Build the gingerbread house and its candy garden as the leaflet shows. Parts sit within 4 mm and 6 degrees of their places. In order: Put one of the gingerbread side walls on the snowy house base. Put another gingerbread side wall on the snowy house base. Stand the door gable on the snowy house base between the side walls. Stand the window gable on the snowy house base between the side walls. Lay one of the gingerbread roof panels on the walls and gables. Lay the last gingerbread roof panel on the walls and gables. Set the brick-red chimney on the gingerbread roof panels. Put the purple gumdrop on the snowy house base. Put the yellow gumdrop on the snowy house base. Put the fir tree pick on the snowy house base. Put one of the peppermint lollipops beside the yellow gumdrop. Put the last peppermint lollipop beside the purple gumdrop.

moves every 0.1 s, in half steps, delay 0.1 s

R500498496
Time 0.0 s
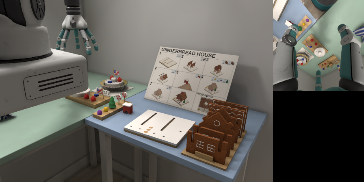C519 R434542511500600500427500569158t500410647i585472647m553573647r447573647l415472647e436423426

Ri502499499l498499499
Ri510497495l490497495
Ri519494489l481494489
Ri518494489l482494489
Ri516495489l484495489
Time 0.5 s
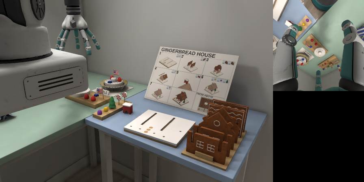C519 R434542511500600500427500569158t500410647i598468640m553573647r447573647l402468640e436423426

Ri512496491l488496491
hold
hold
hold
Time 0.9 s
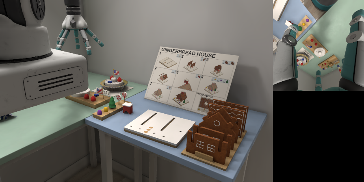C519 R434542511500600500427500569158t500410647i613463629m553573647r447573647l387463629e436423426

R500494498
R500484498e500488502
R500470496e500472502
R500456496e500460502
R500448496e498456500
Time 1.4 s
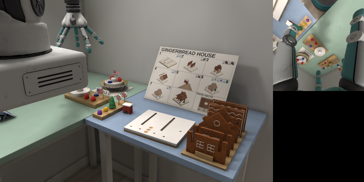C519 R434539511500600500427500569158t500410647i613463629m553573647r447573647l387463629e436420426

R500446498e498456498
R499452496e498458500
R499456496e500460502
R500458496e500460502
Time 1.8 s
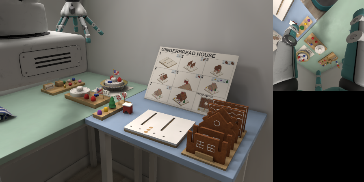C519 R434528511500600500427500569158t500410647i613463629m553573647r447573647l387463629e436411425

R500458496e500460502
R500454496e500460502
R500456498e500460502
R500458498e500460504
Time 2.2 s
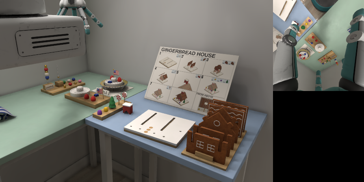C519 R434519511500600500427500569158t500410647i613463629m553573647r447573647l387463629e436402425

R500458496e500460504
R500456496e500458502
R500460496e500460504
R500472496e499468508
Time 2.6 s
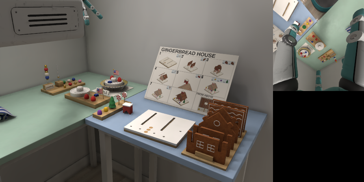C519 R434511511500600500427500569158t500410647i613463629m553573647r447573647l387463629e436393425

hold
hold
hold
hold
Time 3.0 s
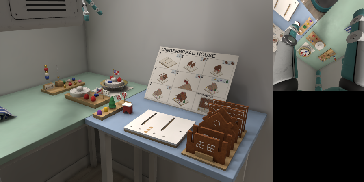C519 R434508511500600500427500569158t500410647i613463629m553573647r447573647l387463629e436388426

R499494496
R500496496t500501500m499499500r501499500
R507500491502502502500t500505500m497496500r503496500
R518506484503504504500t500508500m495494500r505494500
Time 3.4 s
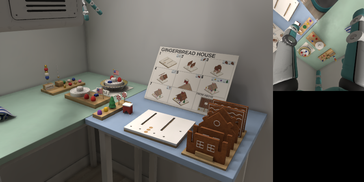C519 R434507511500600500427500569158t500410647i613463629m553572647r447572647l387463629e436388426

R536514472507510507500t500510500m494492500r506492500
R554526458511516507500t500510500m494492500r506492500
R567534448515520508500t500508500m494492500r506492500
R572538440519524508500t500506500m494491500r506491500
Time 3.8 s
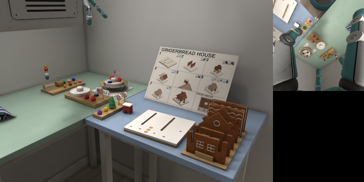C519 R441511507496600505433494574140t500422647i613463629m546563647r454563647l387463629e439386422

R574540439521528507500t500505500m494491500r506491500
R574542437522528503500t500506500m494491500r506491500
R572544438521528497500t500507500m494491500r506491500
R570544438519530492500t500508500m494491500r507491500
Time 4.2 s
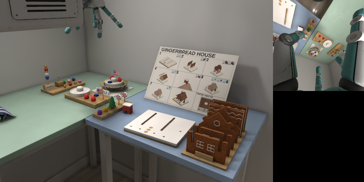C519 R457520495493598521448479583117t500430647i613463629m538553647r462553647l387463629e446382416

R568544438516530488500t500508500m493491500r507491500
R568544438512528485500t500508500m493491500r507491500
R559538445508524485500t500508500m493491500r507491500
R548532454504518484500t500508500m493490500r507490500
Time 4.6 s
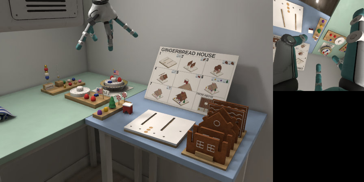C519 R472530483506594532465472589093t500440647i613463629m531542647r470542647l387463629e451382414

R544532457502516484500t500509500m493490500r507490500
R555540448498522482500t500510500m493490500r507490500
R564546439495526479500t500510500m493491500r507491500
R568548436493526479500t500511499m493491499r507491499
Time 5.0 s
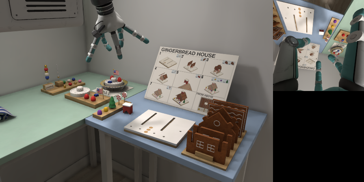C519 R483537474522592532475473593067t500451647i613463629m522531647r478531647l387463629e455385417

R568548436491526479500t500511499m493490499r507490499
R566550438488526480500t500511500m494491500
R566550438486528484500t500511500m497496500
R566548440486530486500t500511500m497496500r503496500
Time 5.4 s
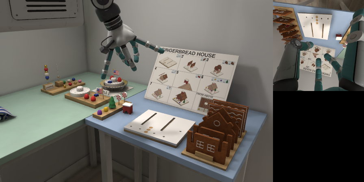C519 R498547461540589520490483598040t500465646i613463629m514520647r486520647l387463629e462393425

R566548440485532488500t500511500
R566550440487532490500t500502499i499500500m497496499r502497499l501500500
R566550440489534493500t500509495i497501503m494492495r506491495l503501503
R566548440491534495500t500502500i501500500m500501500r500500501l499500500
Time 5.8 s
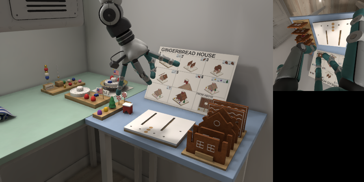C519 R513558447550587500512493599026t500477646i612463629m511516647r488516646l388463629e472404432

R566548440492534497500t500502500i501500500m499499500r501499500l499500500
R566550438494536499500t500506497i498501502m497495497r503496497l502501502
R566550440494536499500t500499501i500500499m502502501r498503501l500500499
R562546441496532498500t500498501i501500499m502502501r499502501l499500499
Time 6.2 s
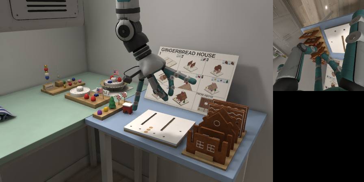C519 R527569434549585482537498593017t500481644i612464630m509512645r491512645l388464630e485415432

R555542446498528498500t500502499i498501501m499499499r501499499l502501501
R541532459498522498500t500510495i494502505m495493495r505492495l506502505
R528522471500516500500t500508496m495494496r505493496
R514512486500508500500t500503498i494502505m498497498r502497498l506502505
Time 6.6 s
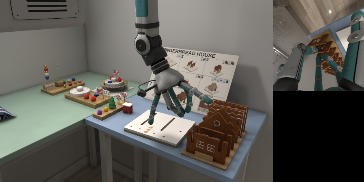C519 R539578423545584470555500583012t500485643i609465632m508510643r492511643l391465632e496426429

R505504495t500492506i506498495m505508505r495508505l494498495
hold
hold
R500498498t500498501
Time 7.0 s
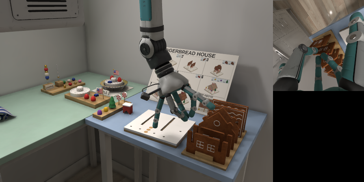C519 R541580422544584468558500581018t500482646i610464631m510513645r490513646l390464631e498427428

hold
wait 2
R499498496
hold
R499496496
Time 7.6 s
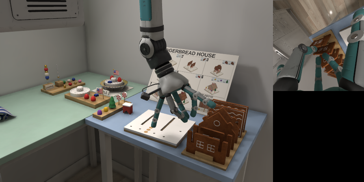C519 R541580421544584468558500581023t500480647i613464629m512516647r488516647l387464629e498427428

hold
hold
R500502498
R506510497
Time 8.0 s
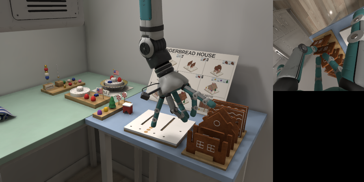C519 R541580421544584468558500581023t500480647i613464629m512516647r488516647l387464629e498427428

R513518494500502500500
R523532493
R527542493
R526542489500500498500
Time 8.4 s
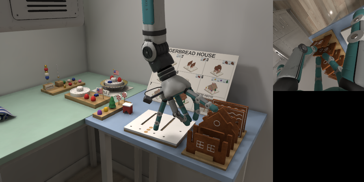C519 R543584421544584468559500581023t500480647i613464629m512516647r488516647l387464629e501431427

R522534487
R516528488
R511522489
R509518491
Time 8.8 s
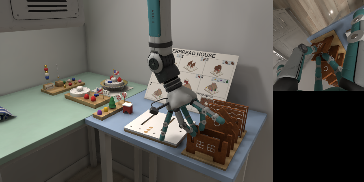C519 R548592419544584468559500581023t500480647i613464629m512516647r488516647l387464629e504440426

R507514491
hold
R500502496
hold
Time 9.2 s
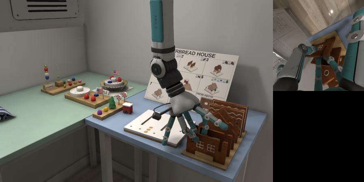C519 R550595417544584468559500581023t500480647i613464629m512516647r488516647l387464629e506443425

hold
hold
R500500500t500502499m499499499r501498499
Rt500506498i497501502m497496498r503496498l503501502
R498500498t500503500i500499500m498497500r502497500l500499500
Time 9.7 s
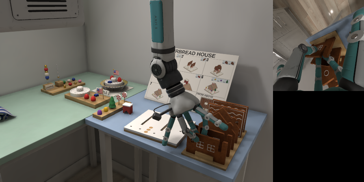C519 R550596417544584468559500581022t500481646i613464629m511515646r489515646l387464629e506443425

Rt500503501i501500499m498497501r503497501l499500499
Rt500503501m498498501r502497501
Rt500504500m497496500r503496500
Rt500505500m497495500r504495500
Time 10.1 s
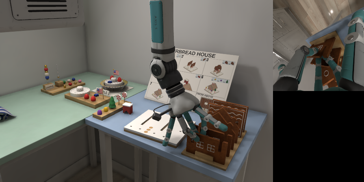C519 R550596417544584468559500581012t500486647i611464631m509512647r491511647l389464631e506443425

Rt500505500m497495500r504495500
Rt500499500m498497500r501499499
Rt500507495i502499498m495494495r505493495l498499498
Rt500515490i499500500m492489491r509489491l501500500
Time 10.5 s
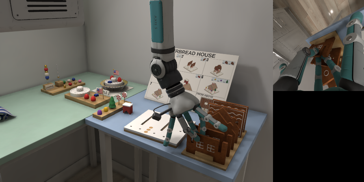C519 R550596417544584468559500581008t500487647i609465632m507509648r493509648l391465632e506443425

R500498498t500520487i496501503m490487488r511485488l504501503
R500488498i495501504l505501504
R498474498i496501503m490487490l504501503
R498462498500498500500l502501501
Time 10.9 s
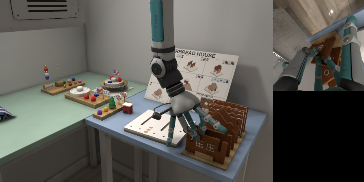C519 R550594417544584468559500581004t500490646i602467638m506508646r494508646l398467638e506443425

R496452500500492502500i499500501l501500501
R486444502496482501500
R473438509494474501500
R463442522492468501500
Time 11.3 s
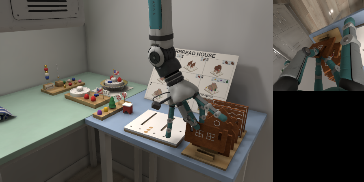C519 R548584418546584471551502586004t500490646i600467640m506508646r494508646l401468641e504433424

R460448529492464501500
R459458537492462501500
R461466539492464501500i499501501l499500500
R463472542492464503500
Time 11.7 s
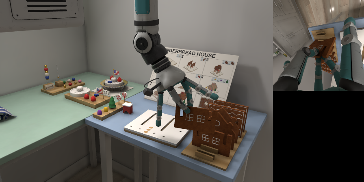C519 R540574425552582479527508596004t500490646i600467640m506508646r494508646l401468641e496422427

R464478544491464505500
R466482546491464505500r509485489l501501501
R466486546491464505500l503501502
R468488546491464505500l502501501
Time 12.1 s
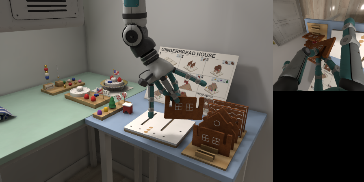C519 R532570436554583488500515599004t500490646i599468640m506508646r494508646l401468640e489417431

R470490547493464505500l500500499
R472494547493464507500l501500500
R472496549493462509500l503501502
R472500549493464509500l506502503
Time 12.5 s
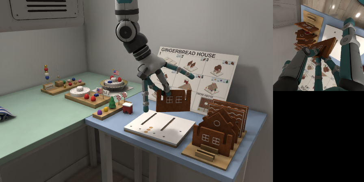C519 R526568447553585497473520594004t500490646i599468640m506508646r494508646l403469641e483415434

R472502551495464509500
R474506551495464509500
R474510551495464509500l503501501
R473518553495464509500
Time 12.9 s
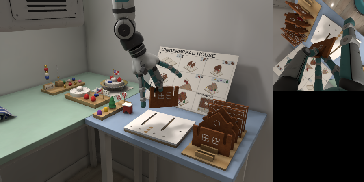C519 R520569458546588506447522582004t500490646i599468640m506508646r494508646l409471644e479414436

R473522555497464512500
R471532555497464512500
R472540551497466510500
R476542543499470510500
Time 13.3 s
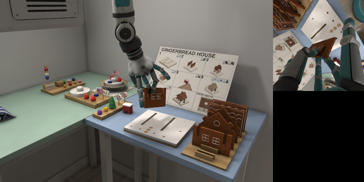C519 R513576471537592514426520564004t500490646i599468640m506508646r494508646l411471645e477418440

R482540532499478508500
R485536520500488504500
R488528513
R495514507
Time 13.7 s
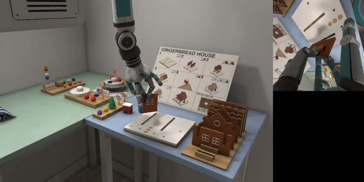C519 R509585478531594517417517553004t500490646i599468640m506508646r494508646l411471645e477427444

hold
R500498498
hold
hold
R502506496502498496500
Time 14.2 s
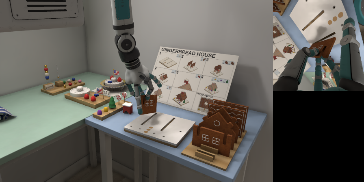C519 R509586479531594517417517554004t500490646i599468640m506508646r494508646l411471645e477429445

R502514496503496492500
R500512498
R500506500
R498502500
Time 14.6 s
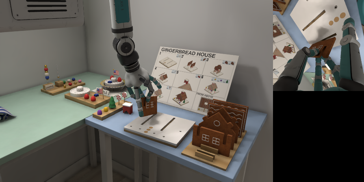C519 R509588479533592519417519552004t500490646i599468640m506508646r494508646l411471645e477431446

R496500498502500500500
R501502494506500503500
R505506489511498505500
R508510481518498504500
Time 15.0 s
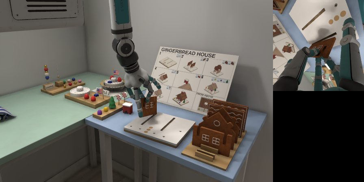C519 R509589479533592520417518553004t500490646i599468640m506508646r494508646l411471645e478432446

R509512477524498503500m490488490r508485489
R505516478526498501500
R502518480528500501500
R498518480524500499500
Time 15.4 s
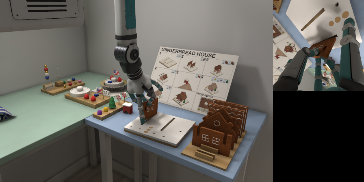C519 R511592476530589535416508553004t500490646i599468640m506508646r494508646l411471645e485435443

R496516483519500494500
R493510489513500494500
R497504494
hold
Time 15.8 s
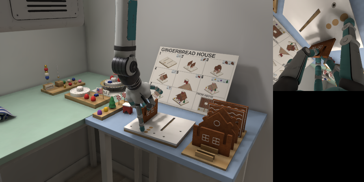C519 R510596473532582547416502554004t500490646i599468640m506508646r494508646l411471645e489442442

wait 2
Rt500510494m495494496r504492495
Rt500501500m500499500r501500500
Rt500499500m501500500r500501500
Rm500500499
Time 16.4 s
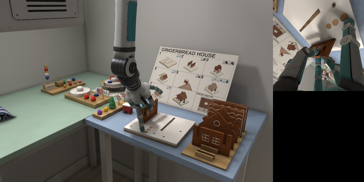C519 R510596473533582547416502554007t500488647i599468640m507509647r493509647l411471645e489442442

Rt500499499m500500499r500500499
Rm501501499r499501499
Rt500495500i501500499m503504500r497504500l498499499
Rt500493500i506498495m504505500r496505500l488496494
Ri509497493r497505500l484495491
Rt500498500i509497493l485495490
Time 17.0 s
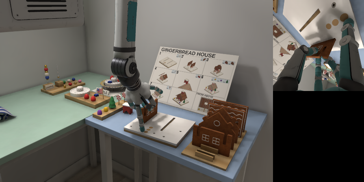C519 R510596473533582547416502554016t500483646i599468641m509513646r490512646l407470643e489443442

R497494494l489496492
R493486489i508497493l491497493
R492476485l494498495
R490470483i507498494l497499497
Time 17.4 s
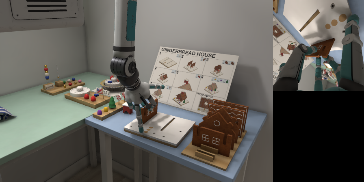C519 R509595472533582547416502554021t500481646i606466635m511515646r489515646l390464632e489442442

R491468479500504500500t500499500i503499497m501501500r500501500
R495470477500514500500
R505474472500524498500l497499497
R516476468502530498500i502499498
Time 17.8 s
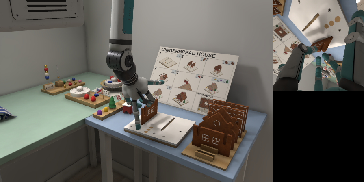C519 R507589468535582546418502558023t500480646i611464631m511515646r489516646l390464631e487435441

R525480465502534498500i503499497l497499497
R530486465502538498500
R532490468500538498500
R532492470500536500500
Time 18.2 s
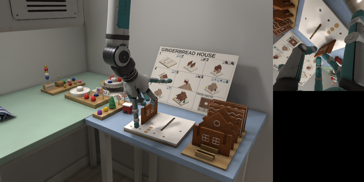C519 R513585461546581537435502576023t500480646i612464630m512516646r489516646l388464630e486432441

R532494472502536500500
R532496472502538498500
R532498472502538498500
R531498474502538500500
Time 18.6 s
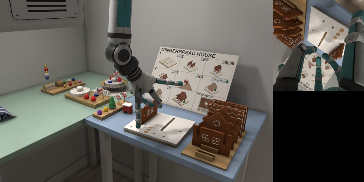C519 R520584455554580524458501591023t500480646i612464630m512516646r489516646l388464630e486431441

R533500474500536500500
R533500474500536500500
R534500472502536502500
R536500472502538502500
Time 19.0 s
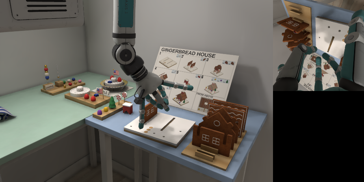C519 R527584449559580509484501599023t500480646i612464630m512516646r489516646l388464630e487432440

R538502472502538502500
R538502472502536502500
R538502472502536502500
R540504471502536502500
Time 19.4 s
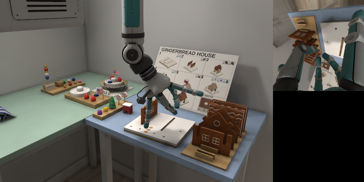C519 R535584444558581494512499599023t500480646i612464630m512516646r489516646l388464630e491432437

R542504469500536504500
R544504467500538504500
R546506467501536504500
R546510467501534504500
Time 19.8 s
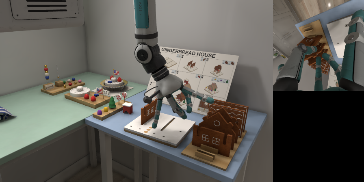C519 R544586437552583479538499592023t500480646i612464630m512516646r489516646l388464630e496434434

R542510471500528502500
R531508478500522502500
R518504484500514502500
R509500491
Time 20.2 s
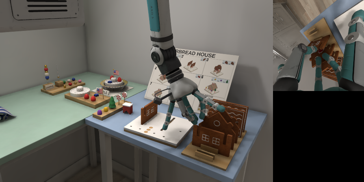C519 R552588432544584470557500582023t500480646i612464630m512516646r489516646l388464630e501438430

hold
hold
hold
hold
R505506495
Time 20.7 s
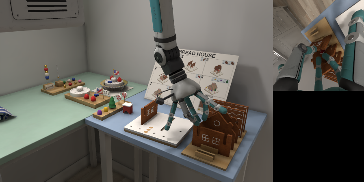C519 R553588431543584468559500581023t500480646i612464630m512516646r489516646l388464630e502439429

R509516491500500498500
R514526488
R516530486
R516524486
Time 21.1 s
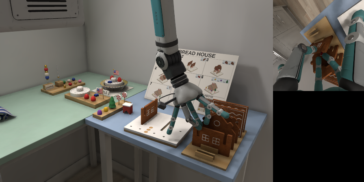C519 R556593429544584468559500581023t500480646i612464630m512516646r489516646l388464630e503442429

R509516489
R505508495
hold
hold
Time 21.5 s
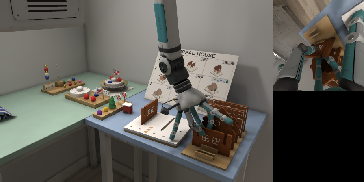C519 R558596428544584468559500581023t500480646i612464630m512516646r489516646l388464630e505446427

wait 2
Rt500503500i501500499m498498500r501498500l499500499
Rt500504500m498497500r502496500
Rt500504500m498497500
Rt500504500i502499498m497497500r503496500
Rt500504500m497497500r503496500
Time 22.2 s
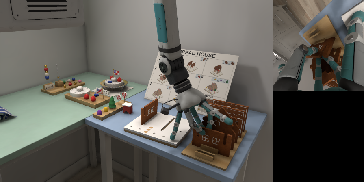C519 R558596428544584468559500581017t500484646i611464631m510514646r490513646l389464631e505446427

Rt500504500m497497500r503496500
Rt500504500m498496500r503496500
Rt500504500m498496500r503496500
Rt500499500m497496500r500500499
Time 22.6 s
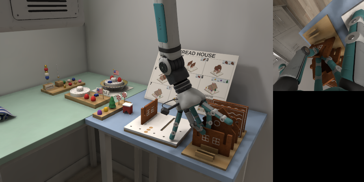C519 R558596428544584468559500581009t500488647i612464630m507510647r493510647l390464631e505446427

Rt500504498m498497498r503496497
Rt500512493i498501502m494492494r507491493l501500500
Rt500519488i495502504m491488490r511486490l503501503
R500492498t500519487i492502506m490487489r511485489l506502505
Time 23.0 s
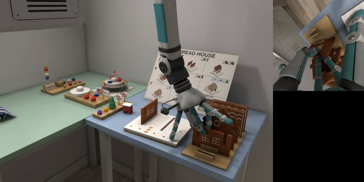C519 R558596428544584468559500581006t500489647i612464630m507509647r493509647l390464632e505446427

R498482498i493502506l505502504
R498468498t500518488i496501503l505502504
R498458498498496500500i498501501l505502504
R494450497496488500500
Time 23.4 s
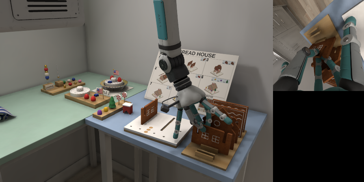C519 R557593428544584468559500581004t500490646i601467639m506508646r494508646l397467638e505443427

R484444496496478500500
R476442497494470499500
R468446498494464499500
R462452499492462501500
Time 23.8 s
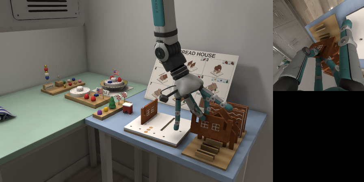C519 R555581427549583473546502589004t500490646i596469643m506508646r494508646l400468640e502432426

R460458501492464501500
R461464507492464501500
R462470511492464501500
R464474516492464503500i504499497r510484489
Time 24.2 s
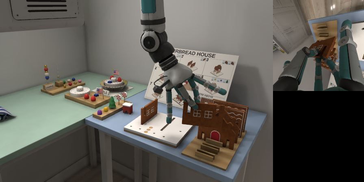C519 R547572429554582482520508598004t500490646i596469643m506508646r494508646l401468640e497421425

R465478520491464505500
R467482526491464505500
R472486531491464505500
R475492535491462505500
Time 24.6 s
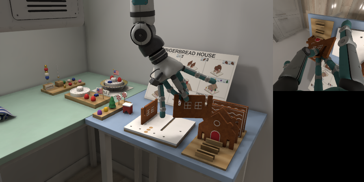C519 R539568434556583492493515599004t500490646i595469643m506508646r494508647l401468640e492416426

R479498540491462507500
R483502540493464507500
R487506541493464509500
R489510541493464509500
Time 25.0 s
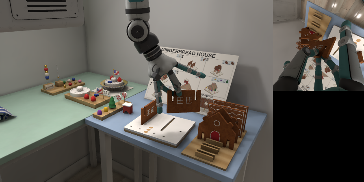C519 R535567443553585501466520592004t500490646i595470643m506508646r494508647l401468640e489414428

R493514543493464509500
R493520543495464511500
R495524544495464511500
R495530542495466511500r509484488
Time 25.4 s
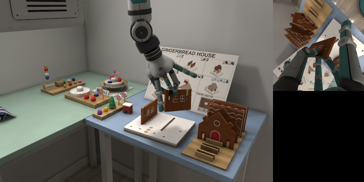C519 R533571453545589510441521578004t500490646i595470643m506508646r494508647l401468640e489416430

R491538541495466511500
R489540537497468510500
R488538529497474508500
R487534521499484506500
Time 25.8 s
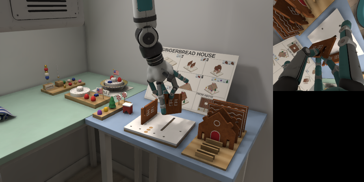C519 R531579462535592516422519560004t500490646i595470643m506508646r494508646l401468640e491423432

R488530517
R493520511
R496510503
hold
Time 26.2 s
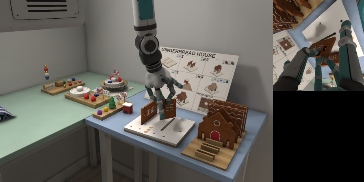C519 R528586466531593517418517554004t500490646i595470643m506508646r494508646l401468640e491429435

hold
R500498496500498500500
hold
hold
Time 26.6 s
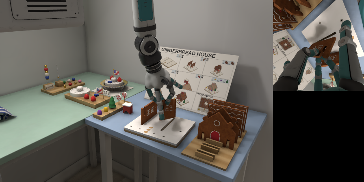C519 R528586467531593518417517554004t500490646i595470643m506508646r494508646l401468640e491429435

R500504496502498496500m491488491r509483488
R500510496505494495500
R499510496
R498506498
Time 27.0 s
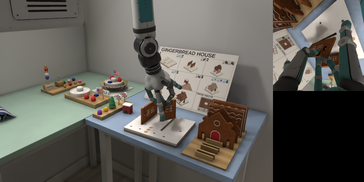C519 R528588466532593519416518552004t500490646i595470643m506508646r494508646l401468640e492431436

R498502500502500500500
R496500500
R501502494506500503500
R505506489511498505500
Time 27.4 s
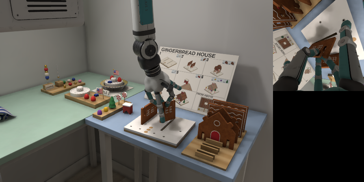C519 R528589467532592521416518551004t500490646i595470643m506508646r494508646l401468640e492432436

R508512481520498504500
R509516477526498503500
R505518476530498504500
R501518476528498501500
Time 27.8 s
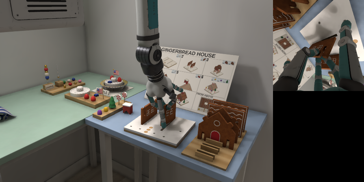C519 R529592464530590533415509552004t500490646i595470643m506508646r494508646l401468640e498435431

R497516479523500497500
R494514485517500494500
R495508491511500493500
hold
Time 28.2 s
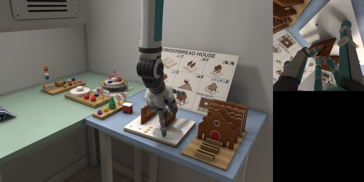C519 R529595461530583547415501552004t500490646i595470643m506508646r494508646l401468640e505442427

R498500498
Rt500517489i505498497m492488491r509482487
Rt500515491m493489493r508485489
Rt500506496i502500499m497496497r503493496
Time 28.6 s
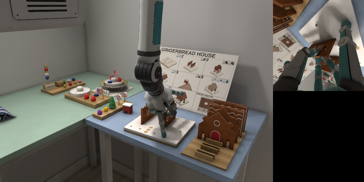C519 R529596461532581549415501553004t500490646i595469643m506508646r494507646l401468640e505443427

Rt500500499i499501501m500501500r500501500
Rt500500499i499501501
Rt500500499m500501500r500501500
Ri499501501m501500500
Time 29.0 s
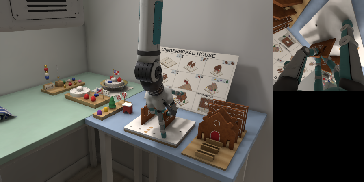C519 R529596461532581549415502553008t500487646i596469643m507510647r493509647l401468640e505443427

Rt500498500i502499498m501502500r498502500l498499498
Rt500494500i506498496m503504499r496505499l495498496
Rt500493501i513496490m503505500r496506500l492497493
Rt500496500l492497494
Rt500499500i515495486
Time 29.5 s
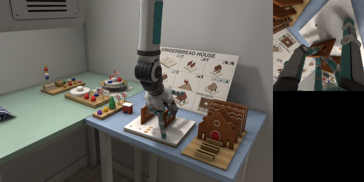C519 R529596461531582549415502553017t500482646i601467639m509513646r490513646l399467640e505443427

R499492496i510497491m501501500r500501500l490497491
R495484493i509497491l493498494
R493476491i504499496l494498494
R493474491t500499500i503499497m501501500r499501500l496499496
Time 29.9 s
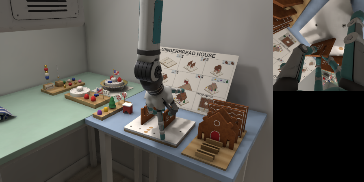C519 R528594460531581549415501553022t500481646i611464631m511515646r489515647l392465633e505442426

R493474491500502502500i502499498l496499496
R495476493500502504500l498499498
R506476497501508510500
R520478498500516516500
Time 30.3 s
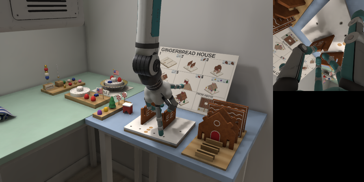C519 R527589459531582548415500553024t500480646i611464630m512516646r488516647l390465632e504436425

R532476502500522520500l496499496
R536478502497526524500
R536478500495528524500
R536480498491530521500l498499498
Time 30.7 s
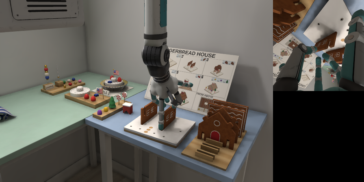C519 R532585459526586543425489565024t500480646i612463630m512516646r488516647l390465632e504430422

R535482496490530517500
R534482498488530515500
R533484496486532512500l496499496
R531486496485534510500
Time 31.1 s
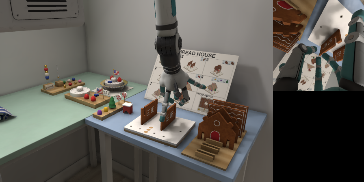C519 R540582459522592532443485581024t500480646i612463630m512516646r488516647l391464632e503426421

R527486495487532506500
R527488495488528502500l497499498
R525490493488528501500
R525490491486530498500l498499497
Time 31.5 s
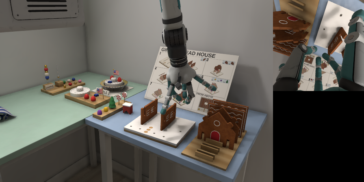C519 R547579457523596517464492593024t500480646i612463630m512516646r488516647l390464632e501425422

R526490489487534494500l498499498
R526492489487534492500
R522494487487534490500
R522494487488534486500
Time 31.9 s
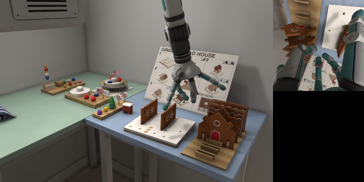C519 R552578455528596502487502599024t500480646i612463630m512516646r488516647l387463629e500426425

R522496483490534485500
R520496482490532485500
R518496482492532483500
R517498480493532479500
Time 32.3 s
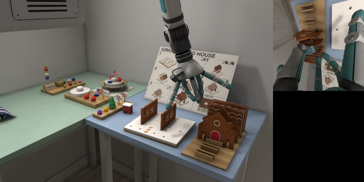C519 R557577452536592486512510599024t500480646i612463630m512516646r488516647l387463629e499429428

R517500476493530477500
R515502476495528477500
R511504473497528475500
R512504471497528473500
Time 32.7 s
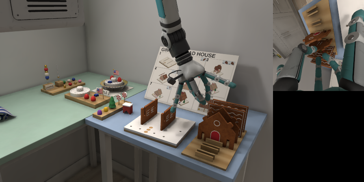C519 R561577447545585473536511593024t500480646i612463630m512516646r488516647l387463629e498433431

R508506469497526475500
R506508470499524476500
R505508476498518480500
R504506482500512484500
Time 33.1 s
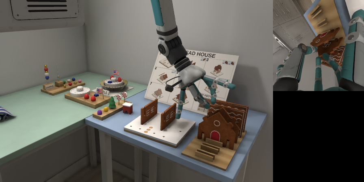C519 R563578441553575462554504584024t500480646i612463630m512516646r488516647l387463629e498439433

R501504488499506490500
hold
hold
hold
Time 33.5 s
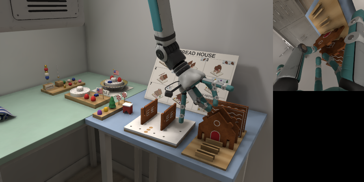C519 R564579439557571458559500581024t500480646i612463630m512516646r488516647l387463629e498442434

hold
R505508491
R512516485
R519524480
R523528481
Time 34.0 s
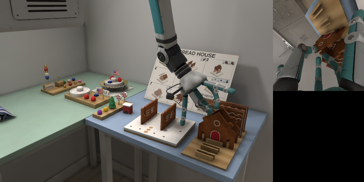C519 R566582437557571458559500581024t500480646i612463630m512516646r488516647l387463629e499444433

R521526480
R516516486
R507508493
R502502496
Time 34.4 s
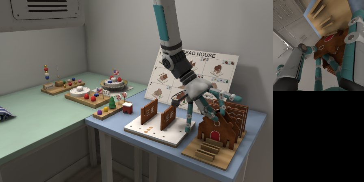C519 R570587434557571458559500581024t500480646i612463630m512516646r488516647l387463629e502449431

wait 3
Rt500503500i501500499m498498500r502497500
Rt500504500m497496500r503496500
Rt500504500r503495500
Rt500504500m497496500r504495499
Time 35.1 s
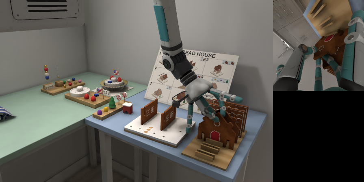C519 R570587434557571458559500581020t500482646i611464631m510515647r489515647l387463629e502450431

Rt500504500m497496500r504495499
Rt500504500m497496500r504496500
Rt500505500m497496500r503496500
Rt500499500m496495500r500499500
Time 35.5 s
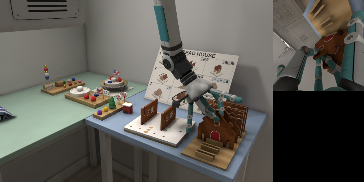C519 R570587434557571458559500581009t500487647i611464631m507510647r493510647l387463629e502450431

Rt500499500m496495500r500500499
Rt500508495i501500499m495494495r506493495l502501502
Rt500517491i498501501m492489491r510488492l506502505
Rt500521487i495502504m489486487r513485488l506502505
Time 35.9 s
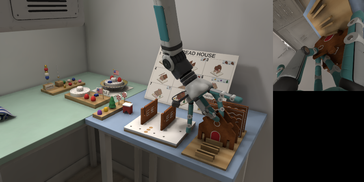C519 R570587434557571458559500581006t500487647i610464631m506507648r493508647l387463629e502450431

R498492498i494502505l506502505
R498480498i496501503r511485488l506502505
R498468500i498500501l506502505
R494458501i499500501l506502504
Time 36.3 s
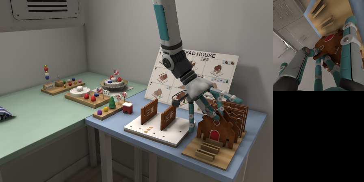C519 R570585434557571458559500581004t500489646i602467639m506507647r494507646l394466635e502448431

R477450509l506502504
R455442521i501500499l506502504
R436440532l507502504
R424442541500500500500
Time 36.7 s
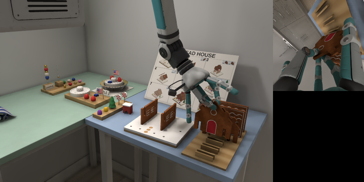C519 R565575437557571459559500581004t500489646i599468640m506507647r494507646l402468640e498438432

R416448546500498500500i497501502m489487489r512485488l505502502
R411454547i496501503l504502502
R410462547500496502500
R409470549500496502500i499500500l503501501
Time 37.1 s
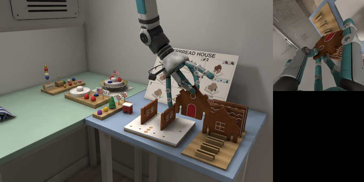C519 R548564446558571459558499582004t500489646i598468642m506507647r494507646l408470644e486427438

R409478549500496500500i503499498l502500501
R407486549
R418496544500498500500
R433504534
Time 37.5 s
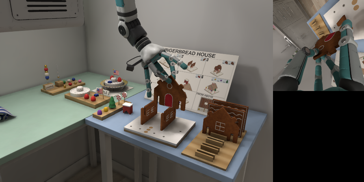C519 R528560457559571461555499583004t500489646i597468642m506507647r494507646l411471645e473422444

R455514523
R474520513
R487520506
hold
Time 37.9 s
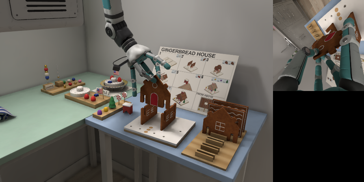C519 R517562464559571461555500584004t500489646i599468641m506507647r494507646l411471645e466425449

R498502498
Rt501518488m489488489r512484487
hold
hold
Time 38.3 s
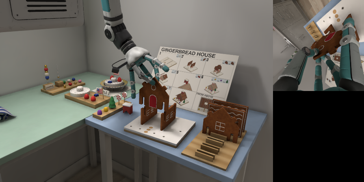C519 R516564464559571461555500583004t500489646i599468641m506507647r494507646l411471645e465426450

R502504498500498498500
R502510498
R502512496
R500510496t501518488m489489490
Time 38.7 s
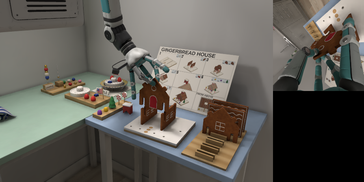C519 R517565464560570462554499584004t500489646i599468641m506508647r494507646l411471645e465427450

R500510496
R500512498
R500516498
R500520498t501518488r513483486
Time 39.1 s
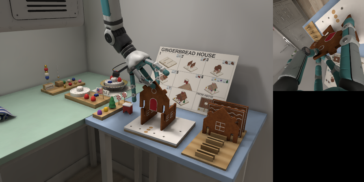C519 R517568464560570462554499584004t500489646i599468641m506508647r494507646l411471645e466430451

R500526498
R499532496
R499538496t501518488m489489491
R500538498t501518488
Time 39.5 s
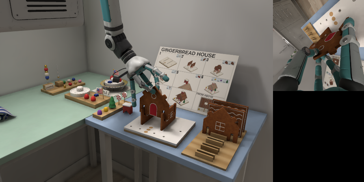C519 R517574464560570462554499584004t500489646i599468641m506508647r494507646l411471645e466435453

R500534498t501518488
R500528498t501518489
R499522496t501518489
R500514496t502518489
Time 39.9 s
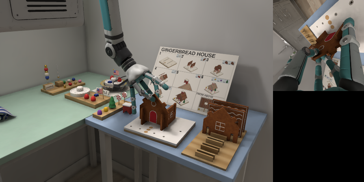C519 R517582464560570462554500584004t500489646i599468641m506508647r495508646l411471645e467442454

R500508496t502518488r513483485
R500502498t502518488
Rt502518488m488490491
Rt502518488
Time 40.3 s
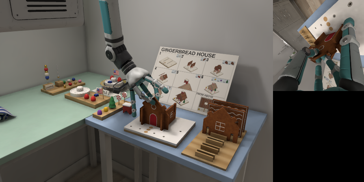C519 R517584464560570462554499584004t500490646i599468641m506508647r495508646l411471645e467445455

R500498498t502518488
Rt502518488m489490491
Rt501514491m491492493r511486489
Rt500505497m497497498r504495497
Rt500499500m500501500r500501500
hold
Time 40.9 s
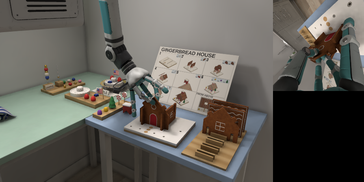C519 R517584464560570462554499584005t500489646i599468641m507509647r494508647l411471645e467445455

Rm500501499r500500499
Rt500500499m500501499r500500499
Rt500497499m501502499r499502499
Rt500493500i504499497m504505500r496505500l492497496
Rt500493500i506498496r496505500l487496492
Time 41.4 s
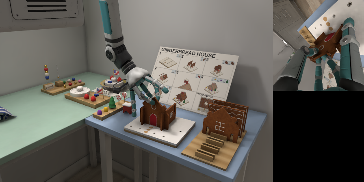C519 R517584464560570462554499584011t500486646i599468640m508511647r493510646l411471645e467445455

Rt500496500i510497492l487496492
Rm501502500l487496491
Rt500501500i506498495l490497493
Ri505498495l491497493
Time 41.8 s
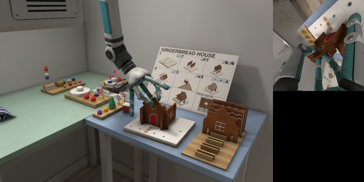C519 R517584464560570462554499584022t500480646i608465634m511515647r489515646l395466635e467445455

R494492499i504499496l494498495
R489486505
R485482508
R483478506t500499500i502499498r499501500
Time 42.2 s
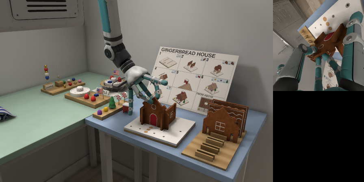C519 R515583465560570462554499584021t500481646i609465633m511515647r489515646l387463629e466443455

R489474505
R500468502501500504500
R523454493504502513500i504499496
R548440484507502521500
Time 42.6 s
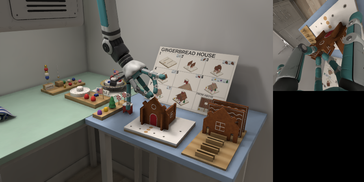C519 R514577467558572462554500584023t500480646i609464633m511515647r489516646l387463629e464439454

R573436477509504525500
R586440470509504527500i502499498
R597454468509504523500
R601470466510504515500
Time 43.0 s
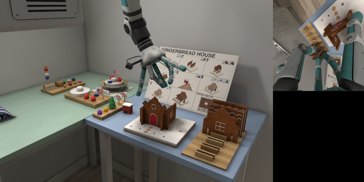C519 R530565462543584466556505583023t500480646i609465633m511515647r488516646l387463629e476424443

R603490464507504507500i504499496
R603506462506504499500
R599522462505504495500
R595534463505502493500
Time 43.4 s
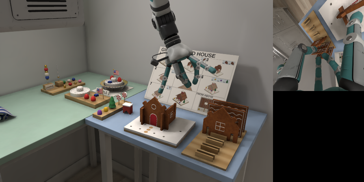C519 R552564455538587469558503581023t500480646i609465632m511515647r488516646l387463629e489422434

R589546467
R578550469
R557544477
R536534484
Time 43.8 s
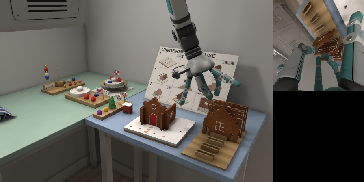C519 R570574448540587470559500581023t500480646i609465632m511515647r488516646l387463629e500434429

R517518492
R505506495
hold
hold
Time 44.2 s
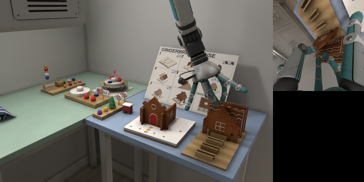C519 R574577447541587471559500581023t500480646i609465632m511515647r488516646l387463629e503439428

R503508494500500498500
R509520491
R514530486
R516534486502500500500
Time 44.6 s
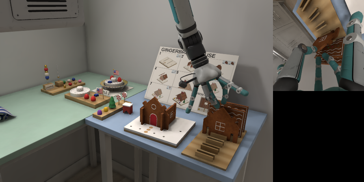C519 R575580446541586470559500581023t500480646i609465632m511515647r488516646l387463629e504442428

R514530488
R509520489
R505510493
hold
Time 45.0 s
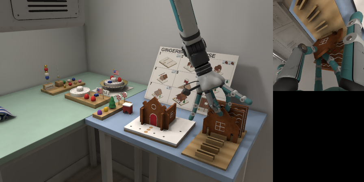C519 R578586444541587471559499581023t500480646i609465632m511515647r488516646l387463629e506448426

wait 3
Rt500503500m498497499r502497500
Rt500504500m497496499r503496500
Rt500504500m497496500r503496500
Rt500504500m497497500r503496500
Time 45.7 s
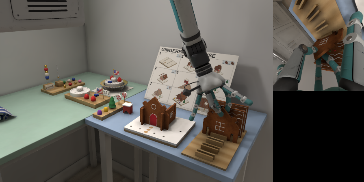C519 R578586444541586471559499581018t500483646i609465632m510513646r490514647l387463629e506448426

Rt500504500m497496500r503496500
Rt500504500m497496500r503496500
Rt500504501m497496500r503495500
Rt500499500m499499499r504495499
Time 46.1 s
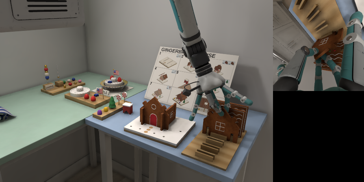C519 R578586444541586471559499581009t500487646i609465632m507510647r493510647l387463629e506448426

Rt500504497i503499497m497496497r503496497
Rt500511493i501500499m493491494r507492493l502501502
Rt500519488i498501502m490487490r510488489l505502505
Rt500519488i495501504m489486489r510487489l507502506
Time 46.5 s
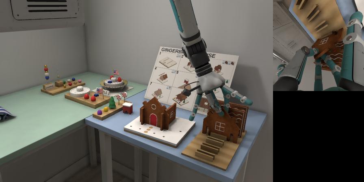C519 R578587444541586471559499581006t500488646i609465633m507508647r494508647l388463630e506448426

R498492498i495502504l507502506
R498480498i495502504l506502505
R498468500498500498500i495502503l506502505
R494458503496500498500i496501503m490486489
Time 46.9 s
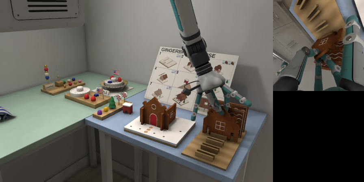C519 R578585444541586471559499581004t500489646i603467637m506508646r494508646l395466636e506447426

R478450515488500497500i496501502
R460442533479500493500i496501503
R440442549473500491500i498501501
R430442558475502489500i498501501l501500501
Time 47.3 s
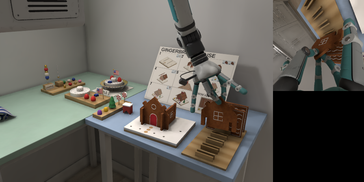C519 R573575447544582464559504581004t500489646i598468641m506508646r494508646l399467639e501440430

R424446559485504492500i501499499
R422452561498504498500
R418460560514504504500
R418468560525504509500
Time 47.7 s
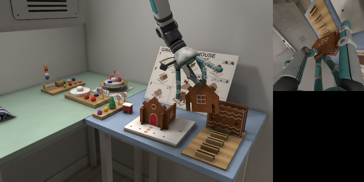C519 R558564460547575455560509579004t500489646i595469643m506508646r494508646l401468641e489435440

R418476560529500512500
R418486560523494511500
R423496555513490508500
R438506547505490505500
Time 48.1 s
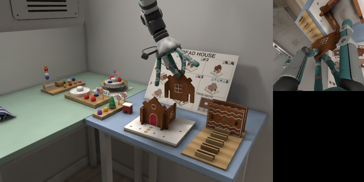C519 R540559474543585469560500580004t500489646i596468642m506507646r494508646l402468641e480424441

R456514531501492504500m490485489r509488491
R474522517
R487520506500498500500
R496510501
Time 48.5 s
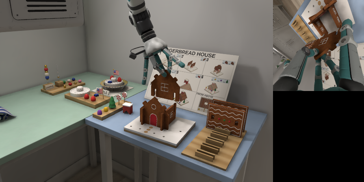C519 R529562482542587473555500583004t500489646i596468642m506507646r494508646l402468641e475426445

hold
hold
hold
R502504496502498502500
R504510497504498502500
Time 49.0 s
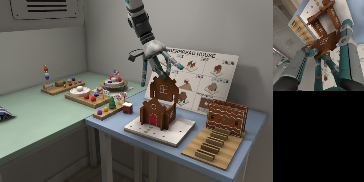C519 R529564483542586473555499584004t500489646i597468642m506507646r494508646l402468641e475427446

R504512497
R502510496m491484488
R500510498
R500512498
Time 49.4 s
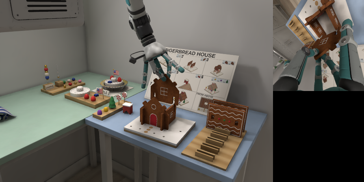C519 R530566483542587475554499584004t500489646i597468642m506507646r494508646l402468641e476428446

R500516496
R500520496
R500526498
R498532498
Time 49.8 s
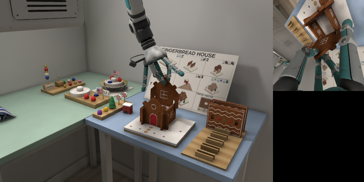C519 R530570483542587475554499584004t500489646i597468642m506507646r494508646l402468641e476432447

R499536496
R500536498
R500534496
R500530496
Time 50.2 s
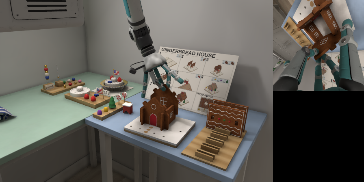C519 R530578483542587475554499584004t500489646i597468642m506507646r494508646l402468641e477438449

R500522498
R498514498
R498506498
R500502496
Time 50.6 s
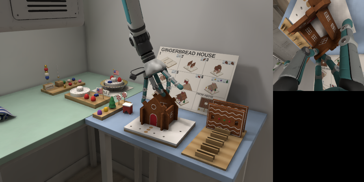C519 R530584483542587475554499584004t500489646i597468642m506507646r494508646l402468641e477443450

R500500498
hold
Rr508489492
hold
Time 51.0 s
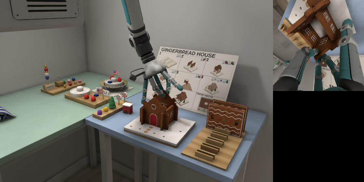C519 R529584483542587475554499584004t500489646i597468642m506507646r494508646l402468641e477443450

R500498496t500514491i502500499m493487491r506491494
Rt500505497i501500500m497496497r502497498l499500500
Rt500499500m500501500r500501500
hold
Ri499500500m501500500r500500499
Rt500500499i499500501m501500499r500500499l501500501
Rt500497500i501499499m502502500r498502500l500500501
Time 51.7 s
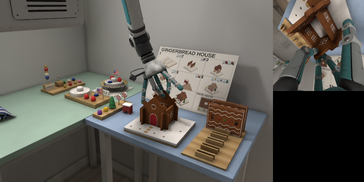C519 R530584483542587475554499584008t500487646i597468642m507509647r493509647l401468641e477443450

Rt500493500i505498497m504506500r496506500l495498497
Rt500493500i510497492l493498495
Rt500497500i510497493l489497491
Ri509498493l490497492
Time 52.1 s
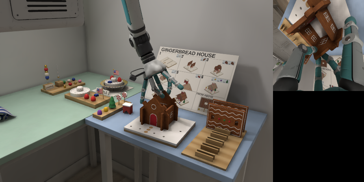C519 R530584483542587475554499584020t500480646i603466637m511514646r490514646l397466637e477443450

R496492500i507498494l493498494
R494484501i505499495l494498494
R492478503i503499497l496499496
R490478503
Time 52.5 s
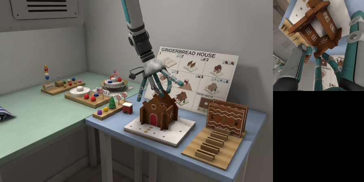C519 R529582483542587475554499584022t500481646i611464631m511515647r489515647l390464631e477442450

R489476505l496499496
R488474502500500498500l496499496
R484466496497500494500
R481456488495502489500
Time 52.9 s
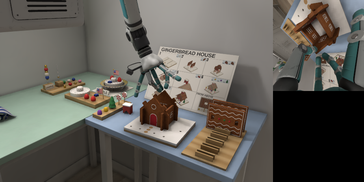C519 R526577485543587475554498584022t500481646i612464629m511515647r489515647l390465632e475438450

R477446473499502494500l496498496
R479442461502500502500
R485450462503500508500l497499497
R490464470501500508500l500500499
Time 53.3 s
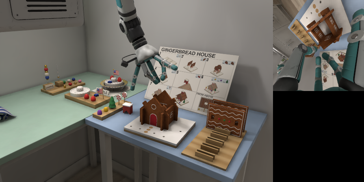C519 R522566479544586474554497584022t500481646i612464629m511515647r489515647l387463629e471427448

R494480485501500506500
Rl499500499
R498498498500500500500l498499498
hold
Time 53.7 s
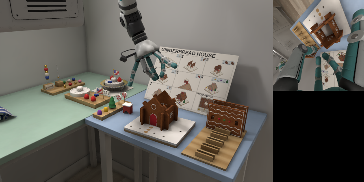C519 R520563477541588475554499584022t500481646i612464629m511515647r489515647l390464632e471421444

R500498496l496499496
Rl497499497
hold
Rl497499497
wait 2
B502497500
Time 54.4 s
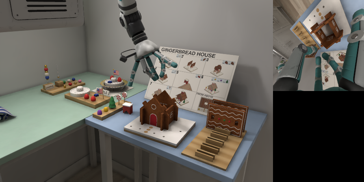C519 R520563477542587475554499584022t500481646i612464629m511515647r489515647l388464630e471421445

R502498496 B508488500
B517475500
B526463500
B531455500
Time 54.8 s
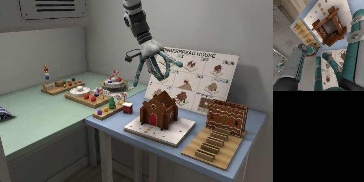C519 R528563475542587475554498584022t500481646i612464629m511515647r489515647l388464630e478421443

R504500499 B533453500
B531455500
B527461499
B520470499
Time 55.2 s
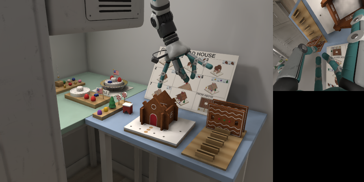C519 R553563472541587475554499584022t500481646i612464629m511515647r489515647l388464630e501421440

B512483500
hold
hold
hold
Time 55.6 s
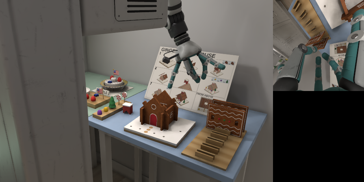C519 R561563470541587475554499584022t500481646i612464629m511515647r489515647l388464630e511421438

hold
hold
hold
hold
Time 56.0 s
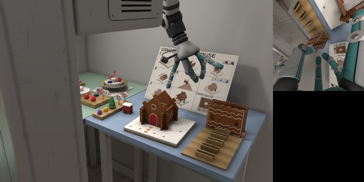C519 R560563471542587475554499584022t500481646i612464629m511515647r489515647l388464630e511421438

hold
hold
R509504491498498502500t500499500m500501500r499501500
R522510485495498505500
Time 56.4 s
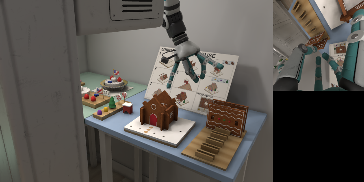C519 R560563470542587475554499584022t500481646i612464629m511515647r489515647l388464630e511421438

R540520473493496511500
R553526464492496515500
R561528459502498520500
R559528459509502525500
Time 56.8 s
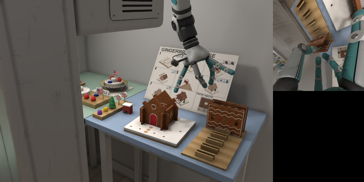C519 R569568465534589471551508585024t500480646i612464629m511516647r488516647l388464630e517425437

R553524460517506528500
R545522465523508527500
R538518470525508523500
R533516476524508519500
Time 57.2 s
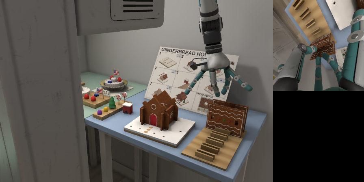C519 R579574458515597483554507584024t500480646i612464629m511516647r488516647l388464630e531427428

R529514479522508517500
R525512481520506515500
R516510484515504510500
R509508489509502505500
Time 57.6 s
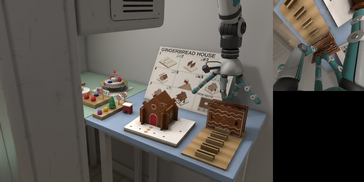C519 R585577454503600497558501582024t500480646i612464629m511516647r488516647l388464630e539429421

R505504495506502503500
R500502498
hold
R498498498
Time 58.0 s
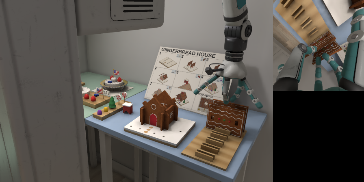C519 R586579454501600500559499581024t500480646i612464629m511516647r488516647l388464630e542430418

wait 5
R498498500
hold
R498498498
hold
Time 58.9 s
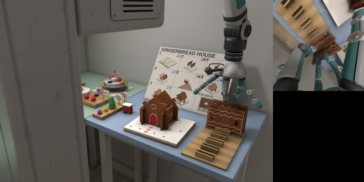C519 R586578454501600500559499581024t500480646i612464629m511516647r488516647l388464630e541430419

hold
R498508498
R498520498500500502500
R498532498
R500538498
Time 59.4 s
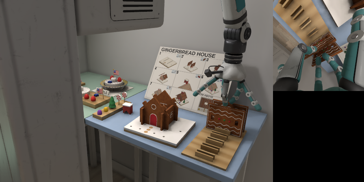C519 R585581454500600500559500581024t500480646i612464629m511516647r488516647l388464630e542432419

R498532498
R498522498
R498510498
hold
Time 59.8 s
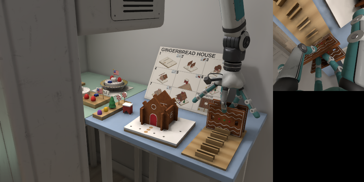C519 R585588454500600500559500581024t500480646i612464629m511516647r488516647l388464630e543438420

R500498498
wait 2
Rt500503500m498497500r502497500l499500499
Rt500504500m497496500r503496500
Rt500504500m497496500r503496500
Rt500504501m497495500r503496500
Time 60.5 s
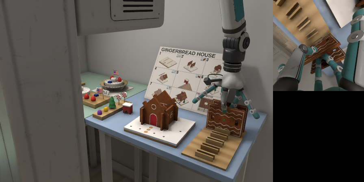C519 R585588454500600500559500581018t500483646i612464629m510513647r490514647l389464631e543439420

Rt500504501m497495500r503496500l498499498
Rt500505500m497495500r504496500
Rt500506499m496495499r504495499
Rt500501499m499499499r504495499
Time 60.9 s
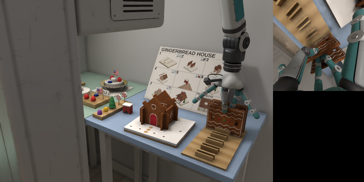C519 R585588454500600500559500581008t500487647i612464629m507509648r493510647l389464631e543438420

Rt500505497m496496497r503496497
Rt500514491i496501503m491489492r508490492l501500501
Rt500522486i494502505m487483487r512485487l504501504
Rt500524484i494502505m486482485r513483486l507502506
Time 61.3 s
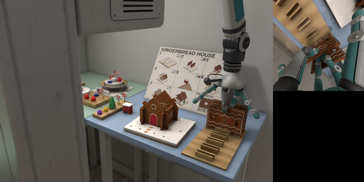C519 R585588454500600500559500581005t500489646i610464631m506507647r494508647l389464631e543439420

R500492498i494502505l507503506
R500480498i494502505l506502505
R498468498500500502500t500522485i494502504m487482485l506502504
R494460499500504504500i494502504l505501503
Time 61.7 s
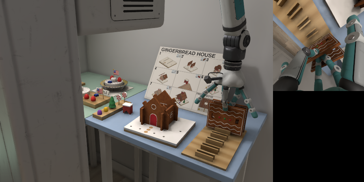C519 R586586454500600500559500581004t500490646i603467637m506508647r494508647l396466637e543437420

R484452500499510508500i494502504l504501503
R471446504498518516500i493502504l505502503
R463444507497526522500i493502504
R459444509495530524500i493502503l502501501
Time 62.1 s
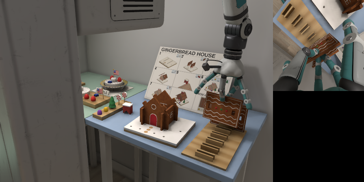C519 R581576455491600500566506575004t500490646i595469642m506507647r494508647l403468642e541430419

R457448509495530526500i495502503l503501501
R457452509495530526500
R457456509495530524500m487481485l504501502
R457460509495530524500l504501502
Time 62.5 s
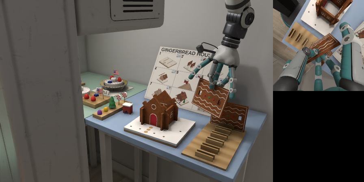C519 R571565457474597500579521558004t500490646i590471645m506507647r494508647l407470643e539424418

R455464508495530524500
R454466510495530524500
R452470512495530524500
R450474512495532524500
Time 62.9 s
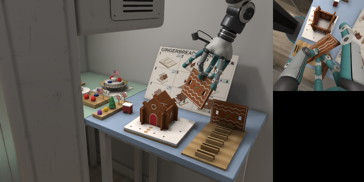C519 R561558460459591504585537538004t500489646i589471645m506507647r494508646l410471645e538421417

R448476512493532523500
R446480513493532521500
R442486515493532521500
R439492517494534519500
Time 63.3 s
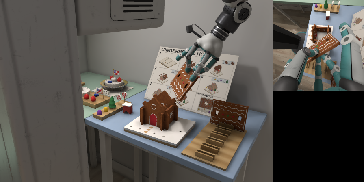C519 R550553463447584511584552515004t500489646i589471645m506507647r494508646l410471645e536419417

R439502519494534519500
R437510520494534517500
R435520520492534517500
R435532520492534515500
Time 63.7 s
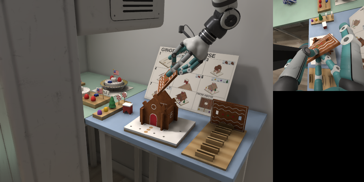C519 R536554468440577521577563491004t500489646i589471645m506507647r494508646l410471645e535419419

R437546522494536513500
R439558523494536513500
R447564518497532512500m488480484r512484487
R460562513497526510500
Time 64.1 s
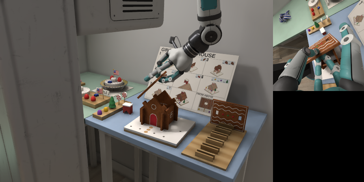C519 R523565474439572532565569469004t500489646i589471645m506507647r494508646l410471645e533424424

R477552505499518506500
R491540495
R499526490
R503512492
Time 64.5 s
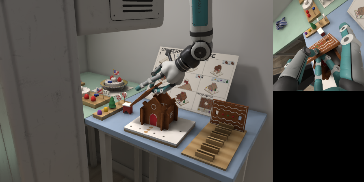C519 R518576475440570538559571462004t500489646i589471645m506507647r494508646l410471645e534434428

hold
R500498498
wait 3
R504502497500504500500
R509508495500506500500
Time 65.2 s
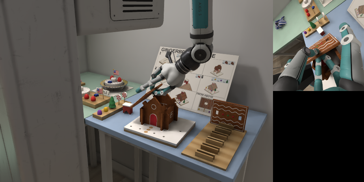C519 R518577475440570538559571462004t500489646i589471645m506507647r494508646l410471645e535436428

R509508493
R507504493
R505502495
R504500499
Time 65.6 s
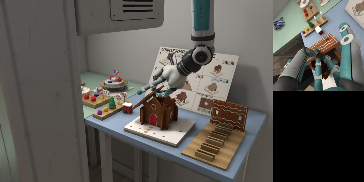C519 R520579474441570540558571460004t500489646i589471645m506507647r494508646l410471645e536437428

R504500500
R504500500
R504498500
R504498500
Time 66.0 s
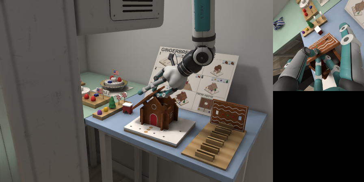C519 R521579475441570539558571460004t500489646i589471645m506507647r494507646l410471645e536438428

R502500496
R501502492
R501504490
R503506492m487480483r511484487
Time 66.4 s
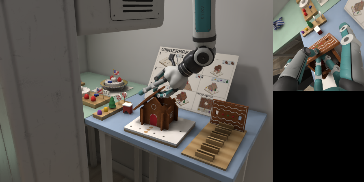C519 R522580475441570540558571460004t500489646i589471645m506507647r494508646l410471645e537438427

R503504494
R502502496
hold
hold
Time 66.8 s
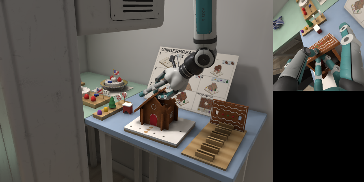C519 R522581474441570540558571460003t500489646i589471645m506507647r494507646l410471645e537439427

hold
R498498498t500512493m493489492r506492494
Rt500501500m500499500r500499500
Rt500499500m500501500r500501500
hold
Rt500500499m500500499r500500499
Rt500499499m501500499r499500499
Rt500496499i502499499m503503499r497503499l499500499
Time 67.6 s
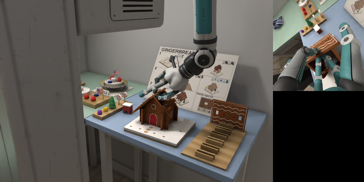C519 R522581474441570540558571460008t500487647i589471645m507509647r493509647l410471645e537440427

Rt500494500i512496493m503505500r497504500l488496493
Rt500496500i516495490r497504500l487496492
Rt500499500i516495489l487496492
R502494496t500501500i512496491l489496492
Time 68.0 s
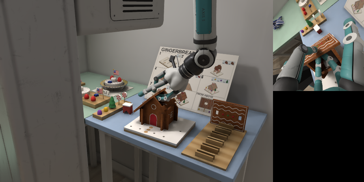C519 R522581474441570540558571460018t500482646i601467638m510513647r490513646l400467639e537440427

R507490493i508497493r500501500l491497493
R514484488i505498496l493498494
R516480486
R518478488500502500500t500497500m501502499r499502500
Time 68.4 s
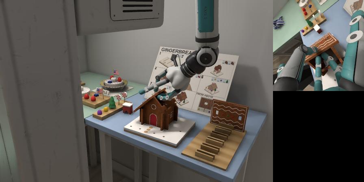C519 R524579473441570540558571460019t500483646i612464630m510514647r490514646l389464631e538438426

R515480490500504500500i501500499l498499499
R519482492496510498500t500498500m501502500
R525482497493518493500
R530480502491524491500
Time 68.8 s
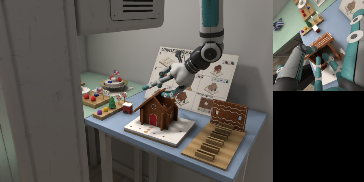C519 R528575471444572541557569456023t500480647i613464629m511516646r489516646l387463629e539434423

R536478504489528489500
R537480507488532486500
R535482506488532486500
R533484506488532486500
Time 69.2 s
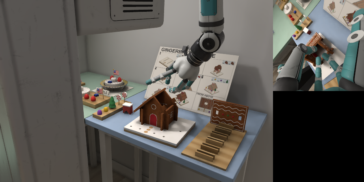C519 R536571473460580546551560439023t500480647i613463629m511516647r489516646l388464630e537426422

R535486506486532484500
R534488504486532484500
R532490504486532484500
R532492506486530484500
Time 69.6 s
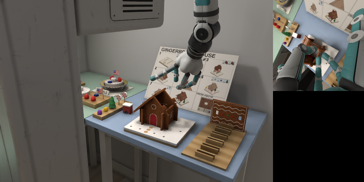C519 R544569474480588544540548422023t500480647i613463629m511516647r489516646l388464630e532419422

R532492506486530482500
R532494506486530482500
R530496506486530482500
R530496506486530482500
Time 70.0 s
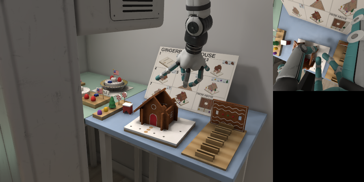C519 R552569476500593537527535410023t500480647i613463629m511516647r489516646l388464630e527416424

R530498506486528482500
R522500503488522484500
R512502498491514491500
R510500499495510491500
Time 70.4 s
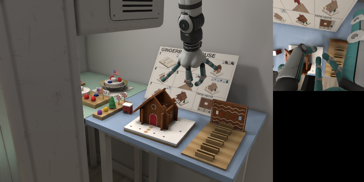C519 R557569477517595526513524404023t500480647i613463629m511516647r489516646l388464630e523415428

R512500501497510492500
R510500501497510492500
R512502499495514489500
R518506500490520485500
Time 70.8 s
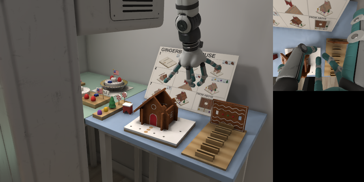C519 R560569478524595521506520402023t500480647i613463629m511516647r489516646l388464630e521416430

R522510501486526482500
R524512503486528482500
R524516503486530480500
R524516501486530480500
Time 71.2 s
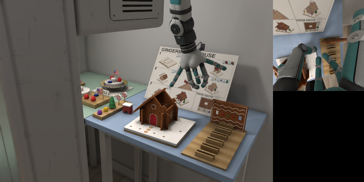C519 R565572478538592506489511401023t500480647i613463629m511516647r489516646l388464630e518421435

R520518500486530482500
R520522498486530482500
R518526498486530482500
R516528498488530482500
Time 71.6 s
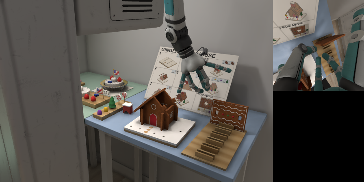C519 R570576478549586487468504405023t500480647i613463629m511516647r489516646l388464630e516432441

R515528496488530482500
R513528494490530485500
R511526493492526487500
R509520493495520491500
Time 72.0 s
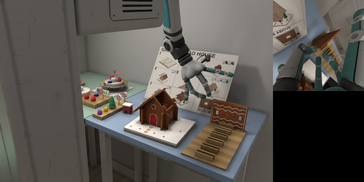C519 R573582477554578468448501414023t500480647i613463629m511516647r489516646l388464630e515447445

R507512493497512494500
hold
hold
hold
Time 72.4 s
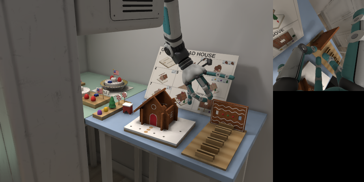C519 R574585476554575462442501419023t500480647i613463629m511516647r489516646l388464630e515455446

R500498498
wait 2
R505506493500502500500
R512514487
R518522482
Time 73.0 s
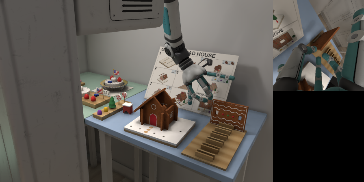C519 R575586476554575462441501419023t500480647i613463629m511516647r489516646l388464630e515455446

R522526483
R518524484
R512516487
R507508493
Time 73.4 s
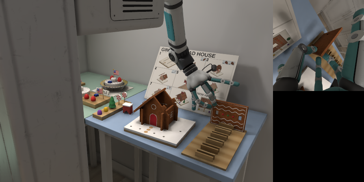C519 R579591473554575462441501419023t500480647i613463629m511516647r489516646l388464630e517460445

hold
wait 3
Rt500503500m498497500r502498500
Rt500505500m497496500r503496500
Rt500505500m497496500
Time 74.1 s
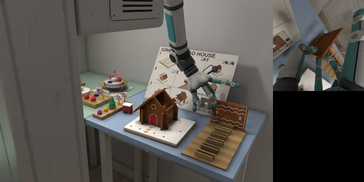C519 R580592473554575462441501419021t500481647i613463629m511515647r489515646l388464630e518461445

Rt500505500m497495500r503496500
Rt500505500m497495500r503496500
Rt500505500m497495500r503496500
Rt500505500m496495499r503496500
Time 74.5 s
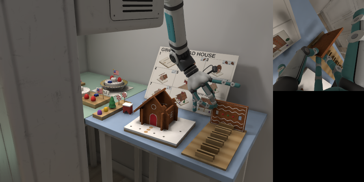C519 R580592473554575462441501419009t500488647i613463629m508510647r493511647l388464630e518461445

Rt500500499m499499499r503495500
Rt500509494i498501502m494492494r505493495l500501500
Rt500518488i494502505m489486489r509488489l503501502
Rt500524483m486482485r512484485l505502505
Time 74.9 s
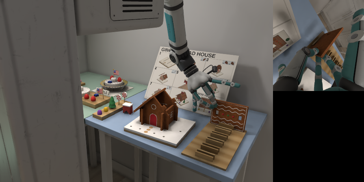C519 R580592473554575462441501419005t500488647i612464630m507508647r494508647l390464632e518461445

Rt500523484i494502505l506502505
R500492496i494502505l505501504
R500480496i494502505m488482486l504501503
R499470496i494502504l504501502
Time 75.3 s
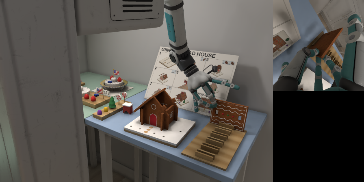C519 R580591472554575462441501419004t500490646i605466636m506508647r494508646l397466638e518461445

R497466496498496500500i494502504l503501502
R491470491492488499500i493502504l503501502
R484476484486480498500i493502504l505502503
R478482479482474498500i493502504l504501502
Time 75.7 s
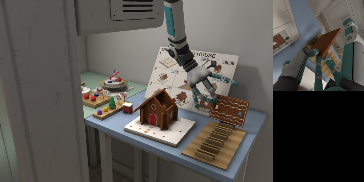C519 R579585471556574462446498416004t500490646i597469641m506508647r494508646l401468640e517455445

R475486477478470495500i494502503
R475486477478468495500i495501502l503501502
R475488475478466497500l504501502
R475488477480466498500
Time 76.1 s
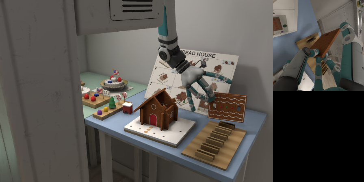C519 R574582467566567466466485407004t500490646i590471645m506508647r494508646l405469643e513450446

R475488477480468498500
R475488477480468498500t500521485l502501501
R475488477480468500500
R475490477480466500500
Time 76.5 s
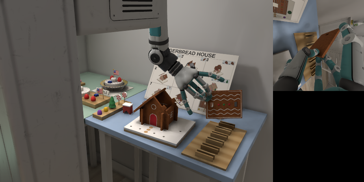C519 R569580463575561474490472405004t500490646i589471645m506508647r494508646l409470645e509446448

R473490476480466500500
R473488476480468500500
R471488476482468500500m489481486r512484487l501500500
R467488476482466500500
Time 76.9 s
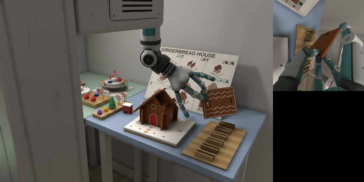C519 R563578459580558484513458410004t500490646i589471645m506508647r494508646l410471645e506442448

R465488475482466500500
R463488473482466500500
R457488473480466500500
R451488474480466500500
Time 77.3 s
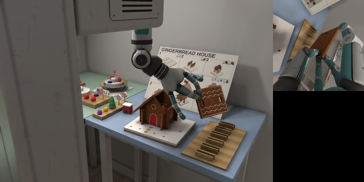C519 R555576454582557497535446423004t500490646i589471645m506508647r494508646l411471645e502439449

R443490475482466500500
R436494478482466498500
R427500485485466494500
R422506494487466492500
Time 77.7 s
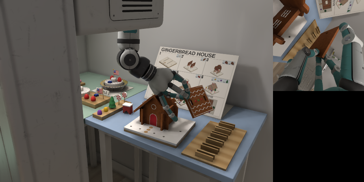C519 R542574451582557510551436443004t500490646i589471645m507508647r495509646l411471645e494437450

R423512505489468493500
R434514510493474493500
R453514508496484498500
R467510508498492500500t500521486m488481484
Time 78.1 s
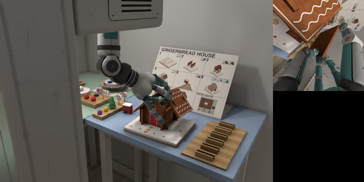C519 R527577452581553524558430459004t500490646i589471645m507508647r495509646l411471645e478442454

R473508507500496500500
R481504504
R490502501
hold
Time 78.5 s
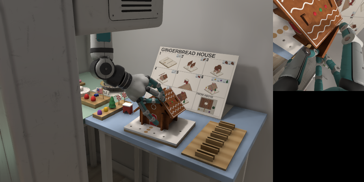C519 R522579454580554526559430461004t500490646i589471645m507508647r495509646l411471645e471445454

hold
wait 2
R500498496506500497500m488481485r510483486
R500500496511500493500
R499502496513500492500
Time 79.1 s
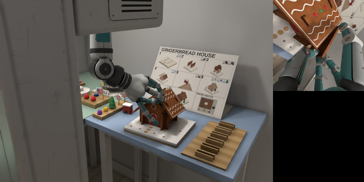C519 R522579454581553526559430460004t500490646i589471645m507508647r495509646l411471645e470446454

R498502498513502492500
R496504500
R494508501
R494508501
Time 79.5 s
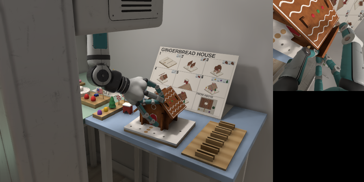C519 R521580454583546530555430454004t500490646i589471645m507508647r495509646l411471645e467451455

R494504501
R496502500
R498500500
R500500500
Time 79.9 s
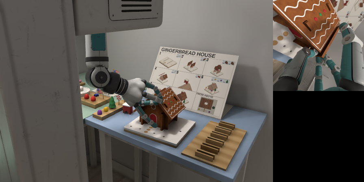C519 R520581455584546529555430454004t500490646i589471645m507508647r495508646l411471645e466452454

R502500502
hold
hold
R498500500
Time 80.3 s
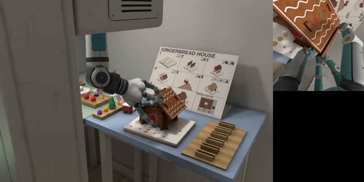C519 R520582456584546529555430454004t500490646i589471645m507507647r495508646l411471645e466452455

R496502500
R494506499
R494508499r509483487
R496506500
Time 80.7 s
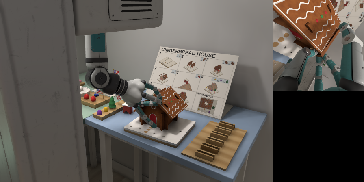C519 R520582456584546529555430454004t500489646i589471645m507507646r495508645l411471645e465453454

R498504500
R498504500
Rr508482488
hold
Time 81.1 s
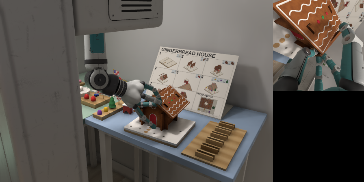C519 R519583456584546529554430454004t500489647i589471645m507507646r495509646l411471645e465454454

hold
R502500496
R505496495
R504496497t501523484r507482488
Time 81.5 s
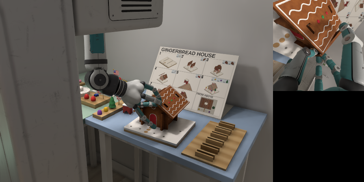C519 R520583456584546529554430454004t500489647i589471645m507507646r495508646l411471645e465454454

R502498496
hold
hold
hold
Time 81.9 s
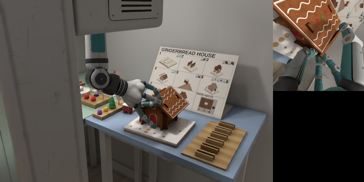C519 R520582456584546530555430454004t500489647i589471645m507507646r495508646l411471645e466453455

R505494495501496508500
R507488491500492514500
R509486491500492518500
R509486491500492518500
R509486491500490518500
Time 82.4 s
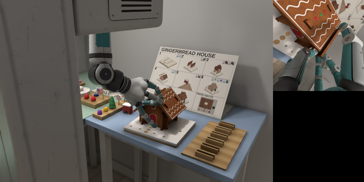C519 R521581455578553533562435457004t500489647i589471645m506507646r495508646l411471645e471448454

R507486491500492516500
R502496496501496510500
R496504501
R492506503t501523483m489482486r507483488
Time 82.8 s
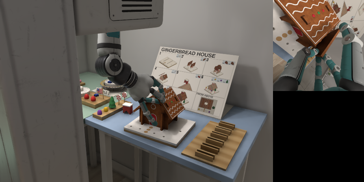C519 R522580454570562536572443460004t500489647i589471645m506507646r494507646l411471645e479442453

R492504501
R496504500t501523484r507484489
R500502502
hold
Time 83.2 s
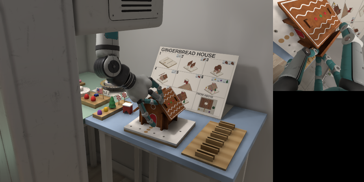C519 R521581455570561536571442460004t500489646i589471645m506507646r495508646l411471645e478443454

R502500502
hold
R500500502t501523483
R498502502
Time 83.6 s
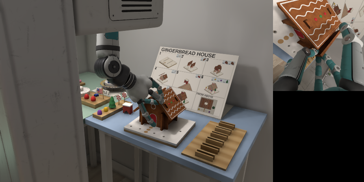C519 R521581455570561536571442460004t500489647i589471645m506507646r495508646l411471645e478443454

R496504500
R494508499t501523483r506482488
R492510501t501523483
R494510503t501523483
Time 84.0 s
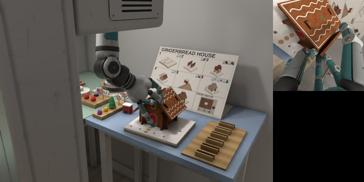C519 R521582455571561536571442460004t500489646i589471645m506507646r495508646l411471645e477444454

Rt501523483
R496506503t501523483m490480486
Rt501523484
Rt501523483
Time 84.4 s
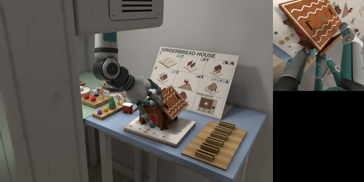C519 R520582455571560536570442459005t500489646i589471645m506509647r494509646l411471645e476445454

Rt501523483m491479485
Rt501523483
R500500500t500523484m487481485r511483486
R502498498
hold
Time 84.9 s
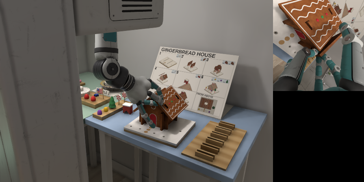C519 R521582455571561536570442459005t500490646i589471645m506509647r494509646l411471645e476445454

R500498500
hold
hold
hold
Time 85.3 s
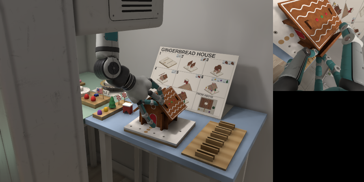C519 R521582455570561536571442460005t500490646i589471645m506509647r494509646l411471645e477444454

R500494496498494504500
R503490492495492505500
R507486491495492507500
R507486493495492505500
R500494496498494504500
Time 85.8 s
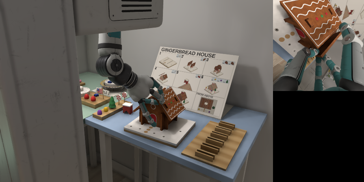C519 R521580455567564537574443465004t500490646i589471645m505508647r494508645l411471645e481441453

R494504501
R492508503
R494506501r513485488
R496504501r512484487
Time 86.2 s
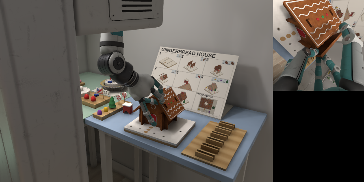C519 R521581455565566538576444467004t500490646i589471645m505508647r494508645l411471645e482440453

hold
R500502502
R500502502
R500502502
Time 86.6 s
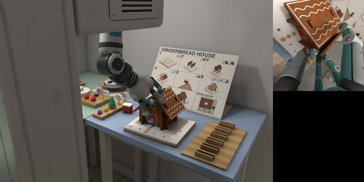C519 R521581455566565538575443467004t500490646i589471645m506509647r495509646l411471645e481441453

R500502502
R498504504
R494506503
R492510503
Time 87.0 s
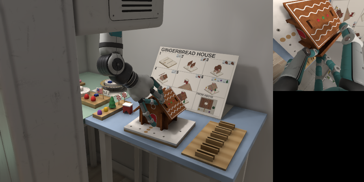C519 R521581456566565538575443467005t500490646i589471645m506509647r495509646l411471645e481441453

R492512503
R494510503r509480487
R496508503r509480487
hold
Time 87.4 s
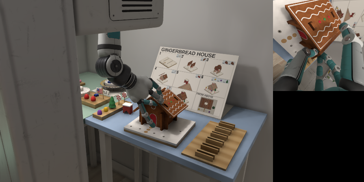C519 R520582456566565538575443466007t500490647i589471645m508509647r497512646l411471645e479442454

R496508501
hold
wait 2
R502502498
R506496497
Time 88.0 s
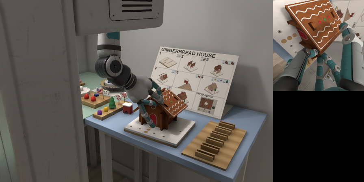C519 R520582456567564538575443466007t500490646i589471645m508509647r497512646l411471645e479443454

R504496497
R502498496
hold
Rr508482487
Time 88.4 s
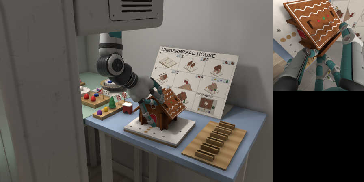C519 R521582456566565538575443467004t500491646i589471645m505509647r497510646l411471645e481442453

Rm489480485
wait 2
R500500498502498502500
R500500500504496502500
R500502500504496500500
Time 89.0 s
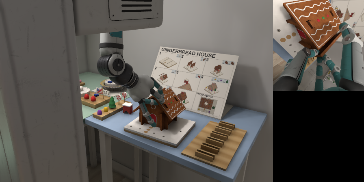C519 R521581456565565539576444467004t500491646i589471645m505509647r497510646l411471645e481441453

R500502500502496500500m490479485
hold
Rm491479485r507482487
R500502502
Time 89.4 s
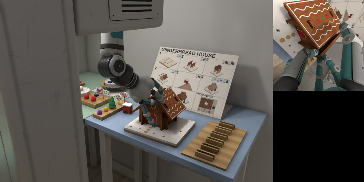C519 R521582456565564541576444467004t500490646i589471645m505509647r497510646l411471645e482442453

hold
R500502502r506481488
hold
R498502502
hold
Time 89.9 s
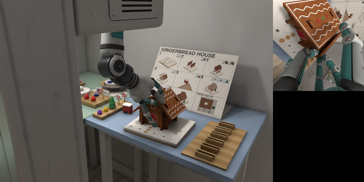C519 R521582456565564541576444467004t500490646i589471645m505509647r497510646l411471645e482442453

R496504501m492478485
hold
hold
hold
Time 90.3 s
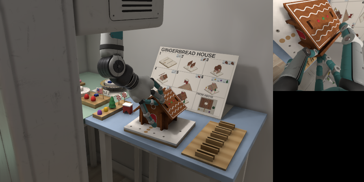C519 R521582456565564541576444467005t500490646i589471645m506509647r498510646l411471645e482443454

R498500500500500496500
R500498498501504492500r504480488
R502496496501506488500
R505494495502508486500
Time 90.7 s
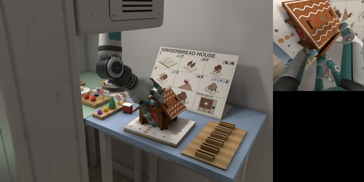C519 R521582456568562540573441466004t500490646i589471645m505509647r497509645l411471645e479444454

R505494493499508488500m493478486r505482489
R503494492499506490500
R503494494501504492500
hold
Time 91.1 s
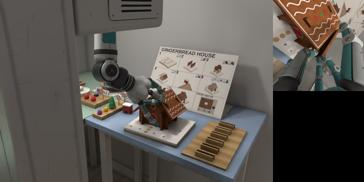C519 R522581455575555536566435462003t500491646i589471645m505508647r497509645l411471645e475447454

hold
hold
hold
R500496496504498499500
R500496496508494499500m493478484r504482488
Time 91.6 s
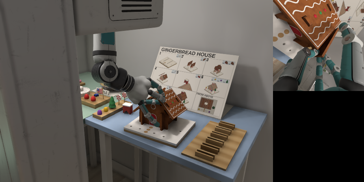C519 R522580455576554535565434461003t500491646i589471645m505508647r497509646l411471645e474447454

R501496494508492499500
R501498494508494499500
R499500496506496499500
R496500500
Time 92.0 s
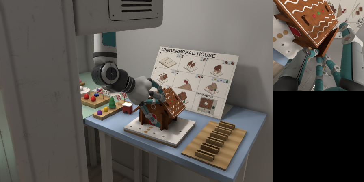C519 R522580455575552541566436461003t500491646i589471645m506508647r497509645l411471645e475449455

R496500500
R498502500
R498502500
R498502498
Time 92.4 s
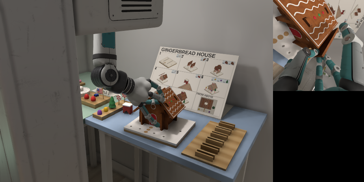C519 R522580455575551543566436460003t500491646i589471645m506508647r497509645l411471645e475451455

R498500498
Rm494478485r503482489
hold
R500498498
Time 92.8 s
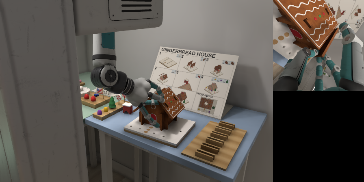C519 R521581455575551543566436460003t500491646i589471645m506508647r497509645l411471645e474451455

R502498500
hold
hold
hold
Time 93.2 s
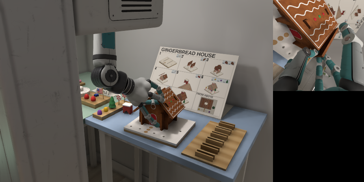C519 R522581456575551543566436460003t500491646i589471645m506508647r497509645l411471645e475451455

hold
R498500498
R496502498502502502500
R496504498
R496504500502502500500m495477485r502482490
R496504501504504499500
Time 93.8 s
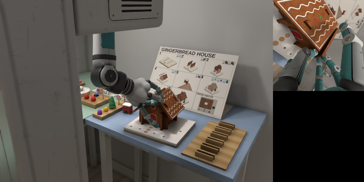C519 R521582456575551542566437460003t500491646i589471645m506508647r497509645l411471645e474451455

R494504501
R494504499502504498500
R494504499
R496504500502502498500
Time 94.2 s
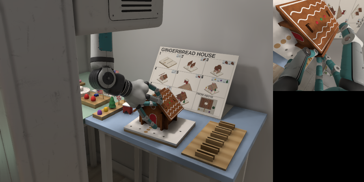C519 R520583456576550541565437457003t500491646i589471645m506508647r497509646l411471645e471453455

R498502500
R498500498
hold
hold
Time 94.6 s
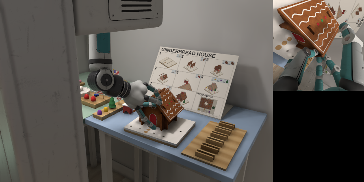C519 R519584457577549541564437456003t500491646i589471645m506508647r497509646l411471645e470454455

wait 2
Rt500511493m496489493r502492495
Rt500499500m500499500r500499500
Rm501500500r499500500
Rr499500500
R500500498t500500499m500500499r499500499
Rt500499500i502500499m500500499r499500499l498500499
Rt500495500i503499499m502503499r497502499l497499499
Rt500494500i513496493m502504499r496503500l488496493
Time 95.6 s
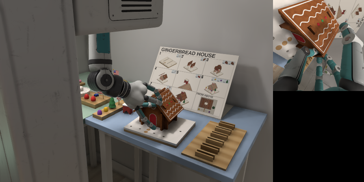C519 R519584457577549541564437456010t500488646i590471645m509511648r495512646l410471645e469454455

Ri516495491r496502500l487496492
Rt500498501i515495490r497501501l487496491
R497496496i511497492l489496492
R491490491i505499496l491497493
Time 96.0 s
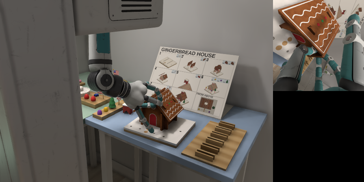C519 R519584457577549541564437456018t500483646i607465635m510514647r491514646l396466636e469454455

R483486488i504499497r499500500l494498495
R480486485i503499497l496499497
R479486487500500502500t500497500m502502500r498502500
R481484488500500504500t500493500i503499497m504505500r496505500
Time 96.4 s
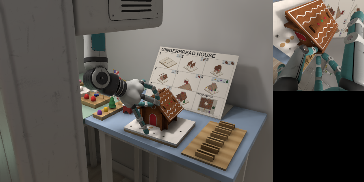C519 R516582455577549541564437456019t500483647i610465632m510515647r490514647l387463629e465453454

R481482494497500512500t500491500m505507500r494508500
R478476501493498521500t500489500m506509500r493509500
R476472511494498530500t500489500m507509500r493510500
R480470518496500536500t500489500i503499497m507510500r493510500
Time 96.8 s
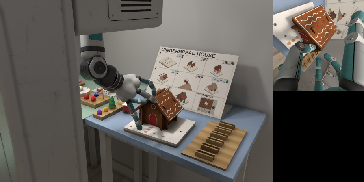C519 R511578455570559540571443458040t500471647i611464631m516522647r484522646l389464631e463444453

R481472526495502540500t500492500m506508500l498499498
R482476532495502540500
R481482536495500540500
R481486538495498540500r499501500
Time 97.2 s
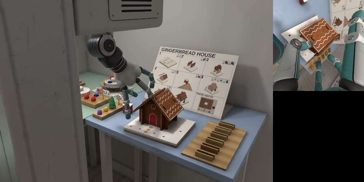C519 R506573461551577537584464459060t500462647i612464630m522531647r478530646l387463629e472425448

R481490542493498537500
R482494546491496537500
R482498550489494537500
R481504556485492536500
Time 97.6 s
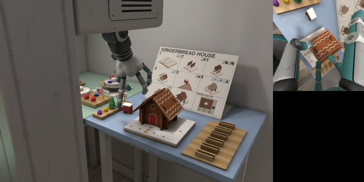C519 R501572471527590533592486463061t500462647i612464630m523532647r477531646l387463629e482415443

R480514562482492532500
R478524566478494528500
R478530562479498522500
R482528550484502514500
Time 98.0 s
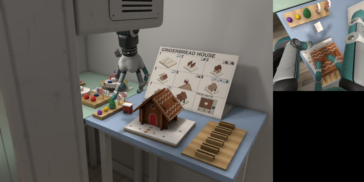C519 R496577484505598520595502468061t500462647i612464630m523532647r477531646l387463629e488416443

R487526543485504506500
R487528541487506504500
R484542544487510504500
R483558552485516504500
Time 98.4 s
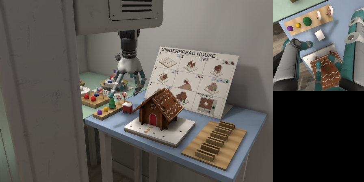C519 R493583493500600509593504464061t500462647i612464630m523532647r477531646l387463629e488425448

R486562549488516501500
R490552533492512499500
R494532513496506500500
R498514502
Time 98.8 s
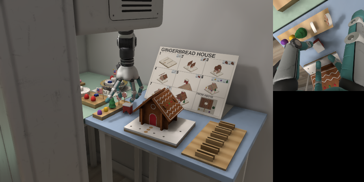C519 R490596502500600500589500454061t500462647i612464630m523532647r477531646l387463629e485442453

hold
hold
R500500498
R500508498500500500500
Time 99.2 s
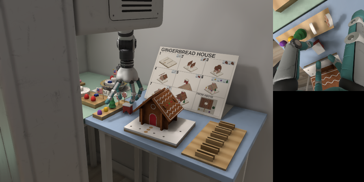C519 R490597503500600500589500454061t500462647i612464630m523532647r477531646l387463629e485444454

R500520496
R500532496
R500538498
R500534498
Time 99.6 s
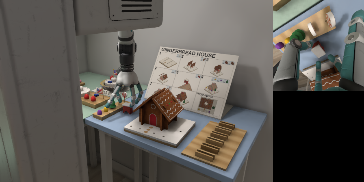C519 R490602502500600500589500454061t500462647i612464630m523532647r477531646l387463629e485448454

R500524498
R500512498
hold
hold
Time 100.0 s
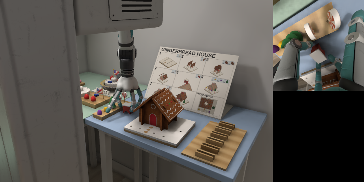C519 R490607503500600500589500454061t500462647i612464630m523532647r477531646l387463629e485454455

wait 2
Rt500504500i501499499m498497500r502498500
Rt500506500m497496500r503496500
Rt500506500m497496500
Rt500506500m497496500r503496500
Rt500506500m497496500r503496500
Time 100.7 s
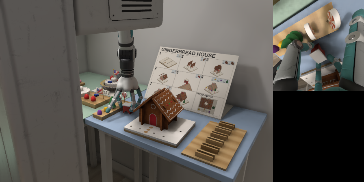C519 R490607503500600500589500454052t500467647i612463630m521528647r480528646l387463629e485454455

Rt500506500m497496500r503496500
Rt500506500m497496500r503496500
Rt500506500m497496500r503496500
Rt500503498m499498499r501499499
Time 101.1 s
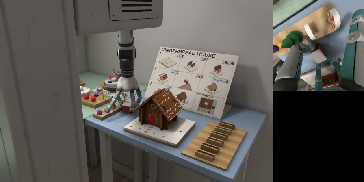C519 R490607503500600500589500454042t500473647i613463629m518524647r482524647l387463629e485454455

Rt500507496i499501501m497495497r503495497l502501502
Rt500510494i495502504m494492495r505492495l506502505
Rt500511495i493502506m494491496r506492496l507503506
R498492498i494502505m494492496l506502505
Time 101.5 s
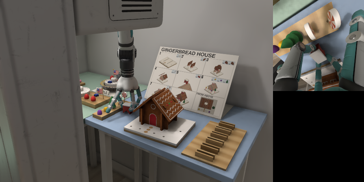C519 R490607503500600500589500454039t500475646i610464631m517524646r483524646l389464631e485454455

R499480496i494502505l506502505
R505462493494500497500i494502505l506502505
R514442488485500494500i494502504l506502504
R525426479475500491500i494502504l506502504
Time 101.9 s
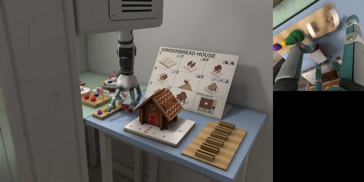C519 R490604502501600499589499454039t500475646i603466637m517523646r483523646l397467637e485451454

R539418464469500490500
R550416454471502490500i496501503l505502503
R559418447479504491500
R564420441493504495500i498501501l504501502
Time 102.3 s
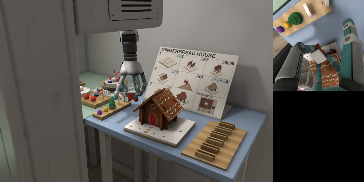C519 R498587495507598480588485455039t500475646i598468641m517523646r483523646l403469641e487440453

R564422439508506501500i503499498l503501502
R564426437519508506500
R567432434527510507500
R562444441527508507500
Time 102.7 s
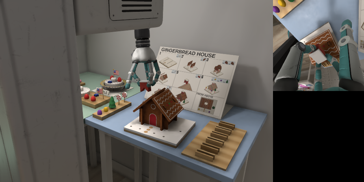C519 R511571483506598483586487451039t500475646i597468642m517523646r483523646l407470644e495421444

R548460454521506507500
R532484468514502504500l499500499
R521510480
R511518489500500500500
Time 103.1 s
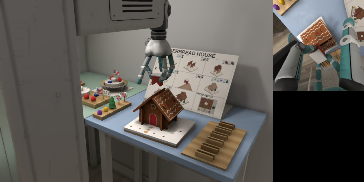C519 R522563474501600500584499446039t500475646i599468640m517523646r483523646l408470644e504408433

R505512493r505492497l502500501
hold
hold
hold
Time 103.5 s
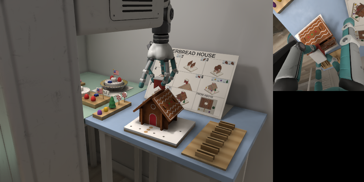C519 R523566473501600499584499446039t500475646i599468640m517523646r483523646l408470644e506410434

hold
R500504500
R500512500
R500518498500500502500
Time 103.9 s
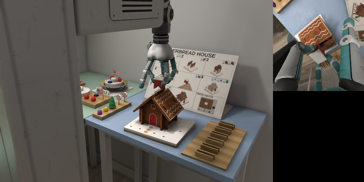C519 R523567473501600499584499446039t500475646i599468640m517523646r483523646l409470645e506411434

R500520496
R500518496
R500514498
R500510498
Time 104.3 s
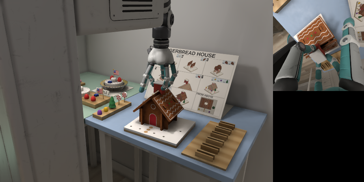C519 R523571473500600499584500446039t500475646i599468640m517523646r483523646l409470645e507414436

R500506496
R500502496
hold
hold
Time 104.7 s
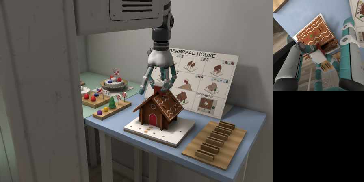C519 R523573473500600499584500446039t500475646i599468640m517524646r483523646l409470645e507416437

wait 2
R500500498t500505498m497496498r503496498
Rt500501500m500499500r500499500
Rt500499500m500501500r500501500
R499498496m501501500r500501500
Rt500499500r500501500
Rm501501500r499501500
Rt500495500m503504500r497504500l499500499
Rt500490500i506498495m505506500r495506500l489496493
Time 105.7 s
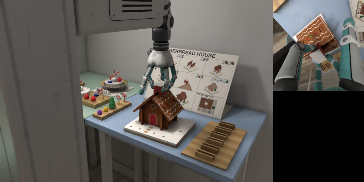C519 R523573473500600499584500446044t500473647i599468640m518525647r482525647l409470645e507416437

Ri509497493m504505500l484495490
Ri507498495r498503500l485495490
Rl489497491
Ri507498493
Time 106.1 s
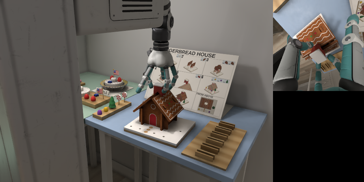C519 R523573473500600499584500446059t500463647i606466636m522531647r478531647l393465635e507416437

R504498500i505498495m500499500
R511498505i506498495l498499498
R515496512
R516496516
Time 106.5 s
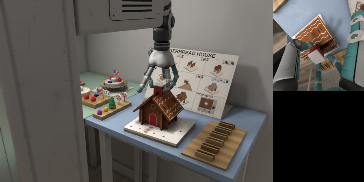C519 R525573474500600499584500446059t500463647i612464630m522530647r478531647l393465635e508416437

R518494518t500504500m498497500r502497500l494498494
R518494518t500508500m496495500r504494500
R516492520500494500500t500510500m494492500r506492500
R515490522498486500500t500506500m494492500r506491500
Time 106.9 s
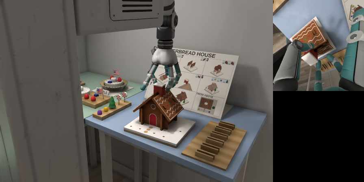C519 R528572479500600499584500446050t500468647i613463629m520527647r480527647l392465634e509418438

R511490526498476500500t500505500m497496500r503496500
R501490528496470501500t500502499
R489490525494466501500t500506498i498501502m498497498r502497498l496499496
R480492518492464503500t500501500i499500500m499499500r501498500l495499495
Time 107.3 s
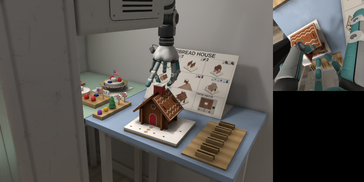C519 R529570485499600496593499463036t500475646i613463629m516521647r484522647l392465634e509420439

R474496511490464503500t500502499i499500500m498498499r502498499l495499496
R473498509490464503500t500505498i497501503m497496498r503496498l498499498
R471500504489464505500t500499501i502500499m500500501r500500501l496498496
R469502502489466505500r499501501
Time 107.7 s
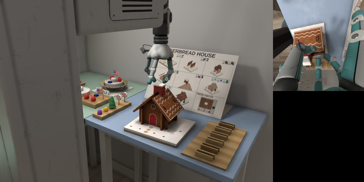C519 R524570487500599488599499489028t500479645i611464631m513518645r487518645l391465633e505422441

R468504502489466505500m501502501
R466504502489464505500l496499496
R466504500491464505500
R464506500492466503500
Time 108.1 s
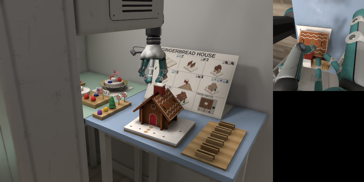C519 R517571488500598480599503515033t500476647i613464629m514520646r486520647l390464631e500425445

R460508499494464503500
R456510499494464503500l498499498
R450512498498464502500
R440516499502464500500l497499497
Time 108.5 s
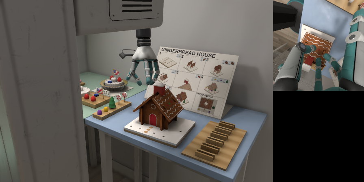C519 R508573488504597476591506540033t500476647i613464629m514520646r486520647l390464631e494427447

R428522497510466499500
R416530498520470498500
R410536497526476501500
R406540496526482505500
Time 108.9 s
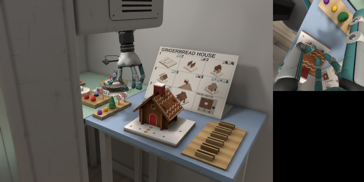C519 R492579489510599487579500562033t500476647i613464629m514520646r486520647l389464631e484427449

R405544498520484504500
R405548500510482503500
R409550503502480502500
R415550504500480502500
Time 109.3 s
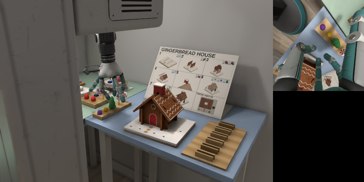C519 R472589489508600499570495571033t500476647i613464629m514520646r486520647l389464631e471431451

R431544502500484500500
R452534500502488500500
R472522501
R488510499
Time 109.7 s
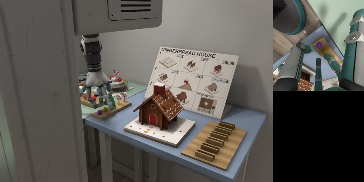C519 R458599490509600500562495578033t500476647i613464629m514520646r486520647l389464631e461441452

hold
hold
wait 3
R502506498498498500500
R502516498
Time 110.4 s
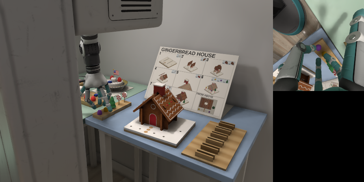C519 R458599491508600500562495578033t500476647i613464629m514520646r486520647l389464631e460442452

R502526496
R502528498
R502526496
R500516498
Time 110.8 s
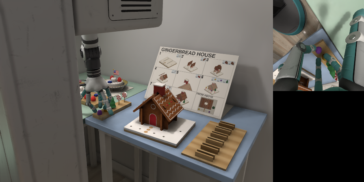C519 R458605490508600499561496579033t500476647i613464629m514520646r486520647l389464631e460447453

R500508496500498500500
hold
R500498498
hold
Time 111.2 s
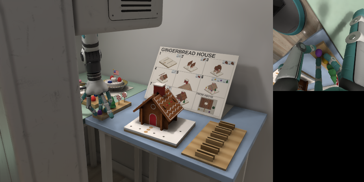C519 R458607491508600499560496580033t500476647i613464629m514520646r486520647l389464631e460450453

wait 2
Rt500504500m499498500r502497500l498500498
Rt500506500m498496500r503496500
Rt500506500r503496500
Rt500506500m497496500r503496500
Rt500506500m497496500r503496500l497499497
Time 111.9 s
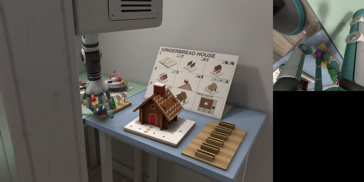C519 R458607491508600499560496580025t500481647i613464629m513517646r488517647l390465632e460450453

Rt500506500m497496500r503496500
Rt500500499m497496500
Rt500504497i499500500m498498498r502497498l498499498
Rt500508495i497501503m497496497r503495496l501500500
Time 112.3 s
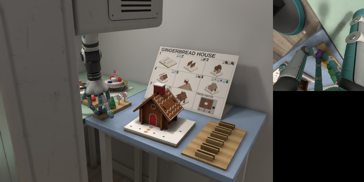C519 R458607491508600499560496580018t500484648i613464629m511514647r490514648l390465632e460450453

Ri494502505m498497497r503496497l504501503
R500492498t500507497i494502505l505501504
R500482498i494502505l503501502
R500470496i494502505l501500501
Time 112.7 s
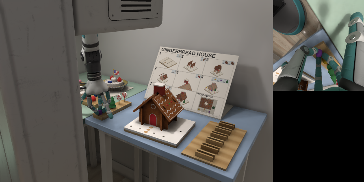C519 R458607491508600499560496580017t500485647i608465634m511515646r490514647l396466637e460450453

R503462494502494502500i494502505
R509450491503486504500i494502504
R518434484507476507500i497500502m497496497l499500499
R527426475509468507500
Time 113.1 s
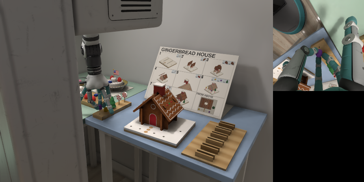C519 R459599490507600500557496582017t500485647i601468639m511515646r490514647l398467638e461442452

R537428464511466505500i498500501m497496498
R541436461512466503500i499501500
R543446461510466501500
R541456461508468499500i498501501r504495497l497499498
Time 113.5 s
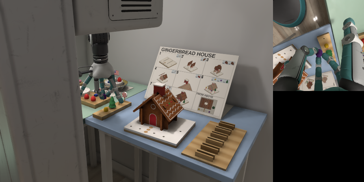C519 R466585484501600510535491593017t500486647i598468641m511515646r490514647l401468641e468425448

R539464462508470499500i495501503
R541468461508470497500
R548470458509468495500
R552474452509464491500
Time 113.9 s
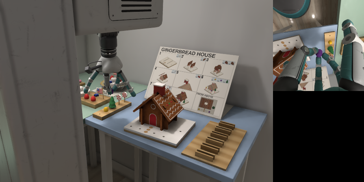C519 R475577476499599516513484598017t500486647i595469643m511515646r490514647l399467639e476415444

R555480448507464489500
R555484448505464489500
R555490448503464488500
R555496446499464488500
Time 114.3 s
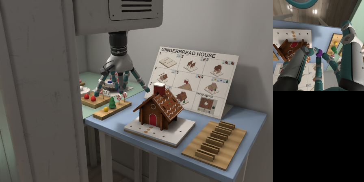C519 R486572466501598522485479597017t500486647i594469643m511515646r490514647l398467639e484410440

R557504445498464488500
R559512445498464488500
R561520445495464489500
R561528445493462489500
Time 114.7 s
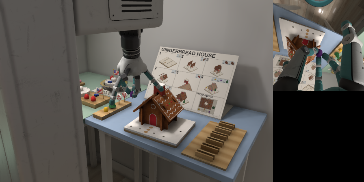C519 R498573455503598521459482589017t500486647i593469643m511515646r490514647l398467639e496410438

R563536447491462491500
R562548451491464493500
R562562455491464493500
R557570465493464493500
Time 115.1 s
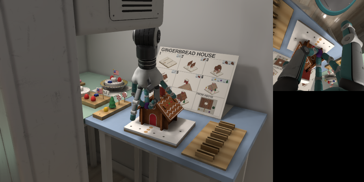C519 R512581445504599517435490575017t500486647i593469643m511515646r490514647l398467639e511418436

R549574480495466495500
R535566490497474496500
R522548499499484496500
R514532504500492498500
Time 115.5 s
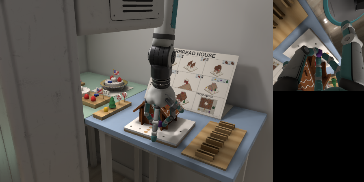C519 R522597440503599513418495558017t500486647i593469643m511515646r490514647l398467639e524433436

R509524505t500505498
R506516503
R502508500
hold
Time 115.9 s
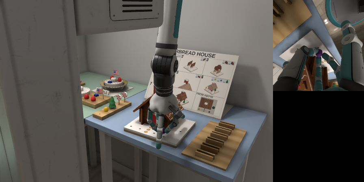C519 R524603441503599513416496555017t500485647i593469643m511515646r490514647l398467639e526439437

hold
hold
R504502499500498500500
R506506499
R504506497
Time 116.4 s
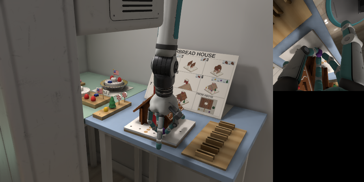C519 R525603441504599513416496554017t500485647i593469643m511515646r490514647l398467639e526440437

R502504496
R500504498
R500506498
R500504498
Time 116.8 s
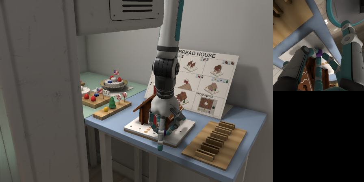C519 R526605441503599513416496554017t500485647i593469643m511515646r490514647l398467639e527441437

R500502498
hold
hold
hold
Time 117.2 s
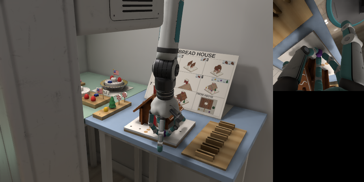C519 R525606441504599513416496554017t500485647i593469643m511515646r490514647l398467639e527442437

R500504498502500500500
R500508498
R500508498
R500504498t500504498r502496498
R498502498t500501499m499499499r501499499
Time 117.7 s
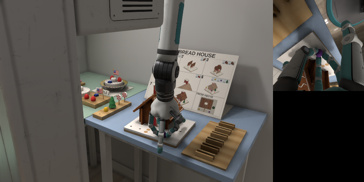C519 R526607442503599514416495554017t500485647i593469643m511515646r490514647l398467639e527444437

Rt500499500m500501500r500501500
Rm501501500r500501500
R500500498t500499500m501501500r500501500
Rm501501500r499501500
Rt500497500m502503500r498503500
Rt500495500m503504500r497504500
Rt500494500m502502500r498502500
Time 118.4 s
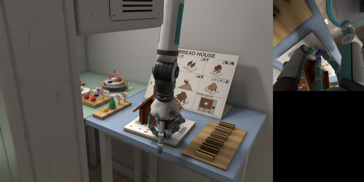C519 R525608442503599514416495554023t500483647i593469643m513517646r488517647l398467639e527444437

Rm500501500r500501500
Rt500496501m499499500
R499490496
R495482493
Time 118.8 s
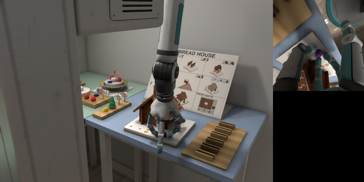C519 R525608442503599514416495554028t500478647i593469643m513518646r488518647l398467639e527444437

R493478491i507498496l496499497
R491476491t500499499i513496492m501501500r498501500l494498496
R491472491i512496491m501502500l492497493
R489468491502502498500i510497493l493497493
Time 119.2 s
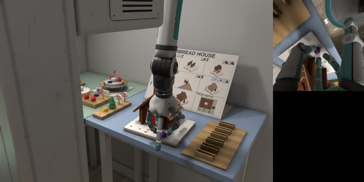C519 R524603440504599514416495554030t500476647i602466638m513518646r487519647l395466636e526440437

R482454486504506497500i508498493r499501500l493498494
R469438486508510497500i506498495l493498494
R452428494513508496500i504499496l496499496
R437426504517506492500l498499498
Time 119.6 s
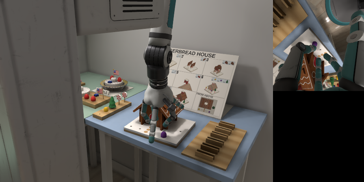C519 R519592439506598518419495558032t500476646i611464631m514519646r486520647l389464631e522431437

R427436523519502490500l498499498
R422450541519498490500
R422464557519496494500
R425476565519496496500l499500499
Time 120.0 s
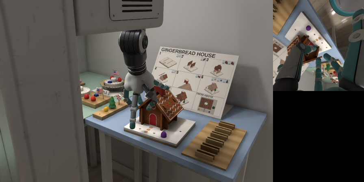C519 R503580445513594531419493558032t500476646i612464629m514519646r486520647l388463630e504421441

R430486574516498500500
R434494578512502503500
R438500581503508508500
R439504583496510514500
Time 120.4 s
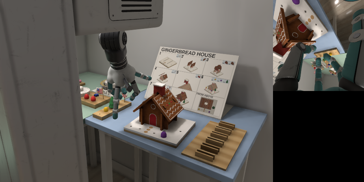C519 R488577462513591540419487557032t500476646i612464629m514519646r486520647l389464631e483419445

R443510584490512517500
R449514584484514518500
R454520579480516518500
R459526573478514517500
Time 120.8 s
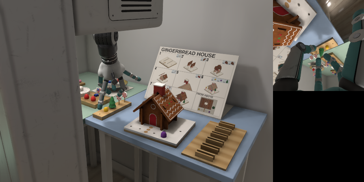C519 R476580480506595530427483566032t500476646i612464629m514519646r486520647l389464631e474419446

R461532568478512517500
R468540561476510515500
R472550551474510513500
R477556539476508511500
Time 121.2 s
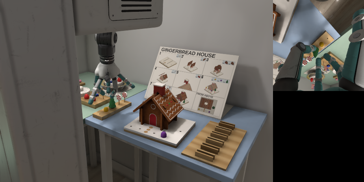C519 R468589494497599513435488575032t500476646i612464629m514519646r486520647l389464631e472429450

R485550522481506508500
R493538509487504506500
R498520500
R499506496498502502500
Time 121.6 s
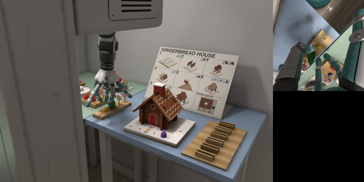C519 R465599499492600500439495579032t500476646i612464629m514520646r486520647l389464631e472443454

R500498498
hold
hold
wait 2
R498506498
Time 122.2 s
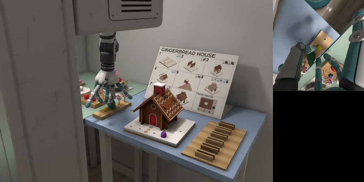C519 R465599499491600499440495580032t500476646i612464629m514520646r486520647l389464631e473445454

R498516498
R499526496
R498530498
R496526498
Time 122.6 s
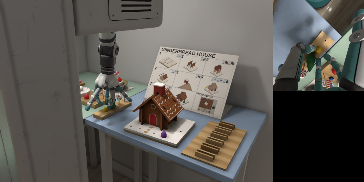C519 R465604499491600499440495580032t500476646i612464629m514520646r486520647l389464631e472448455

R498516498
R498508498
hold
hold
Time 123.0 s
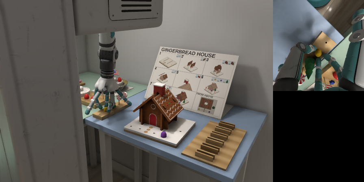C519 R464607499491600499440495580032t500476646i612464629m514520646r486520647l389464631e472452455

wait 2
Rt500503500m499498500r502497500
Rt500505500m498497500r503496500
Rm498497500r503496500
Rt500505500m498497500r503495499
Rt500505500m498496500r503495499
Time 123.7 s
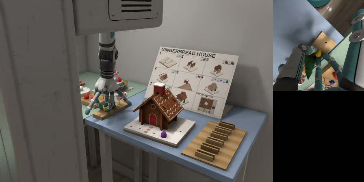C519 R464607499491600499440495580024t500480646i612464629m512517646r488516647l389464631e472453455

Rt500505500m498496500r503496500
Rt500499500m497496500r500501500
Rm497496500
Rt500499499m498498500r500500499
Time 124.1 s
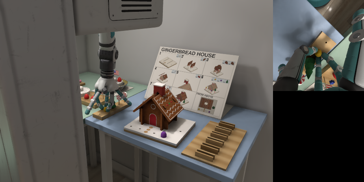C519 R464607499491600499440495580019t500482647i612464629m510513647r490514647l389464631e472452455

Rt500506498i500500501m499499499r503496499l499500499
Rt500507498i498501502r503496499l502500501
Ri496501504l503501502
R500492496i494502505l502501502
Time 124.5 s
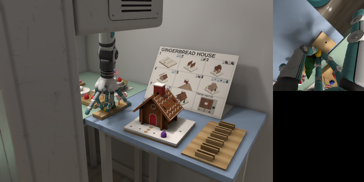C519 R464607499491600499440495580017t500483647i611464630m509513647r491514647l392465633e472452455

R500482496i494502505m499497498r502496498
R500476496502502500500i494502505r502495497l499500499
R500478496502506500500i494502505
R497484490504516499500i495502504m499498499l501500501
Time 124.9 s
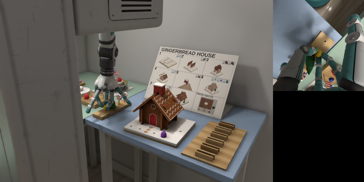C519 R464604498491600500441495580017t500484647i605466636m510512646r491514647l394466635e472450455

R496488483504526499500i497501502l503501502
R495490477506532497500
R495492477508536497500i499500501r502494498
R495494473508536499500t500505497i498501501r502494497l504501502
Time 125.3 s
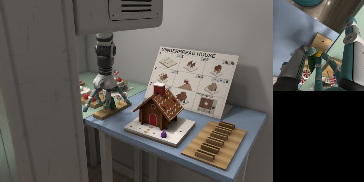C519 R464602496494600506457492590017t500484647i601467639m510513646r491514647l397467637e471445454

R497494473508536499500t500506497m498497498l505501503
R499496476508536499500r503493496l506502504
R501496478508534499500t500505498i497501502r502494497
R501496478508532501500i496501502r503494497l504501502
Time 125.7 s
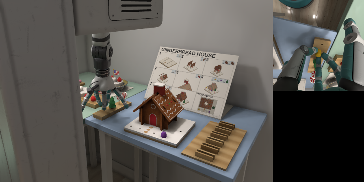C519 R463601491497599513483487598016t500484647i599468640m509512646r490514647l402468641e468442453

R500496480508530501500
R503496478508530499500
R505496474508534501500t500506497i499500501m499498499r503494497l501501501
R507496475508536501500
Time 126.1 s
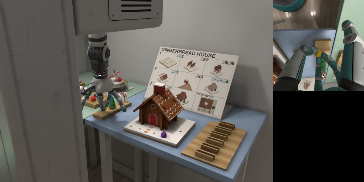C519 R464601488501598519506481598016t500483647i595469642m509512646r490513647l406469642e466440453

R507496477510536501500
R507498477512536501500
R507498477512536501500
R509496477510538503500
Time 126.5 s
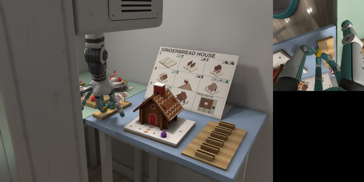C519 R465600483505597525532474591016t500484647i594469643m509512646r490514647l406470643e464439452

R509496477510538503500
R509496479510536503500
R511496479510536503500
R513496479509536505500
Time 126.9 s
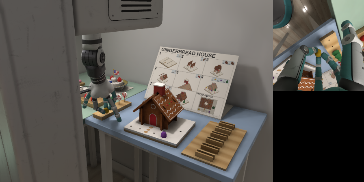C519 R467600480511595530556469577016t500484647i594469643m509512646r490514647l406470643e462439452

R513498477509536507500r503493496
R513498477509538507500
R515498480507538507500
R515496480507536507500
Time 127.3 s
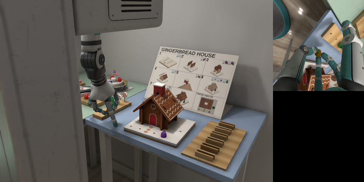C519 R470600476515593532577468556016t500484647i594469643m509512646r490513646l406470643e462439452

R517496480505536507500
R519496480505536509500
R518496482503538510500t500505497m500499500r503494497
R521498480503538510500
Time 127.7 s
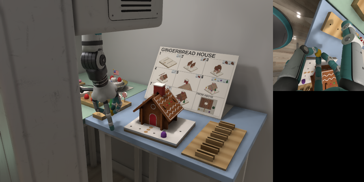C519 R474599472518593532590472532016t500484647i594469643m509512646r490513646l406470643e463439452

R520498482501536510500
R521498480499536510500i500500499m500498499l499499499
R522496483499536510500t500504498i502499499m500499499r502495497l498499499
R522496483499536510500i504499498m500499500l497499498
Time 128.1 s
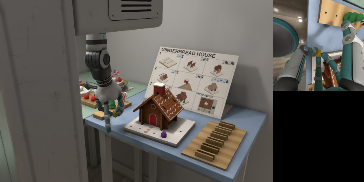C519 R478599468519595526598479506016t500483647i594470643m510512646r490513647l406470643e466438452

R524498483497536512500i504499498l496499498
R524498483497536512500l497499498
R526498483497536512500
R528498483495536511500i501499499l499499499
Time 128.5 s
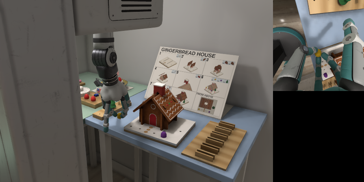C519 R483599465517597520597487480017t500483647i598468641m510512647r490514646l402468641e472437452

R530498486495538511500
R528498487495536509500
R528498487495532509500
R524502489495526507500
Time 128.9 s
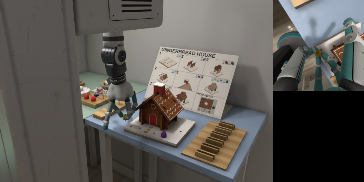C519 R489599462513598512589493455017t500483647i599468640m510512647r490514646l401468640e480435452

R517506492497516506500
R513512494500508502500
R512516498
R510514499
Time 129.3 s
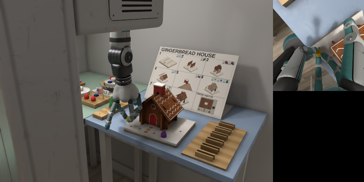C519 R493601461511599509584496445017t500483647i599468640m510512647r490514646l401468640e485437452

R506508497500500500500
R502502496
hold
hold
R500500498502500502500
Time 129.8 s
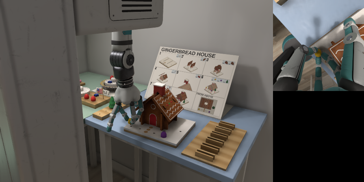C519 R494603461511599508584495445017t500483647i599468640m510512647r490514646l401468640e487439452

R502504498
R502506498
R500504498
R500504498
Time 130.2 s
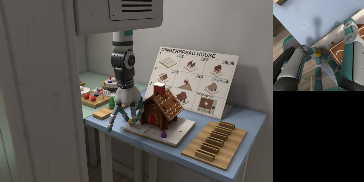C519 R494604462510599509584497445017t500483647i599468640m510512647r490514646l401468640e488440452

R500506498
hold
R500502496
hold
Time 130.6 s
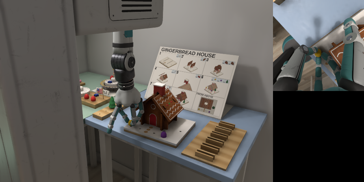C519 R494605462510599509584497445017t500483647i599468640m510512647r490514646l401468640e488441453

hold
hold
R500502498
R500506498
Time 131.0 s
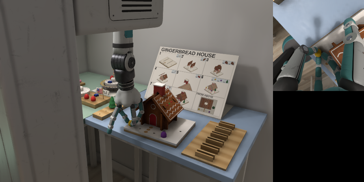C519 R494606462510599509584497445017t500483647i599468640m510512647r490514646l401468640e488441453

R500506498
R500504498t500503499m499499499r502496498
Rt500501500r501499500
Rt500499500m500501500r500501500
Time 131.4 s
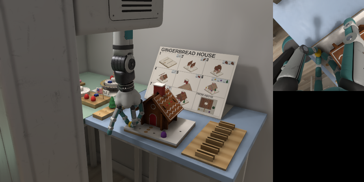C519 R494607462510599509584497445017t500483647i599468640m510512646r490514646l401468640e488443453

hold
Rt500499499m501501500r499501499
Rm501501500
Rt500497500m503503500r498502500
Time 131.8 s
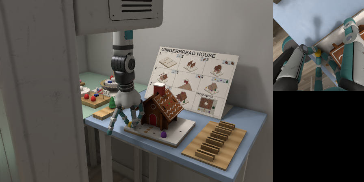C519 R494607462510599509584497445020t500482647i599468640m510513646r490515646l401468640e488443453

Ri502499499m503504500l498499499
Ri508498495m502503500l492498495
Ri510497492l490497493
R499496496i509498493r499501500l491497493
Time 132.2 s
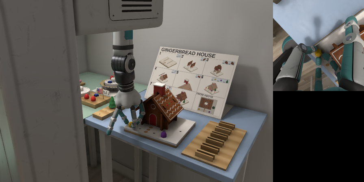C519 R494607462510599509584497445026t500479647i604466637m513517646r488517646l396466637e488443453

R497490496i504499497l494498495
R495482493i504499497l496499496
R493476491500502498500i504499496
R491474489t500498500i503499497m501502500r499501500
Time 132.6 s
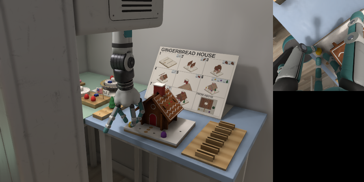C519 R494605461510599509584496445027t500479647i610464632m513517646r487517646l389464631e487441453

R491472491500500500500t500495500i503499497m502504500r497504500
R489466493498502504500
R477452505497506508500
R468442518495510511500i503499497
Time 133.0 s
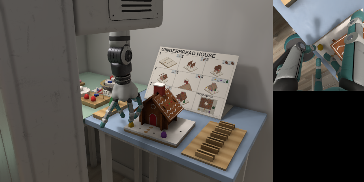C519 R491598460509599508583497444035t500474647i611464631m515520646r485521646l388464629e485435451

R468448530496510514500
R473460537498512514500
R479468540500512516500
R482476546504510519500
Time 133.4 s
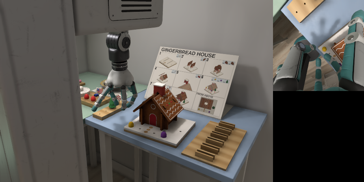C519 R484588467500600505578503437036t500474647i611464631m515521646r484521646l388464629e483425448

R483482552506508519500
R483484556507508521500
R484490567511504524500
R484498583515500524500
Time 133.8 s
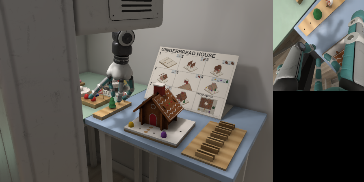C519 R480585479487599509573516433036t500474647i611464631m515521646r484521646l388464629e485424447

R482508595519496523500
R484518593524492519500
R487524573520490515500
R490526547515492510500
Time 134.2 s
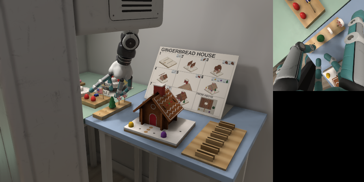C519 R476587499471593522571536440036t500474647i612464631m515521646r484521646l388464629e489432450

R493520523509496505500
R497510506
hold
hold
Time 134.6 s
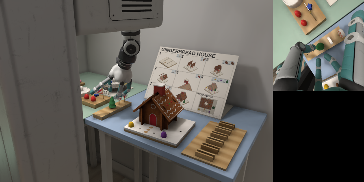C519 R475591504468591526572541444036t500474647i612464631m515521646r484521646l388464629e490439452

hold
R498498498
R496506500
R494516503500498500500
R489526505
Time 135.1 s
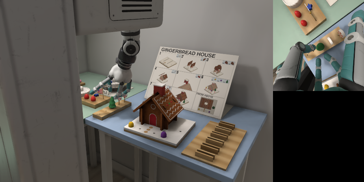C519 R474592505468591526572541444036t500474647i612464631m515521646r484521646l388464629e489439452

R489530507
R489526505500500498500
R494518503
R496508500
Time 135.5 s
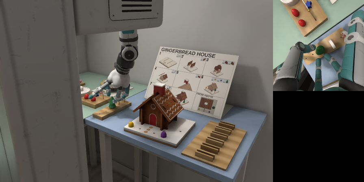C519 R472598506468591525572541444036t500474647i612464631m515521646r484521646l388464629e488445453

hold
R500498498
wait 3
Rt500504500i501499499m498498500r502498500
Rt500506500m497496500r503496500
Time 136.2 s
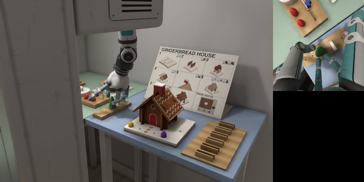C519 R472599507468591525572541444036t500474647i611464631m515521646r484521646l388464629e487447454

Rt500506500
Rt500506500i501500499m497496500r503496500
Rt500506500m497496500r503496500
Rt500506500m497496500r503496500
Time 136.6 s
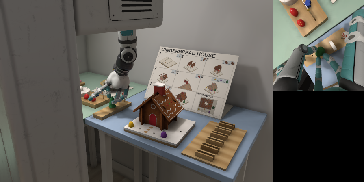C519 R472599507468591525572541444024t500482647i612463630m512517647r488517647l388464629e487447454

Rt500506500m497496500r503496500
Rt500502500m499498500r502498500
Rt500504497i501500499m498497498r502497498l501500501
Rt500507496i498501502m497496497r503496497l505501504
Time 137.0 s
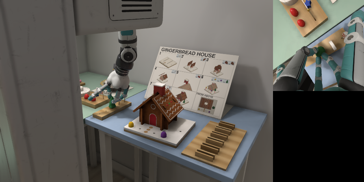C519 R472599507468591525572541444018t500485648i611464631m510514647r489515648l388464629e487447454

R498494498t500507496i495501504l506502505
R498484498i495502504l506502505
R500470496t500505497i495501504l506502505
R503458494i494502504l506502505
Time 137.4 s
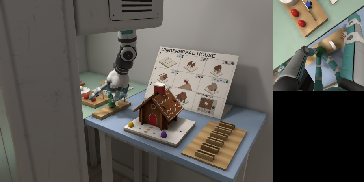C519 R472597507468591525572540444016t500486647i606466636m509514646r490514647l394465634e487446453

R510442485500502500500i495502504l506502504
R522426472500504502500l506502504
R538418456498508502500i497501502l506502504
R550422442496514501500i499500500l506502504
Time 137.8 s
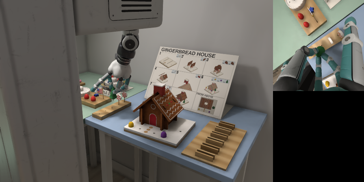C519 R475584503468591526571541443016t500486646i601468639m509514646r490514647l401468640e489434451

R557430432494516501500
R561438427494516499500i498500501
R566446426497518496500i496501502
R568454422499518490500
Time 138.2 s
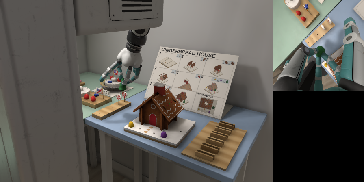C519 R488570490472592526564539433016t500486646i599468640m509514646r490514647l406469643e496417442

R572462420500516486500i497501502
R572468420498514484500i497501501r502496498
R574474421498516482500
R574480423496516483500
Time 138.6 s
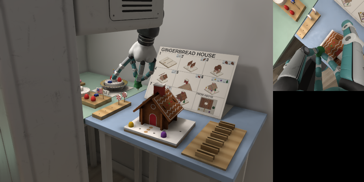C519 R504562474484594529559532426016t500486646i594469643m509514646r490514647l406469643e502405432

R576488423494518487500
R580498425495520491500
R582510427497522496500
R583524432498524500500
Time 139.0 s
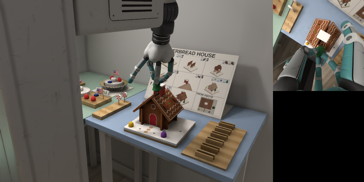C519 R521560458496596528550526417016t500486646i593470643m509514646r490514647l406469643e510400423

R580544441501526504500
R576564455505524507500
R561580475509518509500
R543594495511512509500
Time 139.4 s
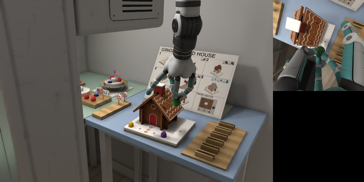C519 R537572447497595530534529410016t500486646i593470643m509514646r490514647l406469643e527409418

R525592511509506507500
R510576517507500505500
R504556515506498503500
R503540504504500500500
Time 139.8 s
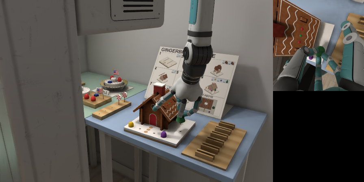C519 R542590450492593536529537412016t500486646i593470643m509514646r490514647l406469643e539428420

R504526497
hold
R500502496
hold
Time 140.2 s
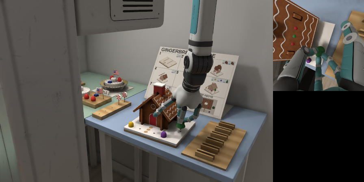C519 R543595450492593537529538412016t500486646i593470643m509514646r490514647l406469643e541435421

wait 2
R500500500
hold
R500502498t500504498m498495497r502495497
R500504498
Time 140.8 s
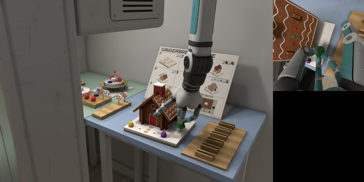C519 R543595450493593537529537412016t500486646i593470643m509514646r490514647l406469643e541436421

R500506498
R498506498
R498504498
hold
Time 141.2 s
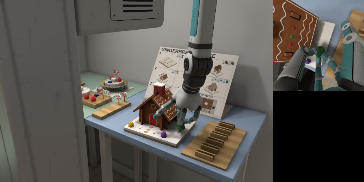C519 R543597450493593537529538412015t500486647i593470643m509513646r490514646l406469643e542437422

hold
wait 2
R499504496
R499510496
R500508498
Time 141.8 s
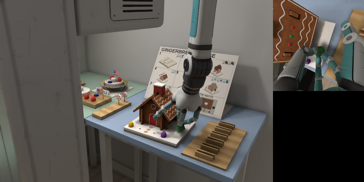C519 R542598450493593537529537412015t500486647i593470643m509513646r490514646l406469643e542438422

R500504498t500504499m499497499r502498499
Rt500501500m500499500r501499500
Rt500500499m500501500r499500500
Rt500499500r499500500
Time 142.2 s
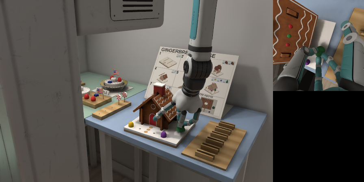C519 R543599450493593537529538412016t500485647i593470643m510513646r490514646l406469643e542439422

Rt500499499m500501499r499501499
Rt500499500m501501500
Rt500497500m502503500r498503500
Rt500496500m503503500r497504500
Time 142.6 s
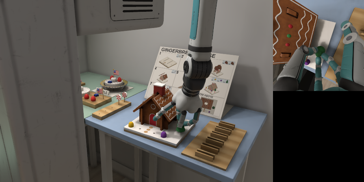C519 R543599450493593537529538412019t500484647i593470643m510515646r489515646l406469643e542439422

Rt500495500i507498496r498503501l493498496
Ri513496492r499501501l488496492
Ri514496491m500501501r500500501l486496490
R501488494t500499500i512496492
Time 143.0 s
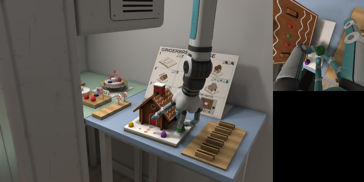C519 R543599450493593537529537412028t500479647i602467638m513517646r486518647l398467638e542439422

R501478490l492498493
R502468486i505498496l495498495
R502462482
R502458482l498499498
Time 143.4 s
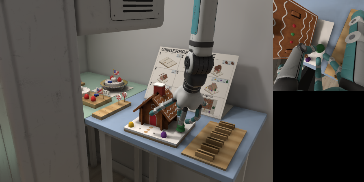C519 R543594448493593537529538412028t500478647i612464630m513518647r487518647l389464630e542435420

R502462482i501500499
R501476488
hold
hold
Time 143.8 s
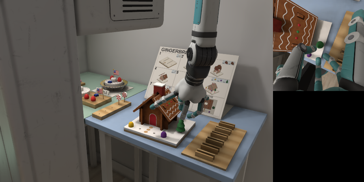C519 R544588445493593537529538412028t500478647i612464630m513518647r487518647l387463629e542428417

hold
R498498498
Rt500499500m501500500
Rt500490503i498500501m506508503r495508503l504501503
Rt500468507i490503508m519526506r482526506l512504510
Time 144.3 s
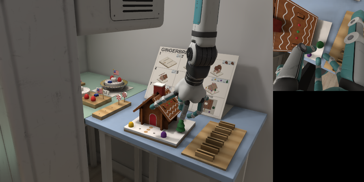C519 R543588445493593537529538412029t500477647i611464631m513518647r487518647l387463629e542428417

Rt500451504i482506512m531543503r469543503l521507514
Rt500451498i483506510m533545497r467545497l523507514
Rt500463493i489504505m523532493r477532493
Ri496501501m512516494r488516494l508503504
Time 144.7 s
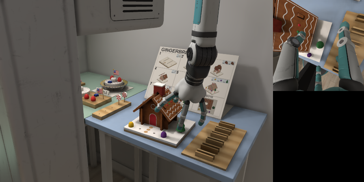C519 R543588445493593537529538412138t500424651i589471647m545562651r455563651l409470644e542428417

Rt500491497i497501500
hold
hold
R503488504500498498500t500505500i498501500m499498500r501499500l503501501
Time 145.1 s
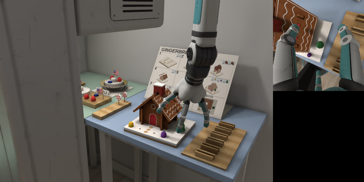C519 R543588445493593537529538412158t500410647i585472647m553572646r447572647l414472646e542428417

R507476511499494496500t500509500i495502499m496495500r503496500l506502500
R511456526495486489500t500511500i493502499m495493500r505493500l509503500
R513442538492480485500t500510500i491503499m494492500r506492500l510503500
R508434549490474481500t500507500i491503500m494492500r506492500l510503500
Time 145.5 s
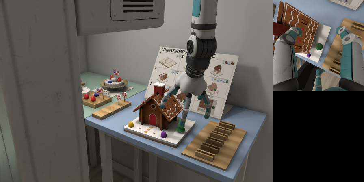C519 R546581450495594534537534413146t500421647i578475647m548566647r452566647l422475647e539423418

R499436554491472479500t500505500i490503500m494492500r506492500l510503500
R487444555491470479500t500504500i490503500m494491500r506491500l510503500
R479454552491470479500t500505500i490503500m493491500r507491500l510503500
R472462549490470481500t500506500i489503500m493491500r507491500l511503500
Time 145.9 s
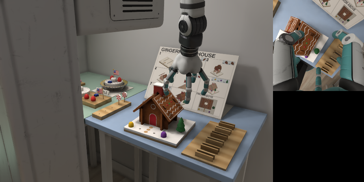C519 R545569461503596527559520422124t500428647i566478647m541555647r459556647l434479647e526412422

R466470546490470481500t500507500i489504500m493491500r507491500l511504500
R463478538490472483500t500508500i489504500m493491500r506491500l511504500
R464484532492476485500t500508500i489504500m493490500r507491500l511504500
R464488530494476485500t500508500i489503500m493490500r507490500l511504500
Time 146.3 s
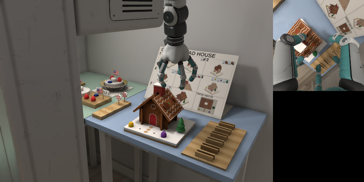C519 R538563471512597522576506435100t500437647i553483647m532545647r467545647l447483647e514407427

R460490531494474483500t500508500i489503500m493490500r507490500l511504500
R456494533492472483500t500509500i489504500m493491500r507490500l511503500
R452498532492470481500t500510500i489504500m493491500r507490500l511503500
R448502530492468481500t500510500i489504500m493491500r507491500l511503500
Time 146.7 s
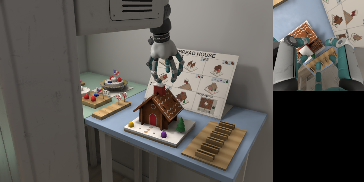C519 R529562478519596519587492451074t500448647i540487647m524533647r476534647l460487647e505406431

R448502530494466481500t500511500i489504500m493490500r507491500l511504500
R448506528494466481500t500511500i495502500m497495500r503495500l505502500
R448508526494468483500t500511500i495502500m497496500r503495500l505502500
R446510526494468483500t500511500i496501500l504501500
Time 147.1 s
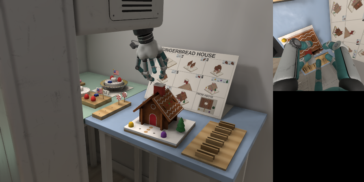C519 R518563485528594520594477475050t500462647i530491647m518524647r482525647l470490647e494408437

R446512526496466483500t500506500
R446514526496466483500t500504499i499500499r501499499l501500499
R446514526496466483500t500504498i494502498m497495498r504495498l506502498
R447518524496466483500t500503500i499500500m500499500r500500499l501500500
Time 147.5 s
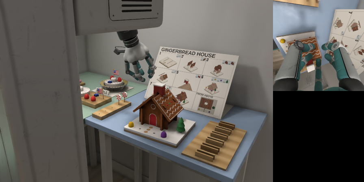C519 R507566492534591524594465499040t500470647i527492646m516522647r484522647l474491646e484412441

R447520524496466485500m501501500r499501500l499500500
R444522525496466485500i502499501
R444524525496464485500
R444528525498464486500
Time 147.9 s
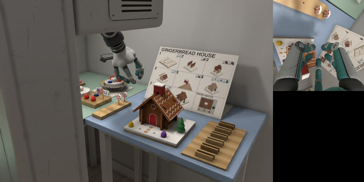C519 R495571498538587530586455524039t500472647i526492647m516522647r484522646l474492646e474418445

R444532525498466486500
R442538527498466484500
R442544531498466484500
R447552534500466486500
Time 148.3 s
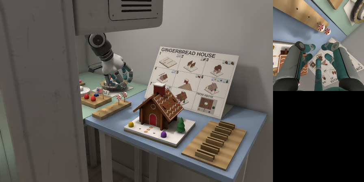C519 R483579504539584538571446545039t500472647i526492647m517523647r484522646l474492646e465427449

R455558537500470486500
R474554531501478490500
R493540521501488494500
R503520510
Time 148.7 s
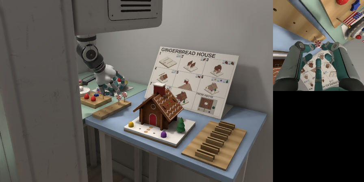C519 R475591512539580545556441558039t500472647i526492647m517523647r484522646l474492646e458442452

R502506502502498498500
hold
hold
hold
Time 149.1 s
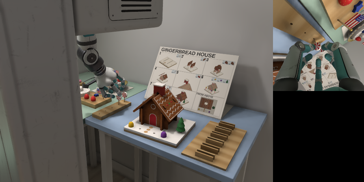C519 R476592513539580546554439558039t500472647i526492647m517523647r484522646l474492646e458446452

hold
hold
R502498496
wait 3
R504504500500496500500
R506510503500492500500
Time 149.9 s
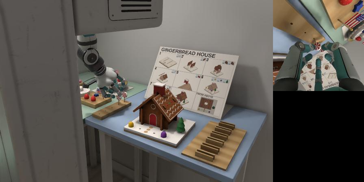C519 R476592513539580546554439558039t500472647i526492647m517523647r484522646l474492646e458446452

R511518505502488502500
R513524510502486502500
R513524512502490500500
R511518511
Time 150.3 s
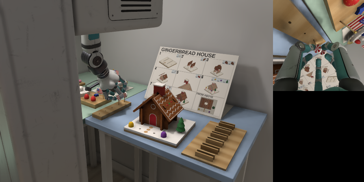C519 R478597515535580549550440562039t500472647i526492647m517523647r484522646l474492646e461449454

R505510507
hold
hold
hold
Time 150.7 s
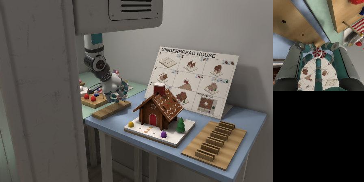C519 R479600517534579551549439563039t500472647i526492647m517523647r484522646l474492646e463453454

R500498498500504502500t500502500i498501500m498498500r501499501l502501501
R498500500500506502500t500503499i497501499m498497499r502498499l502501499
Rt500502500i499500500m499499500r501500500l501500500
Rt500504500i497501500m498497500r502497500l503501500
Rt500501500i498501500m499499500r501499500l501500500
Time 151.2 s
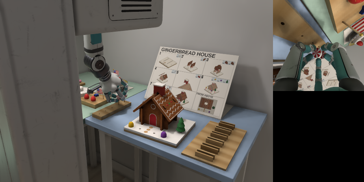C519 R479600517535580549551440561035t500475646i524492646m515521646r485521646l475492646e462453454

Rt500502499i497501499m498497499r502497499l503501499
Rt500501500i498501500m499498500r501498500l502500500
Rt500502499i498501499m499498499r501498499l502500499
Rm499499499
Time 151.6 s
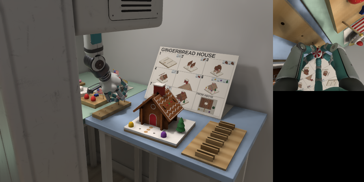C519 R479600517535580549551440561030t500477646i522493646m513518646r487519646l477493646e462453454

R500496496t500502499i498501499m499499499r501499499l502501499
R502488496t500501500
R502476496
R503470490
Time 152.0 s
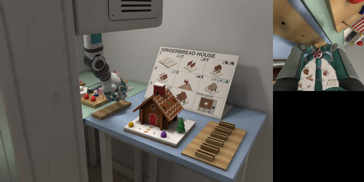C519 R479599517535580549551440561026t500479645i521494646m513517645r487518645l478493646e462452454

R503468476502500498500
R506464448503500492500
R508462420503498488500
R512464401504496486500
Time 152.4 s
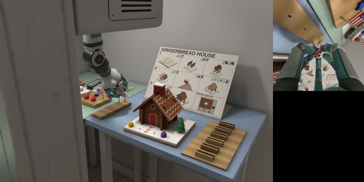C519 R480593512536578550550438561026t500479646i521494646m513517645r487518645l478493646e462445453

R517466393504496486500
R521470392503496490500
R526474390503496494500
R532480391500496498500
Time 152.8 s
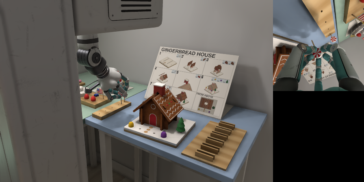C519 R483585491541574554542433561026t500479646i521494646m513517645r487518645l478493646e459437451

R538486392500496502500
R547498397501496504500
R554510402501496506500
R558526423
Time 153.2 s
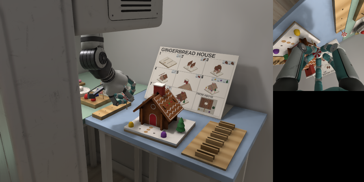C519 R491583468538574555541433562026t500479646i521494646m513517645r487518645l478493646e465436452

R555536444
R542538471
R526534489
R510528499500500500500
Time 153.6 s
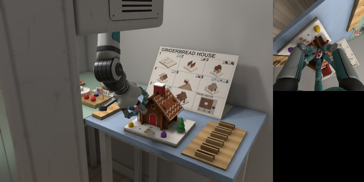C519 R502590456536575556541433562026t500479646i521494646m513517645r487518645l478493646e481447454

R504524500
R502514500
hold
R500500498
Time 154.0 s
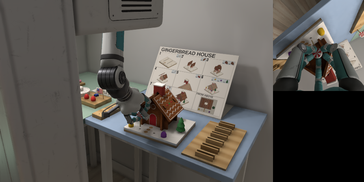C519 R503595457536575556541434562026t500479646i521494646m513517645r487518645l478493646e484452455

hold
hold
hold
R500500498500496500500
R499504496502494502500
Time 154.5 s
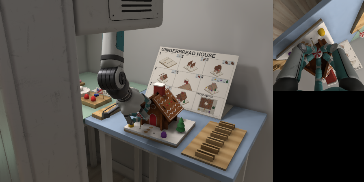C519 R503595457536575556541434562026t500479646i521494646m513517645r487518645l478493646e484452455

R499506496
R500506496
R500506498
R500506498
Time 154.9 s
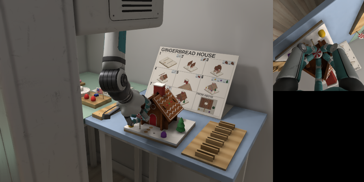C519 R503597457534575557540434563026t500479646i521494646m513517645r487518645l478493646e486454455

R500504498
hold
hold
hold
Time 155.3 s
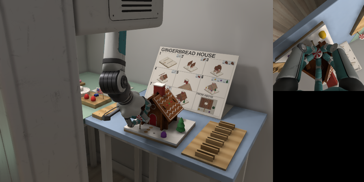C519 R503598457534575557540434563026t500479646i521494646m513517645r487518645l478493646e486455455

hold
R499504496500498500500
R499508496498498500500
R499508496
R498506498498500500500
R498506498
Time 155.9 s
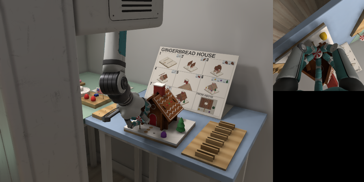C519 R503599457534575557540434564026t500479646i521494646m513517645r487518645l478493646e486456455

hold
R500500496
hold
hold
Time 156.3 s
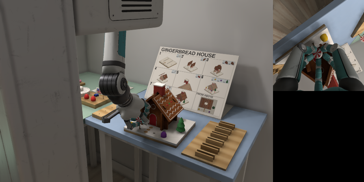C519 R503600457534576556540435564026t500479646i521494646m513517645r487518645l478494645e486457455

hold
Ri498499500
Rt500499500i499499500m500501501r500500501l501499500
Rt500498501i501499501m501502501r499501501l500499501
Rt500497501m501502501
Rt500495501i504498501m503503501r498503501l497499501
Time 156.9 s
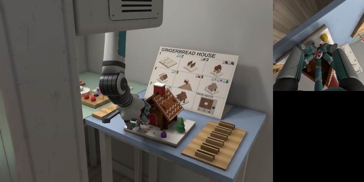C519 R503600456534576556540435564028t500478646i522494646m513518646r487518646l478493646e486457455

Ri503498500
Rt500498500l498499500
Rr499501500
R499496494
R496492487
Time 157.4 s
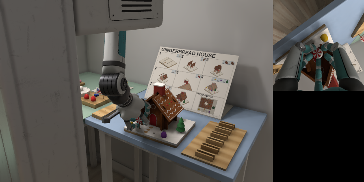C519 R503600456534576556540435564035t500474647i525492647m515521647r485521647l475492647e486457455

R492486481
R493484479
R491482477t500498500i501500500m501501500r499501500l498500500
R491482477498498498500
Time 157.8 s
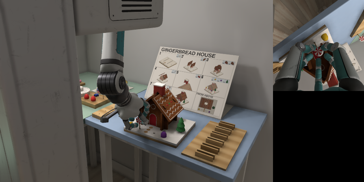C519 R502598453534576556540435564036t500474647i525492647m516521647r485521647l475492647e484456455

R486480486493494493500t500499500r499501500
R475474505490488487500i501500500m500501500
R466470532488484480500
R458472563487486476500
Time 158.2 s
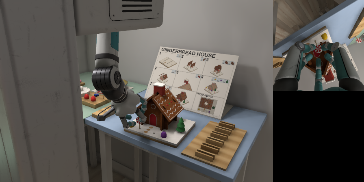C519 R498594451535576554533436569038t500473647i526492647m516522647r484522647l474492647e477452455

R457476585487492478500
R460480596488502486500
R465484601490512497500
R467486603493520507500
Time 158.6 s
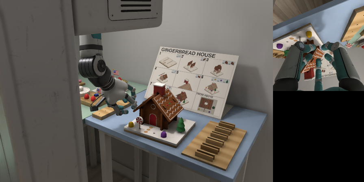C519 R490589468543576549520439577039t500473647i526492647m516522647r484522647l474492647e461441452

R471488605498522518500
R477490606501524524500
R483494605505520523500
R485498605510516519500
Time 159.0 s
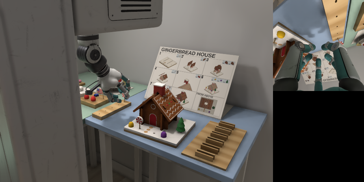C519 R483587491542581540538444574039t500473647i526492647m516522647r484522647l474492647e460435451

R491506602514510514500
R498512597517506508500
R505518577516502504500
R508520551510502501500
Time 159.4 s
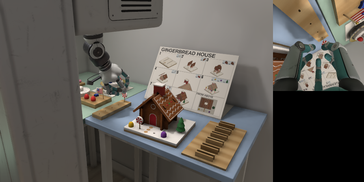C519 R481589513537582544550443565039t500473647i526492647m516522647r484522647l474492647e463441452

R509518527506502501500
R505508509
R502502500
hold
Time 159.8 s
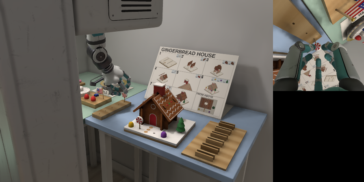C519 R482593521537580547552440561039t500473647i526492647m516522647r484522647l474492647e464447454

R500498496
hold
hold
R504504500502498500500
R507514505
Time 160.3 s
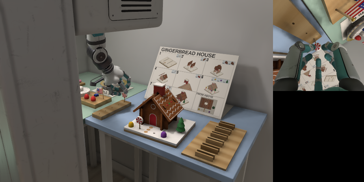C519 R482593522536580548551440561039t500473647i526492647m516522647r484522647l474492647e464448454

R513524510502498500500
R514526514
R513522512500498500500
R507514507
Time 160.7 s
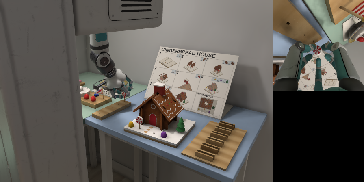C519 R485598525536579549550439562039t500473647i526492647m516522647r484522647l474492647e466453455

R504506502
R502500500
hold
hold
hold
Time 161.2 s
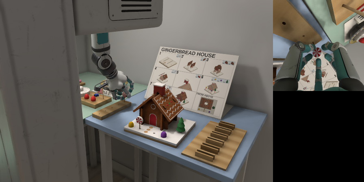C519 R486600526535580549550440562039t500473647i526492647m516522647r484522647l474492647e467456455

Rt500504500i496501500m498497500r502497500l503501500
Rt500505500i495501500m497496500r503496500l505501500
Rm497496500l505501500
Rt500502499i496501499m498497499r502497499l504501499
Rt500501500i499501500m499499500r501499500l501500500
Rl501500500
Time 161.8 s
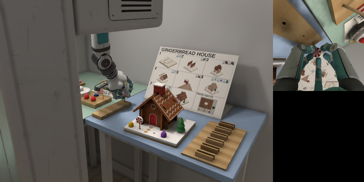C519 R486600526535580549550439562029t500477646i522493647m513518647r487518646l478493647e467456455

R500492498
R500482498i499500500
R501472492l502501500
R502468484500498496500
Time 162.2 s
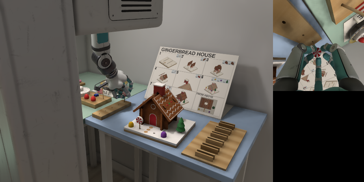C519 R486598526535580549550440562028t500478647i522493647m513518647r487518647l478493647e467454455

R500466464499494492500i498500499
R498462435498488486500l502500499
R499458411498484480500
R501460397501480476500i498500499
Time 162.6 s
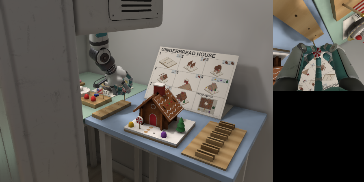C519 R486591518538578550544437565028t500478647i522493647m513518647r487518647l479493647e466446454

R505462392503478478500l502500499
R512464389502476482500
R516468389504476486500i498500499
R520472388503478492500
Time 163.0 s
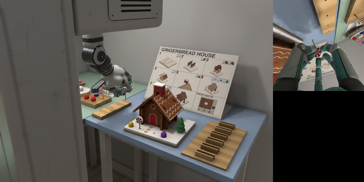C519 R487583496540571557522432569028t500478647i521493647m513518647r487518647l479493647e463437451

R524478388502484500500l502500499
R532484389501490508500
R540490392501496512500
R549498397498504516500
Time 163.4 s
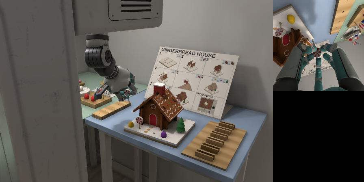C519 R491578473533570563513430570028t500478647i521493647m513518647r487518647l479493647e470434451

R556512404500514518500i497500500
R567526416502522520500
R571540432502526516500i497500499
R574548455501526506500
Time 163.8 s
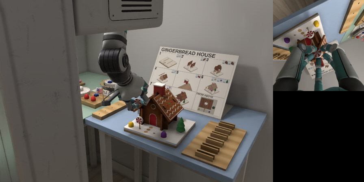C519 R503581453529574561528433569028t500478647i521493647m513518647r487518647l479493647e493440451

R559548477500520500500
R537540493500514500500l503500498
R518532498
R508526501
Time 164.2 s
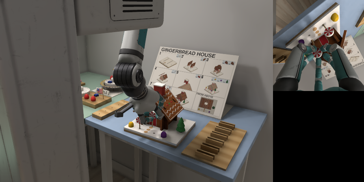C519 R516591447535575556541434563028t500478647i521493647m513518647r487518647l479493647e509450448

R504518500
R502508500
hold
hold
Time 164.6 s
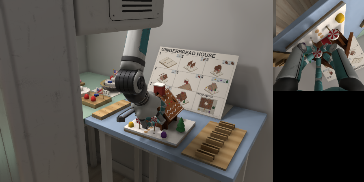C519 R517595448535575556541434563028t500478647i521493647m513518647r487518647l479493646e510454448

Rl503500500
hold
hold
Ri497500498
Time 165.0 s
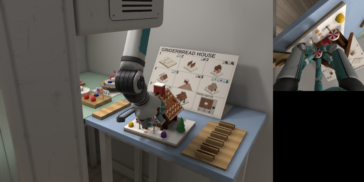C519 R517595448535575556541434563028t500478647i521493647m513518647r487518647l479493647e510454448

hold
R498500498502500496500
R498504498503502492500
R499506496503502492500i498500499l504500498
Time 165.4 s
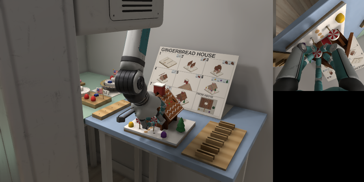C519 R517595448536574556540433562028t500478647i521493646m513518647r487518647l479493647e509455449

R498506498
R499506496
R500506496i497500500
R500504498
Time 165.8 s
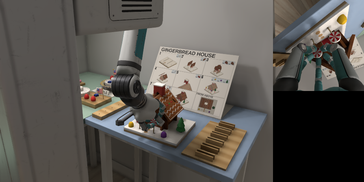C519 R516597448539572557539431561028t500478647i521493646m513518647r487518647l479493647e506458450

R500504498l503500499
hold
Rl502500499
hold
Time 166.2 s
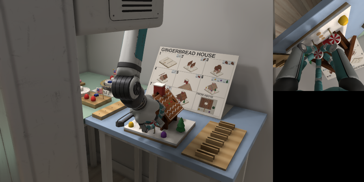C519 R517598448539572557539431561028t500478647i521493647m513518647r487518647l480493646e506459450

hold
hold
R500496498
R500494498l501500500
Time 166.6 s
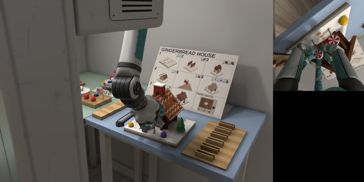C519 R517598448539572557539431561028t500478647i521493647m513518647r487518647l480493646e506459450

R500494496500500504500i498500499
R500494496499502508500
R502496496
R502498496500502504500i498500499
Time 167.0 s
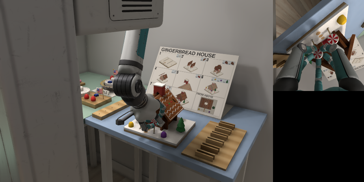C519 R517597448537574556541433561028t500478647i521493647m513518647r487518647l479493647e508457449

hold
hold
hold
R498500498502504496500
R496500498503506494500
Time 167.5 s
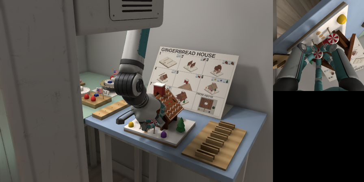C519 R517597447536575556543433561028t500478647i520493647m513518647r487518647l479493647e509456449

R497502496i499500499
R500502496500502498500
R502504496
R500506498
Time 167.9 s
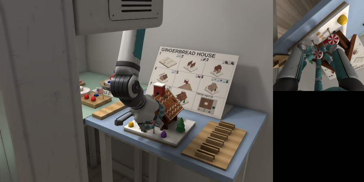C519 R516598447540573555542432560028t500478647i521493646m513518647r487518647l479493647e505458450

hold
R500502498
R500500498
hold
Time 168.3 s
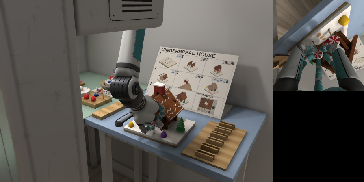C519 R516599447540573555542432559028t500478647i521493646m513518647r487518647l479493647e504460450

hold
R500502496
R500506496
R500508496
R500506496
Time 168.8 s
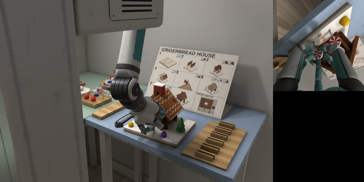C519 R516600447540573555542432559028t500478647i521493646m513518647r487518647l479493647e505461450

R500504496
R500502496i499501500
R500502498
R500500498i499500500
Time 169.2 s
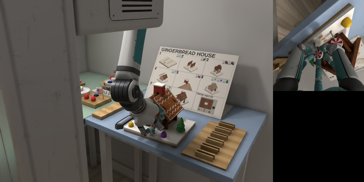C519 R517601447540573555542432559028t500478647i521493646m513518647r487518647l479493647e505462450

hold
hold
hold
R500498496
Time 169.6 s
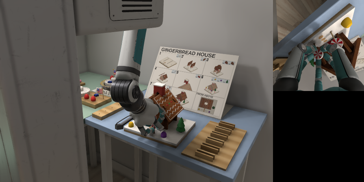C519 R517601447540573555542432559028t500478647i521494647m513518647r487518647l479493647e505462450

hold
Rt500498500i500499500m501501500r499501500l499500500
hold
Rt500499500i501499500
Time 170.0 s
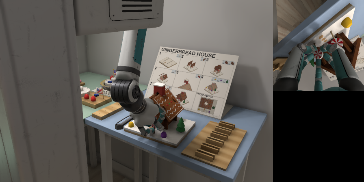C519 R517601447540573555542432559029t500477647i521493647m513518647r487518647l479493647e505462450

Rl499500500
Rt500499500i502499500m501501500r499501500l498499500
Rt500498500i503499500m502502500r498502500l497499500
hold
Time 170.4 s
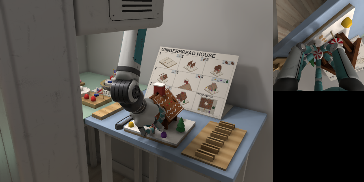C519 R517601447540573555542432559032t500476647i523492647m514519647r486519647l477493647e505462450

hold
Rt500499500r500501500
R495494493
R492486487
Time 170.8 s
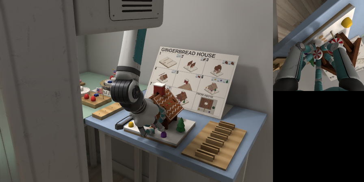C519 R517601447540573555542432559036t500474647i525492647m515521647r485521647l476492647e505462450

R488482482
R486480482500500502500t500499500i501500500m500501500r499501500l499500500
R484480484498500504500
R481478488495498505500
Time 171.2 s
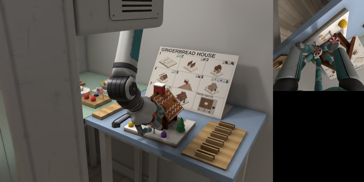C519 R514597444539574555543432560037t500473647i525492647m516521647r485521647l475492647e503460451

R467478504492494513500
R454480527492492517500
R455490541498492504500
R464504546505496491500
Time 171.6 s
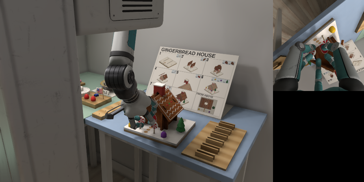C519 R506594447531579553546439565038t500473647i525492647m516522647r484522647l475492647e498452452

R481514536507500489500
R499518524505502493500
R510520515
R511524511
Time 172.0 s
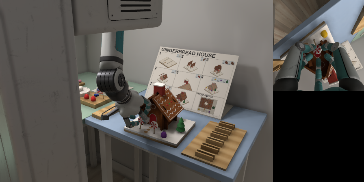C519 R503597454536575556541434563038t500473647i525492647m516522647r484522647l475492647e484454455

R507526505
R502526500
R500516498
R498506498
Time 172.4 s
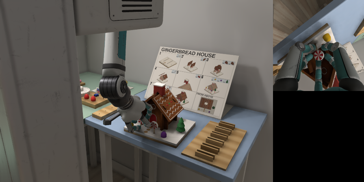C519 R504602456536575556541434563038t500473647i525492647m516522647r484522647l475492647e486459455

R500500496
hold
hold
hold
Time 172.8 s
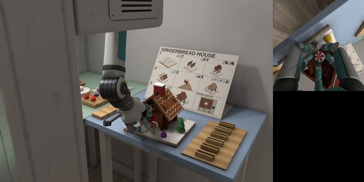C519 R504603456536575556541434563038t500473647i525492647m516522647r484522647l475492647e486460455

R497498494
R495498489502498498500
R494498487
R495498489
R497498492
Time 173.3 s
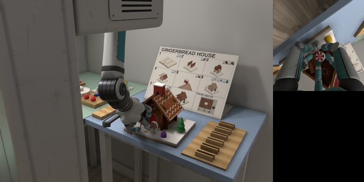C519 R503603454536574556540433562038t500473647i525492647m516522647r484522647l475492647e485461455

hold
hold
hold
R502498500
R504496502
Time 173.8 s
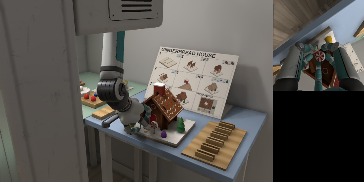C519 R503603454536574556540433562038t500473647i525492647m516522647r484522647l475492647e484462455

R503482504
R502472502
R502478500
R500490496
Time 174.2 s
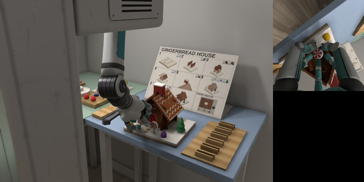C519 R504600455536574556540433562038t500473647i525492647m516522647r484522647l475492647e485458455

R497488492
R494482485
R488476480
R487474478
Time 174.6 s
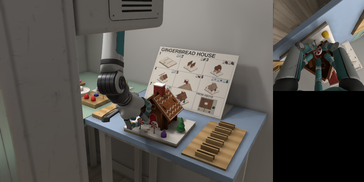C519 R503597453536574556540433562038t500473647i525492647m516522647r484522647l475492647e484456455

R488478482499500492500
R491486491494500483500
R492494501491500477500
R493502507491500473500
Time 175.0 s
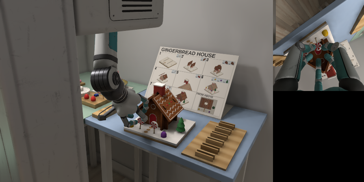C519 R501593450540573555536432564038t500473647i525492647m516522647r484522647l475492647e476453455

R497508508493500475500
R501510508496500481500
R509514509
R515516510
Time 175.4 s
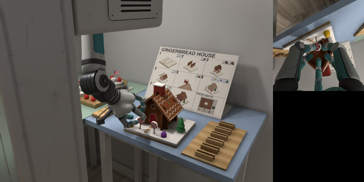C519 R500594452552568552524430567038t500473647i525492647m516522647r484522647l475492647e463456454

R517518512500500500500
R515516512
R509510507
hold
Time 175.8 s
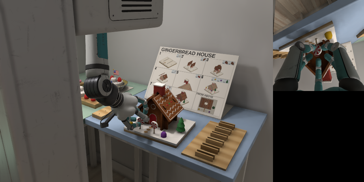C519 R503598455553567552523430567038t500473647i525492647m516522647r484522647l475492647e467459455

hold
hold
hold
R494498501
R489498505
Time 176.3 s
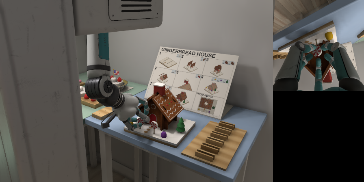C519 R504599456553568551524430568038t500473647i525492647m516522647r484522647l475492647e468460455

R489498505500500498500
R492496503
R494498501
hold
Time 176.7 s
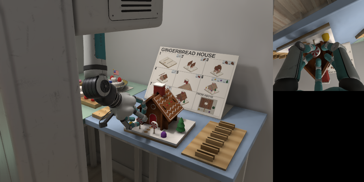C519 R501598457553567552523430568038t500473647i525492647m516522647r484522647l475492647e465459455

hold
R500498496
R502498496
R505498495
hold
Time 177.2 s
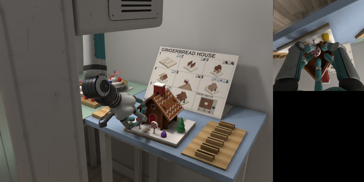C519 R501598457553567551523430568038t500473647i525492647m516522647r484522647l475492647e464459455

R500496496
R495490493
R490484487
R484478482
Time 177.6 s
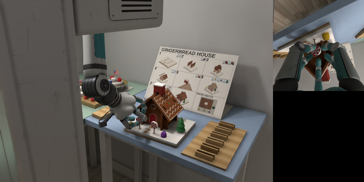C519 R501597456553567551523430568038t500473647i525492647m516522647r484522647l475492647e464459455

R481474477500498502500
R489476472493496505500
R503480462487494508500
R518488452482492516500
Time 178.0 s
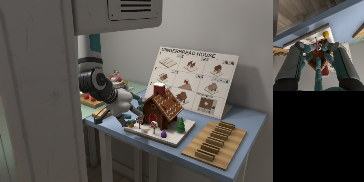C519 R498593451551570550523433570038t500473647i525492647m516522647r484522647l475492647e460454454

R531494443483494522500
R539504442491502527500
R541512449501508528500
R535520462507510523500
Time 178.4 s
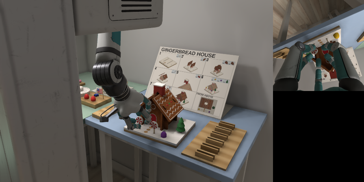C519 R504593440537582544533444576038t500473647i525492647m516522647r484522647l475492647e482449454

R529524475512512520500
R521524491511510511500
R514522504505504505500
R509522511502500502500
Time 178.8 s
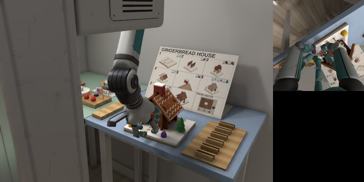C519 R510598436531583547544444570038t500473647i525492647m516522647r484522647l475492647e506455450

R509520511
R507514505
hold
hold
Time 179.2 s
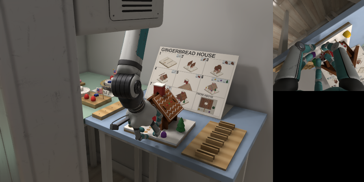C519 R511602439530583547545444570038t500473647i525492647m516522647r484522647l475492647e509458449

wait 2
R504498502
R507500507500502500500
R507500509
R505498507
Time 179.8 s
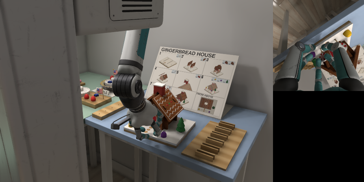C519 R512602440531583547545444570038t500473647i525492647m516522647r484522647l475492647e509458449

R506498503
R504498500
hold
hold
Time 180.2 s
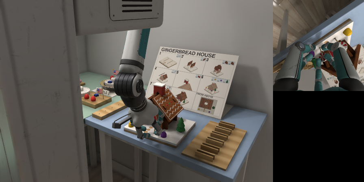C519 R513602441531583547545444569038t500473647i525492647m516522647r484522647l475492647e509457449

Rt500502500i498501500m499498500r501498500l502500500
Rt500502499i498501499m499498499r501498499l502500499
Rt500503499i497501499m498496498r502497499l504501499
Rt500502500i498500500m499498500r502498500l502501500
Rt500501499i498501499m498498499r502498499l502501499
Ri498501499
Rt500499500i499500500m499500500r500499500l501500500
R497498494t500501501i499500500m499499500r501499500l501500500
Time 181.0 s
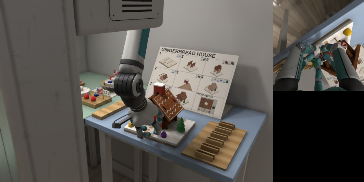C519 R513602441531583547545444569030t500476645i522493645m513518646r487518645l479493645e509457449

R495498491
Rt500501500i501500500m501500500r500501500l499500500
Rt500498501i503499501m502502501r498503501l497499501
Rt500496500i504499501m503504501r497504501l496499501
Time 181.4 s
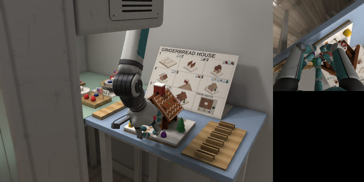C519 R512602440531583547545444570028t500477646i521493646m512518646r487518646l479493646e509457449

Rl496499501
Rt500498500
R500498496m501501500
R497492494
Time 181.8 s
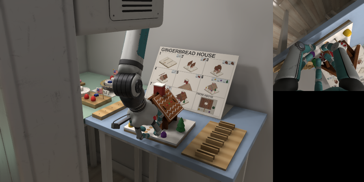C519 R512602440531583547545444569037t500473646i525492647m515521647r485522647l475492647e509457449

R493484489
R492474485
R490468481
R489462478504502497500
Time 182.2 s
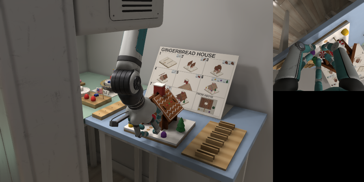C519 R511598438531583547545444570038t500473647i525492647m516522647r484522647l474492647e508455449

R487456476507502493500t500498500i502499500m501502500r499501500l498499500
R485444474t500495500i505498500m503504500r497504500l495498500
R485436474500500500500t500492500i508497500m505507500r495507500l492497500
R489444478498498504500t500490500i510497500m506509500r493509500l490497500
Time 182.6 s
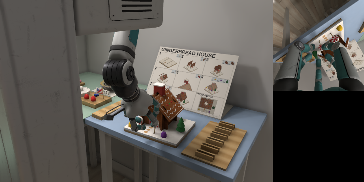C519 R508588433533581549544441568044t500470647i528491647m517524647r483524647l471491647e503450450

R492462485495498505500t500489500i511496500m507509500r493509500l489497500
R497480490t500489500i511496500m507510500r493509500l489496500
R499492496500500502500t500491500i510497500m506508500r494508500l490497500
Rl494498500
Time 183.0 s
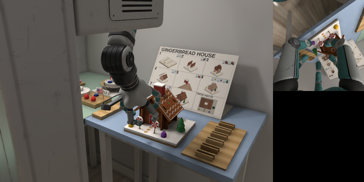C519 R507581431531583547545444569070t500456647i541487647m525535647r475535647l459487647e504441449

hold
hold
hold
hold
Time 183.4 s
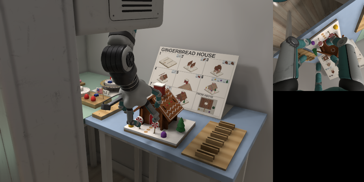C519 R506581431530583547545444569079t500452647i545485647m528539647r472539647l455485647e504441449

hold
hold
hold
hold
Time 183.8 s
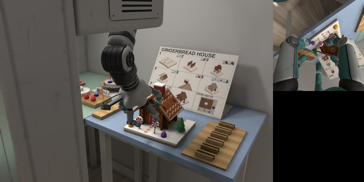C519 R506581431530583547545444569079t500452647i546485647m528539647r472539647l455485647e504441449

hold
hold
hold
hold
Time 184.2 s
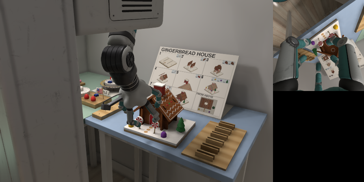C519 R506581431530583547545444569079t500452647i546485647m528539647r472539647l455485647e504441449

done
